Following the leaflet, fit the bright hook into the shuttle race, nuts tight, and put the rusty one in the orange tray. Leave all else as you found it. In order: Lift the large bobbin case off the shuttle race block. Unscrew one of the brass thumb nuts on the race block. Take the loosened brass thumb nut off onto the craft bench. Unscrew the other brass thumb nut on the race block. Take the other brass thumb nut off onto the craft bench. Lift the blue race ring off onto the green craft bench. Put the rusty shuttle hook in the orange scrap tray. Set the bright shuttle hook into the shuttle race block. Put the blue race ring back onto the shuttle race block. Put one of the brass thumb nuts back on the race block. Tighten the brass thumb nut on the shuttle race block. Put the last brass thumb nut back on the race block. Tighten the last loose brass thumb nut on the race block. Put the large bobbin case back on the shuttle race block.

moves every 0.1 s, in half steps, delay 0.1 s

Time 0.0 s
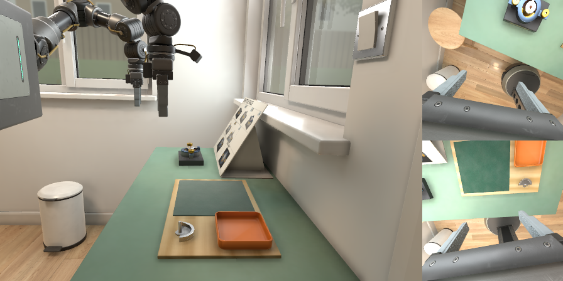C513 R469521417500600500523500403110e449418362 L422527525500600500523500403110e364436529

hold
R500494500 L500494500
R500482500e500482500 L500482500e500482500
R500464500e500464500 L500464500e500464500
R499448497e498450499 L498448499e500450500
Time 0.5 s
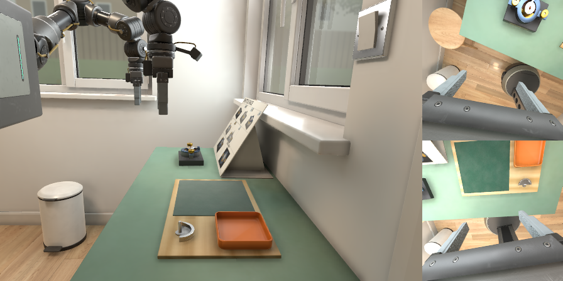C513 R469519417500600500523500403110e449418362 L422524525500600500523500403110e364435529

R499444497e497448498 L498444499e498448499
R500444500e497448498 L499442497e499448497
R500450500e500452500 L501450498e500450500
R500452500e500452500 L500452500e500452500
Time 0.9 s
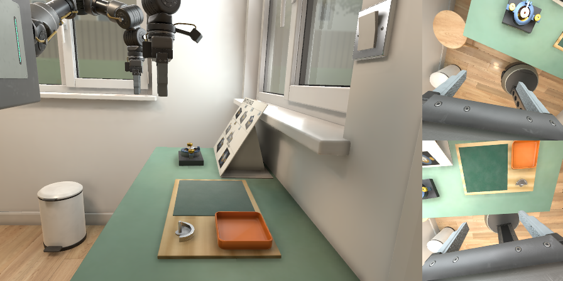C513 R469508417500600500523500403110e449407361 L422514525500600500523500403110e364425528

R500456500e502454501 L500456500e502454501
R500464500e505458503 L500464500e502458504
L500482500
L500496500
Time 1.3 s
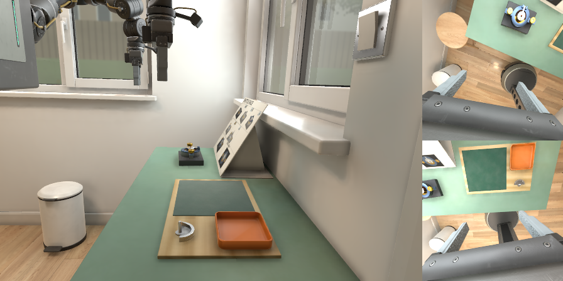C513 R469500417500600500523500403110e449398362 L422506525500600500523500403110e364415528

hold
hold
hold
hold
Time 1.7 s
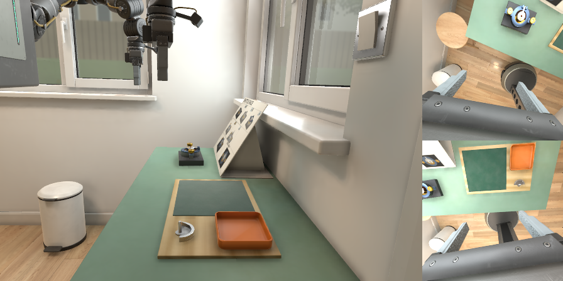C513 R469501417500600500523500403110e449398362 L422506525500600500523500403110e364415529

B500500498
B500500491
B500500479
L501498498 B500500466
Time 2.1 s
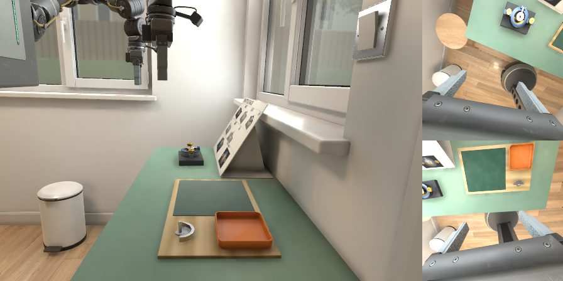C513 R469500416500600500521500402110e449398361 L424506524500600500521500402110e365415529

R502500494 L503498495 B500500455
B500500445
L502498497 B500500436
R501498498 L503498499 B500500428
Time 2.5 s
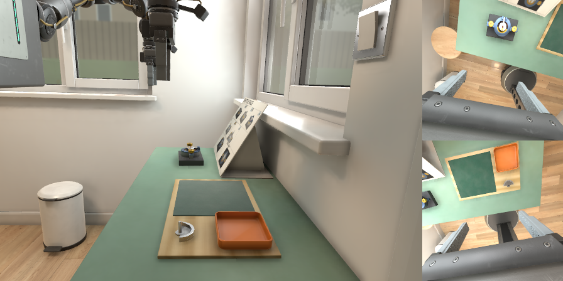C513 R473501400500600500508500400110e447398351 L443506514500600500508500400110e383415527

B500500422
B500500419
R499500497 B500500417
L499498497 B500500416
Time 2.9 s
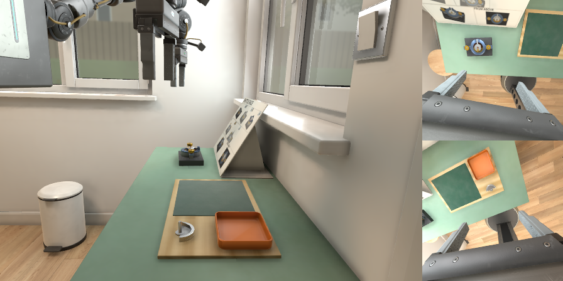C513 R476500379500600500489500401110e439397333 L468506496500600500489500401110e414414519

B500500417
B500500421
B500500427
B500500434
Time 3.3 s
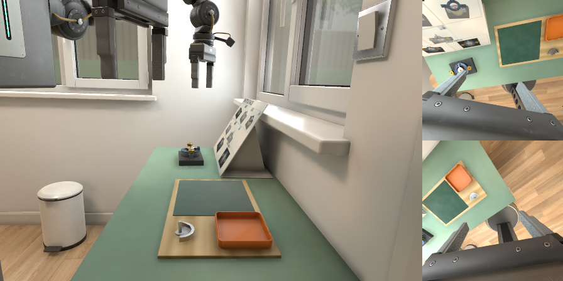C513 R472500349500600500464500407110e426397316 L495506464500600500464500407110e446414503

L499500502 B500500443
L498500503 B500500453
B500500464
R501498503 L498500503 B500500476
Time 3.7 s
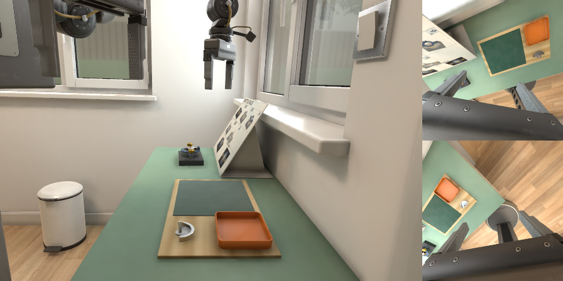C513 R466500332500600500450500414110e415397306 L506506443500600500450500413110e465414487

B500500487
R499500504 L498500503
hold
hold
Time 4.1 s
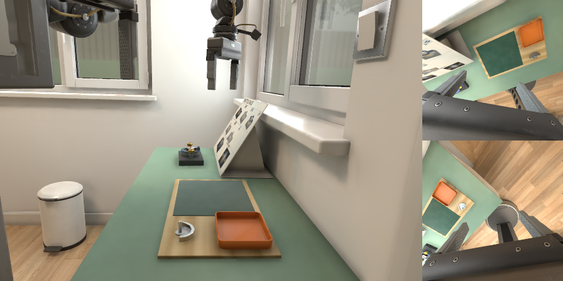C513 R464500329500600500447500415110e411397304 L508506438500600500447500415110e470414482

hold
R501500498
hold
hold
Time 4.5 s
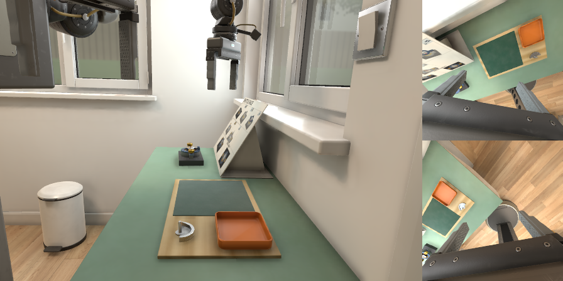C513 R464500329500600500447500415110e411398304 L508506438500600500447500415110e470415482

hold
L493510514500498500460
L486522531500496500460
L478538557500492500460
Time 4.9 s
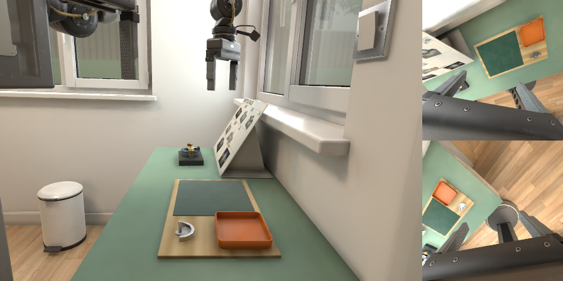C513 R464501329500600500447500415110e411398304 L507507440500600500448500415106e469415483

L473550574500490500460e464536556
L467560587500486500466e455538559
L464562592500482500500e450538555
L461564592500476500500e445534552
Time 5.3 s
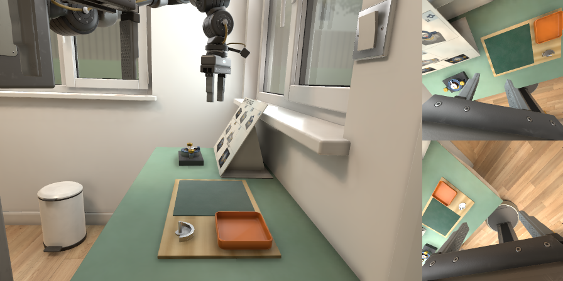C513 R464500329500600500447500415110e411398304 L503515453500600500453500412056e463423494

L461564592502472501500e446512540
L461564595503466499500
L461564595503464499500
L462566598500462500500
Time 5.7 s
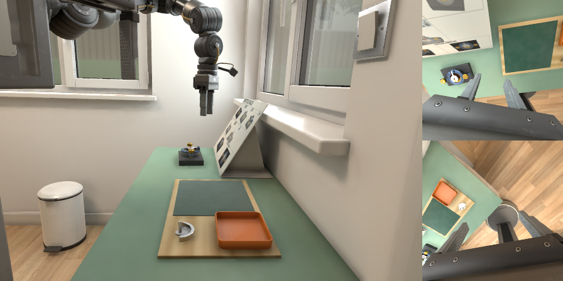C513 R464500329500600500447500415110e411398304 L495530473500600500473500404050e453427502

L462564598500462500500
L461564595500466500500
L461564592503470499500
L463564593501474498500
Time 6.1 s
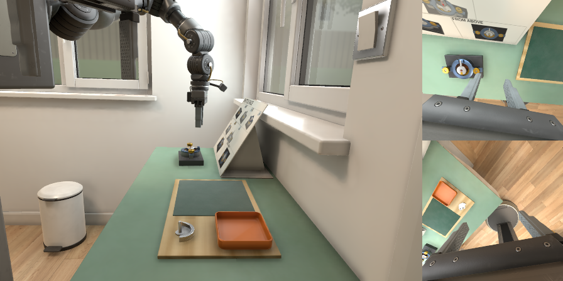C513 R464500329500600500447500415110e411398304 L488543492500600499497499400050e447428506

L463562593500478500500
L465560590500482500500
L468554582502486501500
L475540561501490498500
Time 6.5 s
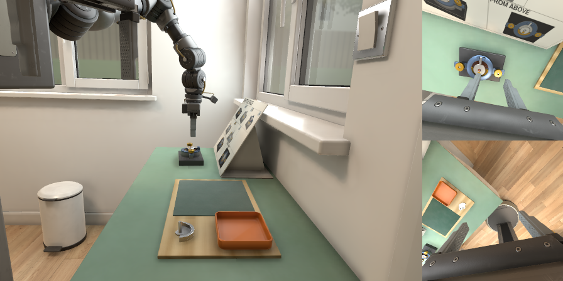C513 R464500329500600500447500415110e411398304 L482554508500600499510499401050e446432508

L484526540501494498500
L492512519
hold
L497500501
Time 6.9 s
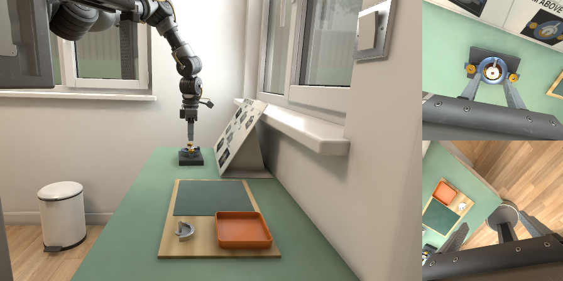C513 R464500329500600500447500415110e411398304 L478560517500600500515500401050e446436509

hold
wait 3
L501512498
L501526498
L503540499
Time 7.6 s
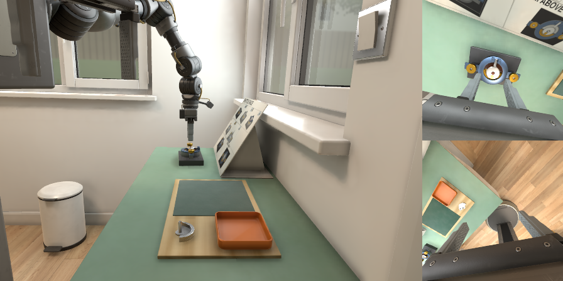C513 R464500329500600500447500415110e411398304 L478560517500600500515500401050e446436509

L503546499
L500540500
L499528497
L500514500
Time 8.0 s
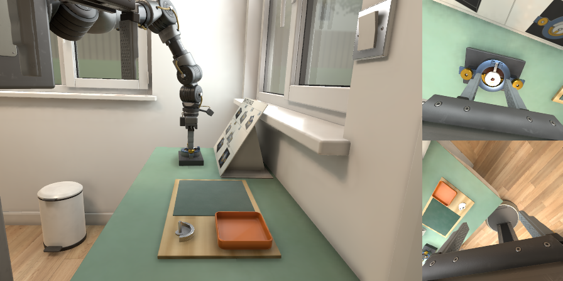C513 R464500329500600500447500415110e411398304 L479569517500600500515500401050e450443509

hold
hold
L498500499500502500460
L498498499500502500460
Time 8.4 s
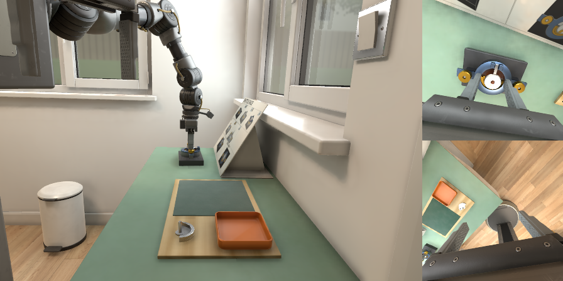C513 R464500329500600500447500415110e411398304 L479571517500600500515500401050e451444509

L498498499500500500460
L500498500500498500461
hold
hold
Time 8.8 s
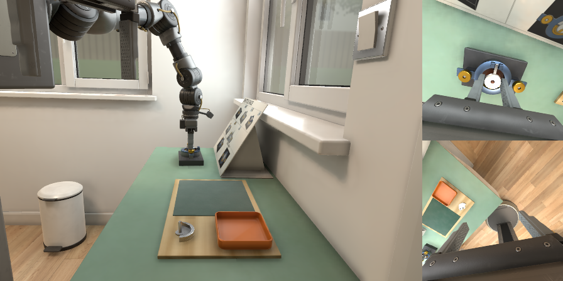C513 R464500329500600500447500415110e411398304 L478571517500600500515500401035e451444509

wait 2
L500484500
L500468500
L500450500
L496448499
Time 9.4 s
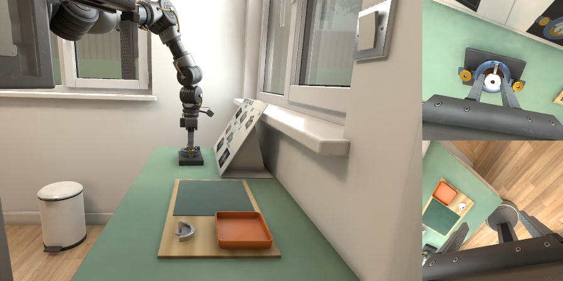C513 R464500329500600500447500415110e411398304 L479568517500600500515500401035e449442509

L487458498
L472476498
L449502496
L426524498
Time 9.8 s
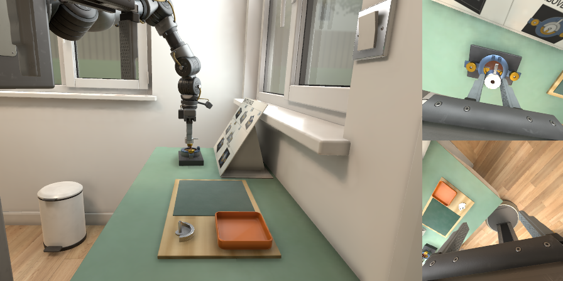C513 R464500329500600500447500415110e411398304 L476560517500600500515500401035e445435509

L407538497
L403544496
L413550496
L435556496
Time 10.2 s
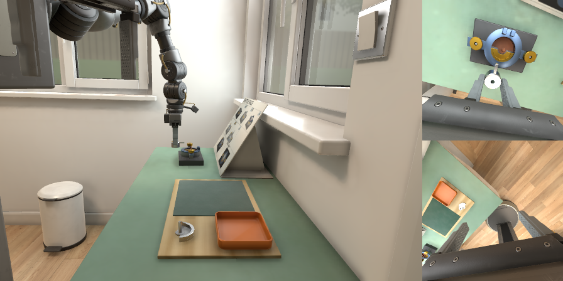C513 R464500329500600500447500415110e411398304 L460566516500600500515500401035e443436510

L465554498
L486550500
L497536501
L500524500500500500515
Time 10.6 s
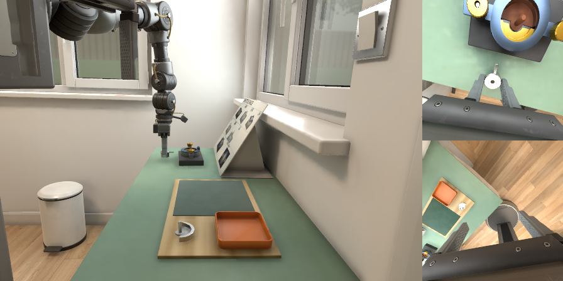C513 R464500329500600500447500415110e411398304 L451577516500600500515500401035e446444511

hold
hold
hold
L500500500
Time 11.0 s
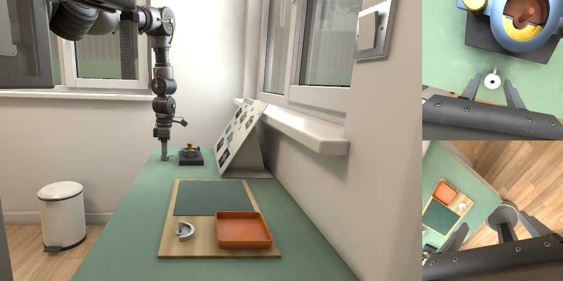C513 R464500329500600500447500415110e411398304 L451580516500600500515500401050e448447511

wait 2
L500482500
L500466500500506500500
L503456502500534500500
L507460505500568500488
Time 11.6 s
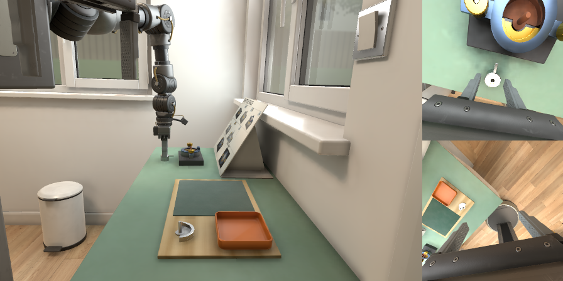C513 R464500329500600500447500415110e411398304 L451577516500600500514500401050e446445511

L516470511500598500500
L524480514500614500500
L531486519500620500500
L531488519500622500500
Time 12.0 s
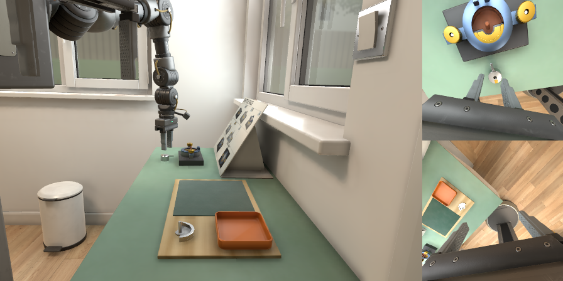C513 R464500329500600500447500415110e411398304 L454571518500600500457500410038e446439510

L531488519500622500500
L532488517501622498500e512494494
L532486517501622498500
L531488519500622500500
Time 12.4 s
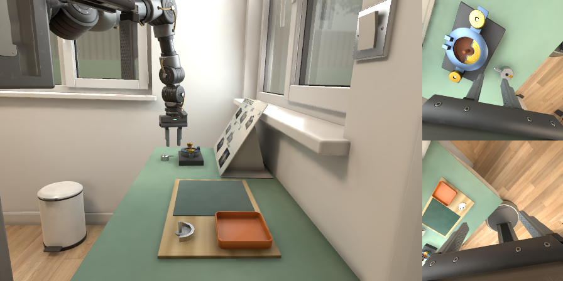C513 R464500329500600500447500415110e411398304 L460569521500600500405500470038e450438508

L530488520500622500500
L531488519500620500500
L532486517501620498500
L531486519500622500500
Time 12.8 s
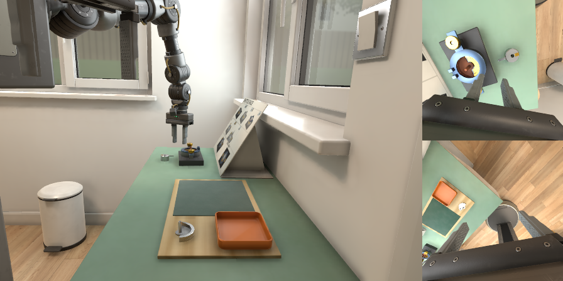C513 R464500329500600500447500415110e411398304 L467566525500600500413500549038e453437506

L531488519500622500500
L531488519500622500500
L528490516501616498500
L526490515501604498500
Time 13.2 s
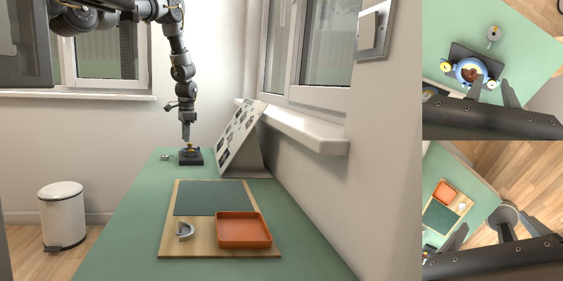C513 R464500329500600500447500415110e411398304 L473564529500600500477500597038e458437503

L516492509500568500500
hold
hold
hold
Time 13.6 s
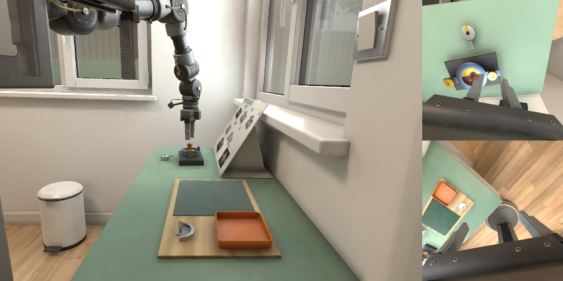C513 R464500329500600500447500415110e411398304 L476562531500600500526500597038e460437502

hold
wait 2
L500510500
L501520498
L501530498
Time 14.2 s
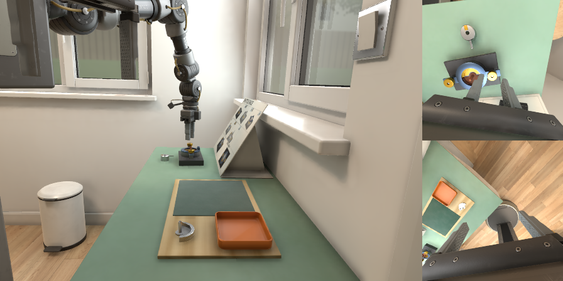C513 R464500329500600500447500415110e411398304 L476564531500600500526500597038e460437502

L501534498
L498530499
L500522500
hold
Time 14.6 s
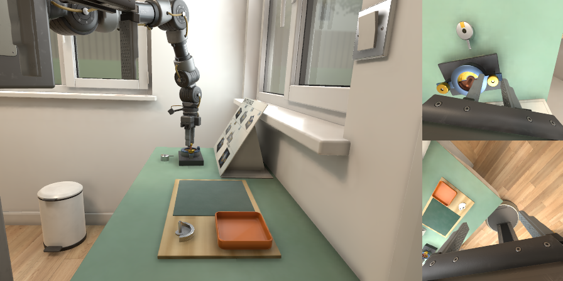C513 R464500329500600500447500415110e411398304 L477569531500600500526500597038e461443503

hold
hold
L498500499500500500462
hold
hold
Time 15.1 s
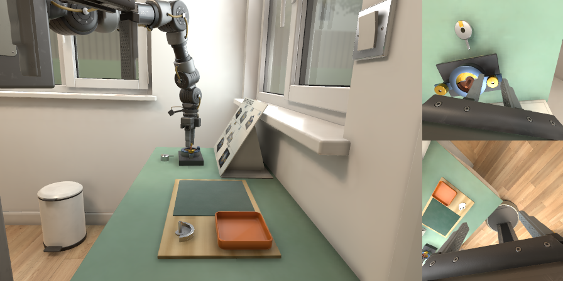C513 R464500329500600500447500415110e411398304 L477570531500600500526500597038e461444503

hold
hold
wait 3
L500500500500456500500
L500500500500412500500
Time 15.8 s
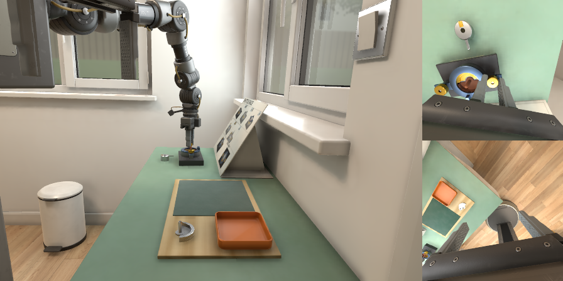C513 R464500329500600500447500415110e411398304 L477570531500600500526500597024e461444503

L500498500500382500500
L500498500500380500500
L500498500500380500500
L500498500500380500500
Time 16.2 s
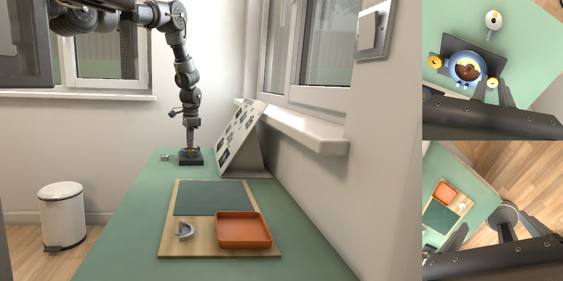C513 R464500329500600500447500415110e411398304 L477570531500600500469500595024e459444504

L500498500500380500500
L500498500500380500500
L500498500500380500500
L500498500500380500500
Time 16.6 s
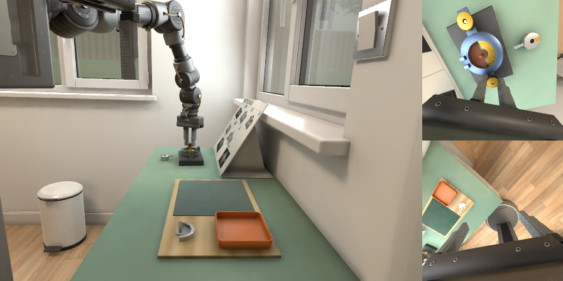C513 R464500329500600500447500415110e411398304 L477570531500600500410500544024e456444506

L500498500500382500500
L500498500500382500500e480504511
L500498500500380500500
L500498500500380500500
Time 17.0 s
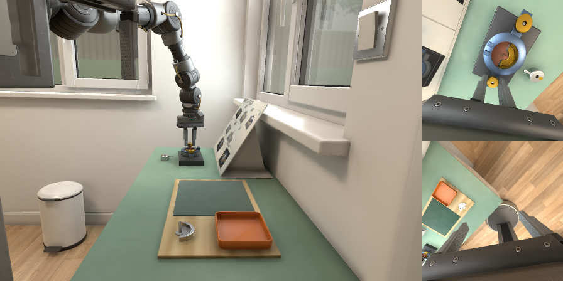C513 R464500329500600500447500415110e411398304 L477570531500600500410500456024e453445508

L500498500500382500500
L500498500500380500500
L500498500500380500500
L500500500500382500500
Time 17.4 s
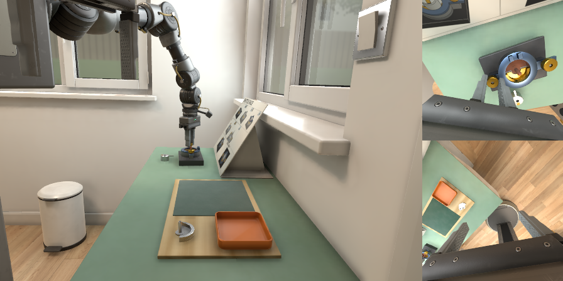C513 R464500329500600500447500415110e411398304 L477570531500600500470500405024e450446509

L500498500500380500500
L500498500500386500510
L500500500500424500509
hold
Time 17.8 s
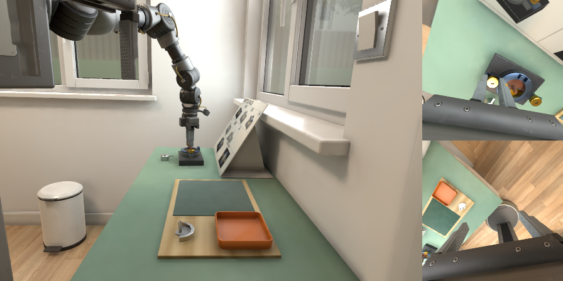C513 R464500329500600500447500415110e411398304 L477570531500600500547500412024e447447511

L498500499
hold
L498498499500500500500
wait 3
L500500500500546500500
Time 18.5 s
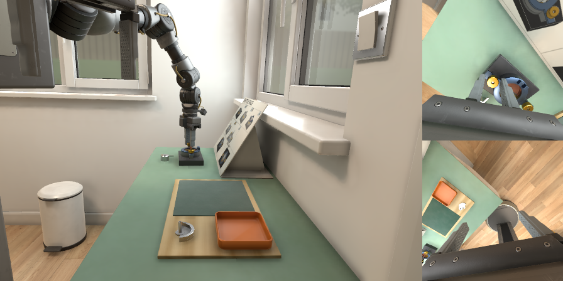C513 R464500329500600500447500415110e411398304 L476570531500600500559500419033e447447511

L500500500500594500500
L500500500500620500500
L501500498500622500500
L499500497500624500500
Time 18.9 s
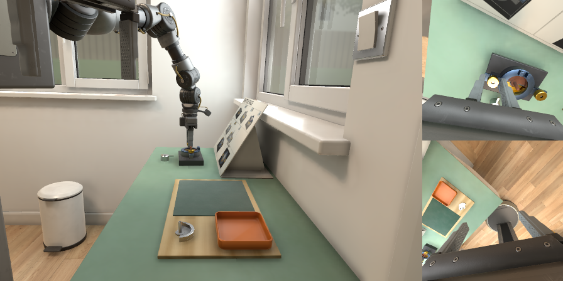C513 R464500329500600500447500415110e411398304 L476570531500600500514500401033e449446510

L498500499500624500500
L500498500500624500500
L500498500500624500500
L500500500500622500500
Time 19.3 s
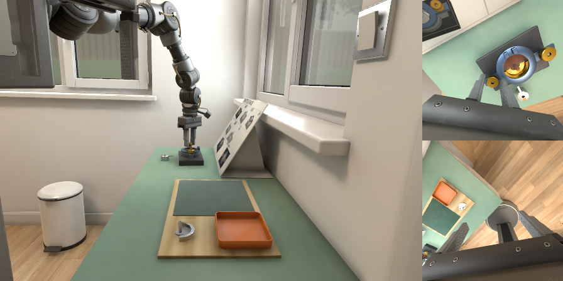C513 R464500329500600500447500415110e411398304 L476570531500600500435500424033e452445508

L500500500500622500500e508498496
L500500500500624500500
L500498500500624500500
L498500499500624500500
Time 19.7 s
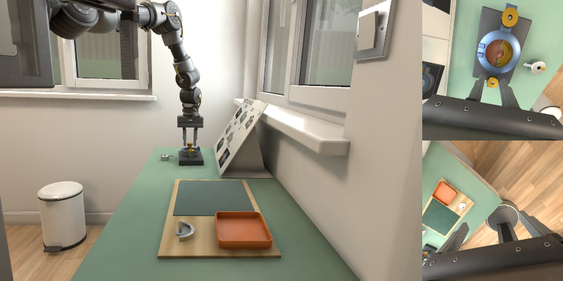C513 R464500329500600500447500415110e411397304 L477570531500600500400500496033e454445507

L501498498498622499500
L498500499498624499500
L500500500501622498500
L498500499501624498500
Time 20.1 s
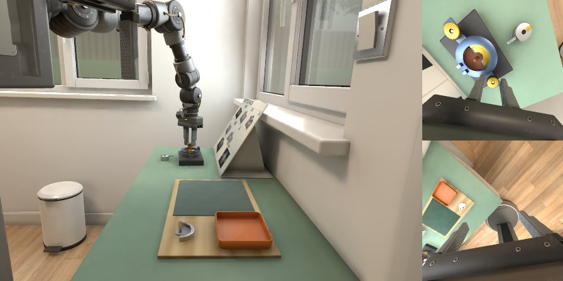C513 R464500329500600500447500415110e411398304 L477570531500600499430500571033e457444505

L500498500500624500500
L500498500500624500500
L500500500500624500500
L498500499500624500500
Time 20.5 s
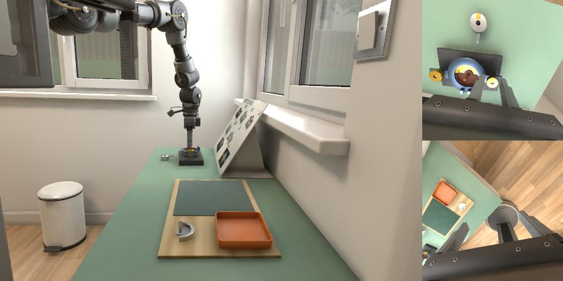C513 R464500329500600500447500415110e411398304 L477570531500600500506500600033e460444503

L500500500500624500500
L500498500500624500500
L500498500500622500500
L500498500500622500500
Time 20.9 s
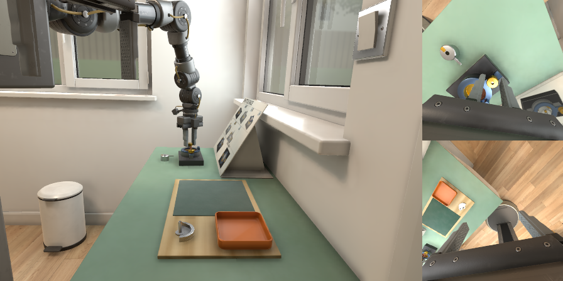C513 R464500329500600500447500415110e411397304 L476570531500600500579500562033e463444502

L498500499500616500500
L500500500500576500500
L501500498500534500500
hold
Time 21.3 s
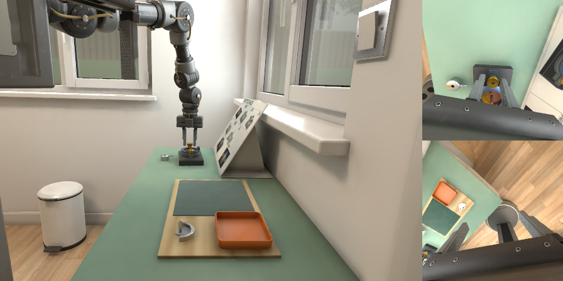C513 R464500329500600500447500415110e411398304 L476570530500600500600500494033e466445500

L498500499500500500467
hold
hold
hold
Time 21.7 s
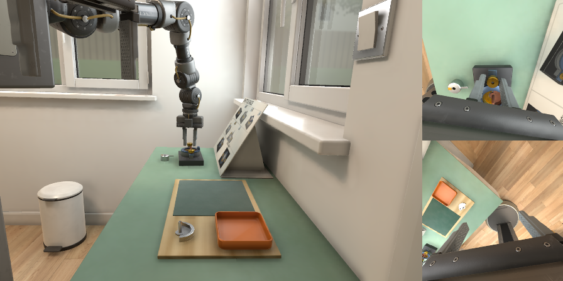C513 R464500329500600500447500415110e411398304 L476570530500600500600500491025e466445500

hold
hold
L500498500500454500500
L500498500500406500500
L500498500500378500500
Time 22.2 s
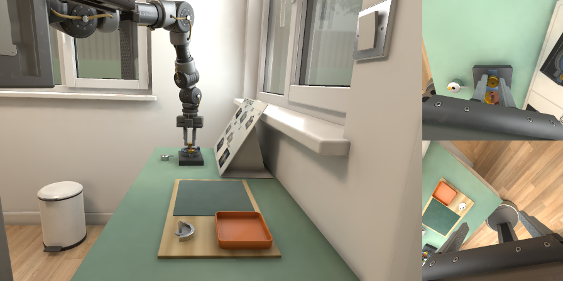C513 R464500329500600500447500415110e411398304 L477570530500600500600500499024e466445500

L500498500500376500500
L500498500500376500500
L500498500500376500500
L498498499500378500500
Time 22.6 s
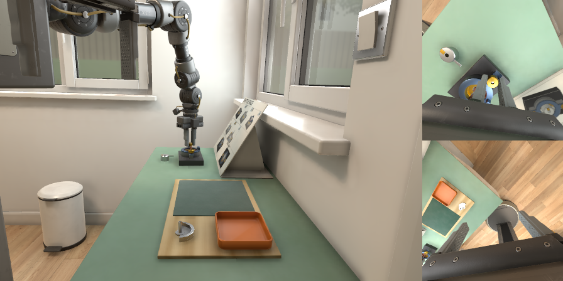C513 R464500329500600500447500415110e411398304 L477570530500600500568500573024e463444502

L498498499500378500500
L498498499500376500500
L498498499500376500500e479500512
L498498499500378500500
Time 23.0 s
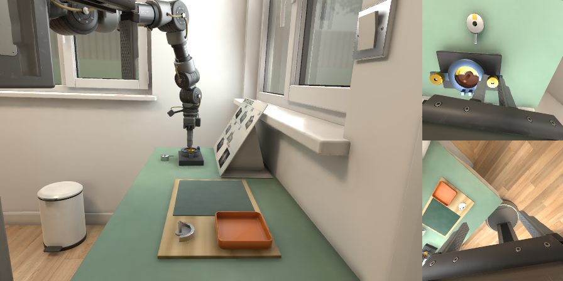C513 R464500329500600500447500415110e411398304 L477570531500600500491500600024e460444503

L498498499500376500500
L498498499500376500500
L498498499500376500500
L498498499500378500500
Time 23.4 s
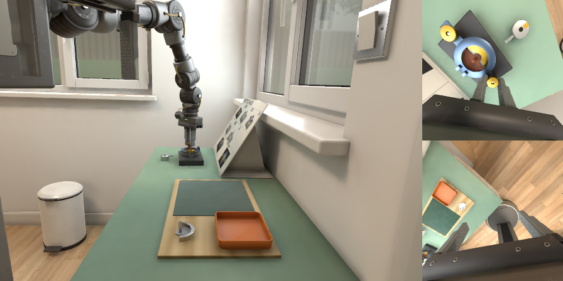C513 R464500329500600500447500415110e411398304 L477570531500600500420500560024e457444506

L498498499500376500500
L498498499500376500500
L498498499500378500500
L498498499500378500500
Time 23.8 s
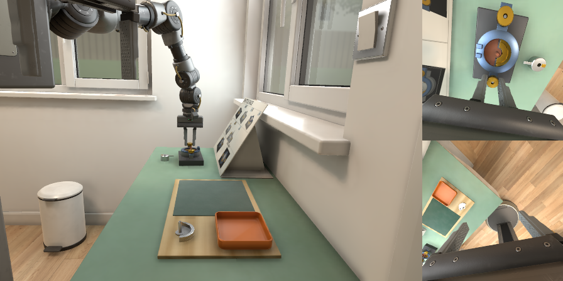C513 R464500329500600500447500415110e411398304 L477570531500600500402500481024e454444507

L498498499500376500500
L500498500500376500500
L500498500500376500500
L500498500500376500500
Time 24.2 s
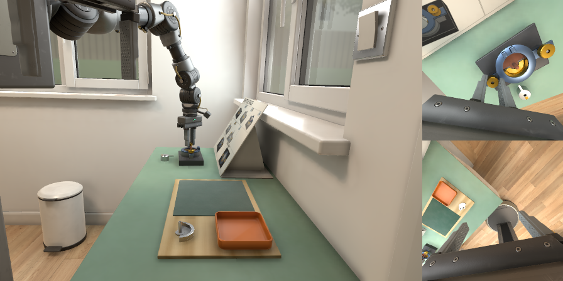C513 R464500329500600500447500415110e411398304 L476570531500600500448500415024e451445509

L500498500500376500500
L500498500500376500500
L500498500500384500510e475510512
L500498500500422500509
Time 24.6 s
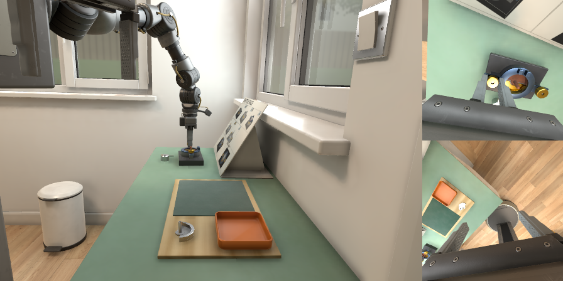C513 R464500329500600500447500415110e411398304 L476570531500600500528500404024e448446510

hold
hold
hold
hold
L501500498500500500500
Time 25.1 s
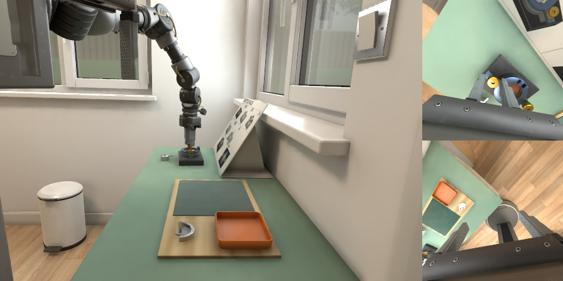C513 R464500329500600500447500415110e411398304 L476570531500600500559500419033e446447512

L500500500500508500500
L500500500500546500500
L500500500500590500500
L498500499500616500500
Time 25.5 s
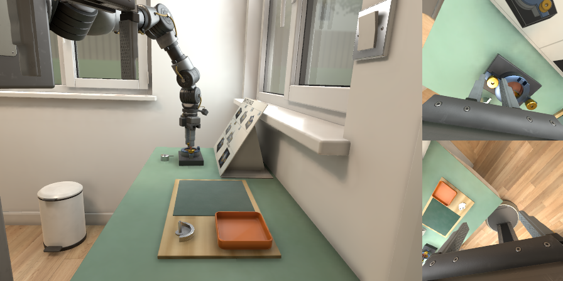C513 R464500329500600500447500415110e411398304 L477570531500600500543500410033e446447511

L498500499500624500500
L498498499500624500500
L500498500500624500500
L500500500500624500500
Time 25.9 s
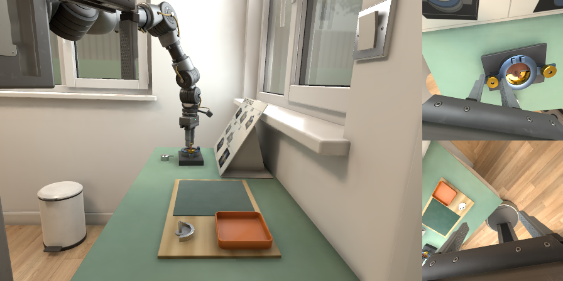C513 R464500329500600500447500415110e411398304 L477570531500600500472500404033e450446510

L501500498500624500500
L498500499500624500500
L498498499500624500500
L500500500500624500500
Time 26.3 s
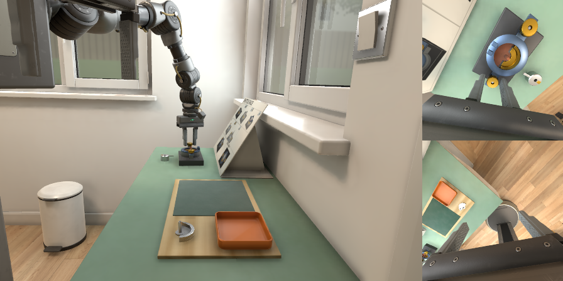C513 R464500329500600500447500415110e411398304 L477570531500600500410500456033e453445508

L500500500501622498500
L500500500500624500500
L498498499500624500500
L500498500500622500500
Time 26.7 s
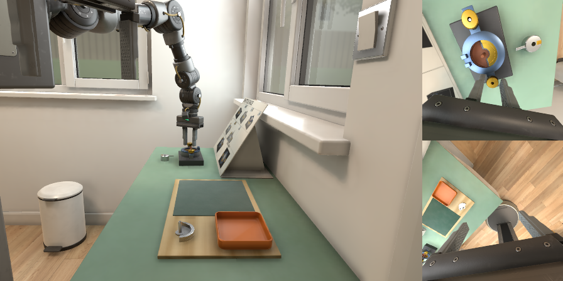C513 R464500329500600500447500415110e411398304 L477570531500600500412500547033e456444506

L500498500500622500500
L500500500500622500500
L500500500500624500500
L500500500498624499500
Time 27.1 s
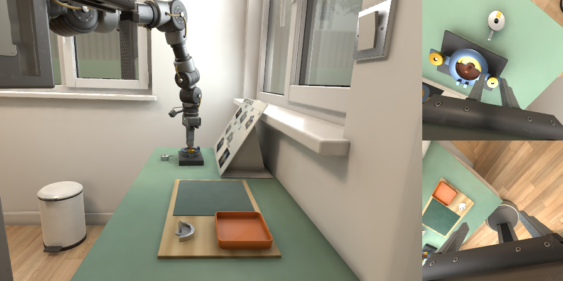C513 R464500329500600500447500415110e411398304 L476570531500600500475500597033e459444504

L500498500498624499500
L498500499500624500500
L498500499500624500500
L501500498500622500500
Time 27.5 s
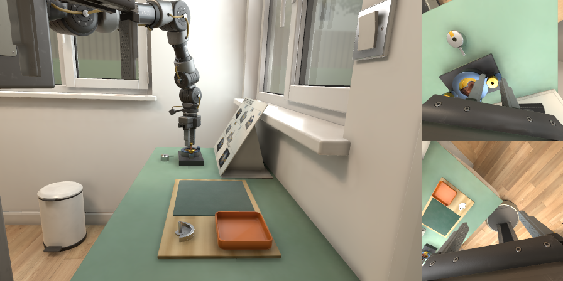C513 R464500329500600500447500415110e411398304 L476570531500600500555500583033e462444502

L500498500500624500500
L500498500500622500500e508502496
L500498500500616500500
L500500500500578500500
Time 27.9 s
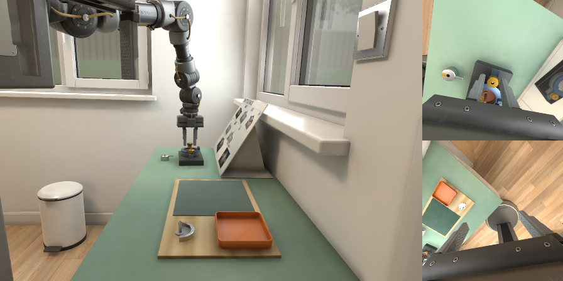C513 R464500329500600500447500415110e411398304 L476570531500600500597500525033e465444501

hold
hold
L500498500500500500467
hold
hold
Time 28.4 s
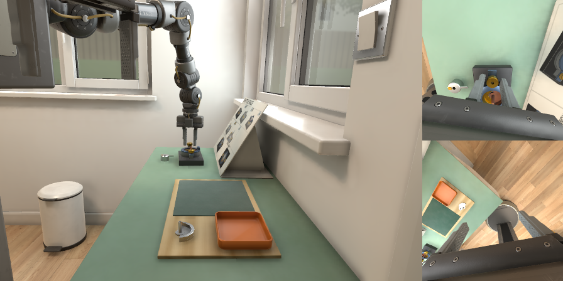C513 R464500329500600500447500415110e411398304 L477570531500600500600500491033e465444500

L498500499
hold
hold
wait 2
L498500499498452499500
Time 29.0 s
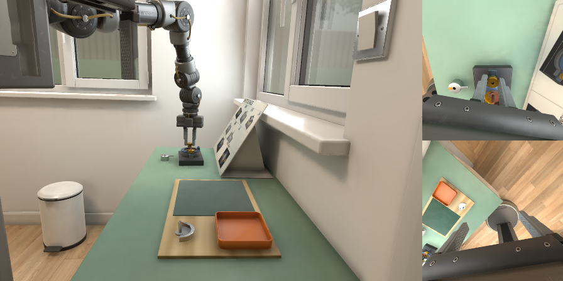C513 R464500329500600500447500415110e411398304 L477570531500600500600500491024e466444500

L498500499500406500500
L498500499500380500500
L500500500500378500500
L500500500500376500500
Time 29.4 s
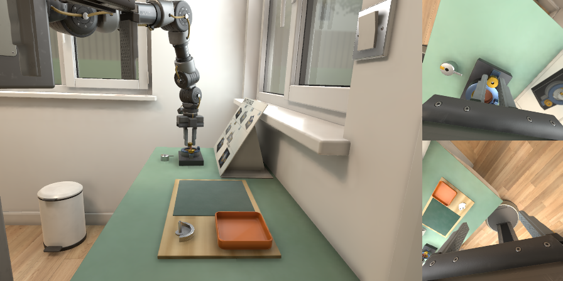C513 R464500329500600500447500415110e411398304 L476570531500600500588500548024e464444501

L500500500500376500500
L500500500500376500500
L500500500500376500500
L500500500500376500500
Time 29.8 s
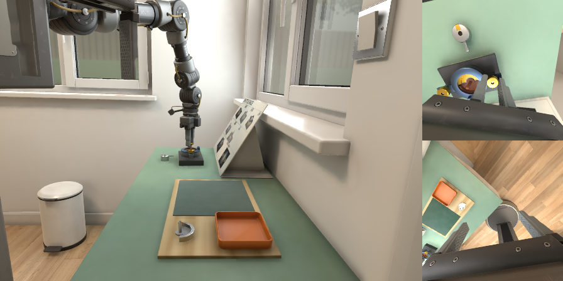C513 R464500329500600500447500415110e411398304 L476570531500600500533500594024e461444503

L500500500500376500500
L500500500500376500500
L500500500500376500500
L500500500500378500500
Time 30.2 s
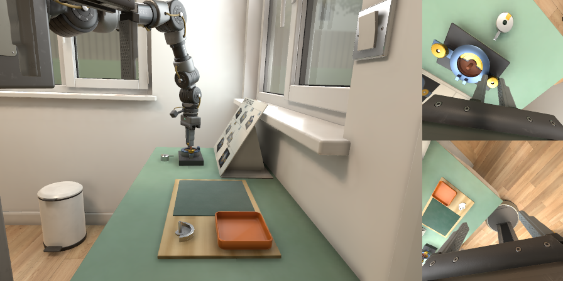C513 R464500329500600500447500415110e411398304 L476570531500600500443500582024e459444505

L500500500500376500500
L500500500500376500500
L500500500500376500500
L500500500500376500500
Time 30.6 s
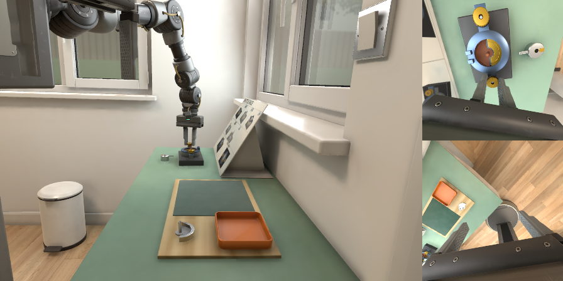C513 R464500329500600500447500415110e411398304 L477570530500600500401500513024e456444506

L500500500500376500500
L500500500500376500500
L500500500500378500500e480506511
L500500500500376500500
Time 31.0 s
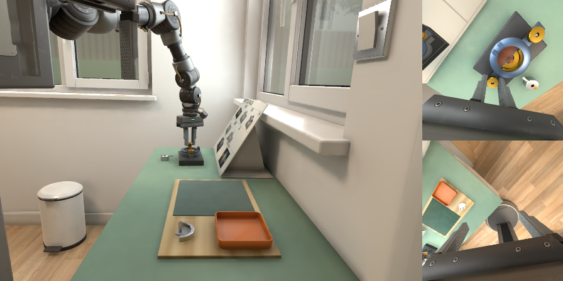C513 R464500329500600500447500415110e411398304 L477570531500600500424500435024e453444508

L500500500500376500500
L498500499500376500500
L498500499500376500500
L498500499500378500500
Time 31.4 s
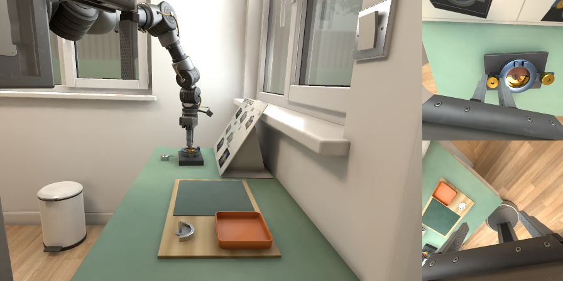C513 R464500329500600500447500415110e411398304 L477570531500600500497500400024e449446510

L498500499500384500510
L498500499500424500509
L498500499500466500500
hold
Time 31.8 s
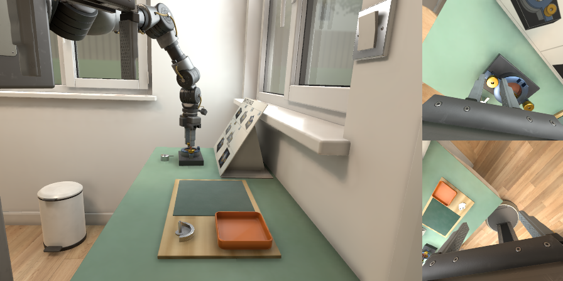C513 R464500329500600500447500415110e411398304 L476570530500600500558500419033e447447511

hold
hold
L500500500498544499500
L500500500500588500500
L500500500500614500500
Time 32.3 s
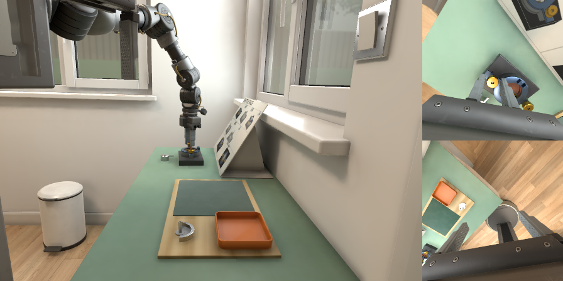C513 R464500329500600500447500415110e411398304 L476570530500600500558500418033e447447511

L501498498500618500500
L500498500500618500500
L500500500500618500500
L500500500500618500500
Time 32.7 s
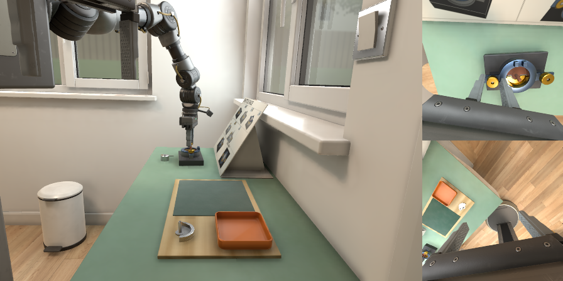C513 R464500329500600500447500415110e411398304 L476570531500600500477500403033e450445509

L498500499500618500500
L499500497500616500500
L499500497500618500500e508498496
L500498500500618500500
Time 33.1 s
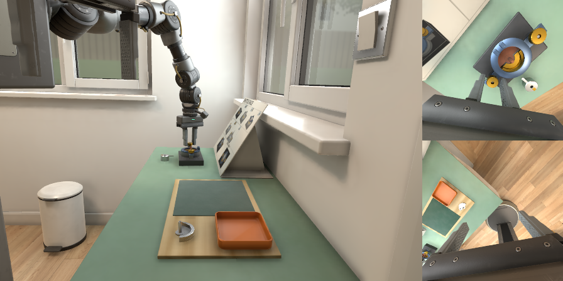C513 R464500329500600500447500415110e411398304 L476570531500600500414500448033e453444508

L502498501500616500500
L500498500500616500500
L498500499500616500500
L498500499500616500500
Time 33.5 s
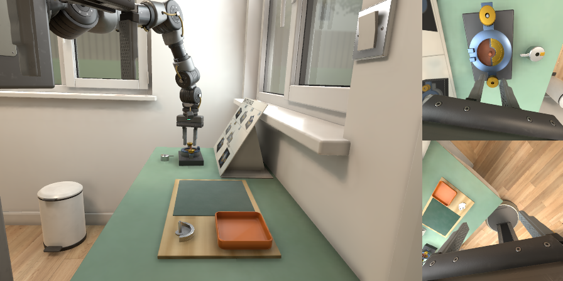C513 R464500329500600500447500415110e411398304 L477570531500600500403500525033e456444506

L500500500498618499500
L500500500498618499500
L500498500500618500500
L500500500501616498500
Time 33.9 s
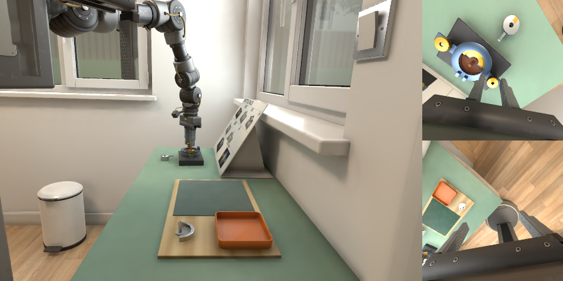C513 R464500329500600500447500415110e411398304 L476570530500600500450500587033e458444505

L500498500501618498500
L500500500500616500500
L500498500500616500500
L500500500500616500500
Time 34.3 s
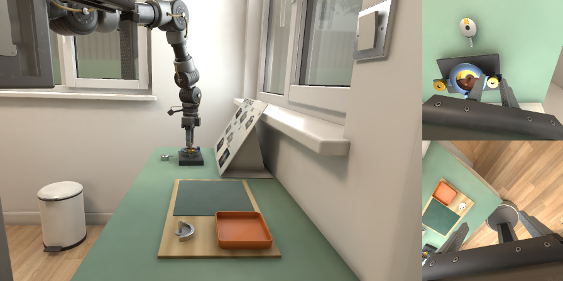C513 R464500329500600500447500415110e411398304 L476570531500600500526500597033e461444503

L498500499500618500500
L498500499500618500500
L500498500500610500500
L500498500500574500500
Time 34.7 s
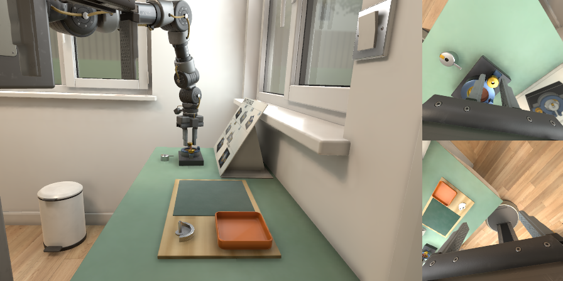C513 R464500329500600500447500415110e411398304 L476570530500600500581500558033e464444501

L500498500500532500500
L500500500
L500500500500500500467
hold
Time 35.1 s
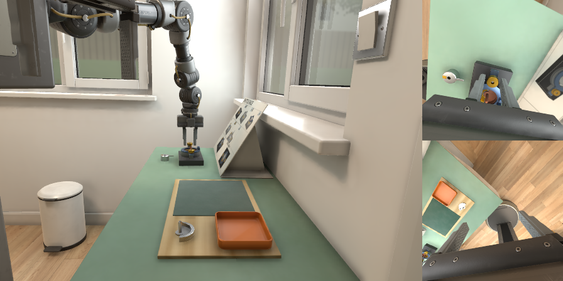C513 R464500329500600500447500415110e411398304 L477570531500600500598500519033e465444500

hold
hold
hold
hold
L500500500500456500500
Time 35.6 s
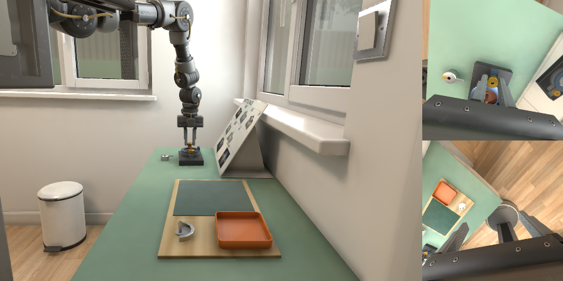C513 R464500329500600500447500415110e411398304 L477570531500600500598500519024e465444500

L500498500500412500500
L500498500500384500500
L500498500500384500500
L500498500500382500500
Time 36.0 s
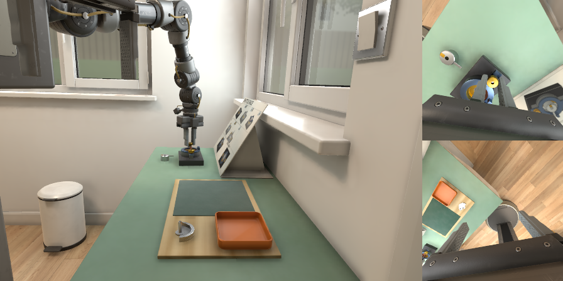C513 R464500329500600500447500415110e411398304 L477570531500600500573500568024e464444501

L500498500500382500500
L500498500500382500500
L500498500500382500500
L500498500500382500500
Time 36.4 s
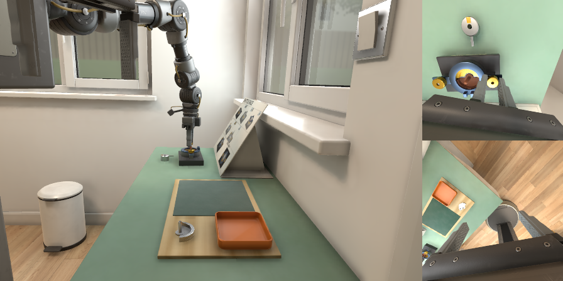C513 R464500329500600500447500415110e411398304 L477570531500600500502500600024e461444503

L500498500500384500500
L500498500500384500500e480498511
L500498500500382500500
L500498500500382500500
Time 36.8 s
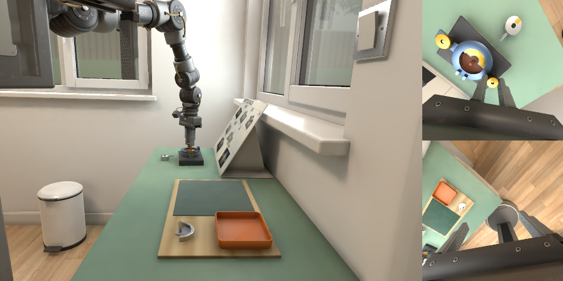C513 R464500329500600500447500415110e411398304 L477570531500600500430500572024e458444505

L500496500500384500500
L500496500500384500500
L500496500500384500500
L500496500500382500500
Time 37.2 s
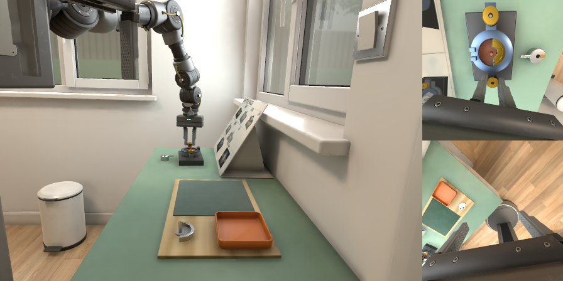C513 R464501329500600500447500415110e411398304 L477570531500600500400500501024e455444507

L500496500500382500500
L500496500500384500500
L500496500500384500500
L500496500500384500500
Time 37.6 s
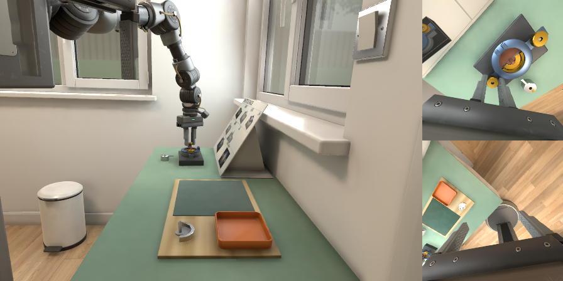C513 R464500329500600500447500415110e411398304 L477570531500600500429500429024e452444508

L500496500500384500500
L500496500500384500500
L500496500500384500500e476504510
L498498499500382500500
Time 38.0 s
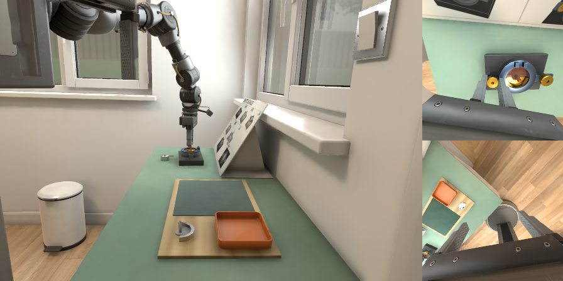C513 R464500329500600500447500415110e411397304 L477569531500600500500500400024e449445510

L498498499500390500500
L498498499500426500500
hold
hold
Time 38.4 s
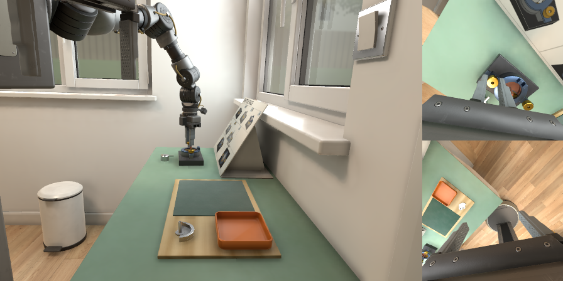C513 R464500329500600500447500415110e411398304 L476569531500600500558500419024e446446511

hold
hold
L500484500
L500468500500504500500
L500462507500530500500
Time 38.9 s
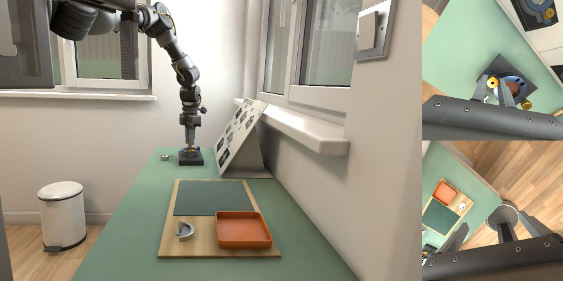C513 R464500329500600500447500415110e411398304 L477567531500600500558500419024e445446512

L499470516500562500500
L497490525500592500500
L500508532500610500500
L499520536500620500500
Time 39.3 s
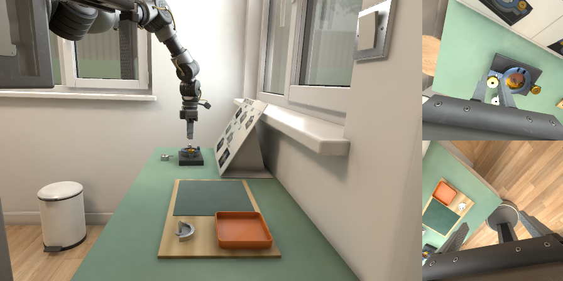C513 R464500329500600500447500415110e411398304 L476563534500600500517500402024e445442511

L499522536500622500500
L497520537501622498500
L496520534501620498500
L498518535503620499500
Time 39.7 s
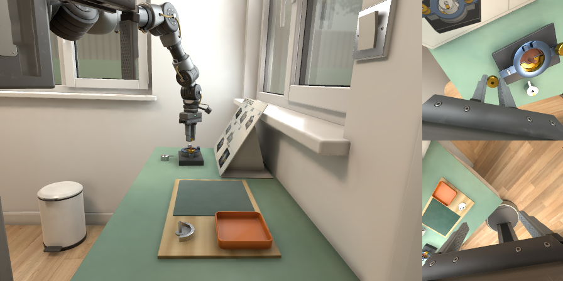C513 R464500329500600500447500415110e411398304 L476568541500600499439500421024e451446509

L498520535502620501500
L499522533500622500500
L498526530500620500500
L499530523501618498500
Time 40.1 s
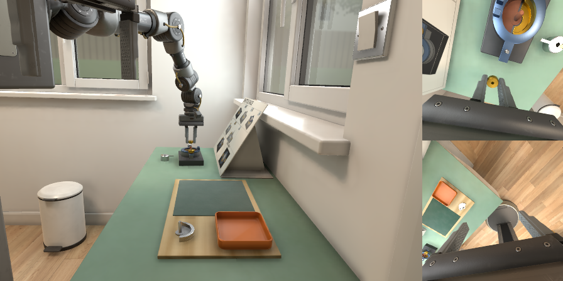C513 R464500329500600500447500415110e411398304 L476572548499600500400499490024e456452507

L499534516501606498500
L499540509501570498500
L499540502500530500500
L499534497
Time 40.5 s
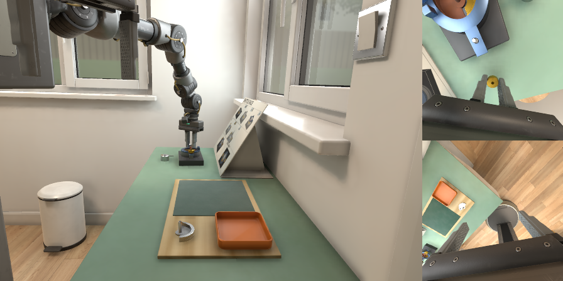C513 R464500329500600500447500415110e411398304 L476579551500600500412500548024e459462506

L498524499500500500514
L499512502
hold
hold
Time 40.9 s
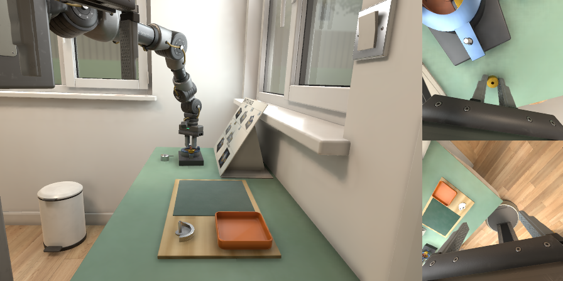C513 R464500329500600500447500415110e411398304 L476583551500600500413500549030e459467506

hold
hold
L501498498
hold
hold
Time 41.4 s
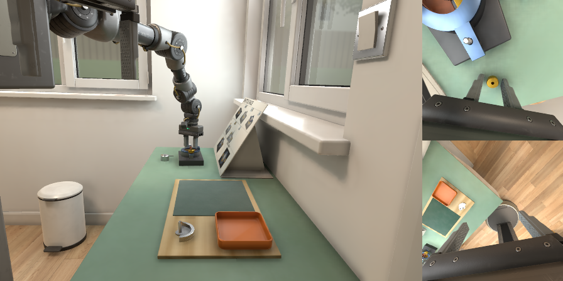C513 R464500329500600500447500415110e411398304 L476583551500600500413500549038e459468506

hold
L500482500
L500462500500502500500
L500438500500504500500
L499426494500514500500
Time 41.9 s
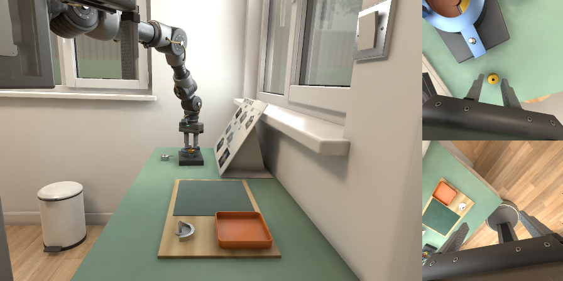C513 R464500329500600500447500415110e411398304 L476579551500600500413500550038e459464506

L502426480500548500500
L504438459500586500500
L506460439499612502500
L507480427500618500500
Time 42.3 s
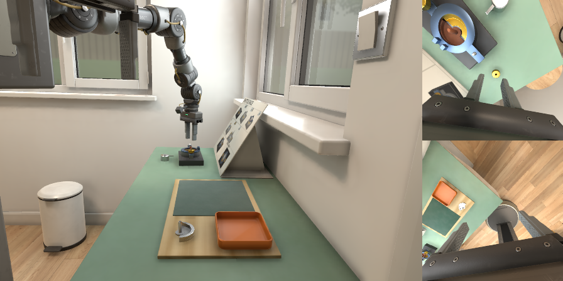C513 R464500329500600500447500415110e411398304 L476567547500600500431500573038e458448506

L509492419500622500500
L508494418500622500500e519464479
L508494421499622502500
L508494421499622502500
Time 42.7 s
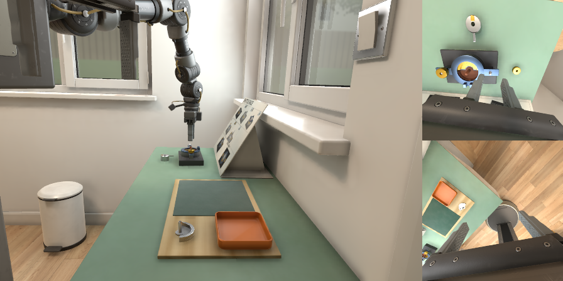C513 R464500329500600500447500415110e411398304 L478564530500600501516499599038e462439501

L508496421500622500500
L508496418500622500500
L508496418499622502500
L507496422499620502500
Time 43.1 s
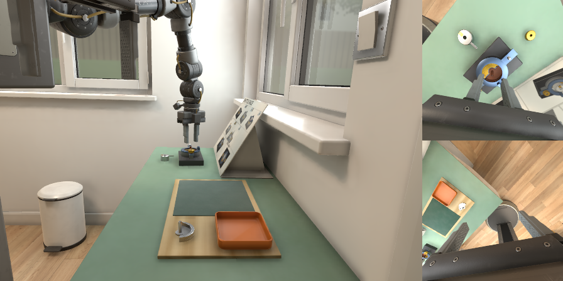C513 R464500329500600500447500415110e411398304 L479563515500600501583499556038e467434496

L506496439498606499500
L503496456498588499500
L503498478500554500500
hold
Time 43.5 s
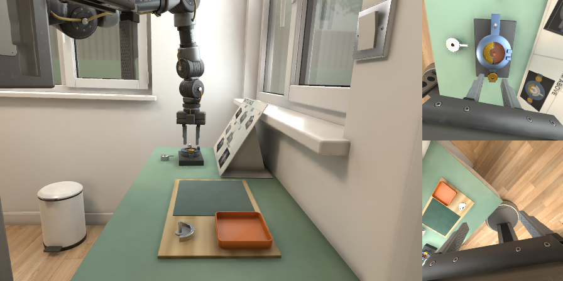C513 R464500329500600500447500415110e411398304 L480562503500600500600500491038e471431491

L501500498
hold
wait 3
L500508500
L500520500
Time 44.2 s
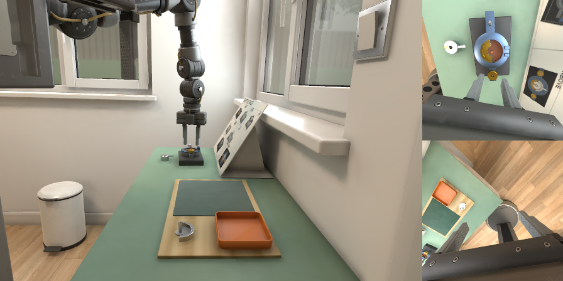C513 R464500329500600500447500415110e411398304 L481562503500600500599500487038e472431490

L498530499
L500534500
L500530500
L500522500
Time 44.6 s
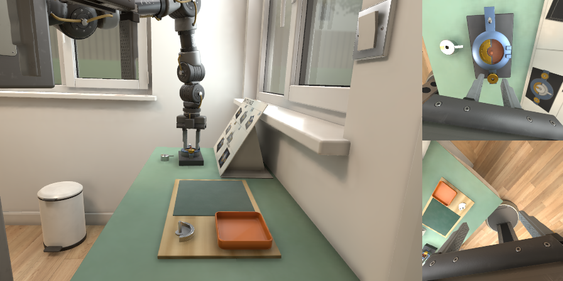C513 R464500329500600500447500415110e411398304 L481567503500600500599500487038e472436492

hold
hold
hold
L500500500500500500462
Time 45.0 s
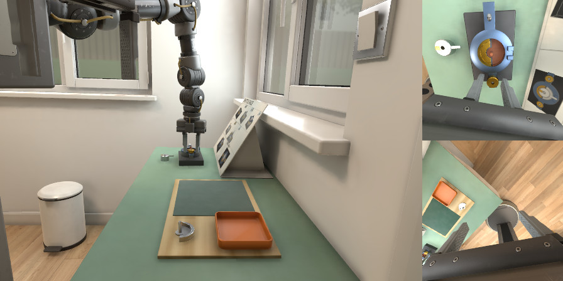C513 R464500329500600500447500415110e411398304 L481570503500600500599500487038e472438494

L500500500
hold
hold
hold
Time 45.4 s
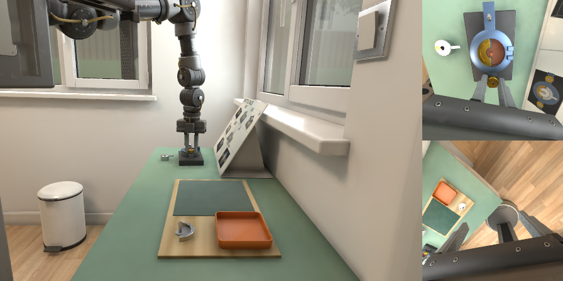C513 R464500329500600500447500415110e411398304 L481570503500600500599500487023e472439494

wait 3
L498498499500454500500
L498498499500408500500
L498498499500378500500
L498498499500376500500
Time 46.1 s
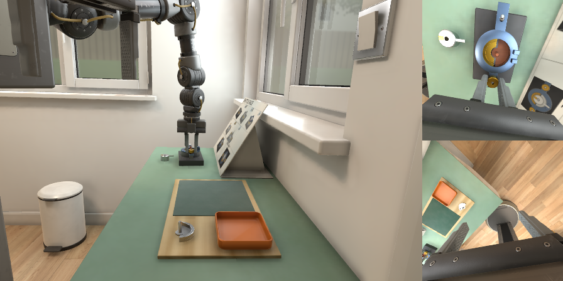C513 R464501329500600500447500415110e411398304 L481570503500600500599500515023e471438495

L498498499500376500500
L500498500500376500500
L500498500500378500500
L500498500500378500500
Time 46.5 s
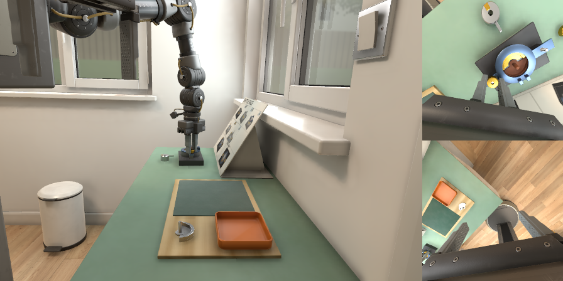C513 R464500329500600500447500415110e411398304 L481570503500600500563500578023e468439497

L500498500500376500500
L500498500500376500500
L500498500500376500500
L500498500500374500500
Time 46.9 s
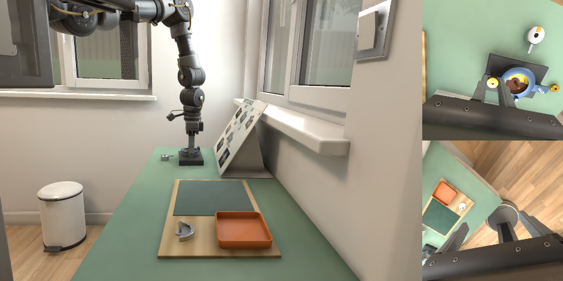C513 R464500329500600500447500415110e411398304 L481570503500600500476500597023e465439499

L500498500500376500500
L500498500500376500500
L500498500500376500500
L500498500500376500500
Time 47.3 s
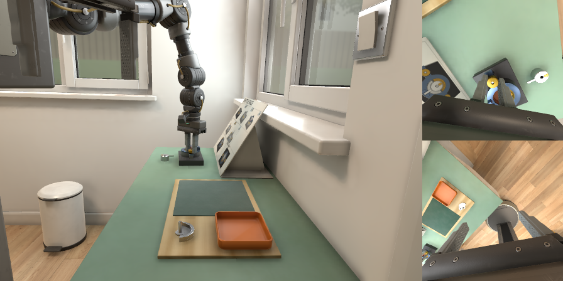C513 R464500329500600500447500415110e411398304 L481570503500600500412500547023e463440501

L500498500500376500500
L500498500500378500500
L500498500500376500500
L500498500500376500500
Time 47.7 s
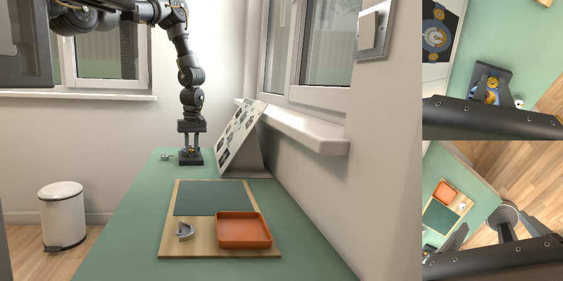C513 R464500329500600500447500415110e411398304 L481570503500600500406500466023e460441503

L500498500500376500500
L498498499500376500500
L498498499500376500500
L498498499500376500500
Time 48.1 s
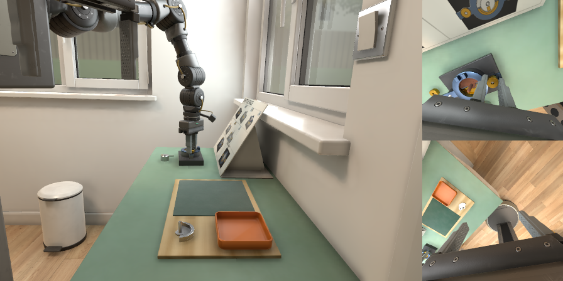C513 R464500329500600500447500415110e411398304 L481570503500600500462500407023e459441504

L498498499500376500500
L498498499500384500510
L498498499500422500509
L498498499500466500500
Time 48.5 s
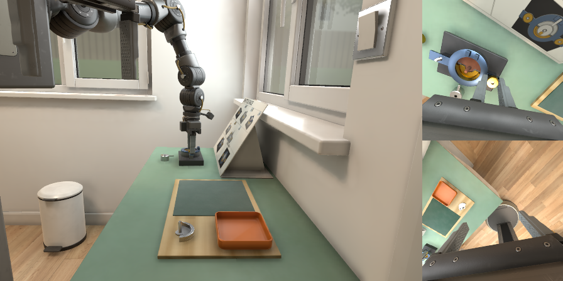C513 R464500329500600500447500415110e411398304 L481570503500600500542500409023e457442505

hold
L500500500
L500500500500500500500
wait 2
L500500500500546500500
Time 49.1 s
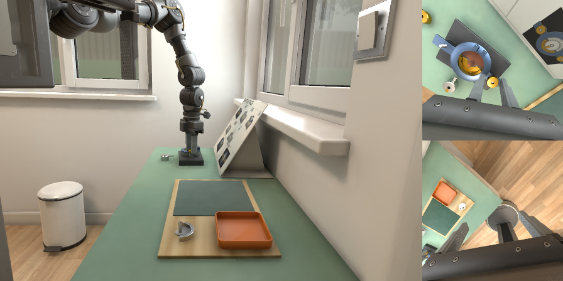C513 R464500329500600500447500415110e411398304 L481570503500600500555500417032e456442505

L500500500500594500500
L500500500500622500500
L500498500500622500500
L500498500500624500500
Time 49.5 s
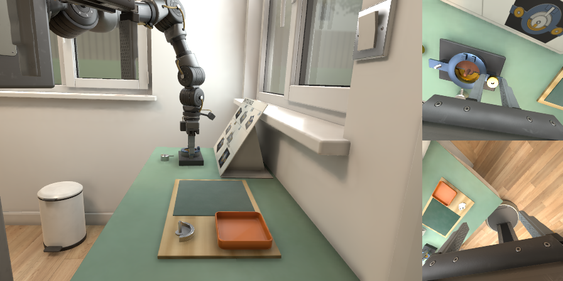C513 R464500329500600500447500415110e411398304 L481570503500600500510500400032e458442505

L500500500500624500500
L500500500500624500500
L498500499500624500500
L501498498500622500500
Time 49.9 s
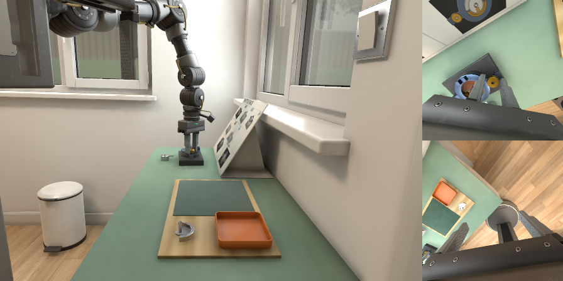C513 R464500329500600500447500415110e411398304 L480570503500600500432500426032e459441503

L498498499500624500500
L500498500500622500500
L500500500500622500500
L500500500501624498500
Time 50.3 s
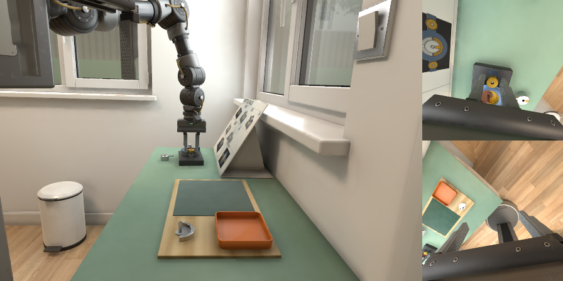C513 R464500329500600500447500415110e411398304 L480570503500600500400500500032e461440502

L500500500500626500500
L500498500500622500500
L500498500500622500500
L498500499498624499500e516494487
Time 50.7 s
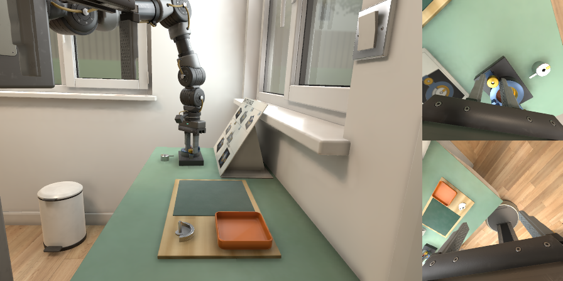C513 R464500329500600500447500415110e411398304 L481570503500600500433500575032e463440500

L499500497498624499500
L498500499500624500500
L500500500500624500500
L500500500500624500500
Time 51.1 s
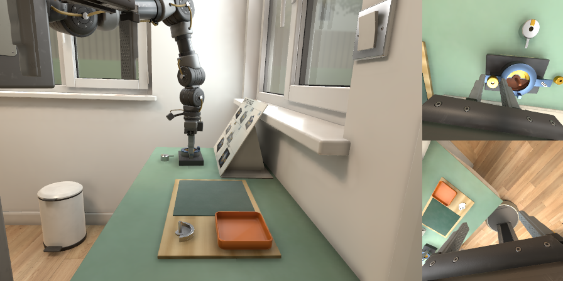C513 R464500329500600500447500415110e411398304 L481570503500600500510500599032e466439498

L500498500500624500500
L500498500500622500500
L500500500500624500500
L500500500500624500500
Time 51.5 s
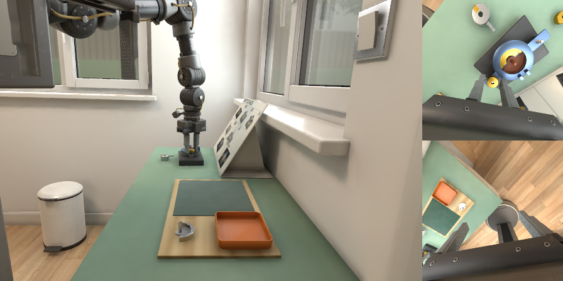C513 R464500329500600500447500415110e411398304 L481570503500600500581500559032e469438496

L500500500500616500500
L498500499500576500500
L498500499498534499500
hold
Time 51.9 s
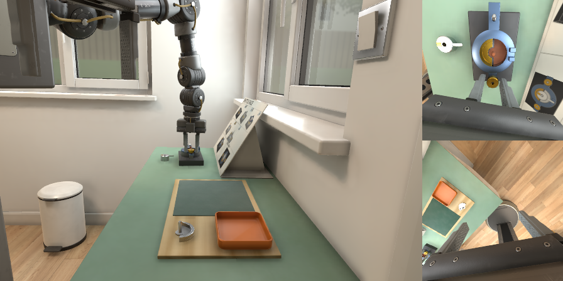C513 R464500329500600500447500415110e411398304 L481570503500600500599500490032e471438494

L500498500500500500468
hold
hold
hold
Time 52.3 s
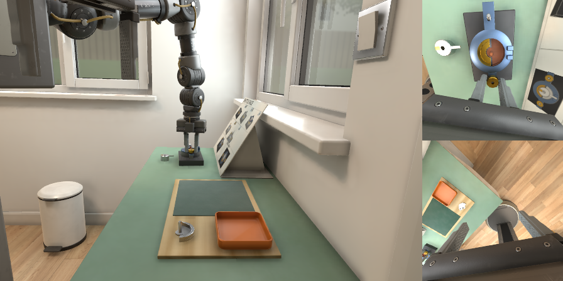C513 R464500329500600500447500415110e411398304 L481570503500600500599500487024e471438494

hold
hold
L500500500500454500500
L500500500500406500500
L500500500500378500500
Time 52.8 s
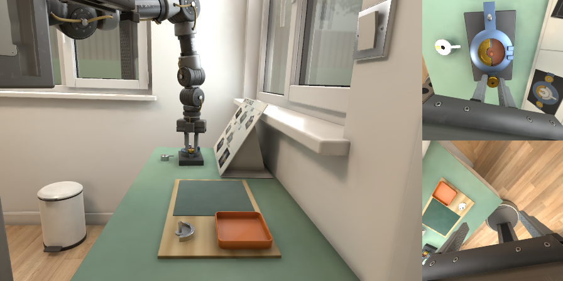C513 R464500329500600500447500415110e411398304 L481570503500600500600500495024e471438494

L500500500500378500500
L500500500500376500500
L500500500500374500500
L498500499500376500500
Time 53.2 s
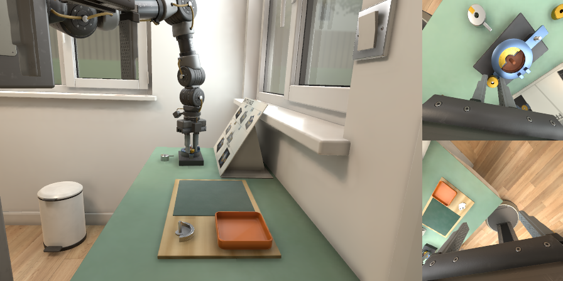C513 R464500329500600500447500415110e411398304 L481570503500600500571500570024e468439497

L498500499500378500500
L498500499500376500500
L498500499500378500500
L498500499500376500500
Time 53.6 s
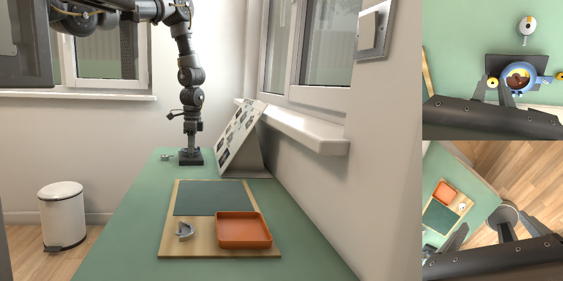C513 R464500329500600500447500415110e411398304 L481570503500600500506500600024e465439499

L498500499500376500500
L498500499500376500500
L498500499500378500500
L498500499500376500500
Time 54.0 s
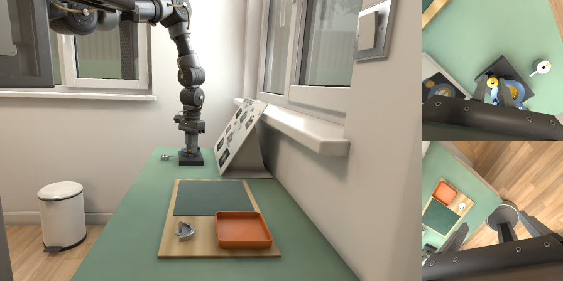C513 R464500329500600500447500415110e411398304 L481570503500600500423500564024e463440501

L498500499500376500500
L498500499500376500500
L498500499500376500500
L498500499500376500500
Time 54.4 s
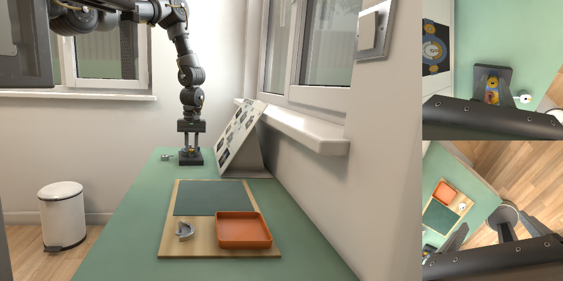C513 R464500329500600500447500415110e411398304 L481570503500600500401500486024e461440502

L500500500500378500500
L500500500500376500500
L500500500500376500500
L500500500500378500500
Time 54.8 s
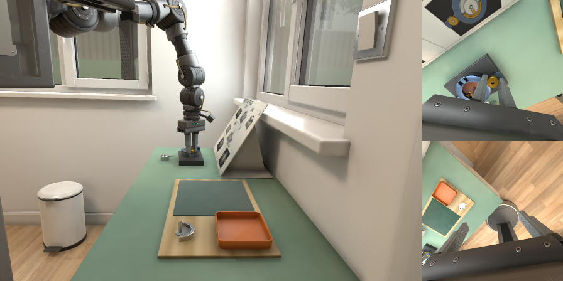C513 R464500329500600500447500415110e411398304 L481570503500600500444500417024e459441504

L500500500500376500500
L500500500500376500500
L500500500500384500510
L500500500500422500509
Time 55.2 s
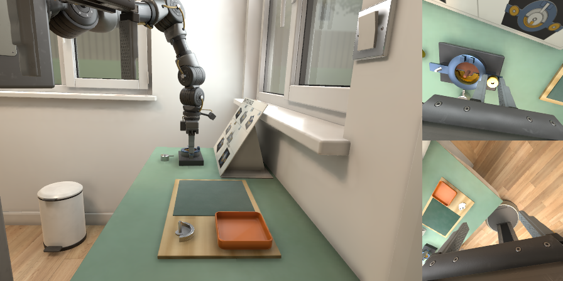C513 R464500329500600500447500415110e411398304 L481570503500600500524500403024e457442505

hold
hold
L498498499500500500500
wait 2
L500500500
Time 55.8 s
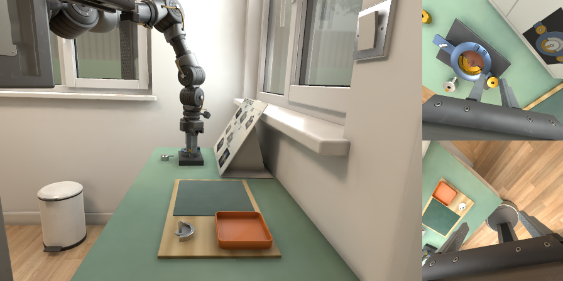C513 R464500329500600500447500415110e411398304 L481570503500600500555500417033e456442506

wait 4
L500500500500546500500
L500500500500592500500
L500500500500622500500
L501498498500624500500
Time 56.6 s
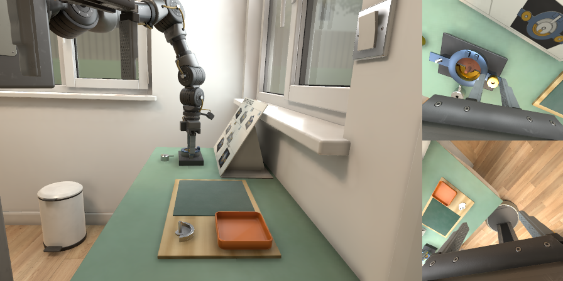C513 R464500329500600500447500415110e411398304 L481570503500600500520500402033e457442505

L500498500500624500500
L498498499500624500500
L500500500500624500500
L500500500500622500500
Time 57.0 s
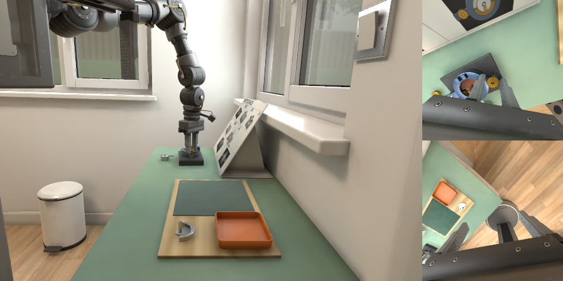C513 R464500329500600500447500415110e411398304 L481570503500600500449500414033e459441504

L500500500500622500500
L498498499500622500500
L498498499500624500500
L500498500500624500500
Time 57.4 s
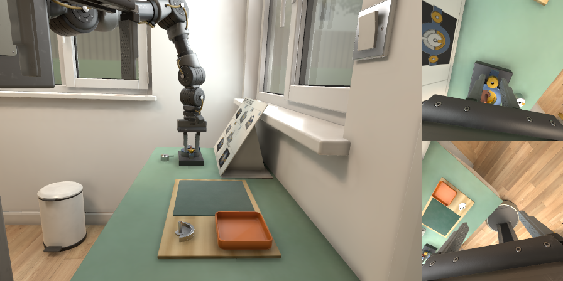C513 R464500329500600500447500415110e411398304 L481570503499600500401499490033e461440502

L500500500498624499500
L500500500498622499500
L500500500500622500500e516494487
L500500500501622498500
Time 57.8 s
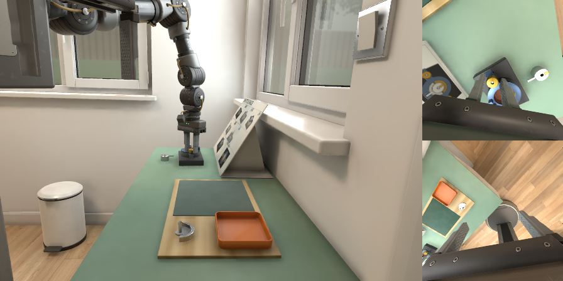C513 R464500329500600500447500415110e411398304 L481570503500600500419500559033e463440501

L498500499500624500500
L498498499500624500500
L500498500500624500500
L500500500500624500500
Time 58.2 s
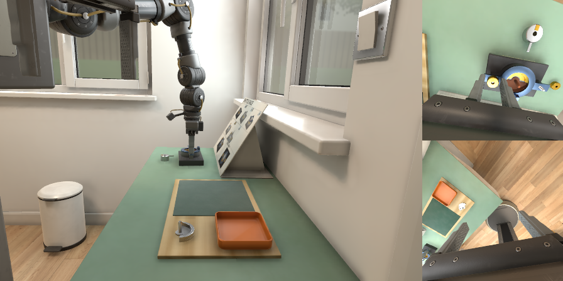C513 R464500329500600500447500415110e411398304 L481570503500600500500500600033e466439499

L500500500500622500500
L500500500500624500500
L500498500500624500500
L498500499500624500500
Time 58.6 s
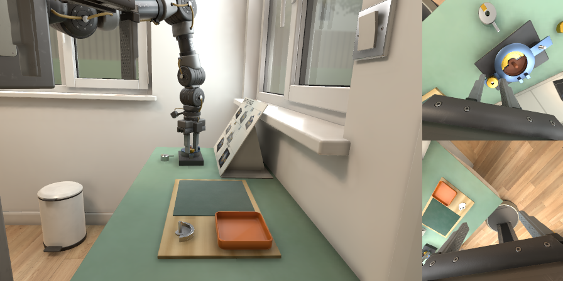C513 R464500329500600500447500415110e411398304 L481570503500600500574500567033e468438496

L498500499500624500500
L498500499500616500500
L501498498500578500500
hold
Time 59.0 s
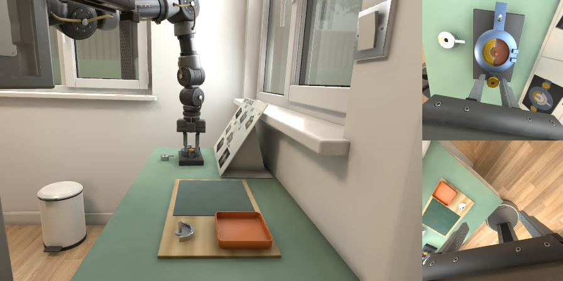C513 R464500329500600500447500415110e411398304 L480570503500600501600500494033e471438494

hold
L499500502499500502467
hold
hold
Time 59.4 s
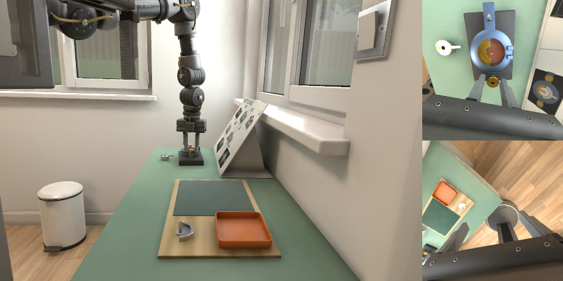C513 R464500329500600500447500415110e411398304 L481570503500600500599500487033e471438494

hold
hold
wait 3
L498500499500452500500
L498500499500406500500
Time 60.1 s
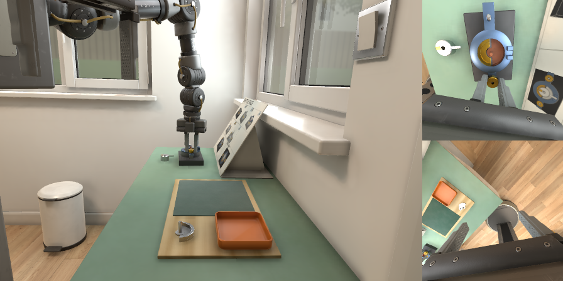C513 R464500329500600500447500415110e411398304 L481570503500600500599500487024e471438494

L500500500500378500500
L500500500500378500500
L500500500500376500500
L500500500500378500500
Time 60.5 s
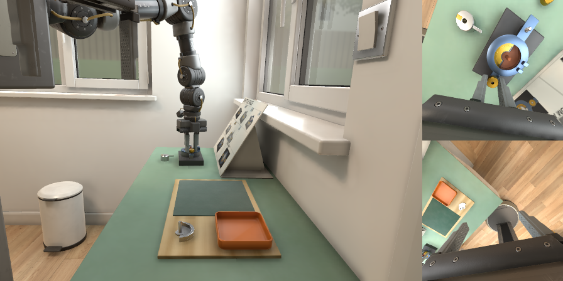C513 R464500329500600500447500415110e411398304 L481570503500600500584500554024e468438496

L500500500500376500500
L500500500500376500500
L500500500500374500500
L500500500500376500500
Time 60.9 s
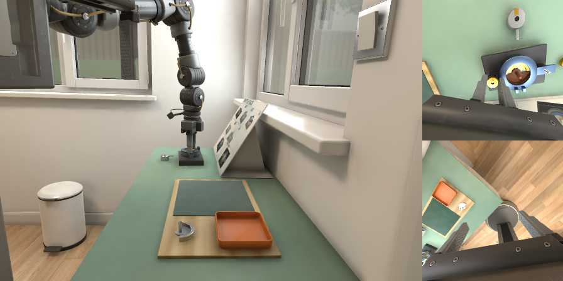C513 R464500329500600500447500415110e411398304 L481570503500600500517500599024e466439498

L500500500500376500500e495500504
L500500500500376500500
L500500500500378500500
L500500500500376500500
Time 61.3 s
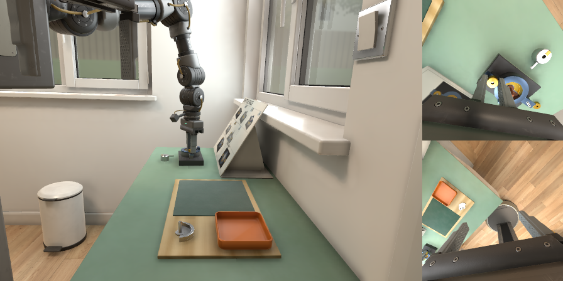C513 R464500329500600500447500415110e411398304 L481570503500600500438500579024e464439500

L500500500500376500500
L500500500500374500500
L500500500500376500500
L500500500500378500500
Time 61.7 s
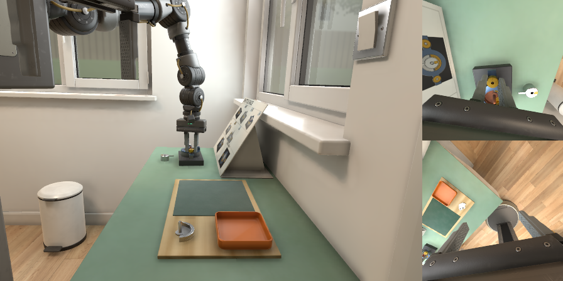C513 R464500329500600500447500415110e411398304 L481570503500600500400500506024e462440501

L500500500500376500500
L500500500500376500500
L500500500500376500500
L498500499500378500500
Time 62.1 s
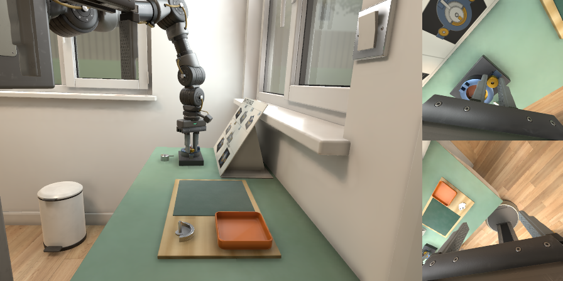C513 R464500329500600500447500415110e411398304 L481570503500600500428500430024e460440503

L498500499498378499500
L498500499498376499500
L498500499500376500500
L498500499500384500510
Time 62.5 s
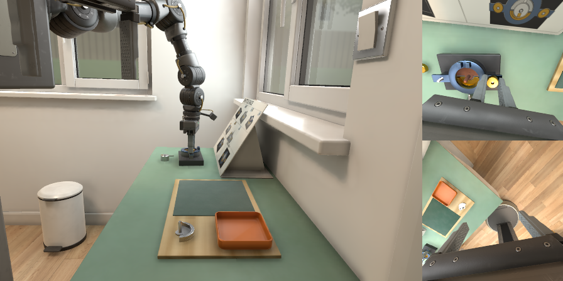C513 R464500329500600500447500415110e411398304 L481570503500600500504500400024e458441504

L498500499500422500509
hold
L501498498498494499500
hold
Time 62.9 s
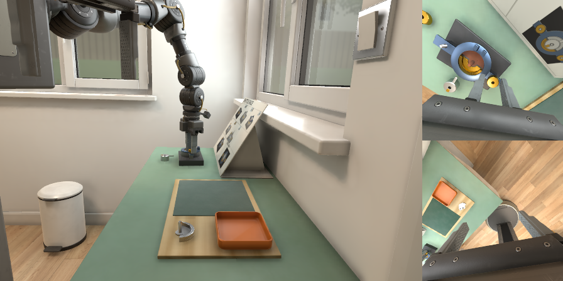C513 R464500329500600500447500415110e411398304 L480570503500600500555500417033e457442505

L502498501500500500500
hold
L500500500
hold
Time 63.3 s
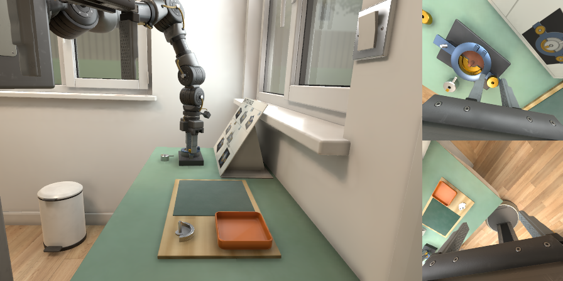C513 R464500329500600500447500415110e411398304 L481570503500600500555500417033e457442505

hold
L500500500500546500500
L500500500500592500500
L500498500500620500500
L498498499500624500500
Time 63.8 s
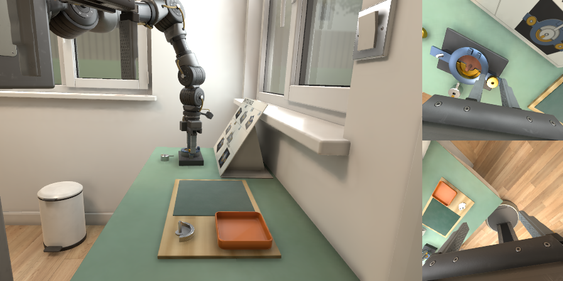C513 R464500329500600500447500415110e411398304 L481570503500600500539500408033e457442505

L498498499500624500500
L500500500500622500500
L499500502500622500500
L500500500500622500500
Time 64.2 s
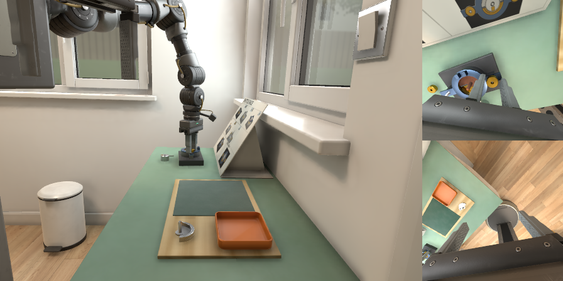C513 R464500329500600500447500415110e411398304 L481570503500600500449500414033e459441503

L500500500500624500500
L500498500500624500500
L500498500500622500500
L498498499500622500500
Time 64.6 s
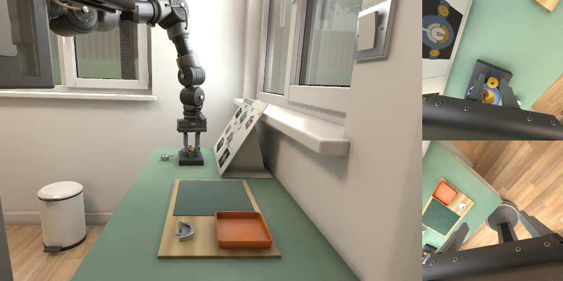C513 R464500329500600500447500415110e411398304 L481570503500600500402500480033e461440502

L498500499500624500500
L500500500500624500500
L501500498500624500500
L500500500500624500500
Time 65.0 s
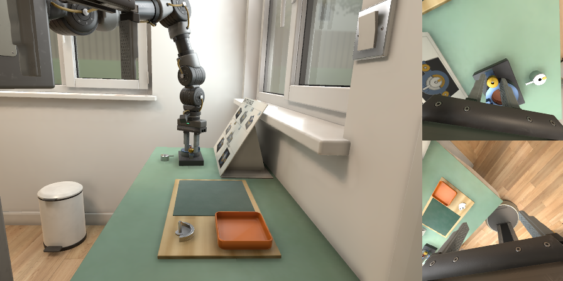C513 R464500329500600500447500415110e411398304 L481570503500600500419500558033e463439500

L498500499498624499500
L497500501498614499500
L500500500500578500500
L500498500500534500500
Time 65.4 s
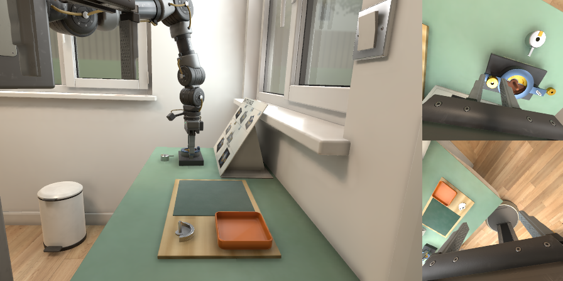C513 R464500329500600500447500415110e411398304 L480570503500600500488500599033e465439499

hold
L498498499500500500467
hold
L500500500
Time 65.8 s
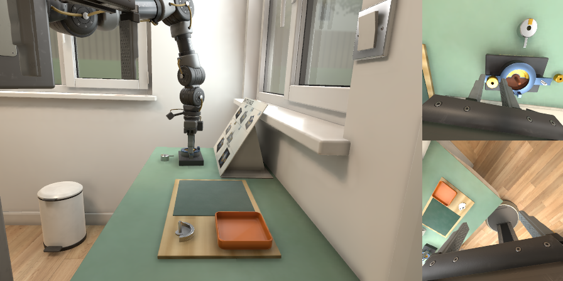C513 R464500329500600500447500415110e411398304 L480570503500600500503500600033e466439498

hold
hold
hold
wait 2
L500500500500454500500
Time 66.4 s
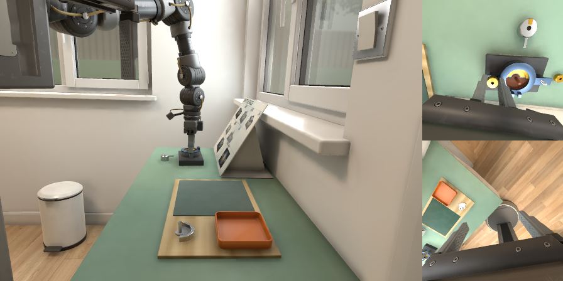C513 R464500329500600500447500415110e411398304 L480570503500600500503500600024e466439498

L500500500500406500500
L500500500500378500500
L500500500500376500500
L500498500500378500500
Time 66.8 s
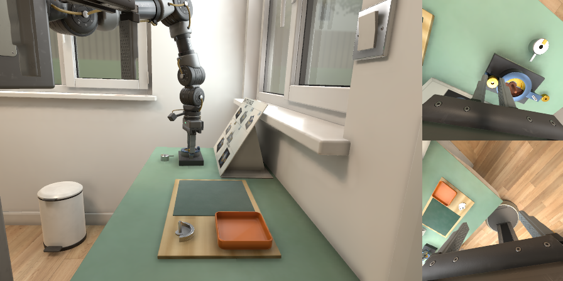C513 R464500329500600500447500415110e411398304 L480570503500600500455500589024e464439500

L500498500500376500500
L500498500500378500500
L500498500500376500500
L500498500500376500500
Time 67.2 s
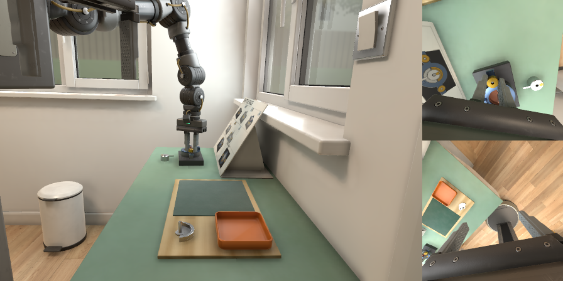C513 R464500329500600500447500415110e411398304 L481570503500600500404500527024e462439501

L499498502500376500500
L499498502500378500500
L499498502500378500500
L499498502500378500500
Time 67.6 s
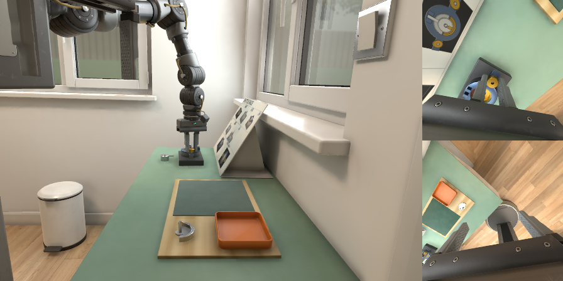C513 R464500329500600500447500415110e411398304 L481570503500600500410500455024e460440503

L497496501500376500500
L497496501500374500500
L498496499500376500500
L498496499500378500500
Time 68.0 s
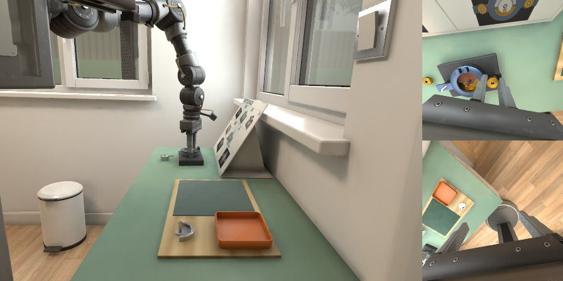C513 R464501329500600500447500415110e411398304 L481570503500600500473500404024e458441504

L498498499500386500500
L498500499499424502500
L498500499499466502500
hold
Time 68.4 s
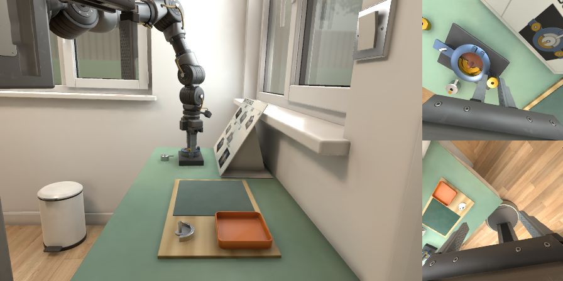C513 R464500329500600500447500415110e411398304 L481569503500600500549500413024e456441505

hold
L498482499
L501470496500502500500
L507474483500508500500
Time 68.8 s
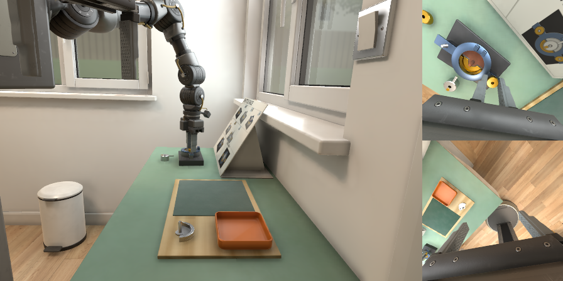C513 R464501329500600500447500415110e411398304 L481569503500600500556500417024e456441505

L517492465500514500500
L531512441500524500500
L542528425500528500500
L538550427500526500500
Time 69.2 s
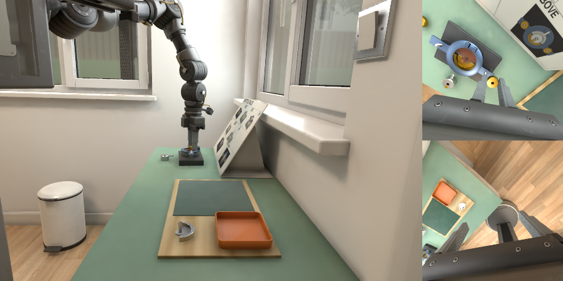C513 R464500329500600500447500415110e411398304 L483566497500600500548500412024e456440505

L526564448500516500500
L513566475500508500500
L504556491
L500540500
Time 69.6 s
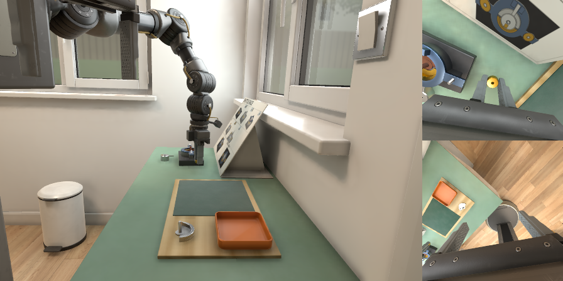C513 R464501329500600500447500415110e411398304 L489577486499600500536500407024e462455504

L498526499501500498514
L500510500
hold
hold
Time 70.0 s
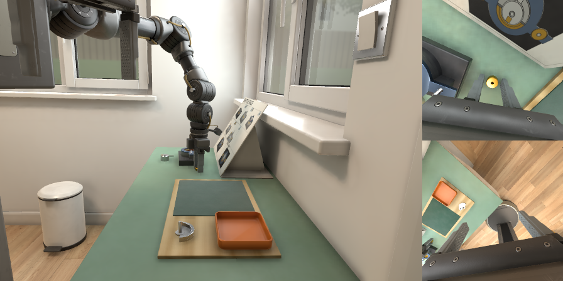C513 R464500329500600500447500415110e411398304 L489583486500600500536500407037e463460504

hold
L500500500
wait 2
L498484499
L500464500
L499438504
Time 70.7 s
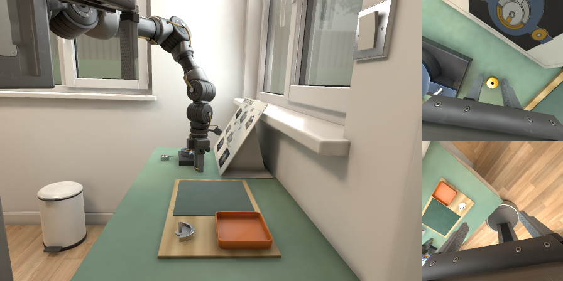C513 R464501329500600500447500415110e411398304 L489583486500600500536500407038e463459504

L498426511500502500500
L496434538500506500500
L494452566499512502500
L493468592499516502500
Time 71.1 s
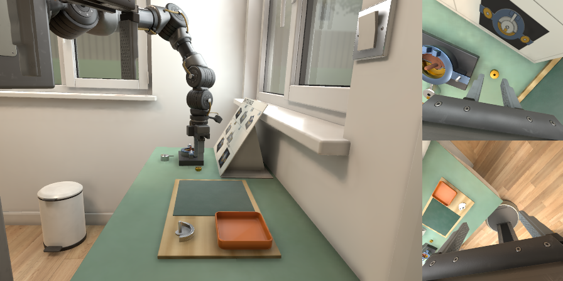C513 R464500329500600500447500415110e411398304 L489570489500600500534500406038e460447505

L492474604500522500500
L492480604500522500500
L493482592500520500500
L494486569500514500500
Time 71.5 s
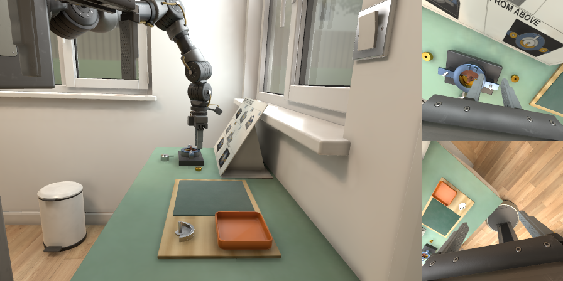C513 R464500329500600500447500415110e411398304 L488565508500600500522500402038e457440505

L495490545500510500500
L497496522
hold
hold
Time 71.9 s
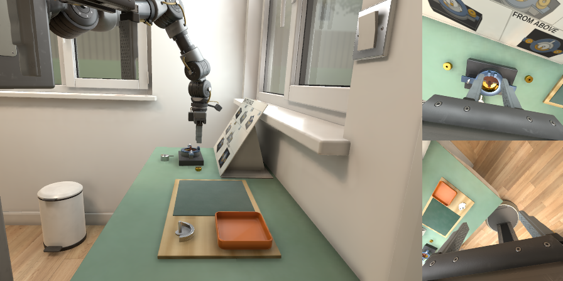C513 R464500329500600500447500415110e411398304 L487563518500600500514500401038e456438504

hold
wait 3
L500508500
L500518500
L500530500
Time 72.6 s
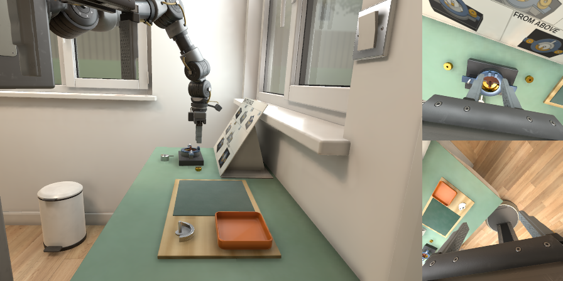C513 R464500329500600500447500415110e411398304 L487563518500600500515500401038e456439505

L500536500
L500530500
L500522500
hold
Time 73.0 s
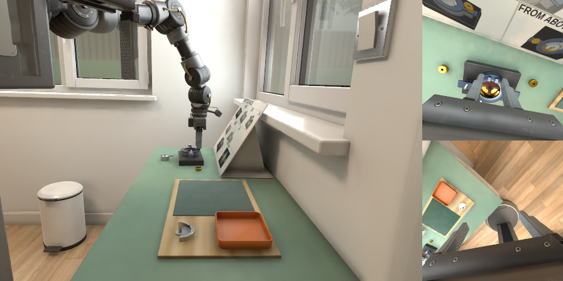C513 R464500329500600500447500415110e411398304 L487569518499600500515500401038e458444505

hold
hold
L499500497500500500462
hold
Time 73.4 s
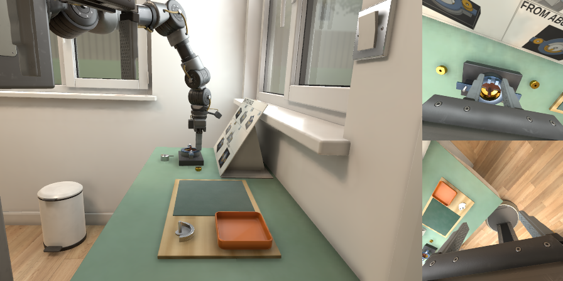C513 R464500329500600500447500415110e411398304 L487571518500600500515500401038e458445505

hold
hold
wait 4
L500484500
L500468500
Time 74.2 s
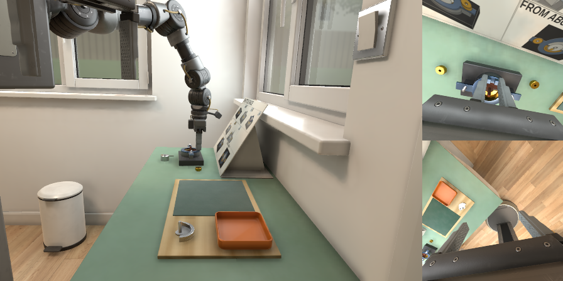C513 R464500329500600500447500415110e411398304 L487571518500600500515500401023e458445505

L498452499
L495448494
L487462477
L481484458500500500500
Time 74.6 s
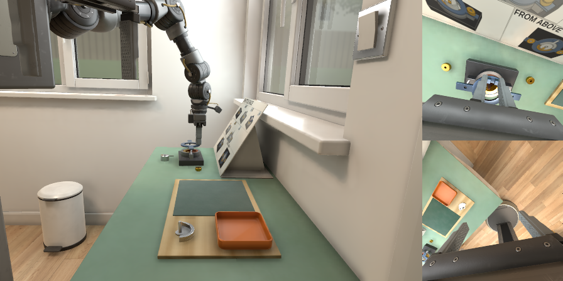C513 R464500329500600500447500415110e411398304 L487563518500600500515500401023e456439505

L469506432
L460516414
L453522402
L453522399
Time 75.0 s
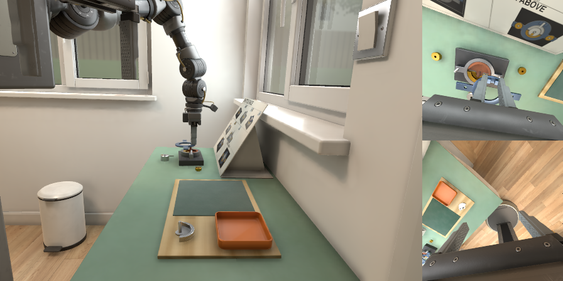C513 R464500329500600500447500415110e411398304 L481563506500600500515500401023e455436504

L453524402
L458530413
L469546435
L483560461
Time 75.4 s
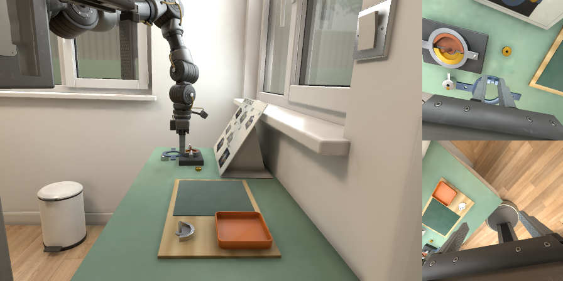C513 R464500329500600500447500415110e411398304 L473567489500600500515500401023e457440505

L491560484
L496550495
L498532499
L498522499500500500515
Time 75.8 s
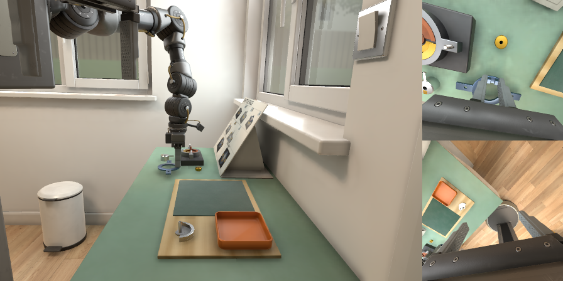C513 R464500329500600500447500415110e411398304 L470579483500600500515500401023e460451505

hold
hold
hold
hold
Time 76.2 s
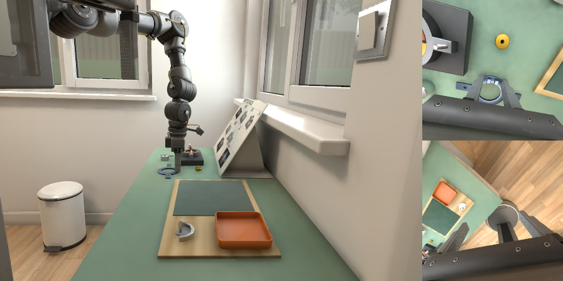C513 R464500329500600500447500415110e411398304 L470582483500600500515500401038e461454505

hold
L500484500
L500468500
L502454511500502500500
L505452528500506500486
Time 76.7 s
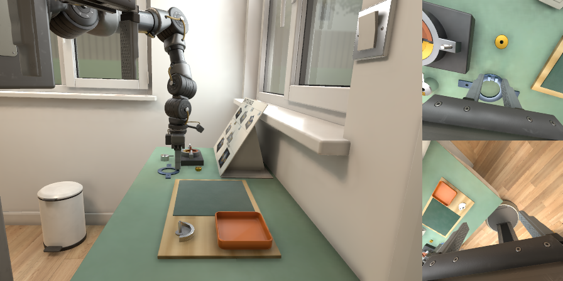C513 R464501329500600500447500415110e411398304 L470579483500600500515500401038e460452505

L513458555500510500500
L519466581500514500500
L524470599500520500500
L525470602500526500500
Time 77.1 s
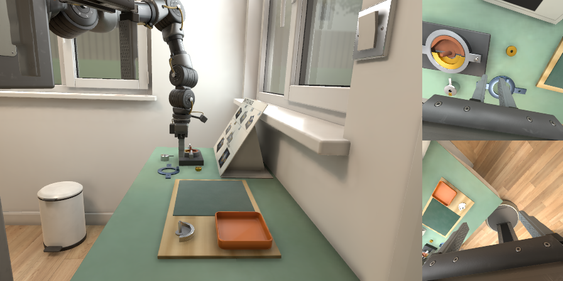C513 R464500329500600500447500415110e411398304 L473571495500600500507500400024e457442505

L522470598500524500500
L520472587500520500500
L515478566500514500500
L511486541500510500500
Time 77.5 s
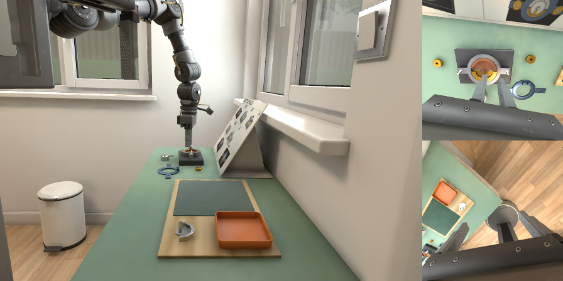C513 R464500329500600500447500415110e411398304 L477565513500600500492500400024e456436504

L505494521
hold
hold
hold
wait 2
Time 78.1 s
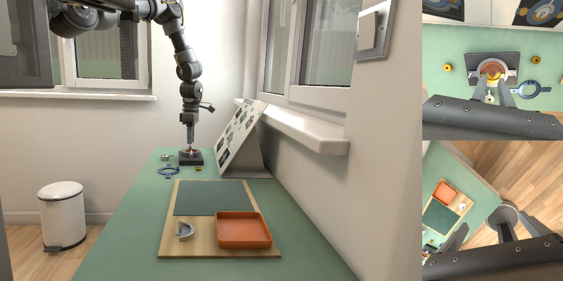C513 R464500329500600500447500415110e411398304 L479564517500600500489500401024e456436504

hold
L500508500
L500520500
L500530500
L500534500
L500530500
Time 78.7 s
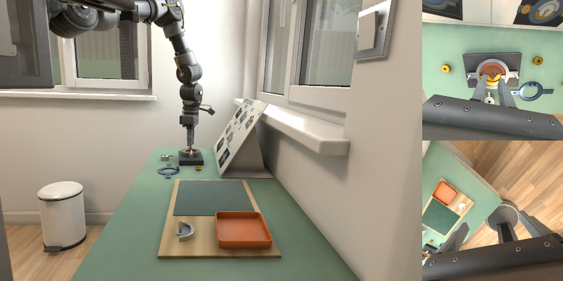C513 R464500329500600500447500415110e411398304 L478567517500600500489500401024e457439504

L498522499
L498510499
hold
hold
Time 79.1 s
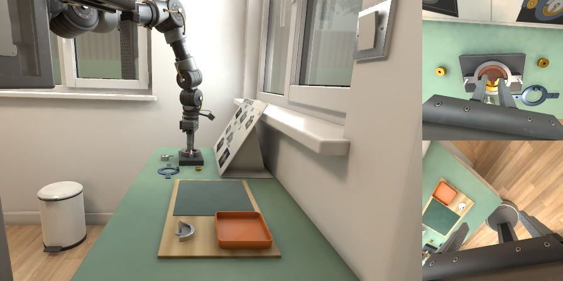C513 R464500329500600500447500415110e411398304 L478572517500600500489500401024e458443505

L500500500501500498476
hold
L500500500500500500500
L500498500
hold
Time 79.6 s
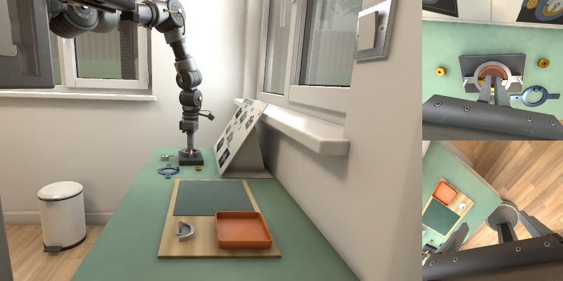C513 R464500329500600500447500415110e411398304 L478572517500600500489500401007e458443505

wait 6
L498498499
hold
hold
hold
L500482500
L501462498
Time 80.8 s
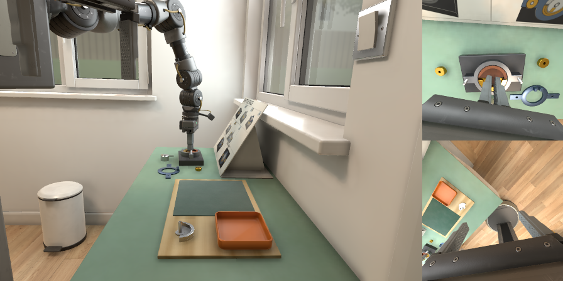C513 R464500329500600500447500415110e411398304 L478572517500600500489500401007e458443505

L502442494
L504438483500502500500
L511454456
L519480426500504500500
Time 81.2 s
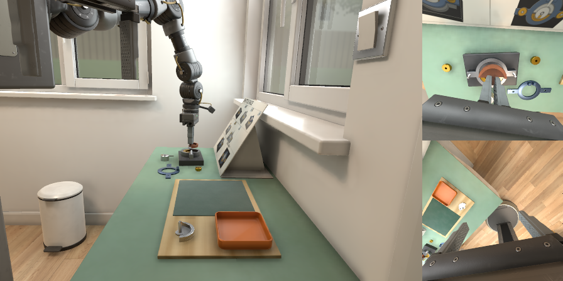C513 R464500329500600500447500415110e411398304 L479563516500600500489500401007e455435504

L530502392500508500500
L538508374500510500500
L542510361499512502500
L540510357499514502500
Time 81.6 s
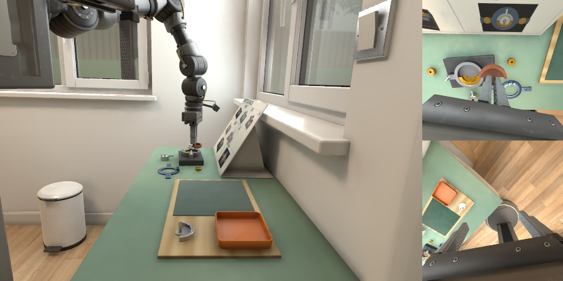C513 R464500329500600500447500415110e411398304 L484561497500600500484500401007e457435503

L541510356500518500500
L541510359500520500500
L541510359498522499500
L539510362500522500500
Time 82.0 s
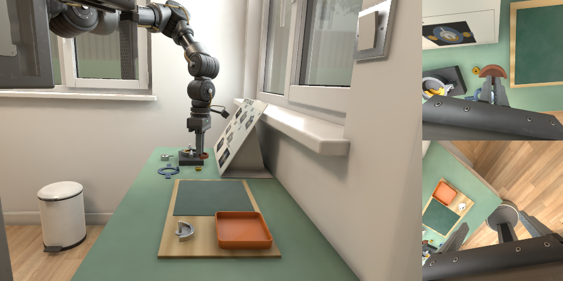C513 R464500329500600500447500415110e411398304 L492563469500600500473500404007e463450503

L533508385500520500500
L526506409500516500500
L521506424500514500500e541574448
L518506425500514500500e550542442
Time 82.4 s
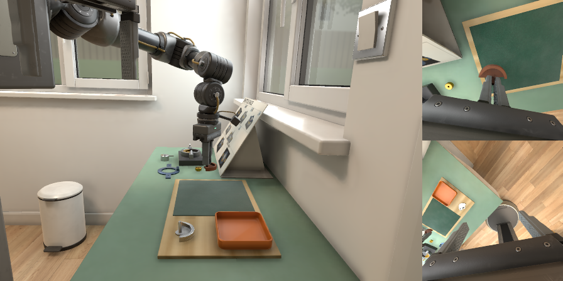C513 R464501329500600500447500415110e411398304 L498565446500600499461499408007e470479496

L523506417501516498500e561514435
L526506409501516498500e567506424
L530506397500516500500e570506412
L536508381500516500500e574508393
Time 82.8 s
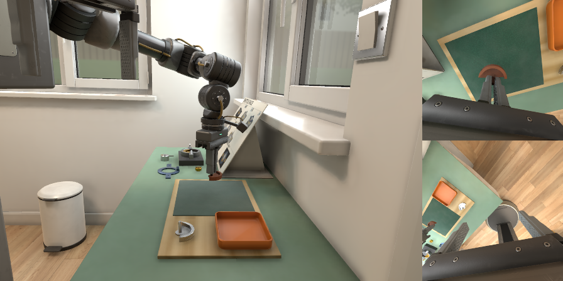C513 R464500329500600500447500415110e411398304 L502566432500600500452500412007e481484484

L539510366500516500500e577498378
L540508357500516500500e574486364
L539508362500514500500e564472364
L536506374501510498500e551468370
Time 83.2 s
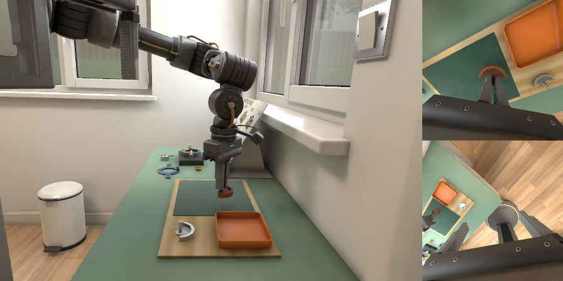C513 R464501329500600500447500415110e411398304 L508568409499600500443500418007e495484461

L530506397499506497500e537466387
L521504424498504499500e522472418
L514502451498504499500
L506500477
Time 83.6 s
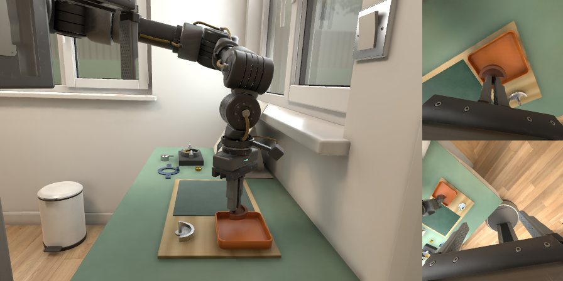C513 R464501329500600500447500415110e411398304 L515570385500600501438500422007e503478438

hold
hold
hold
hold
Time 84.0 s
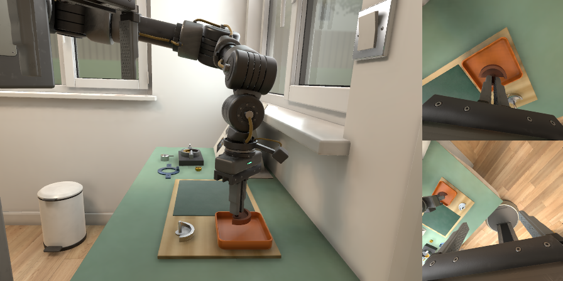C513 R464500329500600500447500415110e411398304 L516570381500600500437500422007e504477435

hold
L500498500
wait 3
L499512497
L502524494
L501532496
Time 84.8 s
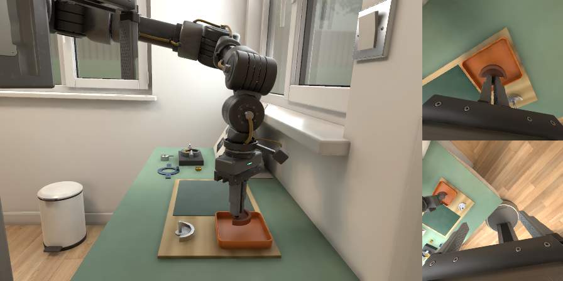C513 R464500329500600500447500415110e411398304 L516571381500600500437500422007e503478435

L501530498
L498526499
L498518499500500500517
L498508499
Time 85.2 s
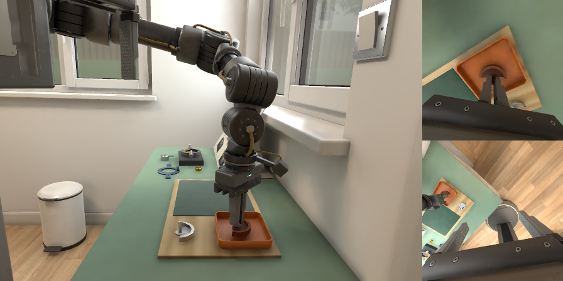C513 R464500329500600500447500415110e411398304 L516577380500600500437500422007e503481433

hold
L502500501
hold
L500500500
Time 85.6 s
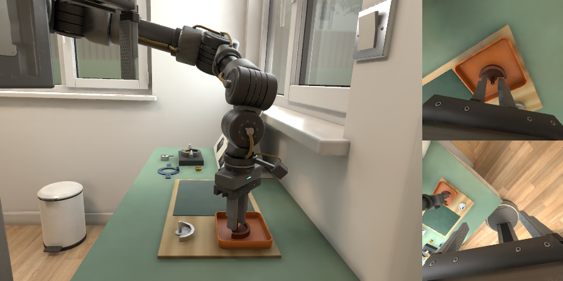C513 R464500329500600500447500415110e411398304 L516577380500600500437500422024e503482433

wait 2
L500484500
L498468499500504500500
L489458498500524500500
L475462497500552500506
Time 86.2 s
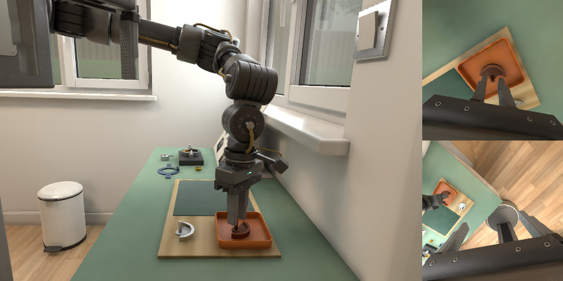C513 R464501329500600500447500415110e411398304 L516575380500600500437500423024e503481434

L459476496500584500500e505472503
L446490494500606500500
L437500493502618501500
L434502494502622501500
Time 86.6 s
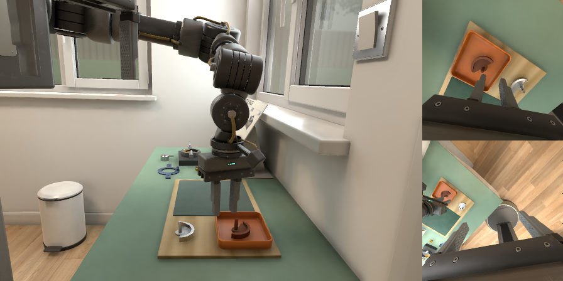C513 R464501329500600500447500415110e411398304 L510570379500600500407500462030e504476434

L437500493500620500500
L435500492500622500500e503492485
L435500492500622500500e504490481
L437502493500618500500e503492478
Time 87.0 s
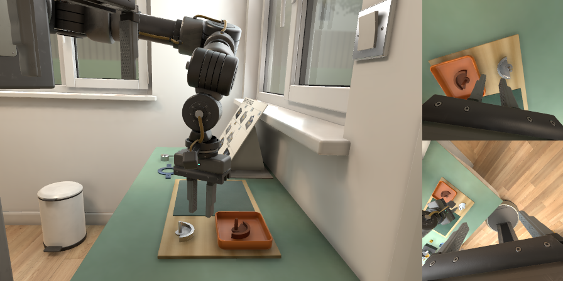C513 R464501329500600500447500415110e411398304 L495570378500600500414500552030e504475432

L447502495500606500500
L462502496500586500500
L480500498500552500500
hold
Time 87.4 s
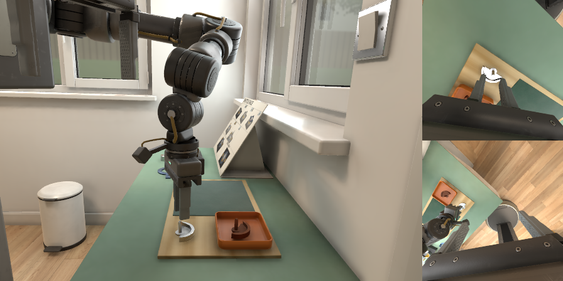C513 R464500329500600500447500415110e411398304 L486570377501600500465500594030e505474428

L497500501502504501500
hold
hold
hold
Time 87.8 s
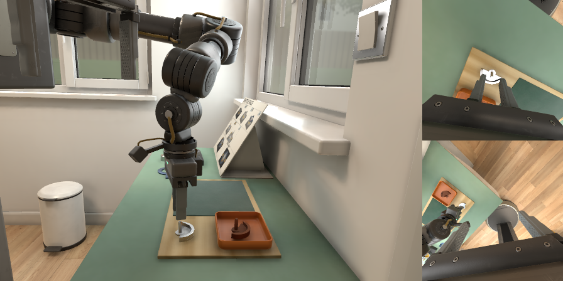C513 R464500329500600500447500415110e411398304 L485570377500600500469500595030e505474428

hold
L501508498
L501518498
L501530498
L500536500
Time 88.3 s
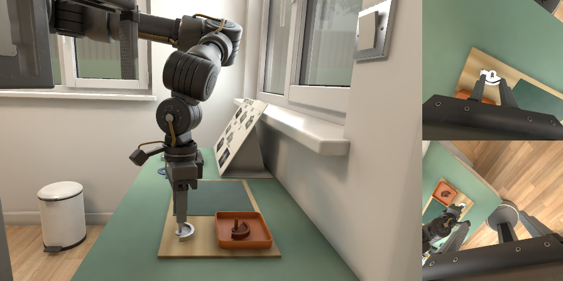C513 R464500329500600500447500415110e411398304 L486572377500600500469500595030e504475427

L500532500
L500522500
hold
L498504499
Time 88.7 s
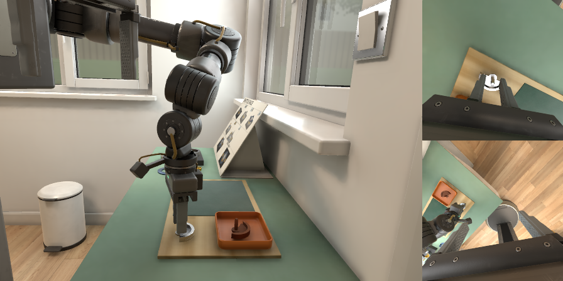C513 R464500329500600500447500415110e411398304 L486578377500600501469499595030e504480427

hold
L500500500500500500470
hold
hold
hold
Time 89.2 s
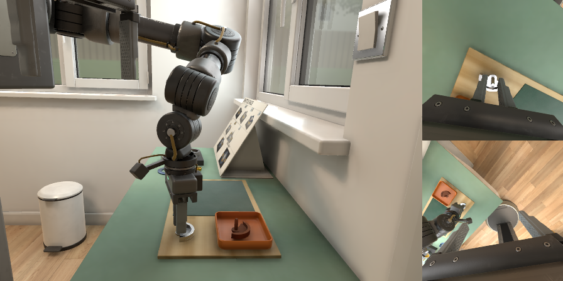C513 R464500329500600500447500415110e411398304 L486578377500600500469500595016e504480427

hold
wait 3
L500480500
L499464504
L498458520
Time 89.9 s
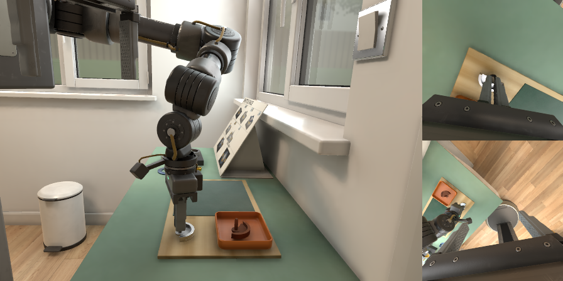C513 R464501329500600500447500415110e411398304 L486577377500600501469499595007e504479427

L494468547500500500500
L495476581
L493486612e485478614
L491490632500498500500
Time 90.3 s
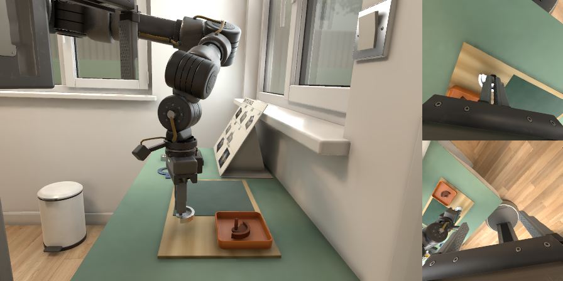C513 R464501329500600500447500415110e411398304 L485571385500600500469500595007e504475436

L490490641
L490488646500498500500
L490488646500498500500
L491488644502496501500
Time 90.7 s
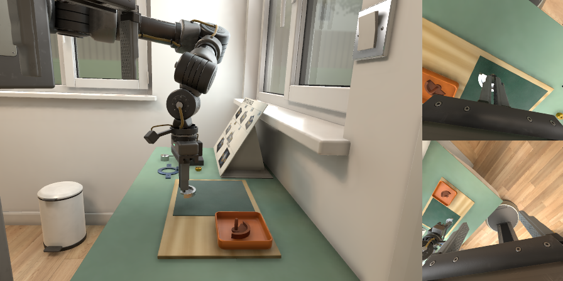C513 R464501329500600500447500415110e411398304 L484569412500600500468500595007e496471465

L491488644502496501500
L491488644500496500500
L490488646500496500500
L490488646500496500500
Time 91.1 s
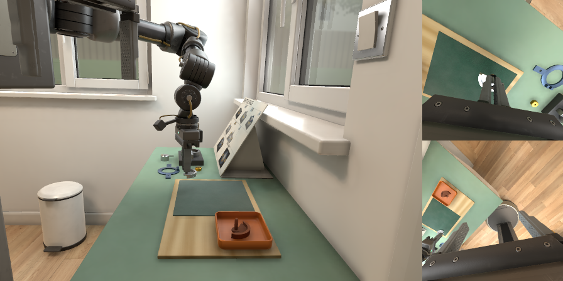C513 R464501329500600500447500415110e411398304 L483566440500600500466500594007e476467493

L490488646501496498500e366480582
Re497500501 L492488645501496498500e371486567
L492488645e379490548
L491488644500498500500e397488536
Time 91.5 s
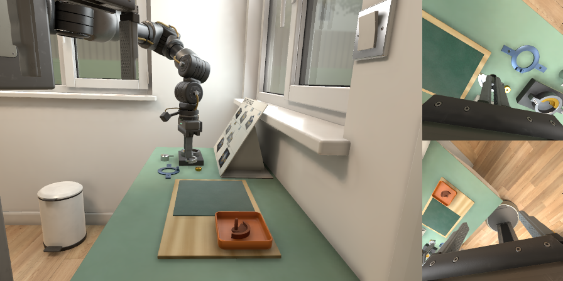C513 R464501329500600500447500415110e411398304 L481564469500600500463500593007e450463511

L491488644e413486525
L492488642e430484517
L492490635503498499500e449488511
L491498615e469492506
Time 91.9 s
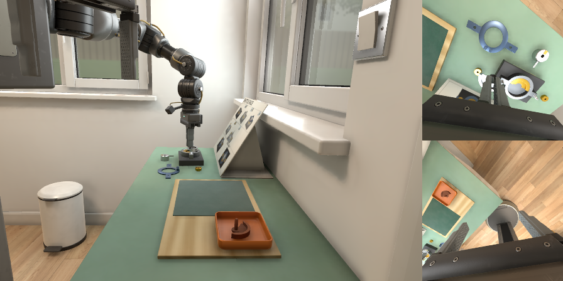C513 R464500329500600500447500415110e411398304 L480562497500600499462501593007e432460517

L495510589e485502504
L497522554e503502499
L499530526e509508501
L499522504
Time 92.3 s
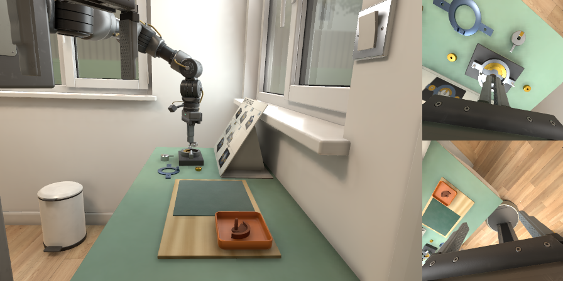C513 R464500329500600500447500415110e411398304 L479564516500600500461500592007e428460518

hold
hold
hold
hold
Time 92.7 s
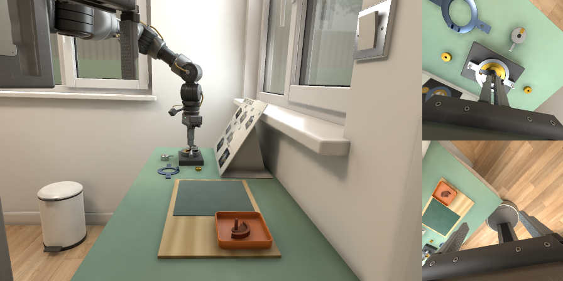C513 R464500329500600500447500415110e411397304 L479567517500600500461500592007e429461518

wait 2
L500504500
L500510500
L501516498
L498520499
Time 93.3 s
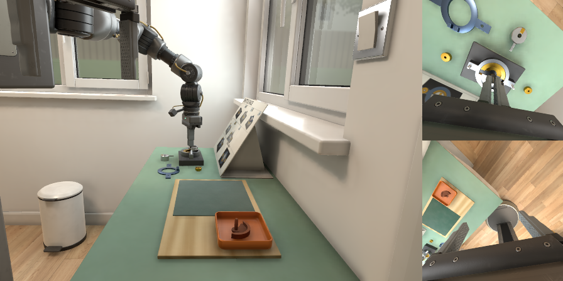C513 R464500329500600500447500415110e411398304 L479567517500600500461500592007e430461518

L500520500
L500518500
L501510498
hold
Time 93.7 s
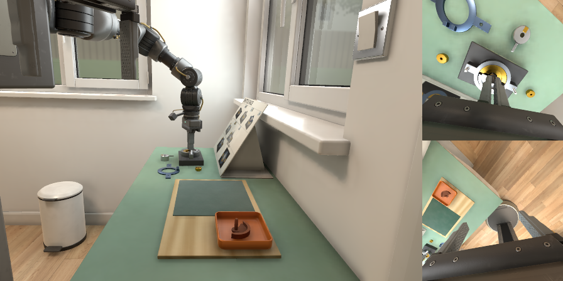C513 R464500329500600500447500415110e411398304 L479571517500600500461500592007e431462517

hold
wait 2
L497502501500500500523
hold
hold
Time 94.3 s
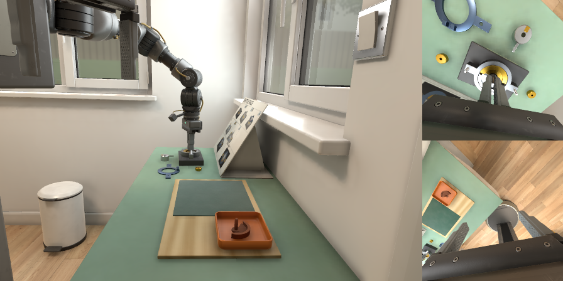C513 R464500329500600500447500415110e411398304 L479572517500600500461500592011e432462517

hold
L501498498
hold
hold
hold
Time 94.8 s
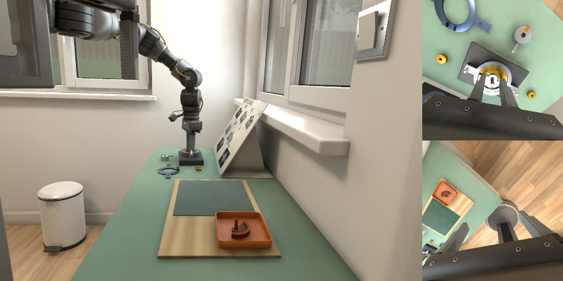C513 R464500329500600500447500415110e411398304 L479572517500600500461500592030e432462517

L500482500
L498464499
L496460488500504500500
L492470470500506500508
L486490442500512500500e489500502
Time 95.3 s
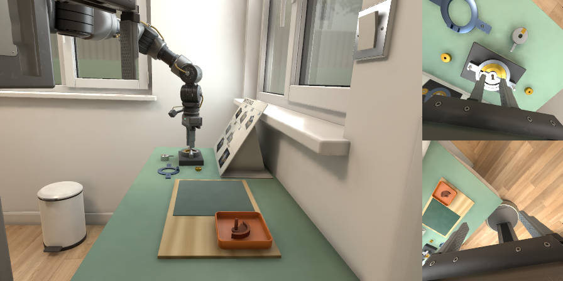C513 R464500329500600500447500415110e411398304 L478567516500600500462500592030e429460518

L479508418500518500500e493508503
L475520398499524502500e510510500
L474522390499526502500e522512496
L474522393500524500500
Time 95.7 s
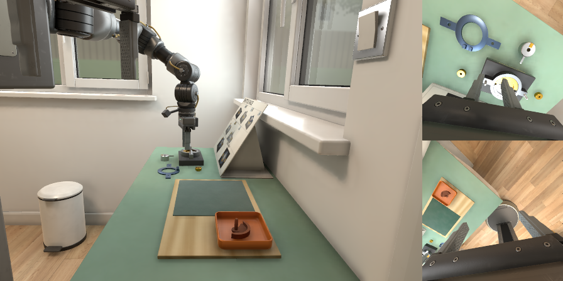C513 R464500329500600500447500415110e411398304 L475567502500600500472500596038e428461518

L477520406498518499500
L483522440
L493524468499504502500
L498518489
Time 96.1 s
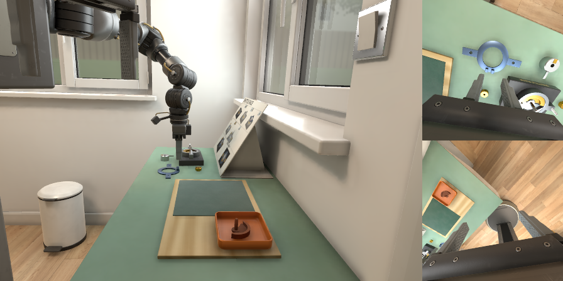C513 R464500329500600500447500415110e411398304 L470572484500600500485500599038e435463516

hold
hold
hold
hold
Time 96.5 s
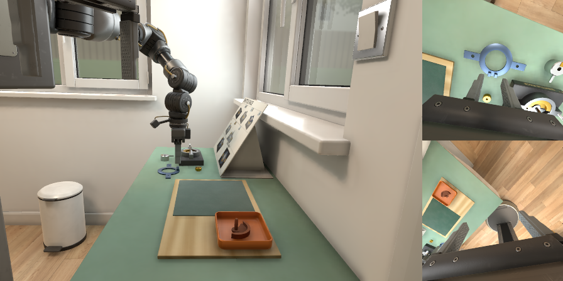C513 R464501329500600500447500415110e411398304 L470574483499600500485500599038e438463515

hold
hold
L500510500
L500520500
L500532500
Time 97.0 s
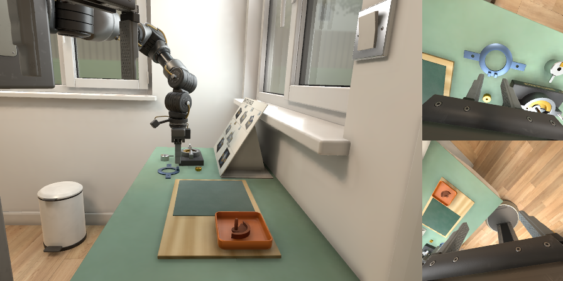C513 R464500329500600500447500415110e411398304 L470574483500600500485500599038e438463515

L500534500e534498489
L500530500e536492491
L498520499e526496491
L498512499e515498496
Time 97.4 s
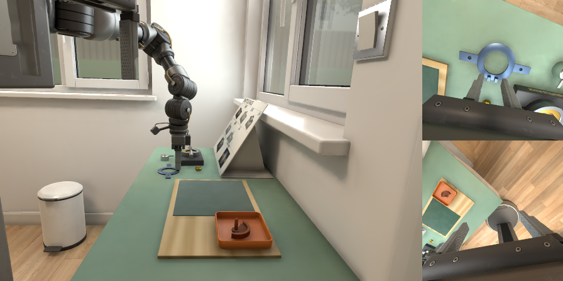C513 R464500329500600500447500415110e411397304 L470580483499600500485500599038e444463513

hold
hold
L501498498499500497462
hold
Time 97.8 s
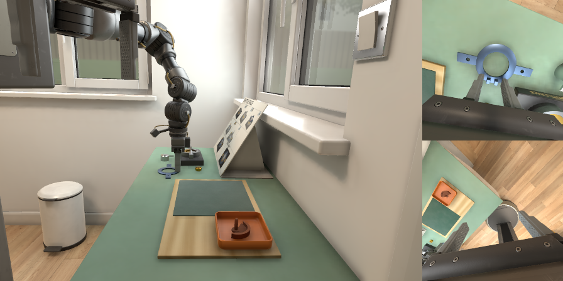C513 R464500329500600500447500415110e411398304 L470582483499600500485500599038e446463512

L500500500500500500500
hold
hold
hold
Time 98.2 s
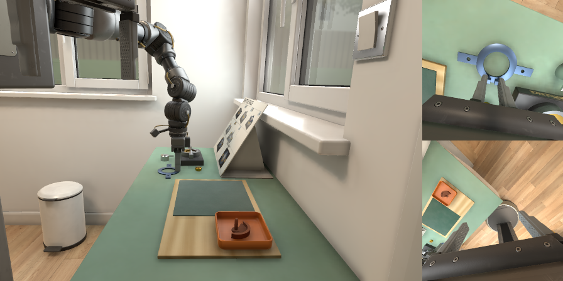C513 R464500329500600500447500415110e411398304 L470582483500600500485500599023e446463513

hold
L500480500
L499458502
L501428506
L506414516
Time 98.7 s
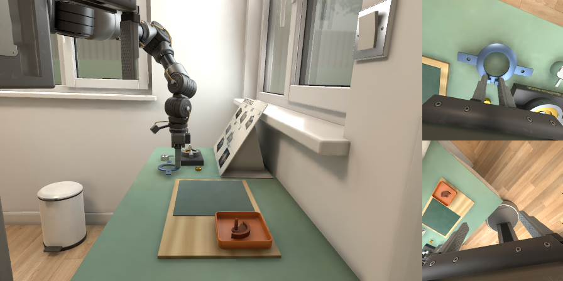C513 R465501329500600500447500415110e411398304 L470577483500600500485500599023e443462514

L519426542e447480514
L535454573e465488508
L549480599e479496505
L552492611
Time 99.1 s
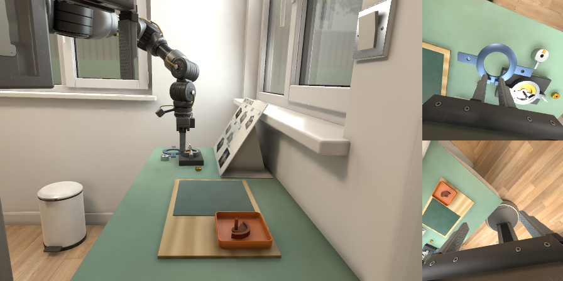C513 R464500329500600500447500415110e411398304 L475565493500600500485500599023e433458517

L552494608
L546494599
L536494575
L525498551
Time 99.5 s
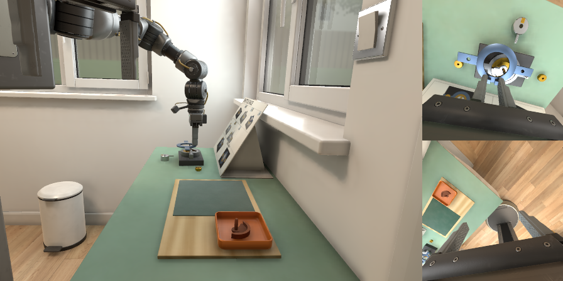C513 R464500329500600500447500415110e411398304 L484564513500600499485501599023e435457516

L515498525
hold
hold
hold
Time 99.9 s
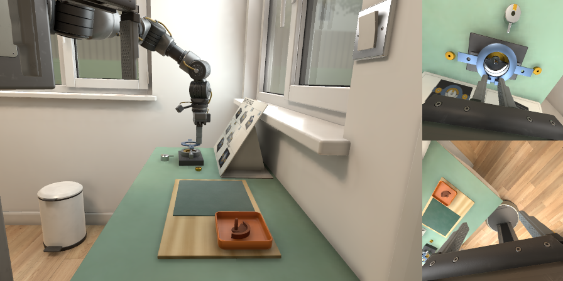C513 R464500329500600500447500415110e411398304 L487564518500600500485500599023e438457515

hold
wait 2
L498504499
L498508499500502500500
L498514499
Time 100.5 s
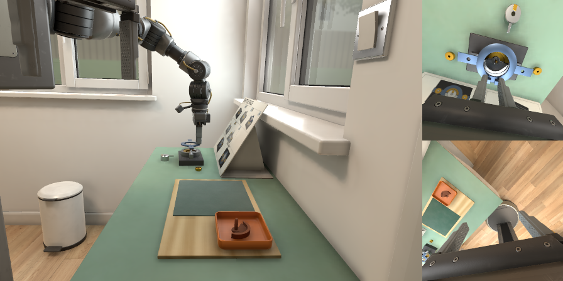C513 R464500329500600500447500415110e411398304 L487564518500600500485500599023e438457515

L500518500e504512501
L500520500
L500520500
L498520499
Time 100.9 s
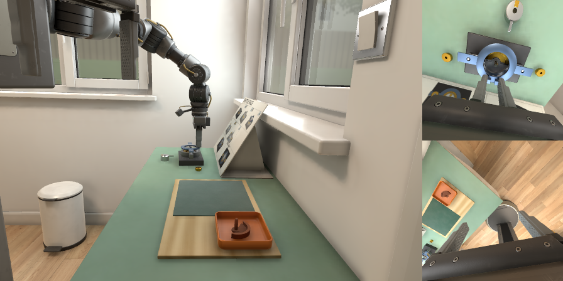C513 R464500329500600500447500415110e411397304 L487568518500600500486500599023e439459515

L498516499
L498508499
hold
hold
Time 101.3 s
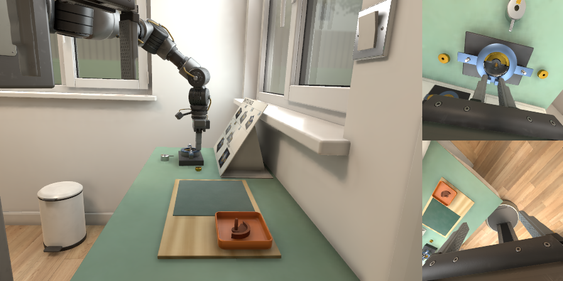C513 R464500329500600500447500415110e411397304 L487571518500600500486500599023e440460515

hold
L500502500500500500515
hold
hold
hold
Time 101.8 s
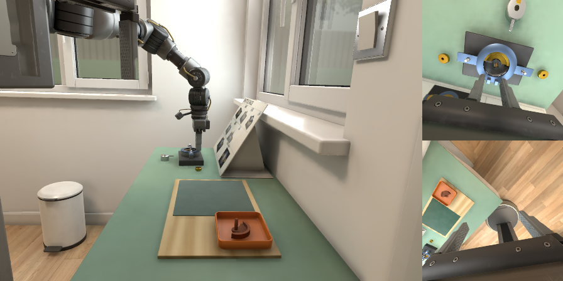C513 R464501329500600500447500415110e411398304 L487571518500600500486500599038e440460515

hold
hold
hold
L498482499
L499466497500494500500
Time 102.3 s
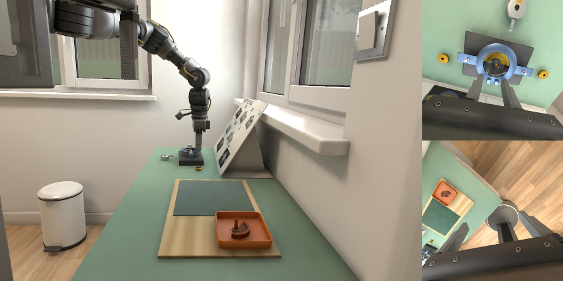C513 R464500329500600500447500415110e411398304 L487571518500600500486500599038e440460515

L501460488500466500500
L501468474500434500500
L504486452500404500500e491516503
L506502434499388502500e501524498
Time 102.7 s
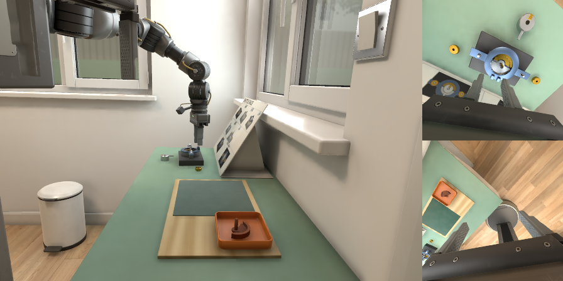C513 R464500329500600500447500415110e411398304 L487564515500600500458500591038e437459516

L508512425499380502500e512528496
L506514424500378500500e521524495
L507514422500378500500e522524493
L504516423500378500500
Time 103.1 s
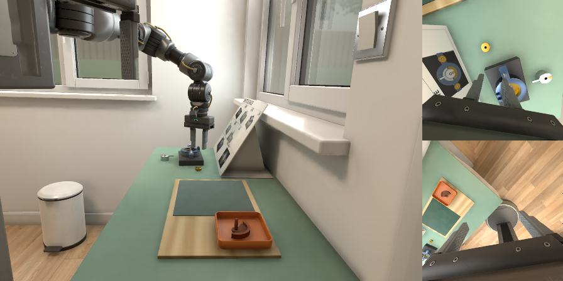C513 R464500329500600500447500415110e411398304 L488566501500600500406500533038e438463515

L504524430500384500500
L504530437500394500500
L504536459499430502500
L502532480
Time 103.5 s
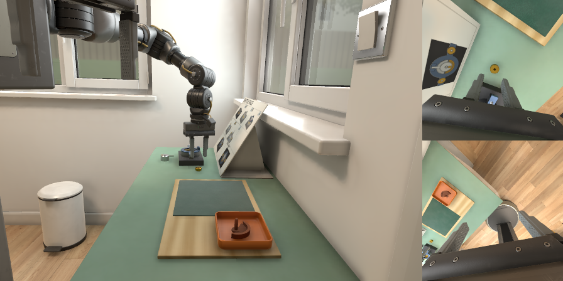C513 R464500329500600500447500415110e411398304 L489571487500600501408500461038e445466513

L499520494498494499500
L498508499
hold
hold
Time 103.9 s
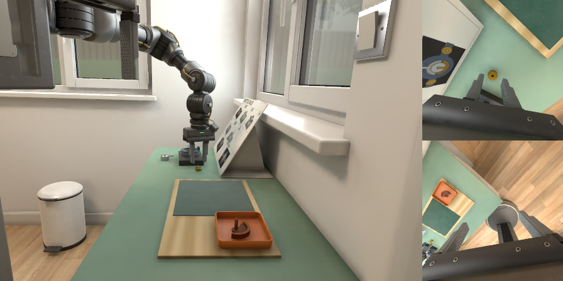C513 R464500329500600500447500415110e411398304 L489575486500600500411500455038e449466511

hold
hold
hold
hold
L500508500
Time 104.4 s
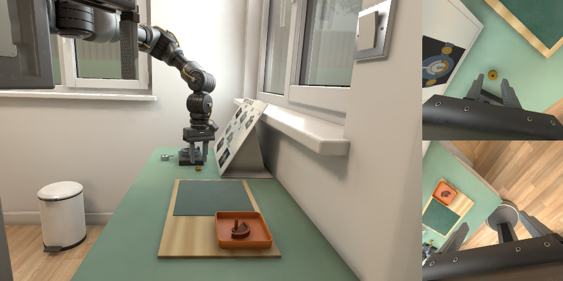C513 R464500329500600500447500415110e411398304 L489575486500600500411500455038e449466511

L500518500
L501530498e531492487
L500536500e539490483
L499532497
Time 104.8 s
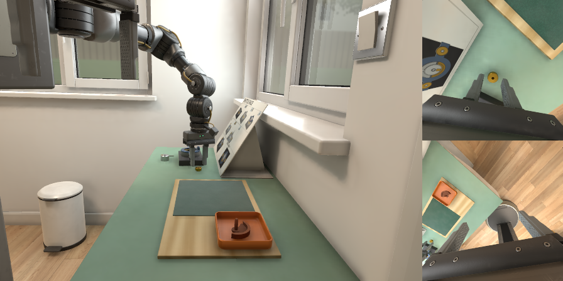C513 R464500329500600500447500415110e411398304 L489578486500600500411500455038e451466510

L498522499
L501510498500500500500
L500502500
hold
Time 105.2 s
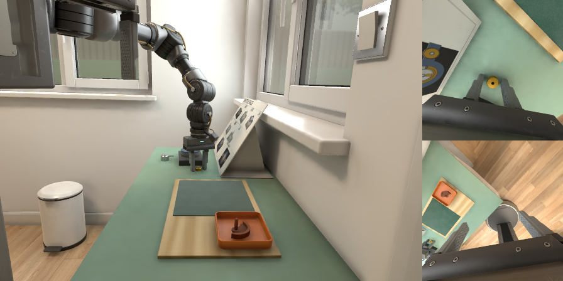C513 R464500329500600500447500415110e411398304 L489583486500600500411500455038e456465508

L498498499500500500462
hold
L500500500
hold
hold
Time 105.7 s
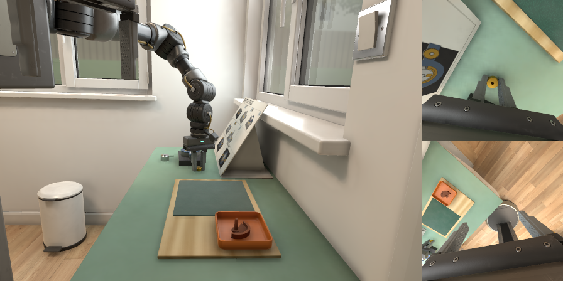C513 R464500329500600500447500415110e411398304 L489583486500600500411500455024e456465508

hold
hold
hold
L500502500
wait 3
L500482500
L499462502500496500500e479486512
L499446502500474500500
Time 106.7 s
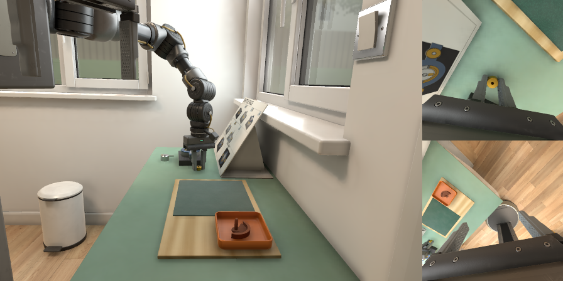C513 R464501329500600500447500415110e411398304 L489581486500600500411500455023e456465508

L495442507500446500500
L490448515500414500500
L485458529500392500500
L478470539500380500500
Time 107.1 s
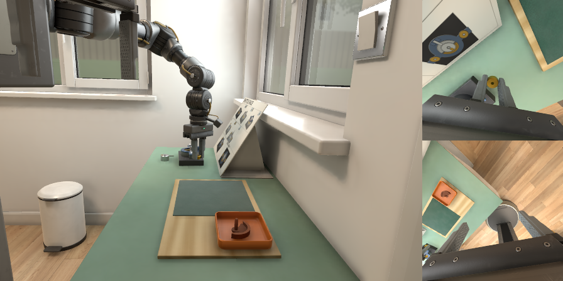C513 R464501329500600500447500415110e412397304 L488571488500600500437500422023e448462512

L475478546499380502500e449500518
L473484550499378502500e447504517
L476486549500378500500e451508515
L478488543500382500500e458506512
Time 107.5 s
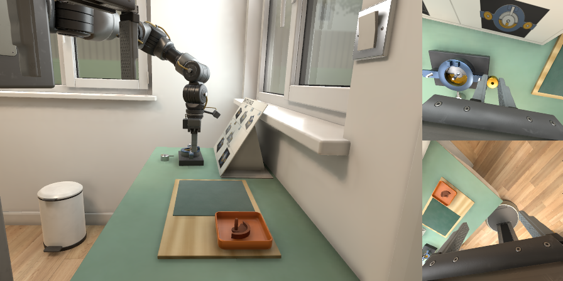C513 R464501329500600500447500415110e411398304 L483567497500600500514500401023e438462515

L482490534500394500500e460514509
L489494519500430500500e469516506
L494496508
L497498501502494501500
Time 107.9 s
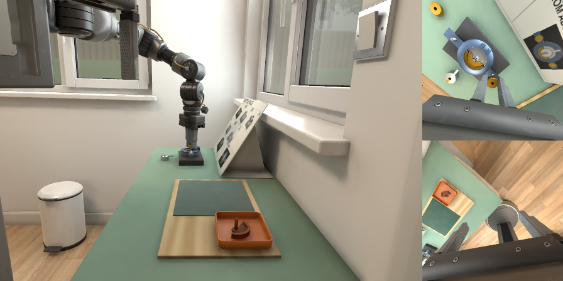C513 R464500329500600500447500415110e411397304 L481565503500600500568499427023e430464517

L498500499
hold
hold
hold
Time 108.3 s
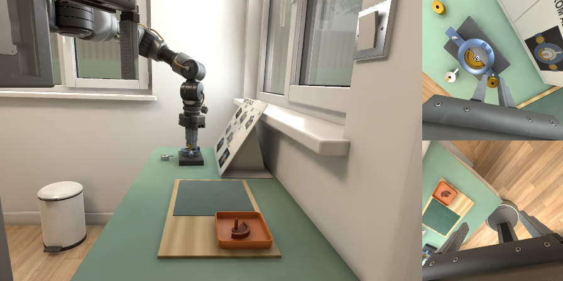C513 R464501329500600500447500415110e412397304 L481565503500600500569500427023e431464517

L500504500
L500508500
L500516500
L500518500
L500520500
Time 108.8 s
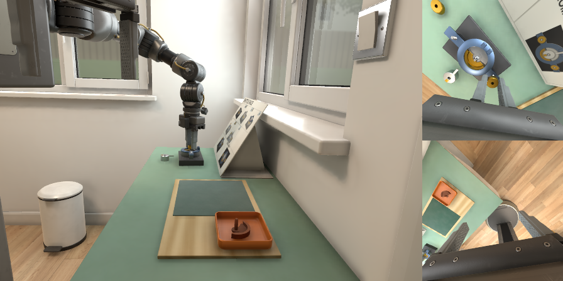C513 R464500329500600500447500415110e412397304 L480567503500600500568501427023e431465517

L498516499
L498510499
hold
L498502499
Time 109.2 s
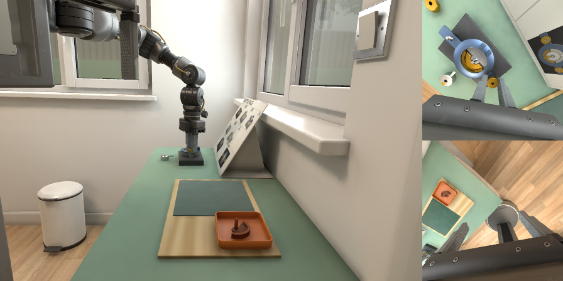C513 R464500329500600500447500415110e412397304 L481570503500600500568500427023e433465517

hold
hold
L498502499500546500500
L498502499500592500500e506490499
L498502499500622500500
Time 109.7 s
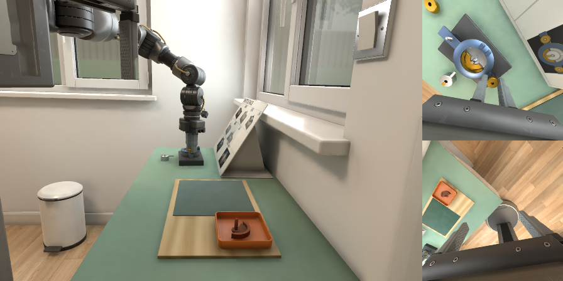C513 R464500329500600500447500415110e412397304 L481570503500600500568500426023e433465517

L498502499500624500500
L498502499500626500500e511482495
L498502499500626500500
L497502501500626500500
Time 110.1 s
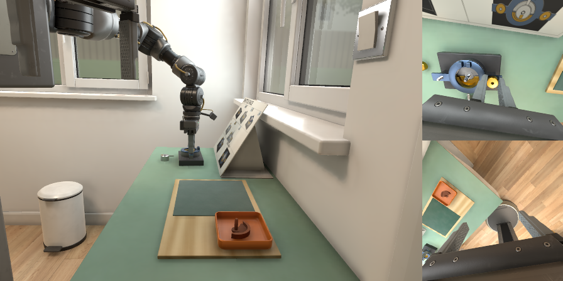C513 R464501329500600500447500415110e411397304 L481570503500600500486500401023e435461516

L497502501500624500500e512486496
L497502501500624500500
L499502502500626500500e509492497
L499502502500626500500
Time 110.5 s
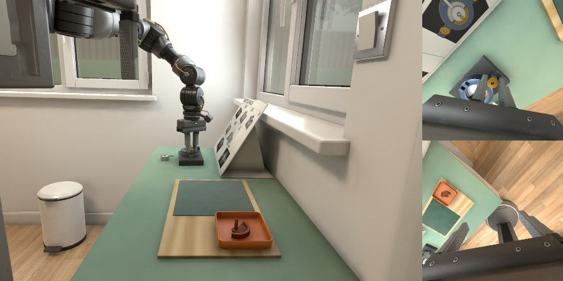C513 R464500329500600500447500415110e411397304 L481570503500600500423500436023e437459516

L499502502500624500500
L499502502500626500500e509488497
L499502502501624498500
L499502502501624498500
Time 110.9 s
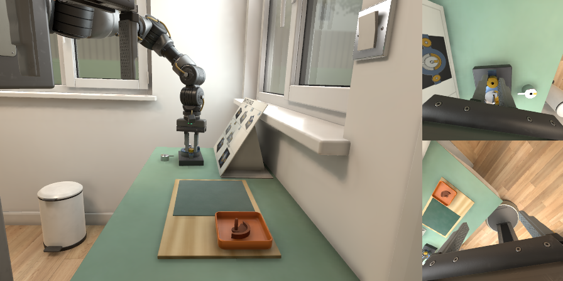C513 R464500329500600500447500415110e411398304 L481570503500600500403500525023e439456515

L500502500500624500500
L500502500500626500500e509492497
L500502500500626500500
L500502500500624500500
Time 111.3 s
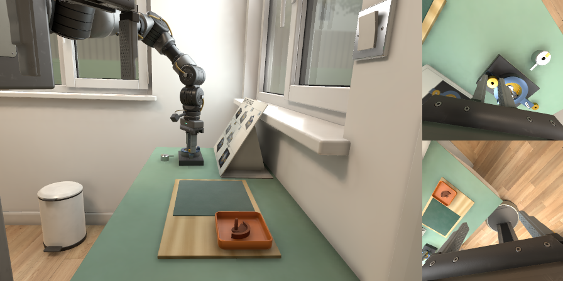C513 R464500329500600500447500415110e411398304 L480570503500600500453500588023e441454514

L500502500500624500500
L500502500500624500500e507494497
L500502500500626500500
L500502500500624500500
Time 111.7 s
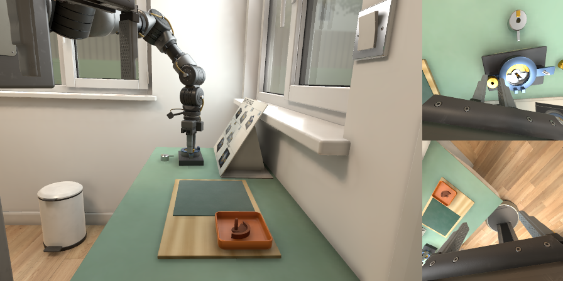C513 R464500329500600500447500415110e411397304 L480570503500600500534500594023e443452513

L500500500500624500500
L501500498500624500500e508492496
L501502498500616500510
L499502497500578500509
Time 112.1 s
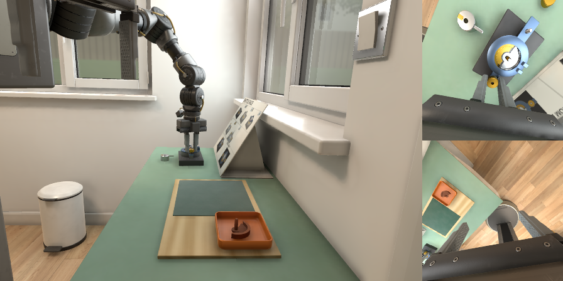C513 R464501329500600500447500415110e411398304 L481570503500600500593500537023e445450512

hold
L500500500
hold
hold
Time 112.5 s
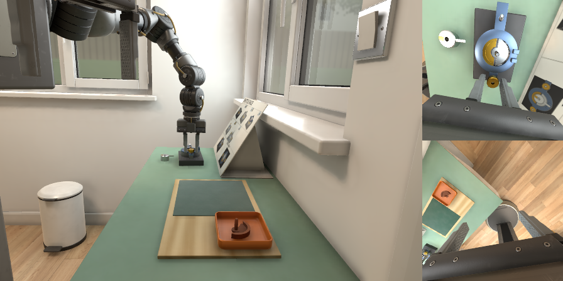C513 R464500329500600500447500415110e411398304 L481570503500600500600500504032e446450512

hold
L500498500500454500500
L500498500500408500500e492508504
L500498500500378500500
L500500500500376500500
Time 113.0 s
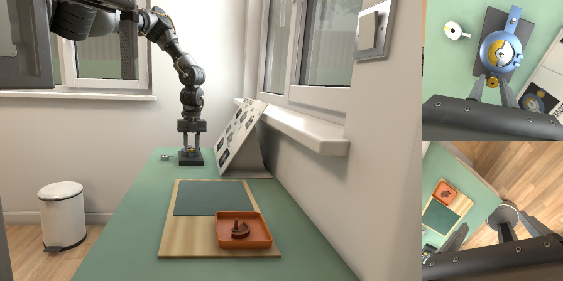C513 R464500329500600500447500415110e411398304 L481570503500600500595500531032e445450512

L497500501500378500500e489510505
L498500499500376500500
L498500499500376500500
L500500500500376500500e489512505
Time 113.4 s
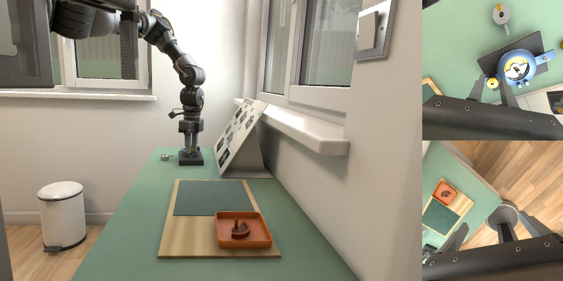C513 R464501329500600500447500415110e411397304 L481570503500600500540500592032e443452513

L500500500500378500500
L501498498500378500500
L498500499500376500500
L500500500500376500500e487512505
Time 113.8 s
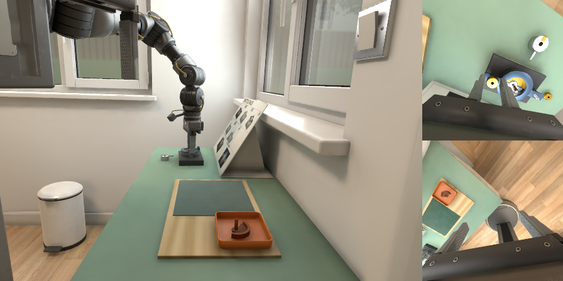C513 R464500329500600500447500415110e411397304 L481570503500600500469500595032e441454514

L500500500500376500500
L500498500500376500500
L498498499502376501500e493512503
L500500500500378500500
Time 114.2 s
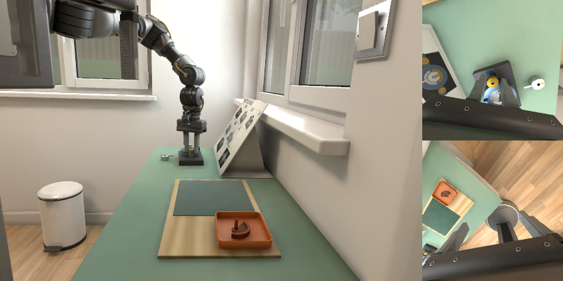C513 R464500329500600500447500415110e411398304 L481570503500600500405500531032e439456515

L500500500500378500500
L499500502500376500500e487514505
L500500500499376502500
L501500498500376500500
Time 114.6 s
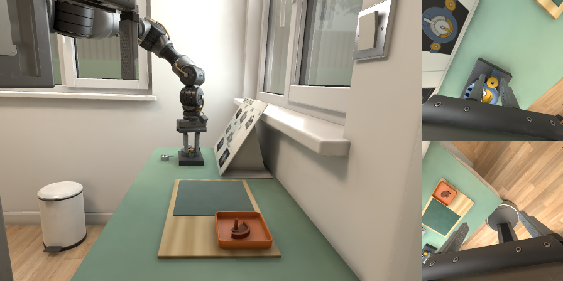C513 R464500329500600500447500415110e411397304 L481570503500600500408500460032e437458516

L498500499500376500500e489516505
L499498497500376500500
L500498500500376500500
L499500502500376500500e489518502
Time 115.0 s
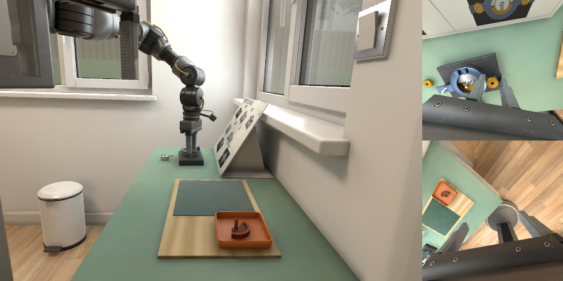C513 R464501329500600500447500415110e411398304 L481570503500600500479500402032e435461516

L499500502500376500500
L501500498498386499500
L501500498500424500500
L498500499500466500500
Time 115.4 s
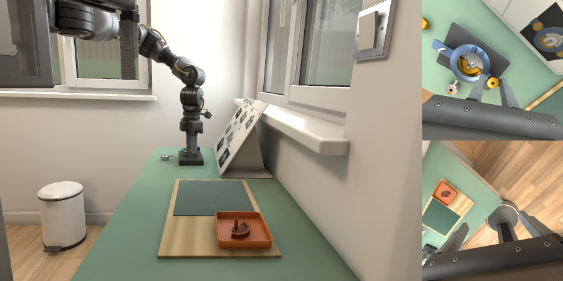C513 R464500329500600500447500415110e411397304 L481570503500600500557500418032e433464517

hold
L500498500500500500468
L500498500
hold
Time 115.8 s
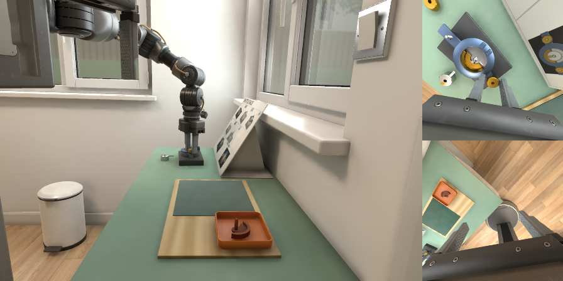C513 R464500329500600500447500415110e411397304 L481570503500600500569500427032e433465517

hold
hold
hold
L500500500500546500500e503500499
L500500500500592500500
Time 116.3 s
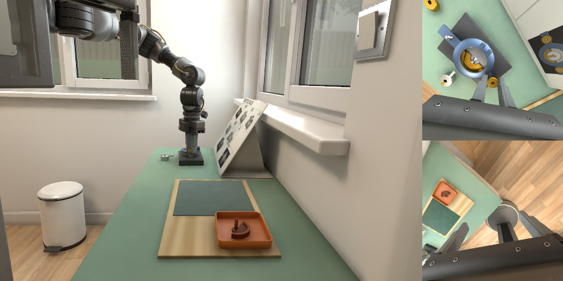C513 R464500329500600500447500415110e411397304 L481570503500600500568500426023e433465517

L500500500500622500500
L500500500500622500500e509486497
L500500500500624500500
L500500500500624500500
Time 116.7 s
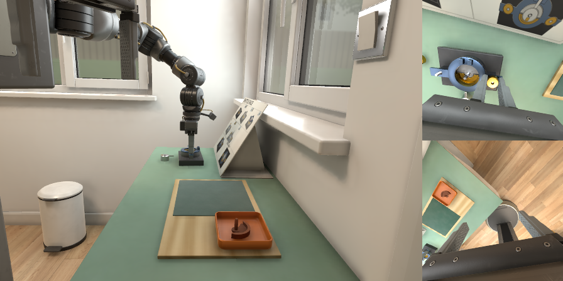C513 R464500329500600500447500415110e411398304 L481570503500600500495500400023e435462516

L500500500500624500500e511484498
L500500500500622500500
L500500500500622500500
L500500500500622500500e512488496
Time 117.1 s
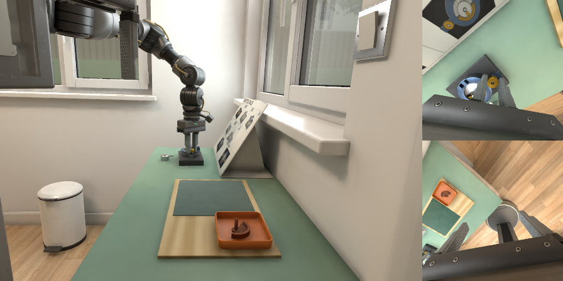C513 R464500329500600500447500415110e411398304 L481570503500600500423500437023e436459516

L500500500500624500500
L500500500500624500500
L500500500500624500500e509490497
L500500500500624500500
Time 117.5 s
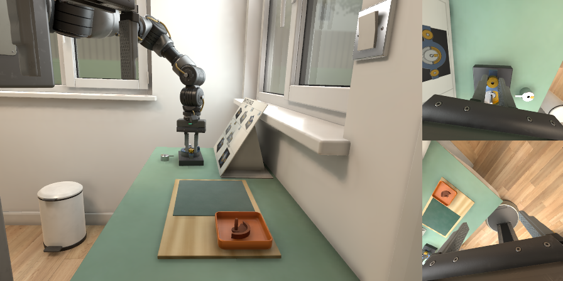C513 R464500329500600500447500415110e411397304 L481570503500600500401500515023e439456515

L500500500500624500500
L500500500500624500500e507490497
L500500500500624500500
L500500500500624500500
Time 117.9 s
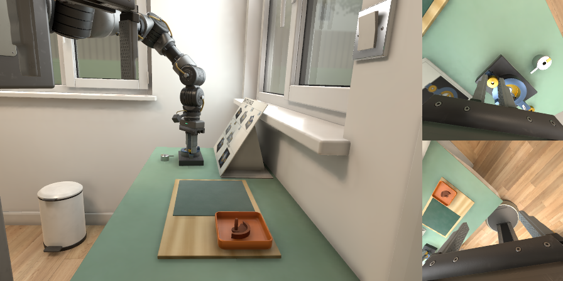C513 R464501329500600500447500415110e411398304 L481570503500600500445500583023e441454514

L500500500500622500500
L500500500500622500500e507492497
L500500500500622500500
L500500500500624500500
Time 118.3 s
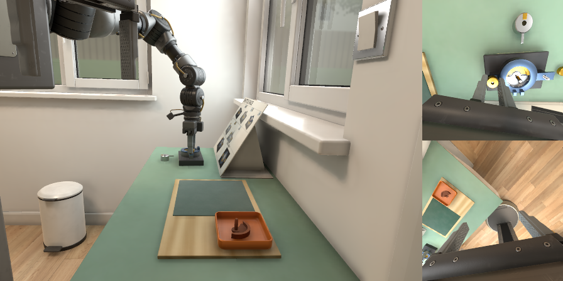C513 R464500329500600500447500415110e411398304 L481570503500600500524500597023e443453513

L500500500500626500500
L500500500500624500500e507494497
L500500500500622500500
L500500500500616500510
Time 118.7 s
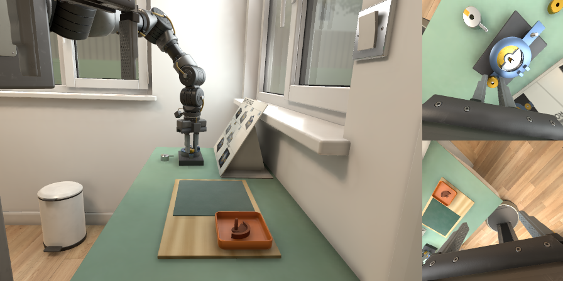C513 R464500329500600500447500415110e411398304 L481570503500600500588500547023e444451513

L500500500500578500509
hold
hold
L498498499500500500500
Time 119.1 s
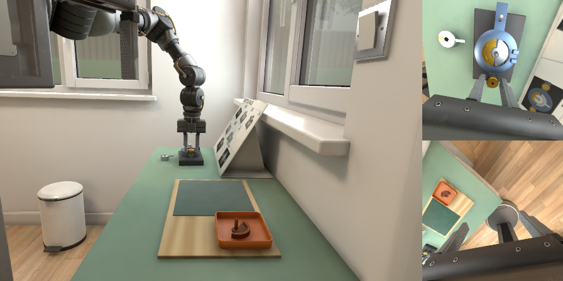C513 R464501329500600500447500415110e411398304 L481570503500600500600500504032e446450512

hold
hold
L500500500
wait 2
L500500500500454500500
L500500500500408500500e489506505
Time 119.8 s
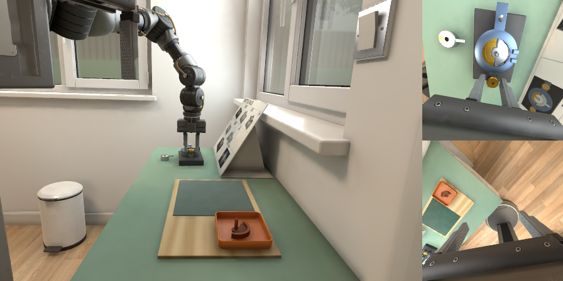C513 R464500329500600500447500415110e411398304 L481570503500600500600500504032e446450512

L500500500500378500500
L498500499500378500500
L498498499500376500500e489506505
L498498499500376500500
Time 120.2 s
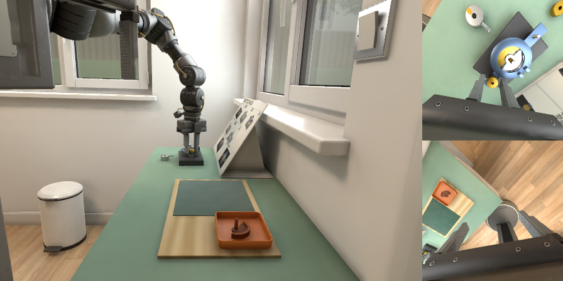C513 R464500329500600500447500415110e411398304 L481570503500600500574500567032e444451513

L500498500500376500500
L500500500500378500500e489512505
L500500500500378500500
L500500500500376500500
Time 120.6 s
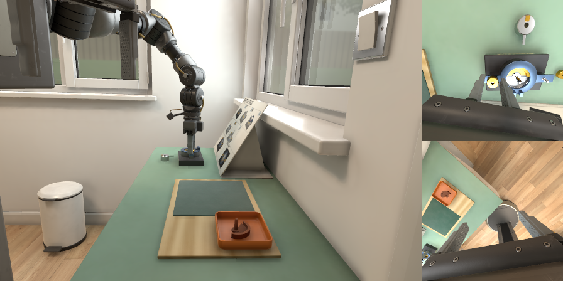C513 R464500329500600500447500415110e411398304 L481570503500600500499500600032e442453514

L499500502502376501500e489512505
L500500500502376501500
L501500498500376500500
L500500500500378500500
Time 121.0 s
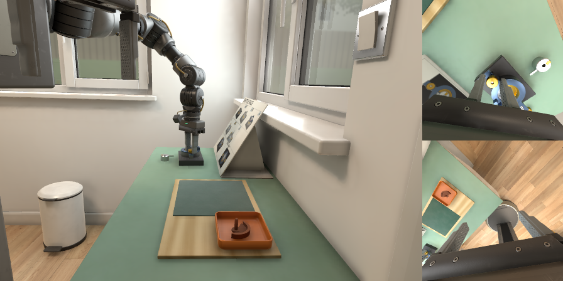C513 R464500329500600500447500415110e411397304 L481570503500600500425500567032e440455514

L500498500500376500500e484514506
L500498500500378500500
L498500499500376500500
L498500499500376500500
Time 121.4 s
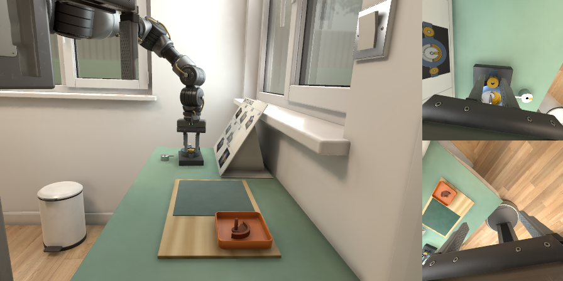C513 R464501329500600500447500415110e411398304 L481570503500600500400500500032e438458515

L498500499500376500500e491514503
L500500500500376500500
L500500500500376500500e489516505
L500500500499376502500
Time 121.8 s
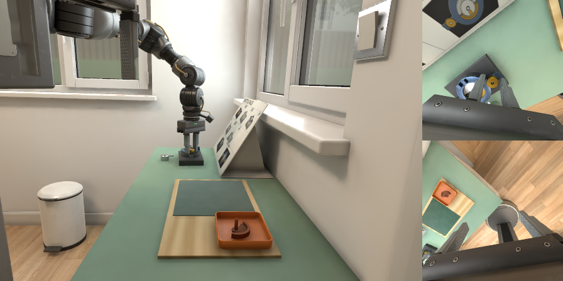C513 R464500329500600500447500415110e411397304 L481570503500600500433500426032e436460516

L500498500500378500500e491520503
L500498500500378500500
L498500499500378500500e483520503
L498500499500384500500
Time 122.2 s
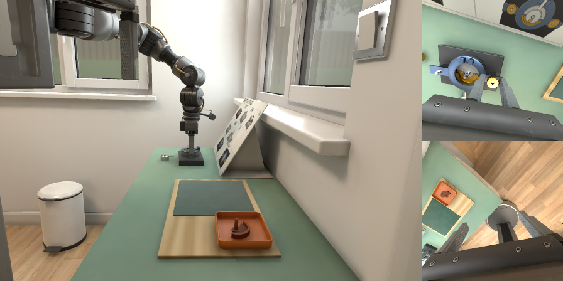C513 R464501329500600500447500415110e411398304 L481570503500600500520500402032e434463516

L500500500500422500500
hold
hold
L498498499500500500468
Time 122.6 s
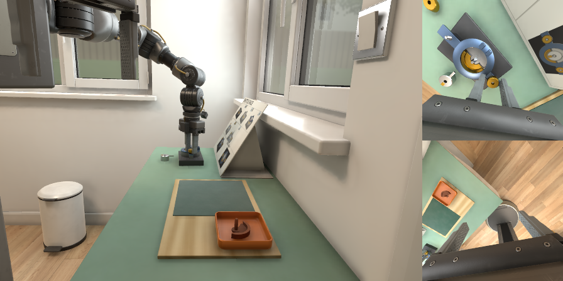C513 R464500329500600500447500415110e411397304 L481570503500600500569500427032e433465517

hold
L500500500
L500500500
hold
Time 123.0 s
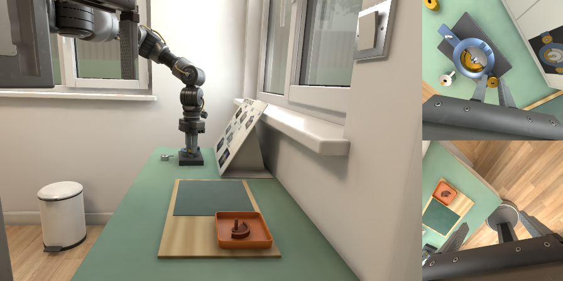C513 R464500329500600500447500415110e411397304 L481570503500600500569500427024e433465517

hold
L500500500500546500500
L500500500500594500500e508490498
L500500500500622500500
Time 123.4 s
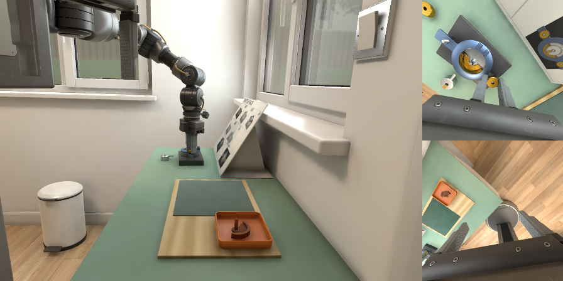C513 R464500329500600500447500415110e411397304 L481570503500600500554500416023e433465517

L500500500500622500500
L500500500500622500500e513484499
L500500500500624500500
L500500500500624500500
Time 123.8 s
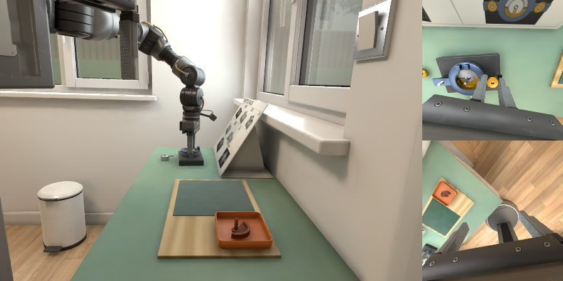C513 R464500329500600500447500415110e411398304 L481570503500600500474500403023e435461516

L500500500500622500500e508488498
L500500500500624500500
L500500500500624500500
L500500500500624500500e512486496
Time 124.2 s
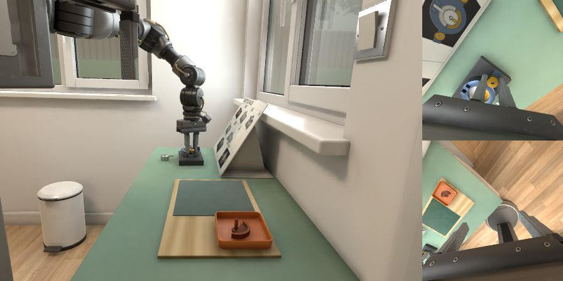C513 R464500329500600500447500415110e411397304 L481570503500600500411500454023e437459516

L500500500500624500500
L498500499500622500500
L498500499500624500500e507490497
L498500499500624500500
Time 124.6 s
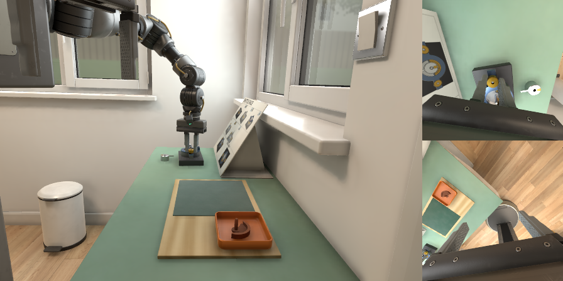C513 R464500329500600500447500415110e412397304 L481570503500600500406500535023e440456515

L498500499500622500500
L498500499500624500500
L498500499500622500500e507492497
L498500499500624500500
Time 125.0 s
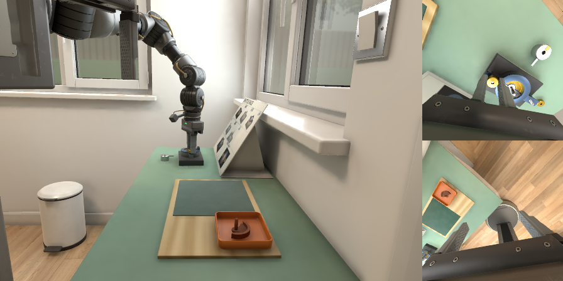C513 R464500329500600500447500415110e411398304 L481570503500600500463500593023e442454514

L498500499500624500500
L498500499500626500500e507492497
L498500499500624500500
L498500499500624500500
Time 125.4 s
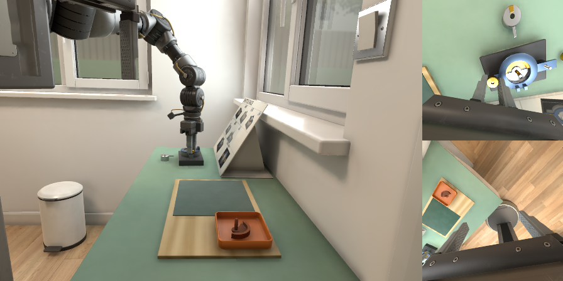C513 R464500329500600500447500415110e411398304 L481570503500600500544500590023e443452513

L497500501500624500500
L499500502500624500500e504494498
L499500502500614500510
L499500502500576500509
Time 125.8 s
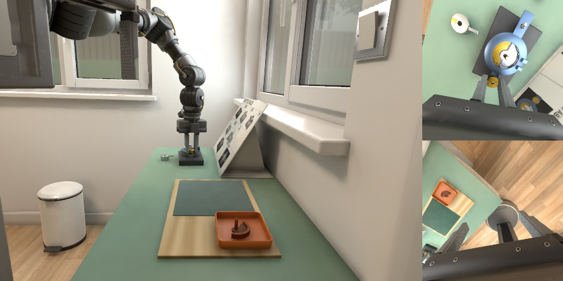C513 R464501329500600500447500415110e411398304 L481570503500600500593500537023e445450512

L499500502500532500500
hold
L501500498
L501500498500500500500
hold
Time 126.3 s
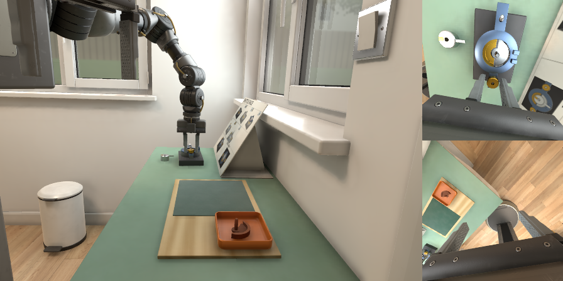C513 R464500329500600500447500415110e411398304 L481571503500600500600500504032e445450512

hold
hold
L498498499500454500500
L498498499500408500500
L500498500500380500500
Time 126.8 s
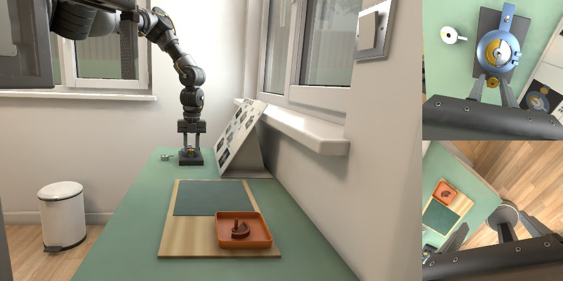C513 R464500329500600500447500415110e411398304 L481570503500600500598500522032e445450512

L500500500500380500500e489508505
L500500500500380500500
L500500500500380500500
L497500501500380500500e489510505
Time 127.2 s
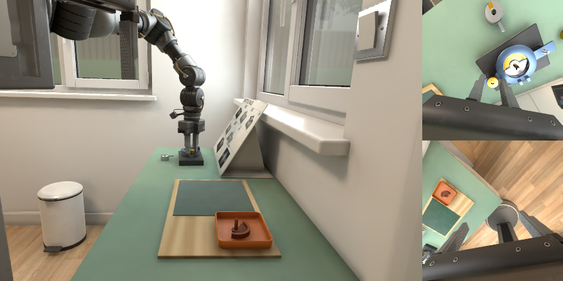C513 R464501329500600500447500415110e411398304 L481570503500600500560500580032e444452513

L498500499500380500500
L501498498500380500500
L500498500500380500500e489512505
L500500500500378500500
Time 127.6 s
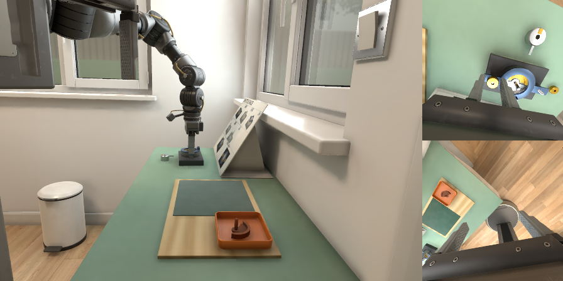C513 R464500329500600500447500415110e411398304 L481570503500600500473500596032e442453514

L500500500500378500500
L500500500502378501500e493512503
L500498500502378501500
L500500500500380500500
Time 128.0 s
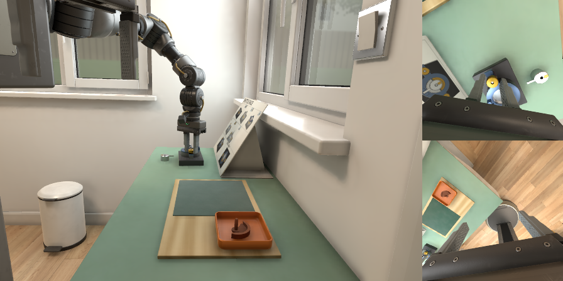C513 R464501329500600500447500415110e411397304 L481570503500600500411500545032e440455515

L498500499500378500500e487514505
L498500499500380500500
L500498500500378500500
L499500502500378500500
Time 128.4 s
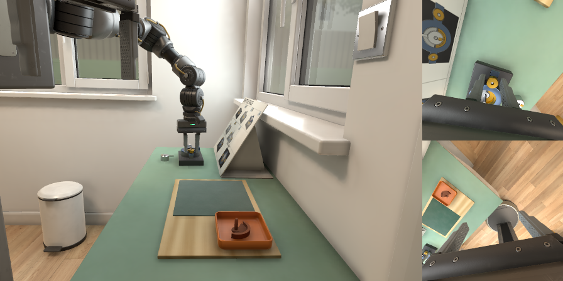C513 R464500329500600500447500415110e411398304 L481570503500600500403500476032e438458515

L501500498500378500500e489516505
L501500498500378500500
L500498500500378500500
L499500502500380500500e489516502
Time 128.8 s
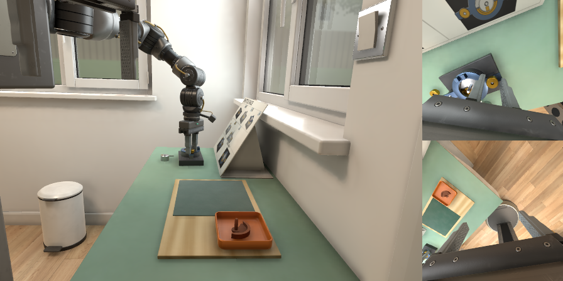C513 R464500329500600500447500415110e411398304 L481570503500600500461500408032e436461516

L497500501500378500500
L500500500500378500500
L498500499500388500500e489516502
L501500498500426500500
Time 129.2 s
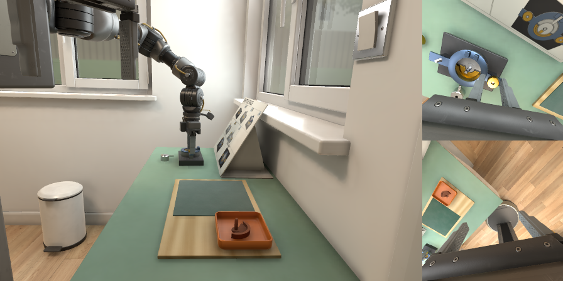C513 R464500329500600500447500415110e411397304 L481570503500600500531500405032e434463516

L501498498498466499500
L500498500
L498498499500500500467
L498500499
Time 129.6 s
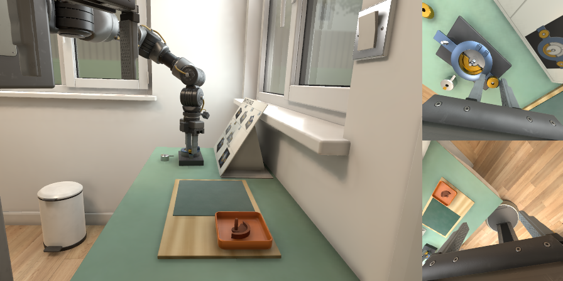C513 R464500329500600500447500415110e411398304 L481570503500600500561500421032e433465517

hold
hold
hold
hold
L500500500500546500500
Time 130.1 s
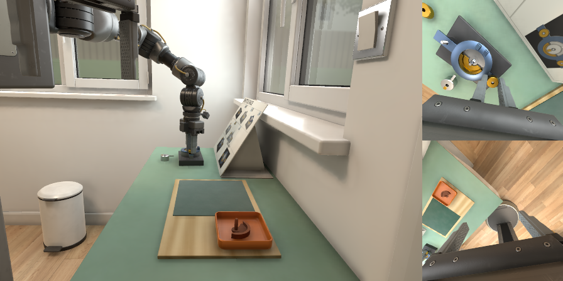C513 R464500329500600500447500415110e411398304 L481570503500600500561500420024e433465517

L500500500500592500500
L500500500500620500500e509484497
L500500500500622500500
L500500500500622500500
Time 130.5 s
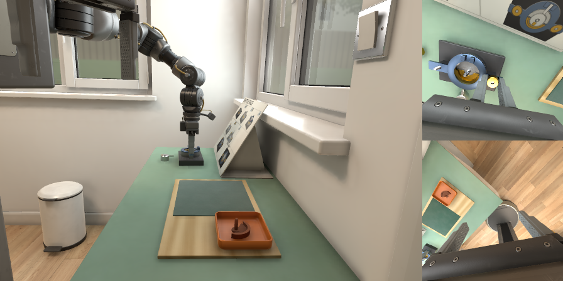C513 R464500329500600500447500415110e411397304 L480570503500600500517500401024e435463516

L500500500500622500500e511486498
L500500500500620500500
L500500500500620500500
L500500500500622500500e512488496
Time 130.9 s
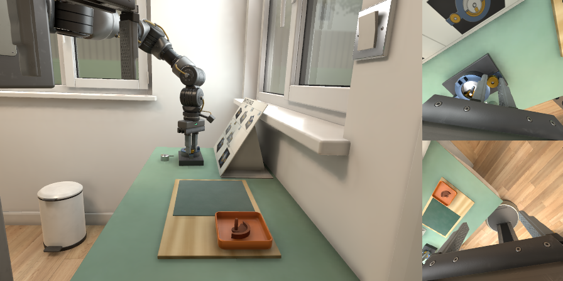C513 R464500329500600500447500415110e411397304 L481570503500600500432500427024e436460516

L500500500500622500500
L500500500500622500500
L498500499500624500500e509488497
L498500499500622500500
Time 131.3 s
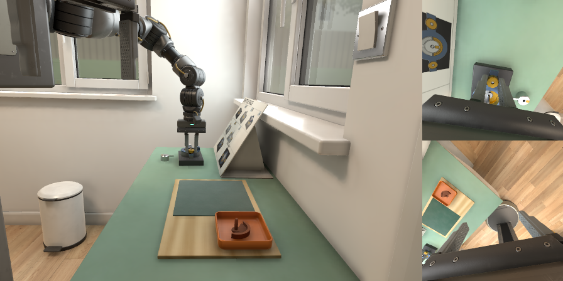C513 R464500329500600500447500415110e412397304 L481570503500600500400500500024e439457515

L498500499500622500500
L498500499500620500500e507492497
L498500499500622500500
L498500499500624500500
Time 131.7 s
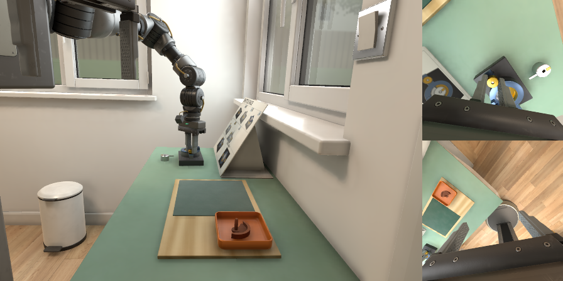C513 R464501329500600500447500415110e411398304 L481571503500600500432500573024e441455514

L498500499500624500500
L500500500500622500500e507492497
L500500500500622500500
L500500500500626500500
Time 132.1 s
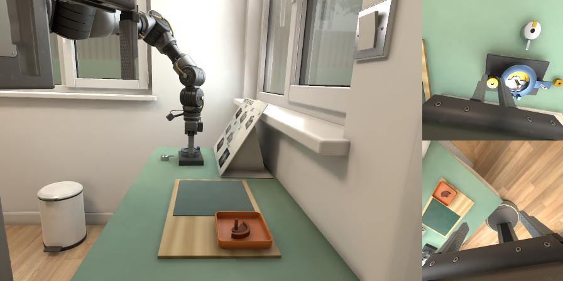C513 R464500329500600500447500415110e411398304 L481571503500600500507500600024e443453513

L500500500500616500500
L500500500500578500500
L500500500500538500500
hold
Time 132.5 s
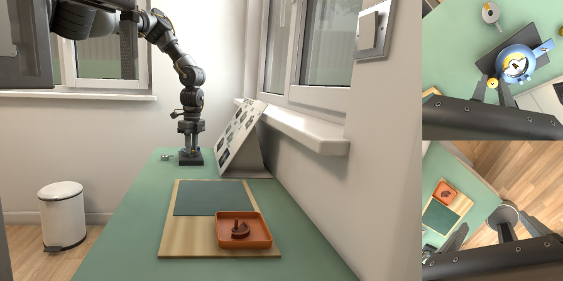C513 R464500329500600500447500415110e411398304 L481571503500600500565500576024e444451513

hold
hold
L500500500500500500514
hold
hold
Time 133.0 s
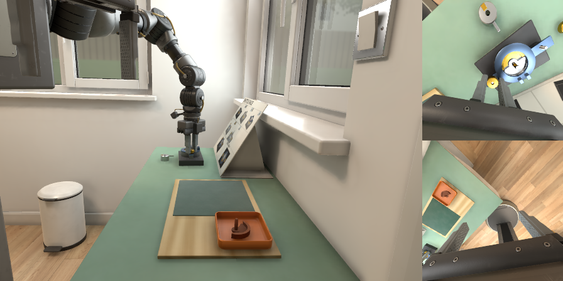C513 R464500329500600500447500415110e411398304 L481571503500600500566500575028e445451513

hold
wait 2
L498480499e481494506
L499462502500494500500
L499458516500458500500
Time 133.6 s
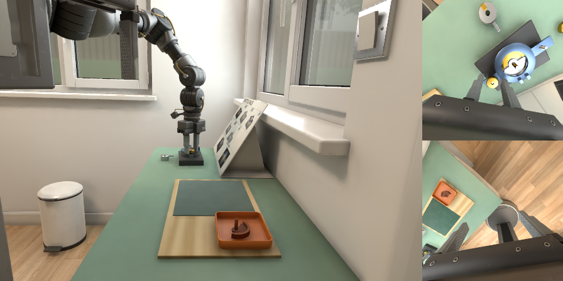C513 R464501329500600500447500415110e411398304 L481570503500600500567500575038e444451513

L495470533500416500500
L492488558500388500500e469500510
L491502576500380500500e474510509
L490512588500380500500e480518508
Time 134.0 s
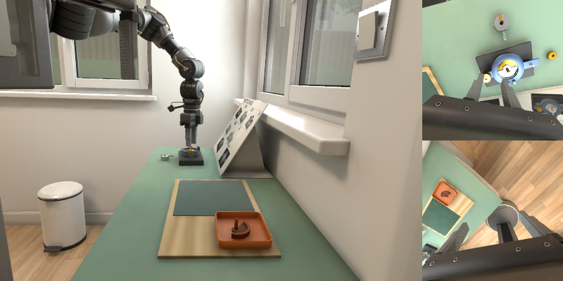C513 R464500329500600500447500415110e411398304 L480564507500600500536500593038e438449515

L490514592500378500500e489520505
L491512591500378500500e489522505
L489510590500378500500e492530504
L489510590502380501500e494534505
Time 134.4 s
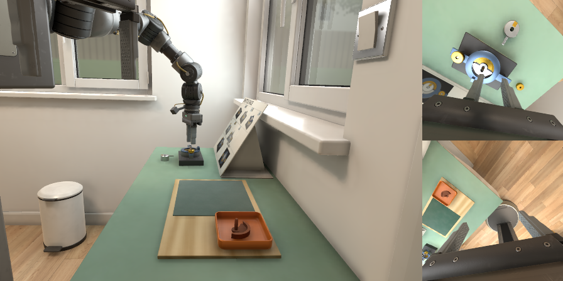C513 R464500329500600500447500415110e411398304 L478566526500600499447500585038e435453516

L489514590502380501500e502542504
L490522585502378501500
L492528572502386501500
L493532549503422499500
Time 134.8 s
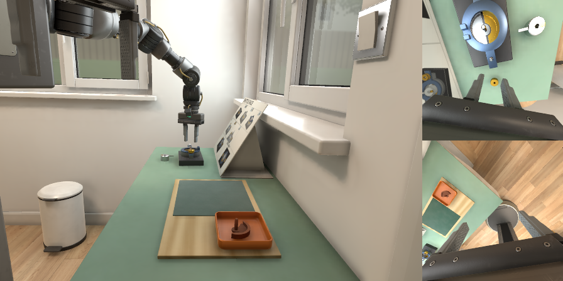C513 R464500329500600500447500415110e411397304 L477568542500600499404500529038e435461516

L499532523501462498500
L498522506
hold
hold
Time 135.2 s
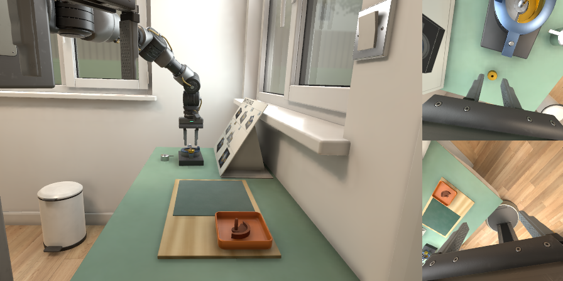C513 R464500329500600500447500415110e411397304 L476575550500600499402500482038e439467515

hold
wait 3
L499510502
L501518503e505520496
L502524504503500499500e494544498
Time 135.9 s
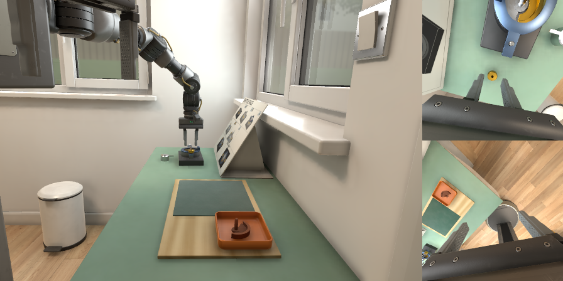C513 R464500329500600500447500415110e411397304 L476576550500600500402500483038e439468515

L502524504e485566497
L497526501500498500500e486576493
L497524498e495564489
L496520495499500502500e502546489
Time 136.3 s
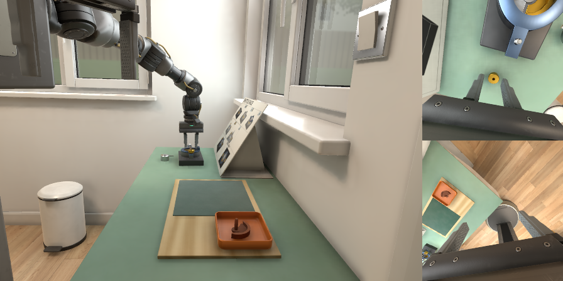C513 R464500329500600500447500415110e411398304 L476580551501600501402501482038e437479514

L499512497
hold
hold
L500498500500500500462
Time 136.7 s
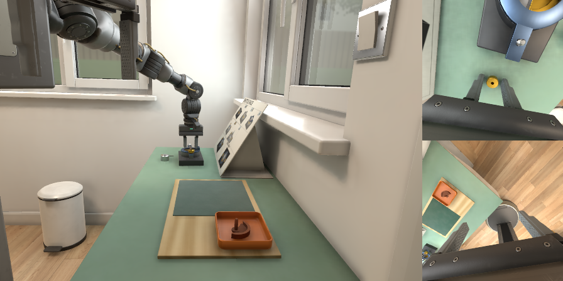C513 R464500329500600500447500415110e411398304 L476583551500600500402500482038e437485512

hold
hold
hold
hold
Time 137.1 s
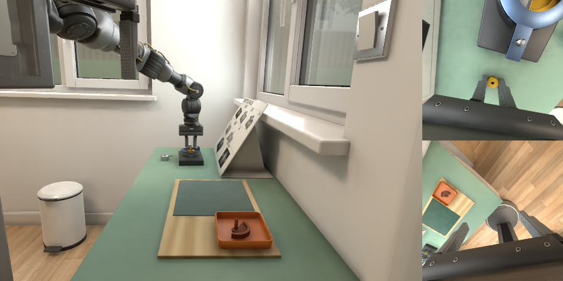C513 R464500329500600500447500415110e411398304 L476583551500600500402500482024e438485512

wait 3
L498480499
L498460499500496500500
L498450499500474500500
L501452496500446500500
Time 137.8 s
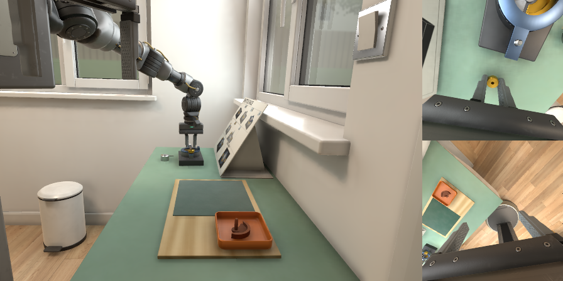C513 R465501329500600500447500415110e411398304 L476580551500600500402500481023e436482514

L501456488500414500500
L500462483500394500500
L500470476500382500500e473492508
L502478470498378499500e479476510
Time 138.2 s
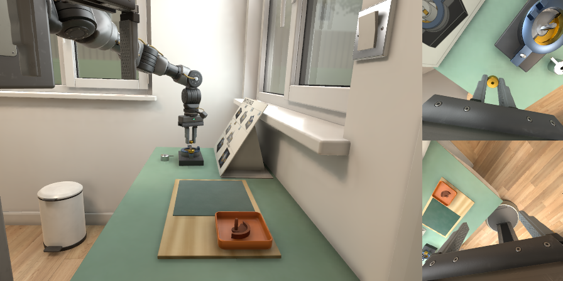C513 R464501329500600500447500415110e411398304 L476571549500600501423500436023e430481515

L502484462498378499500e485468511
L501488460498376499500e482466509
L501490460500378500500e485466507
L501490460499378502500e491470503
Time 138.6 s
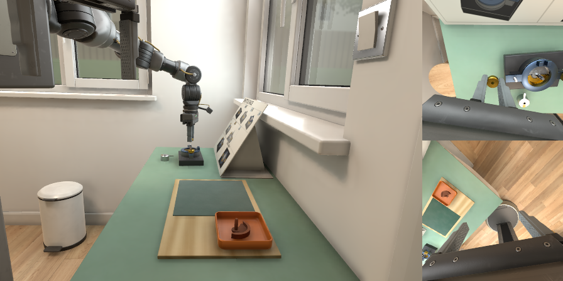C513 R464500329500600500447500415110e411397304 L476568542500600501494501400023e426475517

L501490460498378499500e488478504
L501490460498378499500e486498503
L499492463500376500500e484506501
L503492468500384500500e490510500
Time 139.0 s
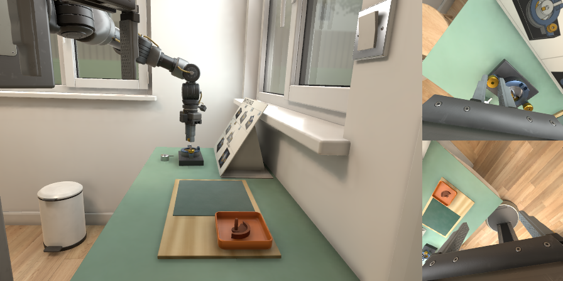C513 R464501329500600500447500415110e411398304 L476566535500600500569500427023e424471518

L501496481500424500500e493504500
hold
L498498499
hold
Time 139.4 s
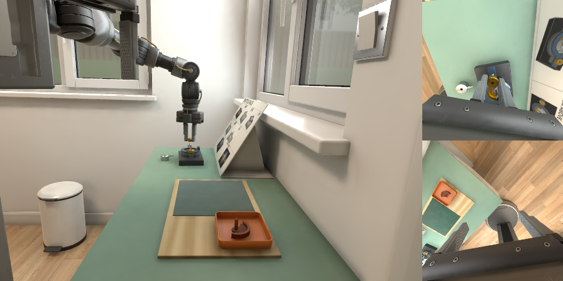C513 R464500329500600500447500415110e411398304 L476565530500600500597500474023e422473518

hold
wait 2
L500504500
L500510500
L500516500
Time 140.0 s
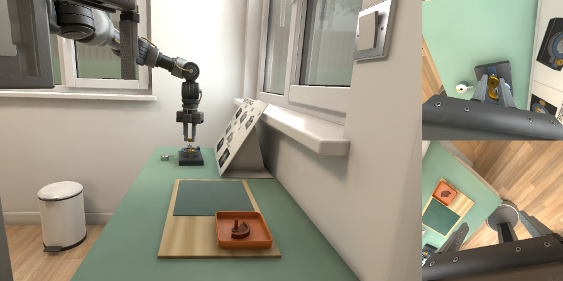C513 R464500329500600500447500415110e411398304 L476566530500600500597500474023e422473518

L500518500
L501518498
L499516497
L500510500
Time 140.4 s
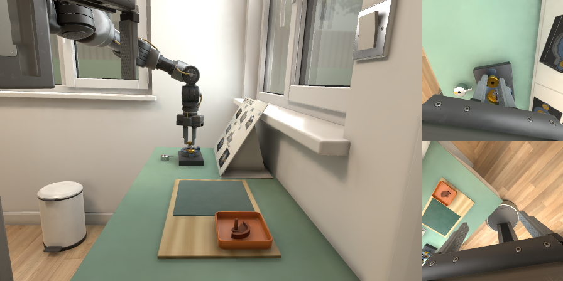C513 R464500329500600500447500415110e411398304 L477569530500600500597500474023e423474518

hold
L498502499
hold
hold
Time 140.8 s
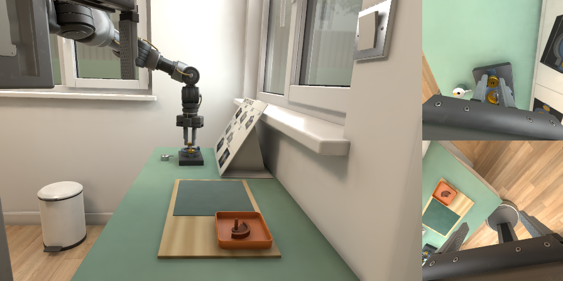C513 R464500329500600500447500415110e411398304 L477570530500600500597500474023e424474518

L498502499500544500500
L498502499500590500500
L498502499500620500500
L498502499500624500500e513470502
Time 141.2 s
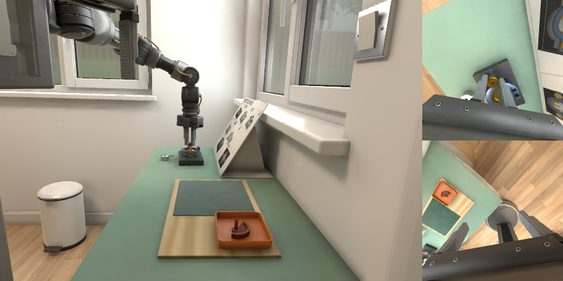C513 R464500329500600500447500415110e411398304 L476570530500600501581500441023e424472518

L500502500500624500500
L500502500499624502500
L501502498500624500500
L501502498500624500500e517474497
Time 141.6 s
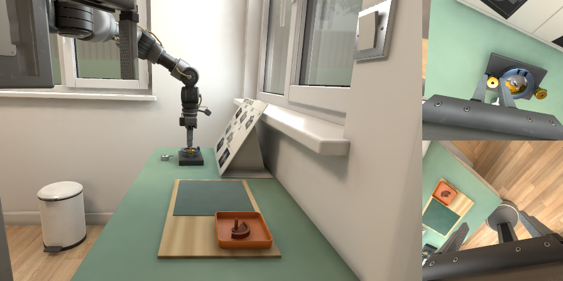C513 R464500329500600500447500415110e411398304 L476570531500600500511500401023e427466518

L501502498500622500500
L499502497500622500500
L499502497500622500500
L499502497500622500500
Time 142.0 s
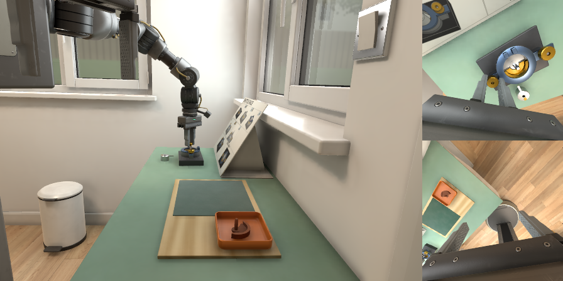C513 R464500329500600500447500415110e411398304 L476570531500600500435500424023e431460517

L499502497500624500500e521476495
L499502497500624500500
L499502497500622500500
L499502497500622500500e523480491
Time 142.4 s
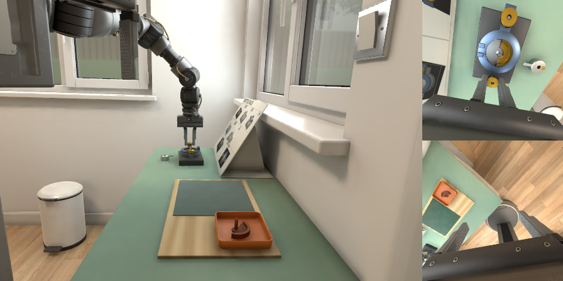C513 R464500329500600500447500415110e412397304 L477570531500600500400500497023e435455516

L499500497500620500500
L499500497500622500500
L498500499500624500500e520484492
L498500499500622500500
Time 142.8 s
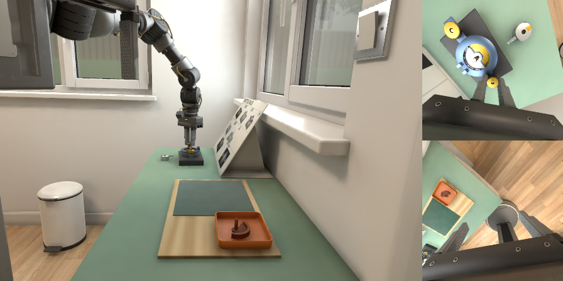C513 R464500329500600500447500415110e411398304 L477570531500600500430500571023e440451514

L498500499500622500500
L498500499500622500500e517488492
L498500499500622500500
L498500499500620500500
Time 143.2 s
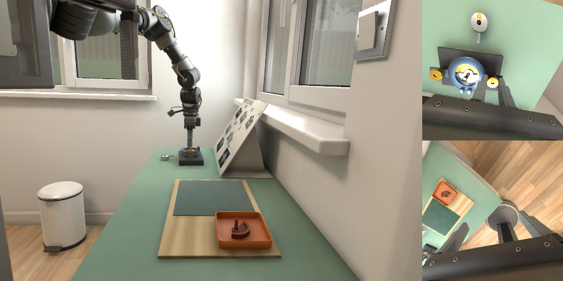C513 R464500329500600500447500415110e411398304 L477570531500600500504500600023e444449512

L498500499500622500500
L498500499500622500500e515494493
L498500499500622500500
L500500500500612500510
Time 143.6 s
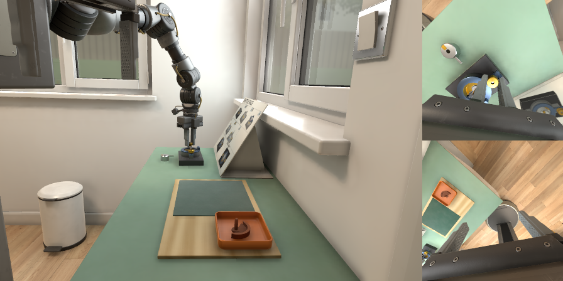C513 R464501329500600500447500415110e411398304 L477570530500600500576500565023e447447511

L499500502500576500509
L499500502500534500500
hold
hold
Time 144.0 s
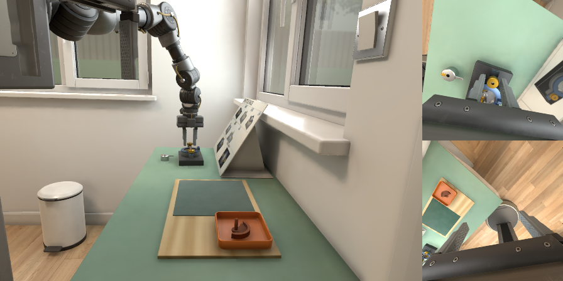C513 R464500329500600500447500415110e411398304 L476570531500600500597500525032e449446510

hold
hold
L499500497500452500500
L501500498500406500500
L500500500500378500500e478510511
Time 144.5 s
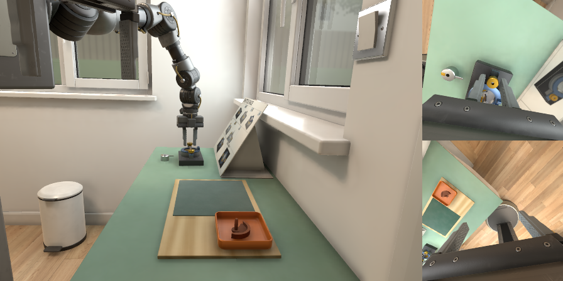C513 R464500329500600500447500415110e411398304 L476570531500600500596500527032e449446510

L499498502500378500500
L498500499500376500500
L497500501500376500500
L500500500500376500500
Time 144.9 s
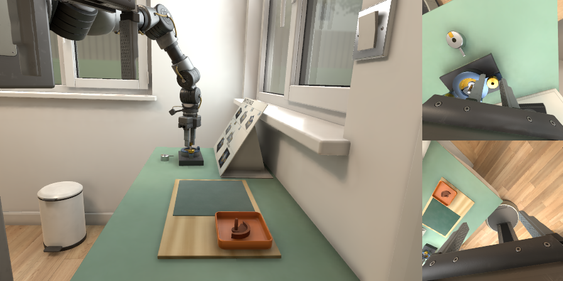C513 R464500329500600500447500415110e411398304 L476570531500600500539500592032e446448512

L500498500500378500500e476512510
L500498500500378500500
L500498500500376500500
L500500500502376501500
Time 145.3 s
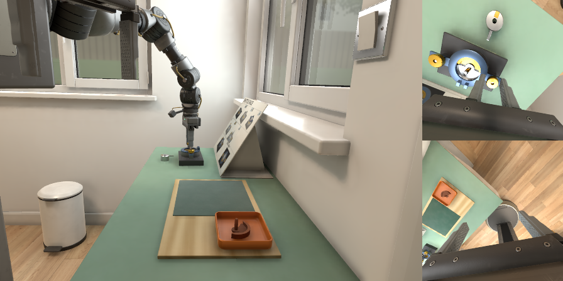C513 R464500329500600500447500415110e411398304 L477570530500600500458500591032e441450514

L500500500500376500500e477516509
L498500499500376500500
L498500499500376500500
L498500499500376500500e481524506
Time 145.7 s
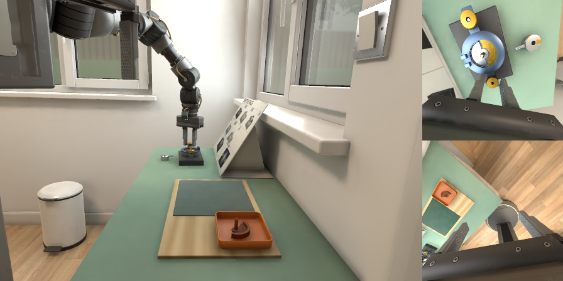C513 R464501329500600500447500415110e411398304 L477570531500600500404500530032e437453515

L500498500500376500500
L500498500500378500500
L500498500499378502500e481526506
L500500500499376502500
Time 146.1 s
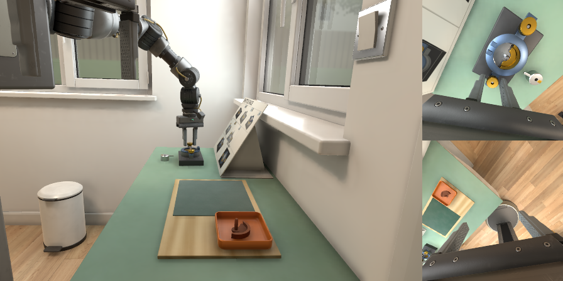C513 R464500329500600500447500415110e411398304 L477570531500600500414501450032e433457517

L500500500500376500500
L498500499500376500500e478530504
L498500499500378500500
L500500500500376500500
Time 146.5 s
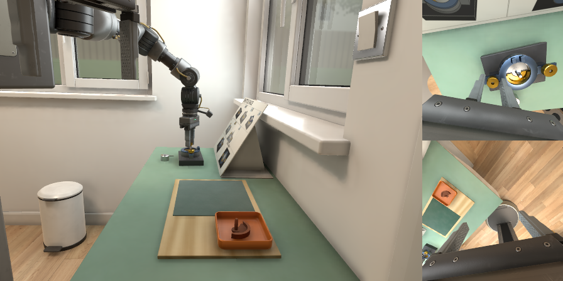C513 R464501329500600500447500415110e411398304 L477570531500600500480500402032e429462518

L500500500500376500500e484534501
L500500500500376500500
L498500499500384500500
L500500500500424500500
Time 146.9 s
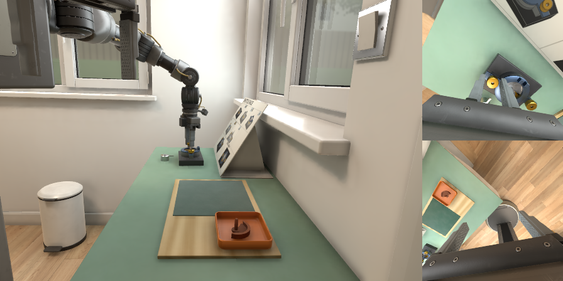C513 R464500329500600500447500415110e411397304 L476570531500600500559500419032e426469518

L500498500500468500500
hold
L499498497500500500468
hold
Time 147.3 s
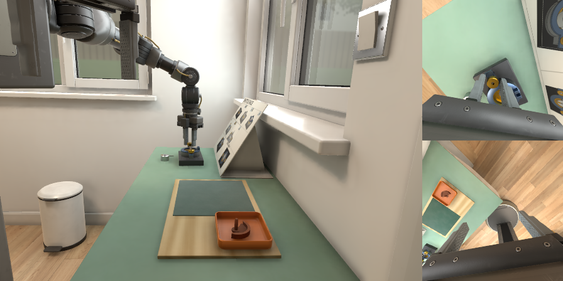C513 R464500329500600500447500415110e411398304 L477570531500600500583500444032e425471518

L500500500
hold
hold
hold
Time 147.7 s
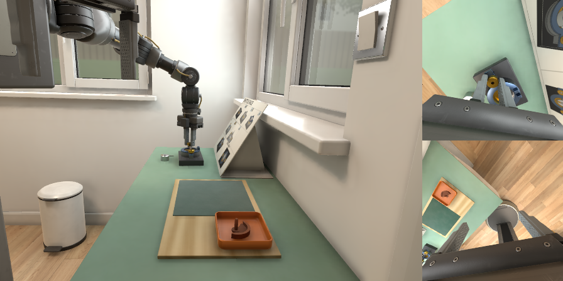C513 R464500329500600500447500415110e411398304 L476570530500600500583500444024e425471518

L500500500500546500500e504490501
L500500500500592500500
L500500500500620500500
L500500500500622500500e517468500
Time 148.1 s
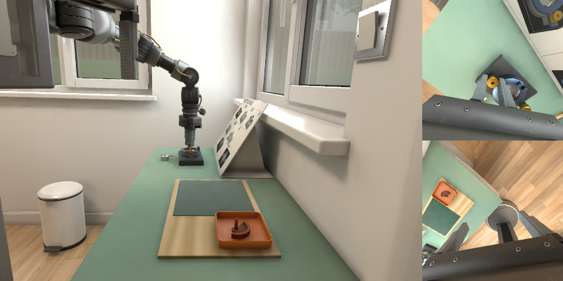C513 R464500329500600500447500415110e411398304 L476570530500600500556500417024e426469518

L500500500500626500500
L500500500500624500500
L500500500500624500500e518474498
L500500500500624500500
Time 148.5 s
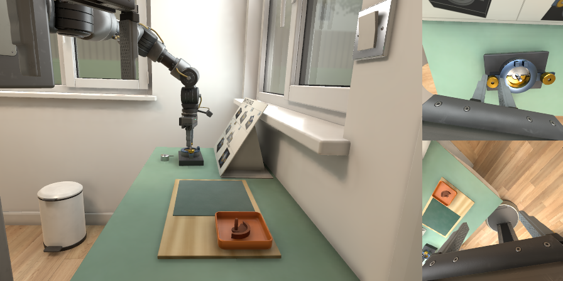C513 R464500329500600500447500415110e411397304 L476570531500600500476500403024e429463518

L500500500500622500500
L500500500500624500500
L500500500502624501500e521476495
L500500500502624501500
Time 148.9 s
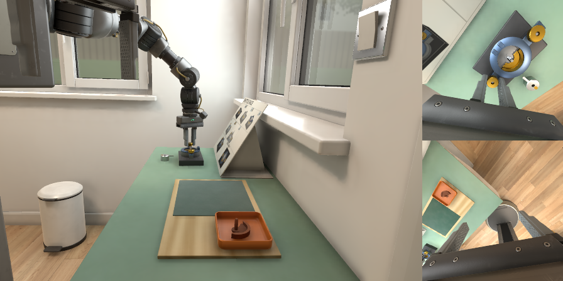C513 R464500329500600500447500415110e412397304 L476570531500600500412500453024e433457517

L499500497500624500500
L498500499500622500500
L498500499500622500500e520482492
L498500499500622500500
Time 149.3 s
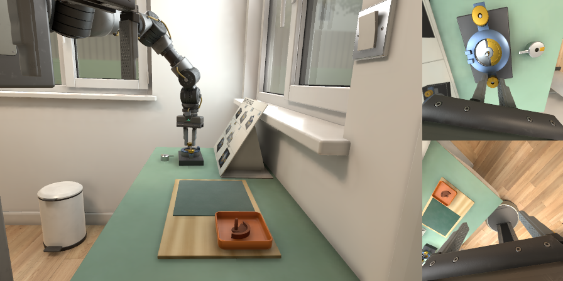C513 R464500329500600500447500415110e412397304 L477570531500600500406500534024e438453515

L498500499500622500500
L498500499500622500500e516490494
L498500499500622500500
L498500499500624500500
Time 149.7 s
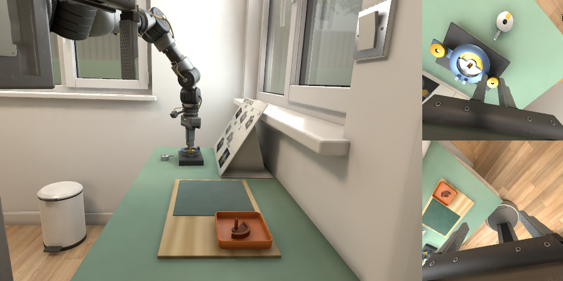C513 R464500329500600500447500415110e411398304 L477570531500600500452500588024e442450513

L498500499500624500500
L498500499500624500500
L498500499500624500500
L497500501500622500500e515494493
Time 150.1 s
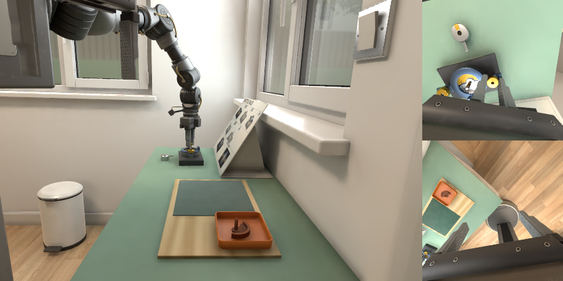C513 R464501329500600500447500415110e411398304 L477570530500600500534500594024e446448512

L497500501500622500500
L497500501500614500510
L499500502500578500509
L500500500500534500500
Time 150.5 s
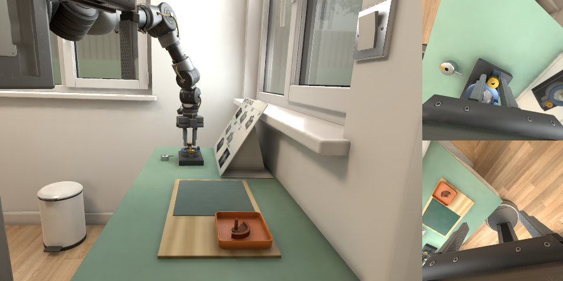C513 R464500329500600500447500415110e411398304 L476570531500600500595500532034e449446510

hold
hold
hold
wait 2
L500498500500454500500
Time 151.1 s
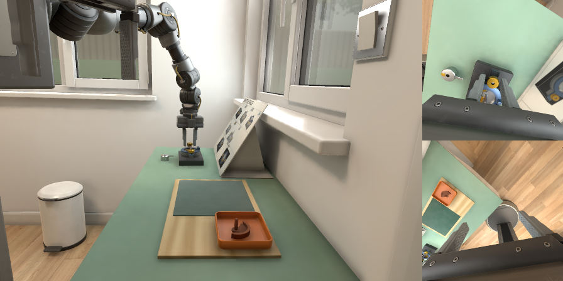C513 R464500329500600500447500415110e411398304 L476571530500600500597500526033e450446510

L500498500500408500500e482506509
L500500500500378500500
L500500500500376500500
L500500500500376500500
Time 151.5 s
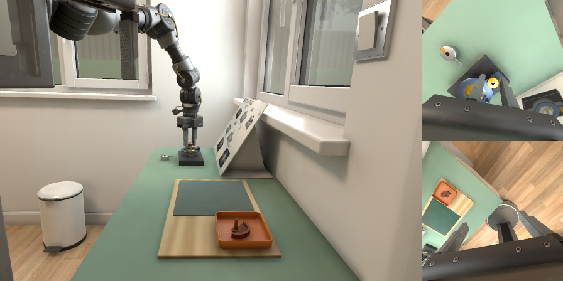C513 R464500329500600500447500415110e411397304 L476571530500600500565500576033e447447511

L500498500500378500500
L500498500500378500500e479512510
L499498502502376501500
L500500500500376500500
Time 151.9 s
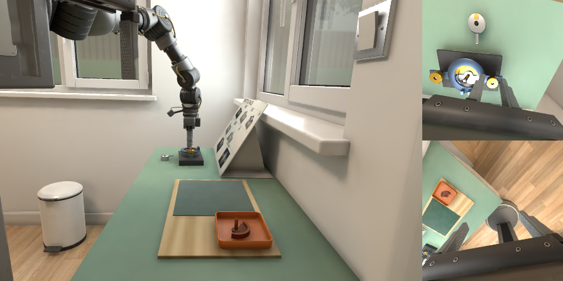C513 R464501329500600500447500415110e411398304 L476570531500600500499500600033e444449512

L498500499500376500500e479518510
L498500499500376500500
L501500498500376500500
L500500500500374500500
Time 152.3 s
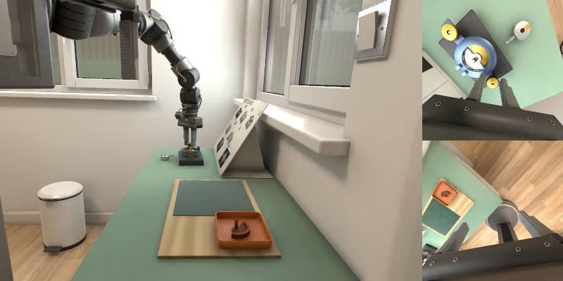C513 R464500329500600500447500415110e411398304 L476570531500600500419500558033e440452514

L501500498500376500500e477522509
L500498500502376501500
L500498500500378500500
L497500501500378500500
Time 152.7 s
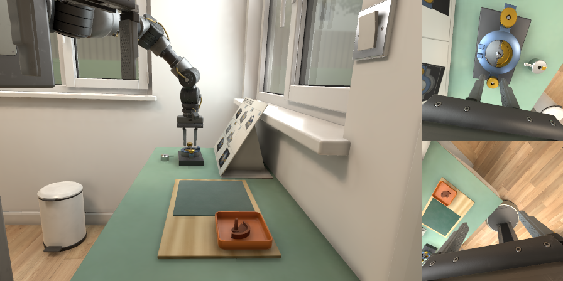C513 R464500329500600500447500415110e411397304 L477570531500600500403500478033e435455516

L498500499500376500500e475528507
L501500498499378502500
L500500500499376502500
L500498500500376500500
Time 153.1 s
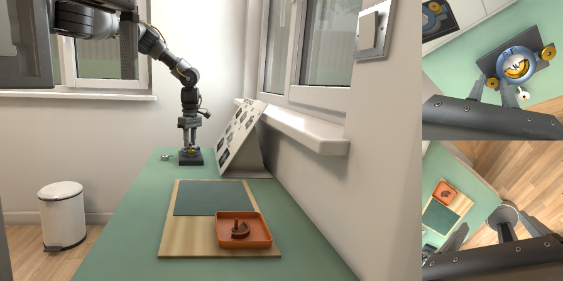C513 R464501329500600500447500415110e411398304 L477571530500600500451500413033e431460517

L500500500500378500500
L498500499500378500500e479536502
L497500501500376500500
L500498500500376500500
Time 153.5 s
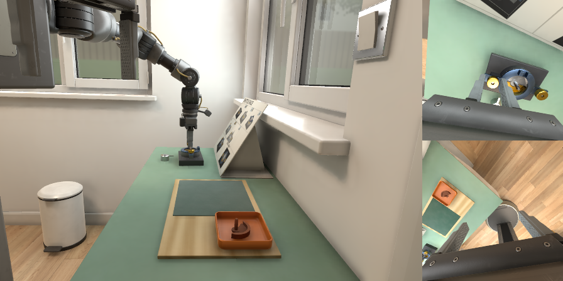C513 R464500329500600500447500415110e411398304 L476571531500600500531500405033e428466518

L500500500500384500500
L501500498500422500500
L499500497500464500500
L500498500
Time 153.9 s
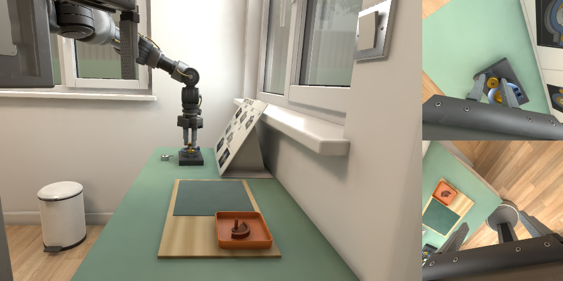C513 R464500329500600500447500415110e411397304 L477571531500600500582500443033e425471518

L500498500500500500467
L500498500500502500500
hold
L498500499
hold
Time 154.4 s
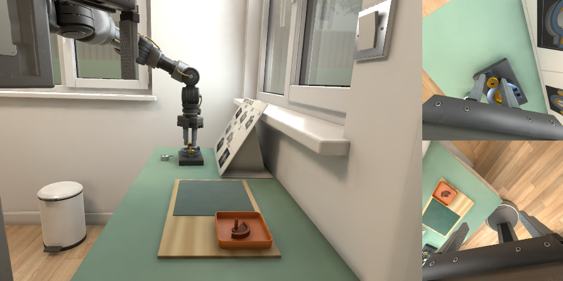C513 R464500329500600500447500415110e411397304 L477570531500600500583500444033e425471518

hold
hold
hold
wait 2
L500500500500546500500
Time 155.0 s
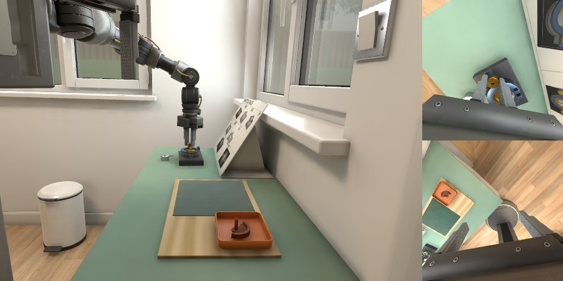C513 R464500329500600500447500415110e411397304 L476570530500600500583500444024e425471518

L500500500500592500500e512478501
L500500500500620500500
L500500500500624500500
L500500500500624500500
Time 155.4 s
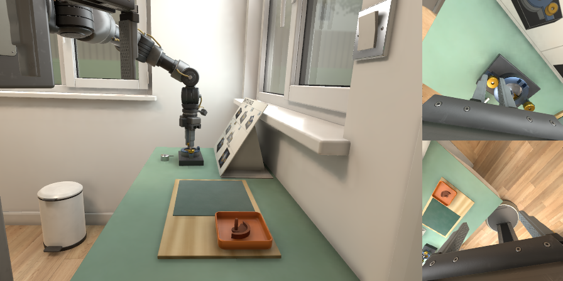C513 R464501329500600500447500415110e411398304 L476571530500600500547500412024e427468518

L500500500500622500500e518472498
L500500500500624500500
L500500500500624500500
L500500500500624500500e519474496
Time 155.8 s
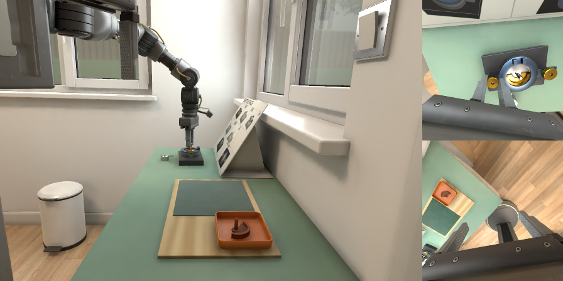C513 R464501329500600500447500415110e411398304 L476571531500600500466500406024e430462517

L500500500500624500500
L500500500500624500500
L500500500500624500500
L498500499500624500500e522480493
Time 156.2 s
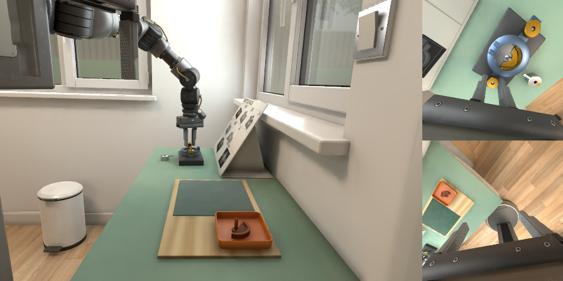C513 R464500329500600500447500415110e411398304 L476571531500600500407500462024e434457516

L498500499500622500500
L498500499500622500500
L498500499500624500500
L498500499500622500500e517484492
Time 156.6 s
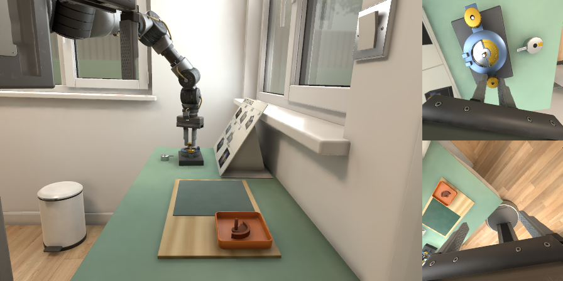C513 R464500329500600500447500415110e411398304 L477571531500600500410500544024e439452515

L498500499501622498500
L498500499500624500500
L498498499500624500500e517488492
L498498499500624500500
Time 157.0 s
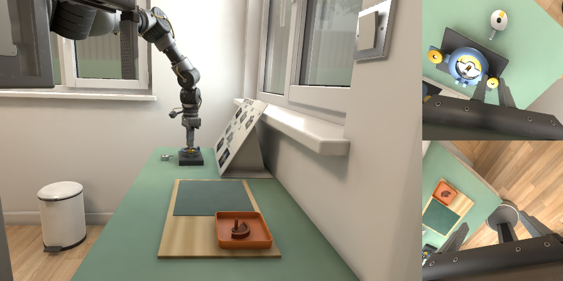C513 R464500329500600500447500415110e411398304 L477571531500600500461500592024e443450513

L498498499500622500500
L498498499500624500500
L498498499500624500500e517494492
L497498501500622500500
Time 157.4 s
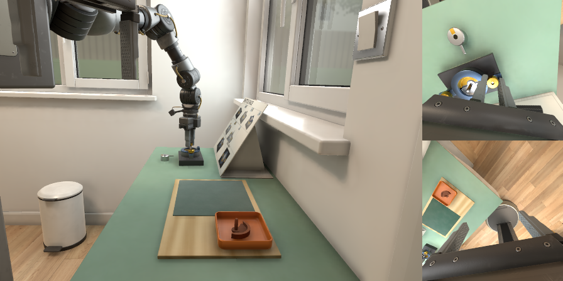C513 R464500329500600500447500415110e411397304 L477571530500600500552500585024e447447511

L499498502500616500510
L499498502500578500509
L500498500500534500500
L500500500
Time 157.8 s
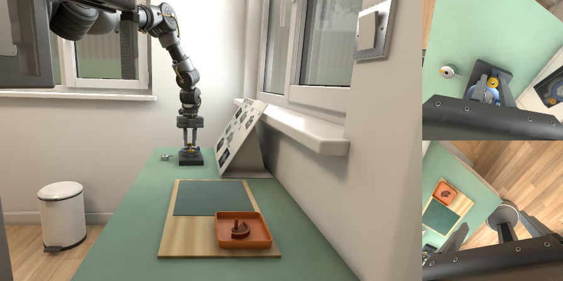C513 R464500329500600500447500415110e411398304 L476571531500600500596500529033e450446510

hold
hold
hold
hold
hold
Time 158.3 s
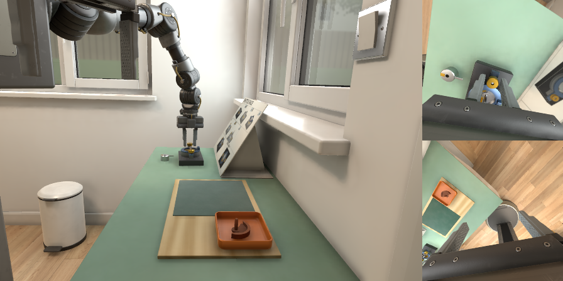C513 R464500329500600500447500415110e411398304 L476571531500600500597500526033e450446510

L500498500500454500500
L500500500500408500500e483504508
L500500500500380500500
L499500497500378500500
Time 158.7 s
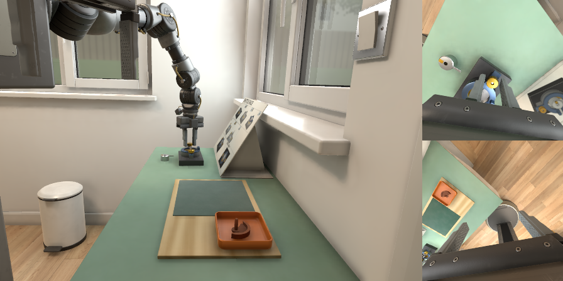C513 R464501329500600500447500415110e411398304 L477571531500600500580500561033e449447510

L498498499500378500500e479508510
L500498500500378500500
L500498500500376500500
L500500500500376500500
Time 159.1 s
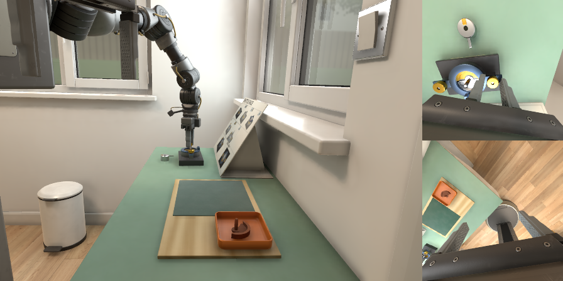C513 R464500329500600500447500415110e411398304 L477571531500600500509500600033e445448512

L498500499500378500500e479514510
L500500500500378500500
L500500500500378500500
L500500500499378502500e480518508
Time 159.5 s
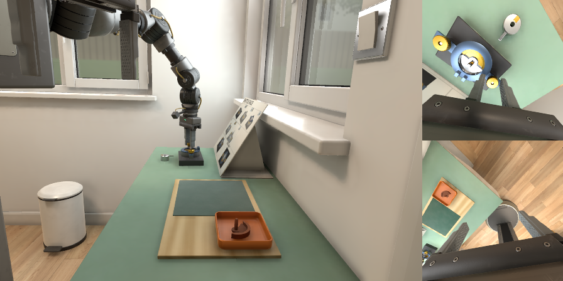C513 R464500329500600500447500415110e411397304 L477571531501600500433500574033e441451514

L500498500499378502500
L500498500500378500500
L498500499502378501500
L498500499500376500500e478522507
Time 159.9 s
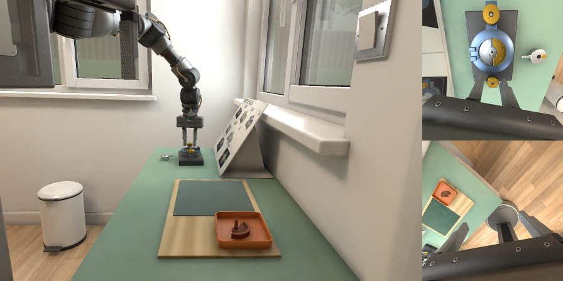C513 R464500329500600500447500415110e411398304 L476571531500600500400500500033e437454515

L500500500500376500500
L499500502500378500500e474526509
L501500498500378500500
L500498500500376500500
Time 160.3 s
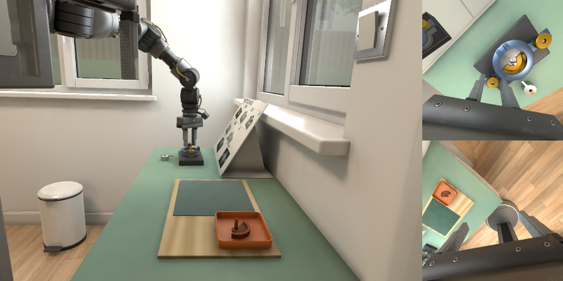C513 R464500329500600500447500415110e411398304 L476571531500600500433500426033e433458517

L498498499499378502500e482530505
L500500500499378502500
L501500498500376500500
L500500500500384500500
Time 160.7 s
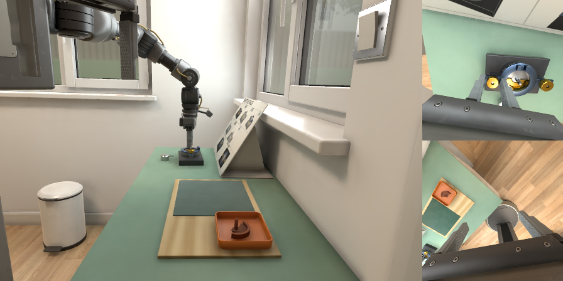C513 R464501329500600500447500415110e411398304 L477571531500600500499500400033e429464518

L498500499500424500500e487524501
L498500499500466500500
hold
L500498500500500500467
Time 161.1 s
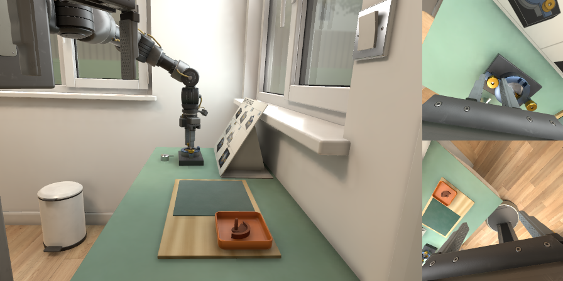C513 R464500329500600500447500415110e411398304 L476571530500600500552500415033e426469518

hold
hold
hold
L500500500
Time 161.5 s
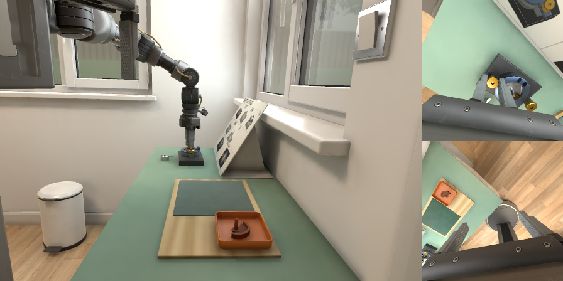C513 R464500329500600500447500415110e411398304 L476571530500600500552500414024e426469518

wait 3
L500500500500544500500
L500500500500586500500
L500500500500610500500
L500500500500612500500
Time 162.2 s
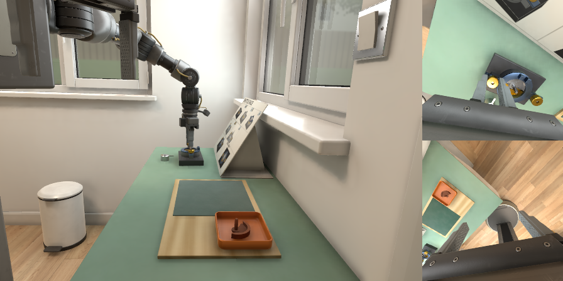C513 R464500329500600500447500415110e411398304 L476571531500600500528500404024e428466518

L500500500500612500500e516478499
L500500500500612500500
L500500500500612500500
L500500500500614500500
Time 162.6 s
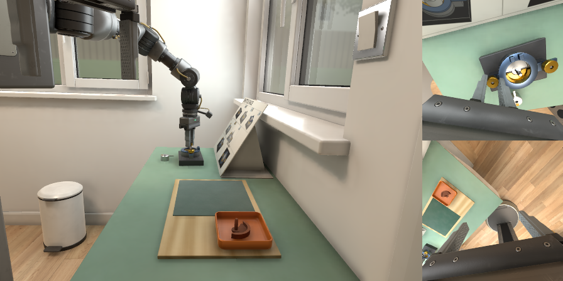C513 R464500329500600500447500415110e411397304 L476571531500600500463500407024e431461517

L500500500500612500500
L500500500500614500500e515482496
L500500500500612500500
L500500500500612500500
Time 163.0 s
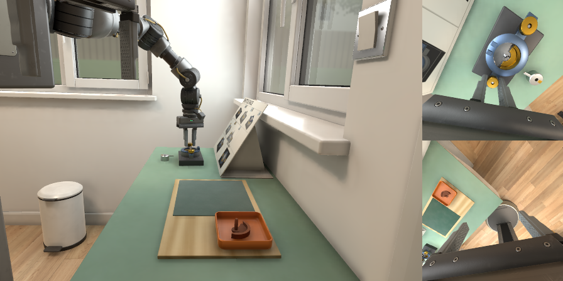C513 R464501329500600500447500415110e411398304 L477571531500600500405500467024e435456516

L498500499500612500500
L498500499500614500500
L498500499500614500500
L498500499500612500500e516490494
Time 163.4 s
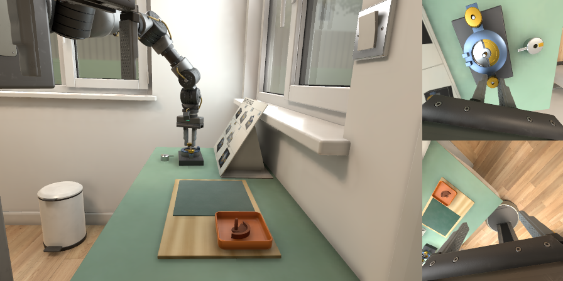C513 R464500329500600500447500415110e411398304 L477571531500600500409500542024e439453515

L498500499500614500500
L498500499500614500500
L498500499500614500500
L500500500500614500500
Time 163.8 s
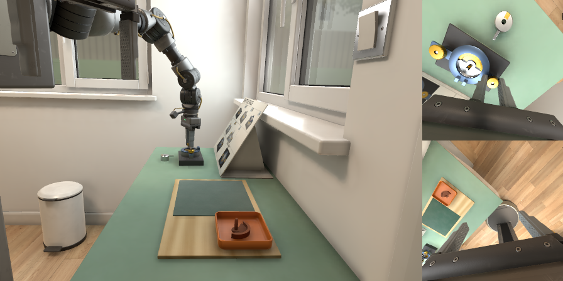C513 R464500329500600500447500415110e411397304 L477571531500600500454500589024e443450513

L500500500500614500500e515492493
L500500500500608500500
L500500500498574499500
L500500500500532500500
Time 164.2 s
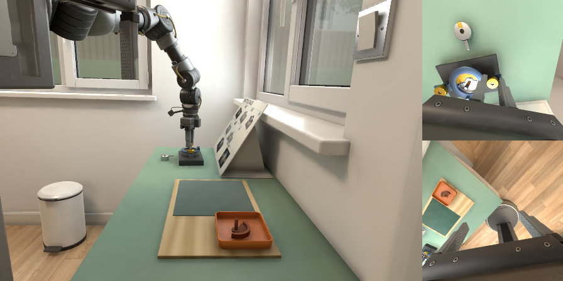C513 R464501329500600500447500415110e411398304 L476571531500600500535500594024e446448512

hold
L500500500500504500500
hold
hold
L500500500500502500515
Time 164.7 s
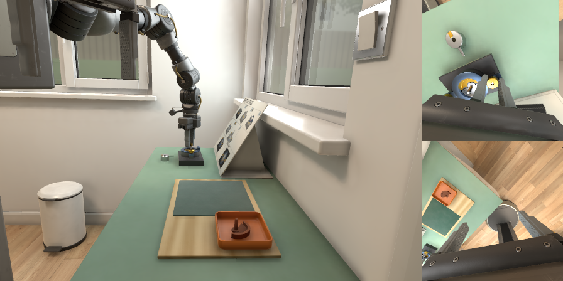C513 R464500329500600500447500415110e411398304 L476571531500600500548500588023e446448511

hold
hold
hold
hold
hold
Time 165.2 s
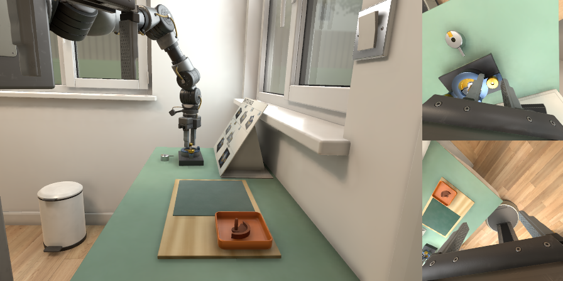C513 R464500329500600500447500415110e411398304 L477571531500600500548500588038e447448511

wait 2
L500484500
L498468499
L493460495500496500500
L485466490500490500512
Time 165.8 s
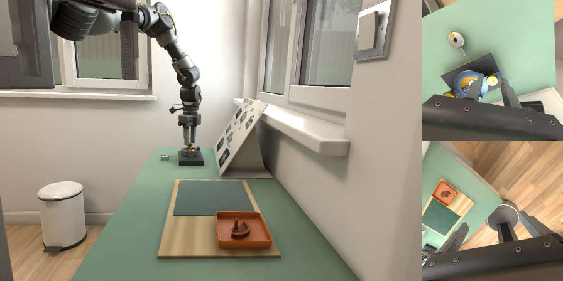C513 R464500329500600500447500415110e411398304 L476567531500600500548500588038e445446511

L468486480500476500500
L450506470500464500500
L431524460500448500500e459500513
L422530454500438500500
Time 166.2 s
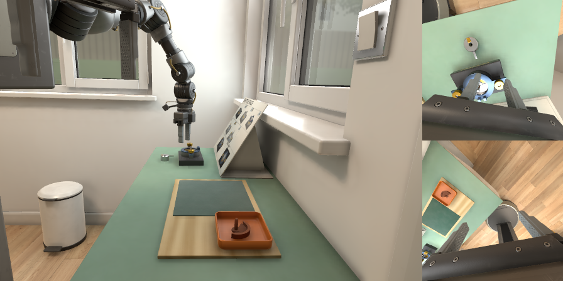C513 R464500329500600500447500415110e411398304 L469565526500600500532500595050e440441512

L421530453498436499500
L427526457500446500500
L447518468500460500500
L467512477500476500500
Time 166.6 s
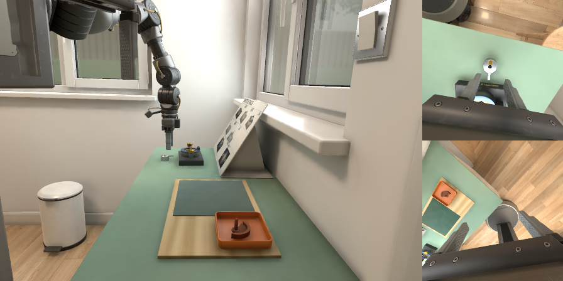C513 R464500329500600500447500415110e411398304 L455571518500600500493500600050e433442515

L482506490500488500500
hold
hold
hold
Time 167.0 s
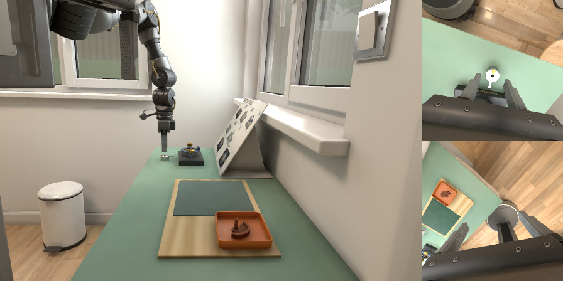C513 R464500329500600500447500415110e411398304 L451572516500600500485500599050e431443515

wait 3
L500508500
L500518500500498500500
L501530498
L500534500500498500500
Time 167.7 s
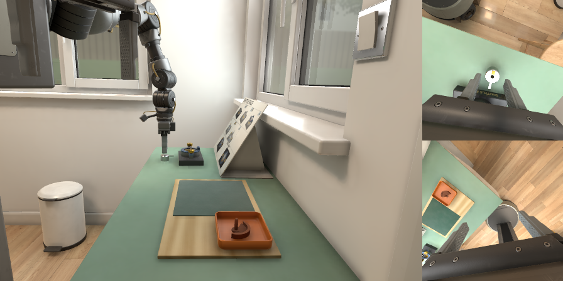C513 R464500329500600500447500415110e411397304 L451574516500600500484500599050e432444515

L500530500500498500500
L500520500
L498510499
hold
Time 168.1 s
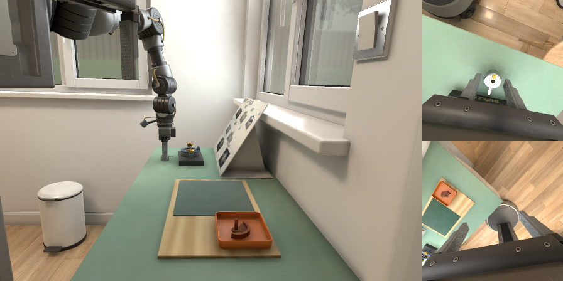C513 R464500329500600500447500415110e411397304 L451580516500600500483500599050e436449515

L500500500
L500500500500500500460
L500500500500500500460
L500498500500500500460
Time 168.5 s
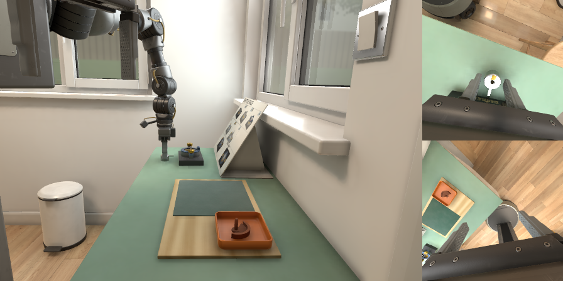C513 R464500329500600500447500415110e411397304 L451580516500600500483500599041e437449515

L500498500500500500465
hold
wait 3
L500480500e482486502
L501460498e469470503
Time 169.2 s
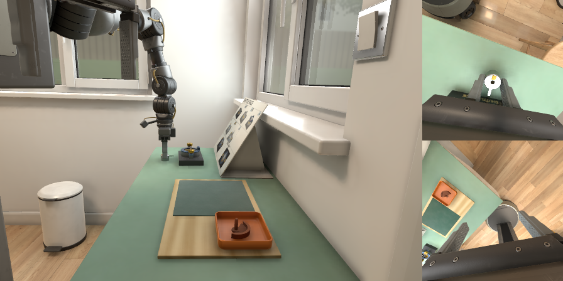C513 R464500329500600500447500415110e411398304 L451580516500600500483500599035e437449515

L508436498e463454501
L523428499
L555438501500502500500
L585460503
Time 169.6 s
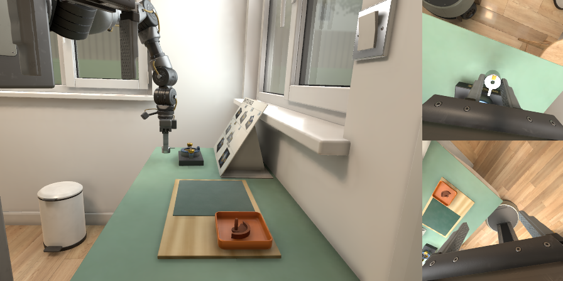C513 R464500329500600500447500415110e411397304 L453570516500600500483500599035e430441515

L605476502
L604482504500502500500
L581486502500502500500
L550490501500502500500
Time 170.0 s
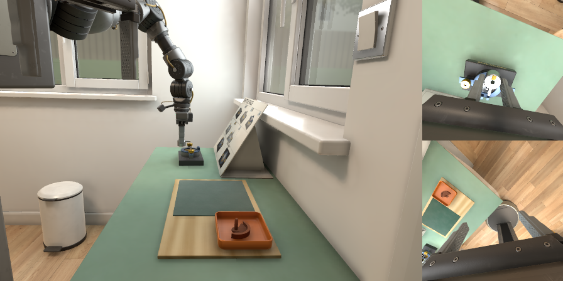C513 R464501329500600500447500415110e411397304 L469563516500600500484500599035e437441513

L526494498
hold
hold
hold
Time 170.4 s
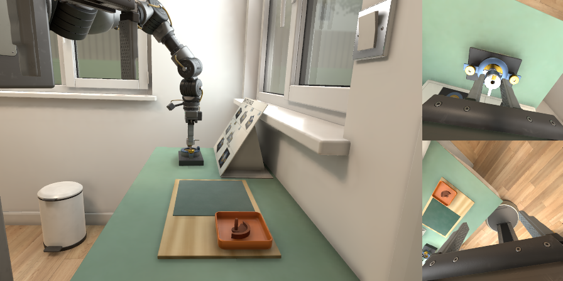C513 R464500329500600500447500415110e411397304 L479562517500600500485500599035e441442513

hold
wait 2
L500504500
L502508501
L502514501
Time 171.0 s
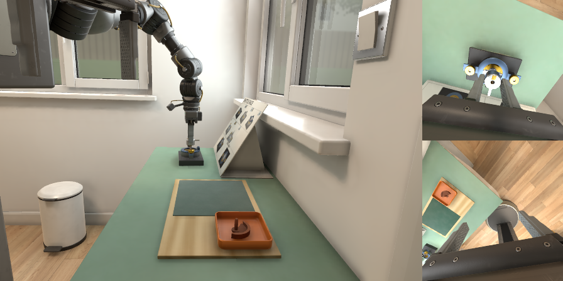C513 R464500329500600500447500415110e411397304 L479562517500600500485500599035e441442513

L500518500
L498520499
L498520499
L500520500
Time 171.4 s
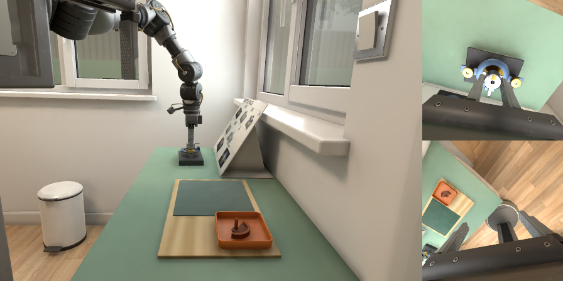C513 R464500329500600500447500415110e411397304 L479566517500600500485500599035e442444512

L500520500e507518500
L500518500e504516501
L500516500
hold
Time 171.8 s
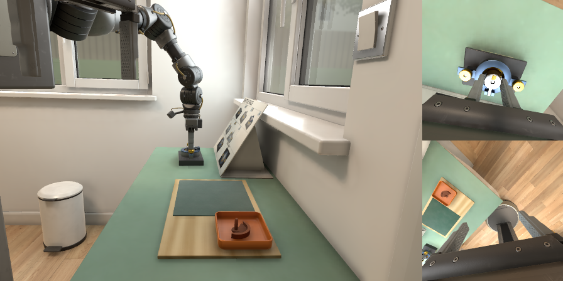C513 R464501329500600500447500415110e411398304 L479570517500600500485500599035e444447512

hold
hold
L500500500500500500515
hold
hold
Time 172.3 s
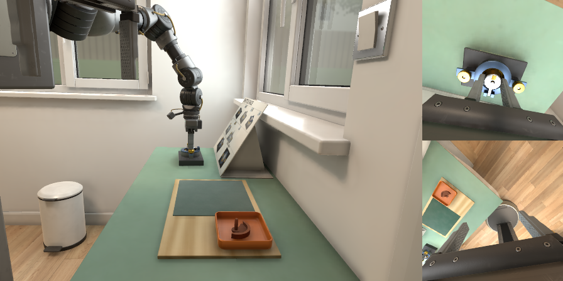C513 R464500329500600500447500415110e411398304 L479571517500600500485500599035e445448512

hold
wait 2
L498482499
L499462497
L497432498
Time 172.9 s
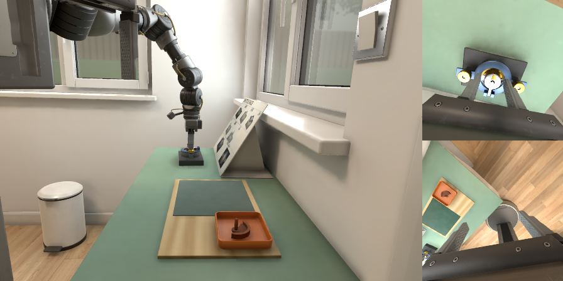C513 R464500329500600500447500415110e411398304 L479570517500600500485500599050e444448512

L495412494500500500540
L489398485500500500540e446438501
L480396472500500500540e443436498
L473406462500500500540e443440495
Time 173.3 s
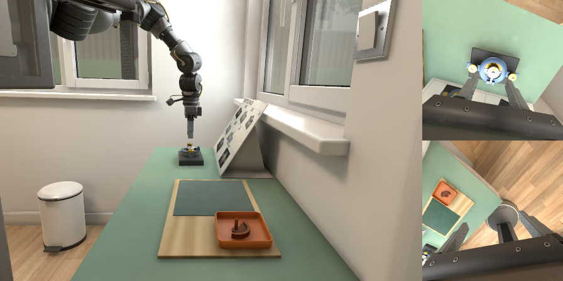C513 R464500329500600500447500415110e411398304 L478554516500600500485500599065e436438513

L469418457499500502530
L474442463
L482462473
L490482486
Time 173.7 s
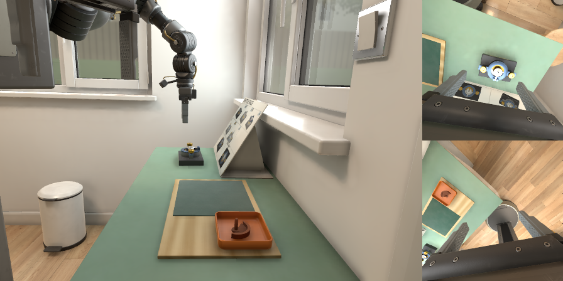C513 R464500329500600500447500415110e411398304 L472538508500600500485500599110e426427512

hold
hold
hold
hold
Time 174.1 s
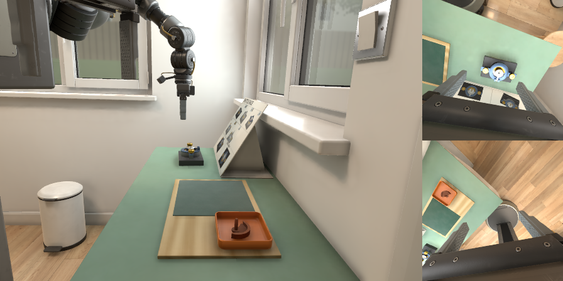C513 R464500329500600500447500415110e411398304 L471536507500600500485500599110e425425511

hold
hold
hold
hold
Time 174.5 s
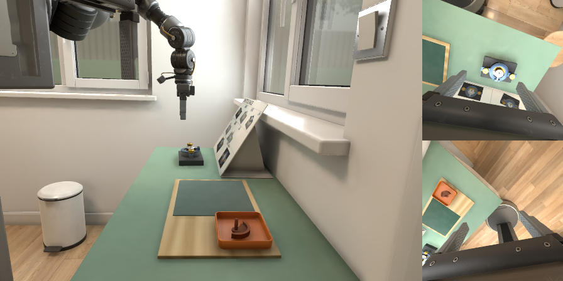C513 R464500329500600500447500415110e411398304 L471536507500600500485500599110e425425511

hold
hold
hold
hold
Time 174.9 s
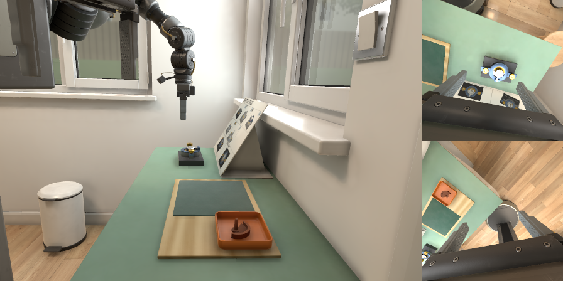C513 R464500329500600500447500415110e411398304 L471536507500600500485500599110e425425511

done
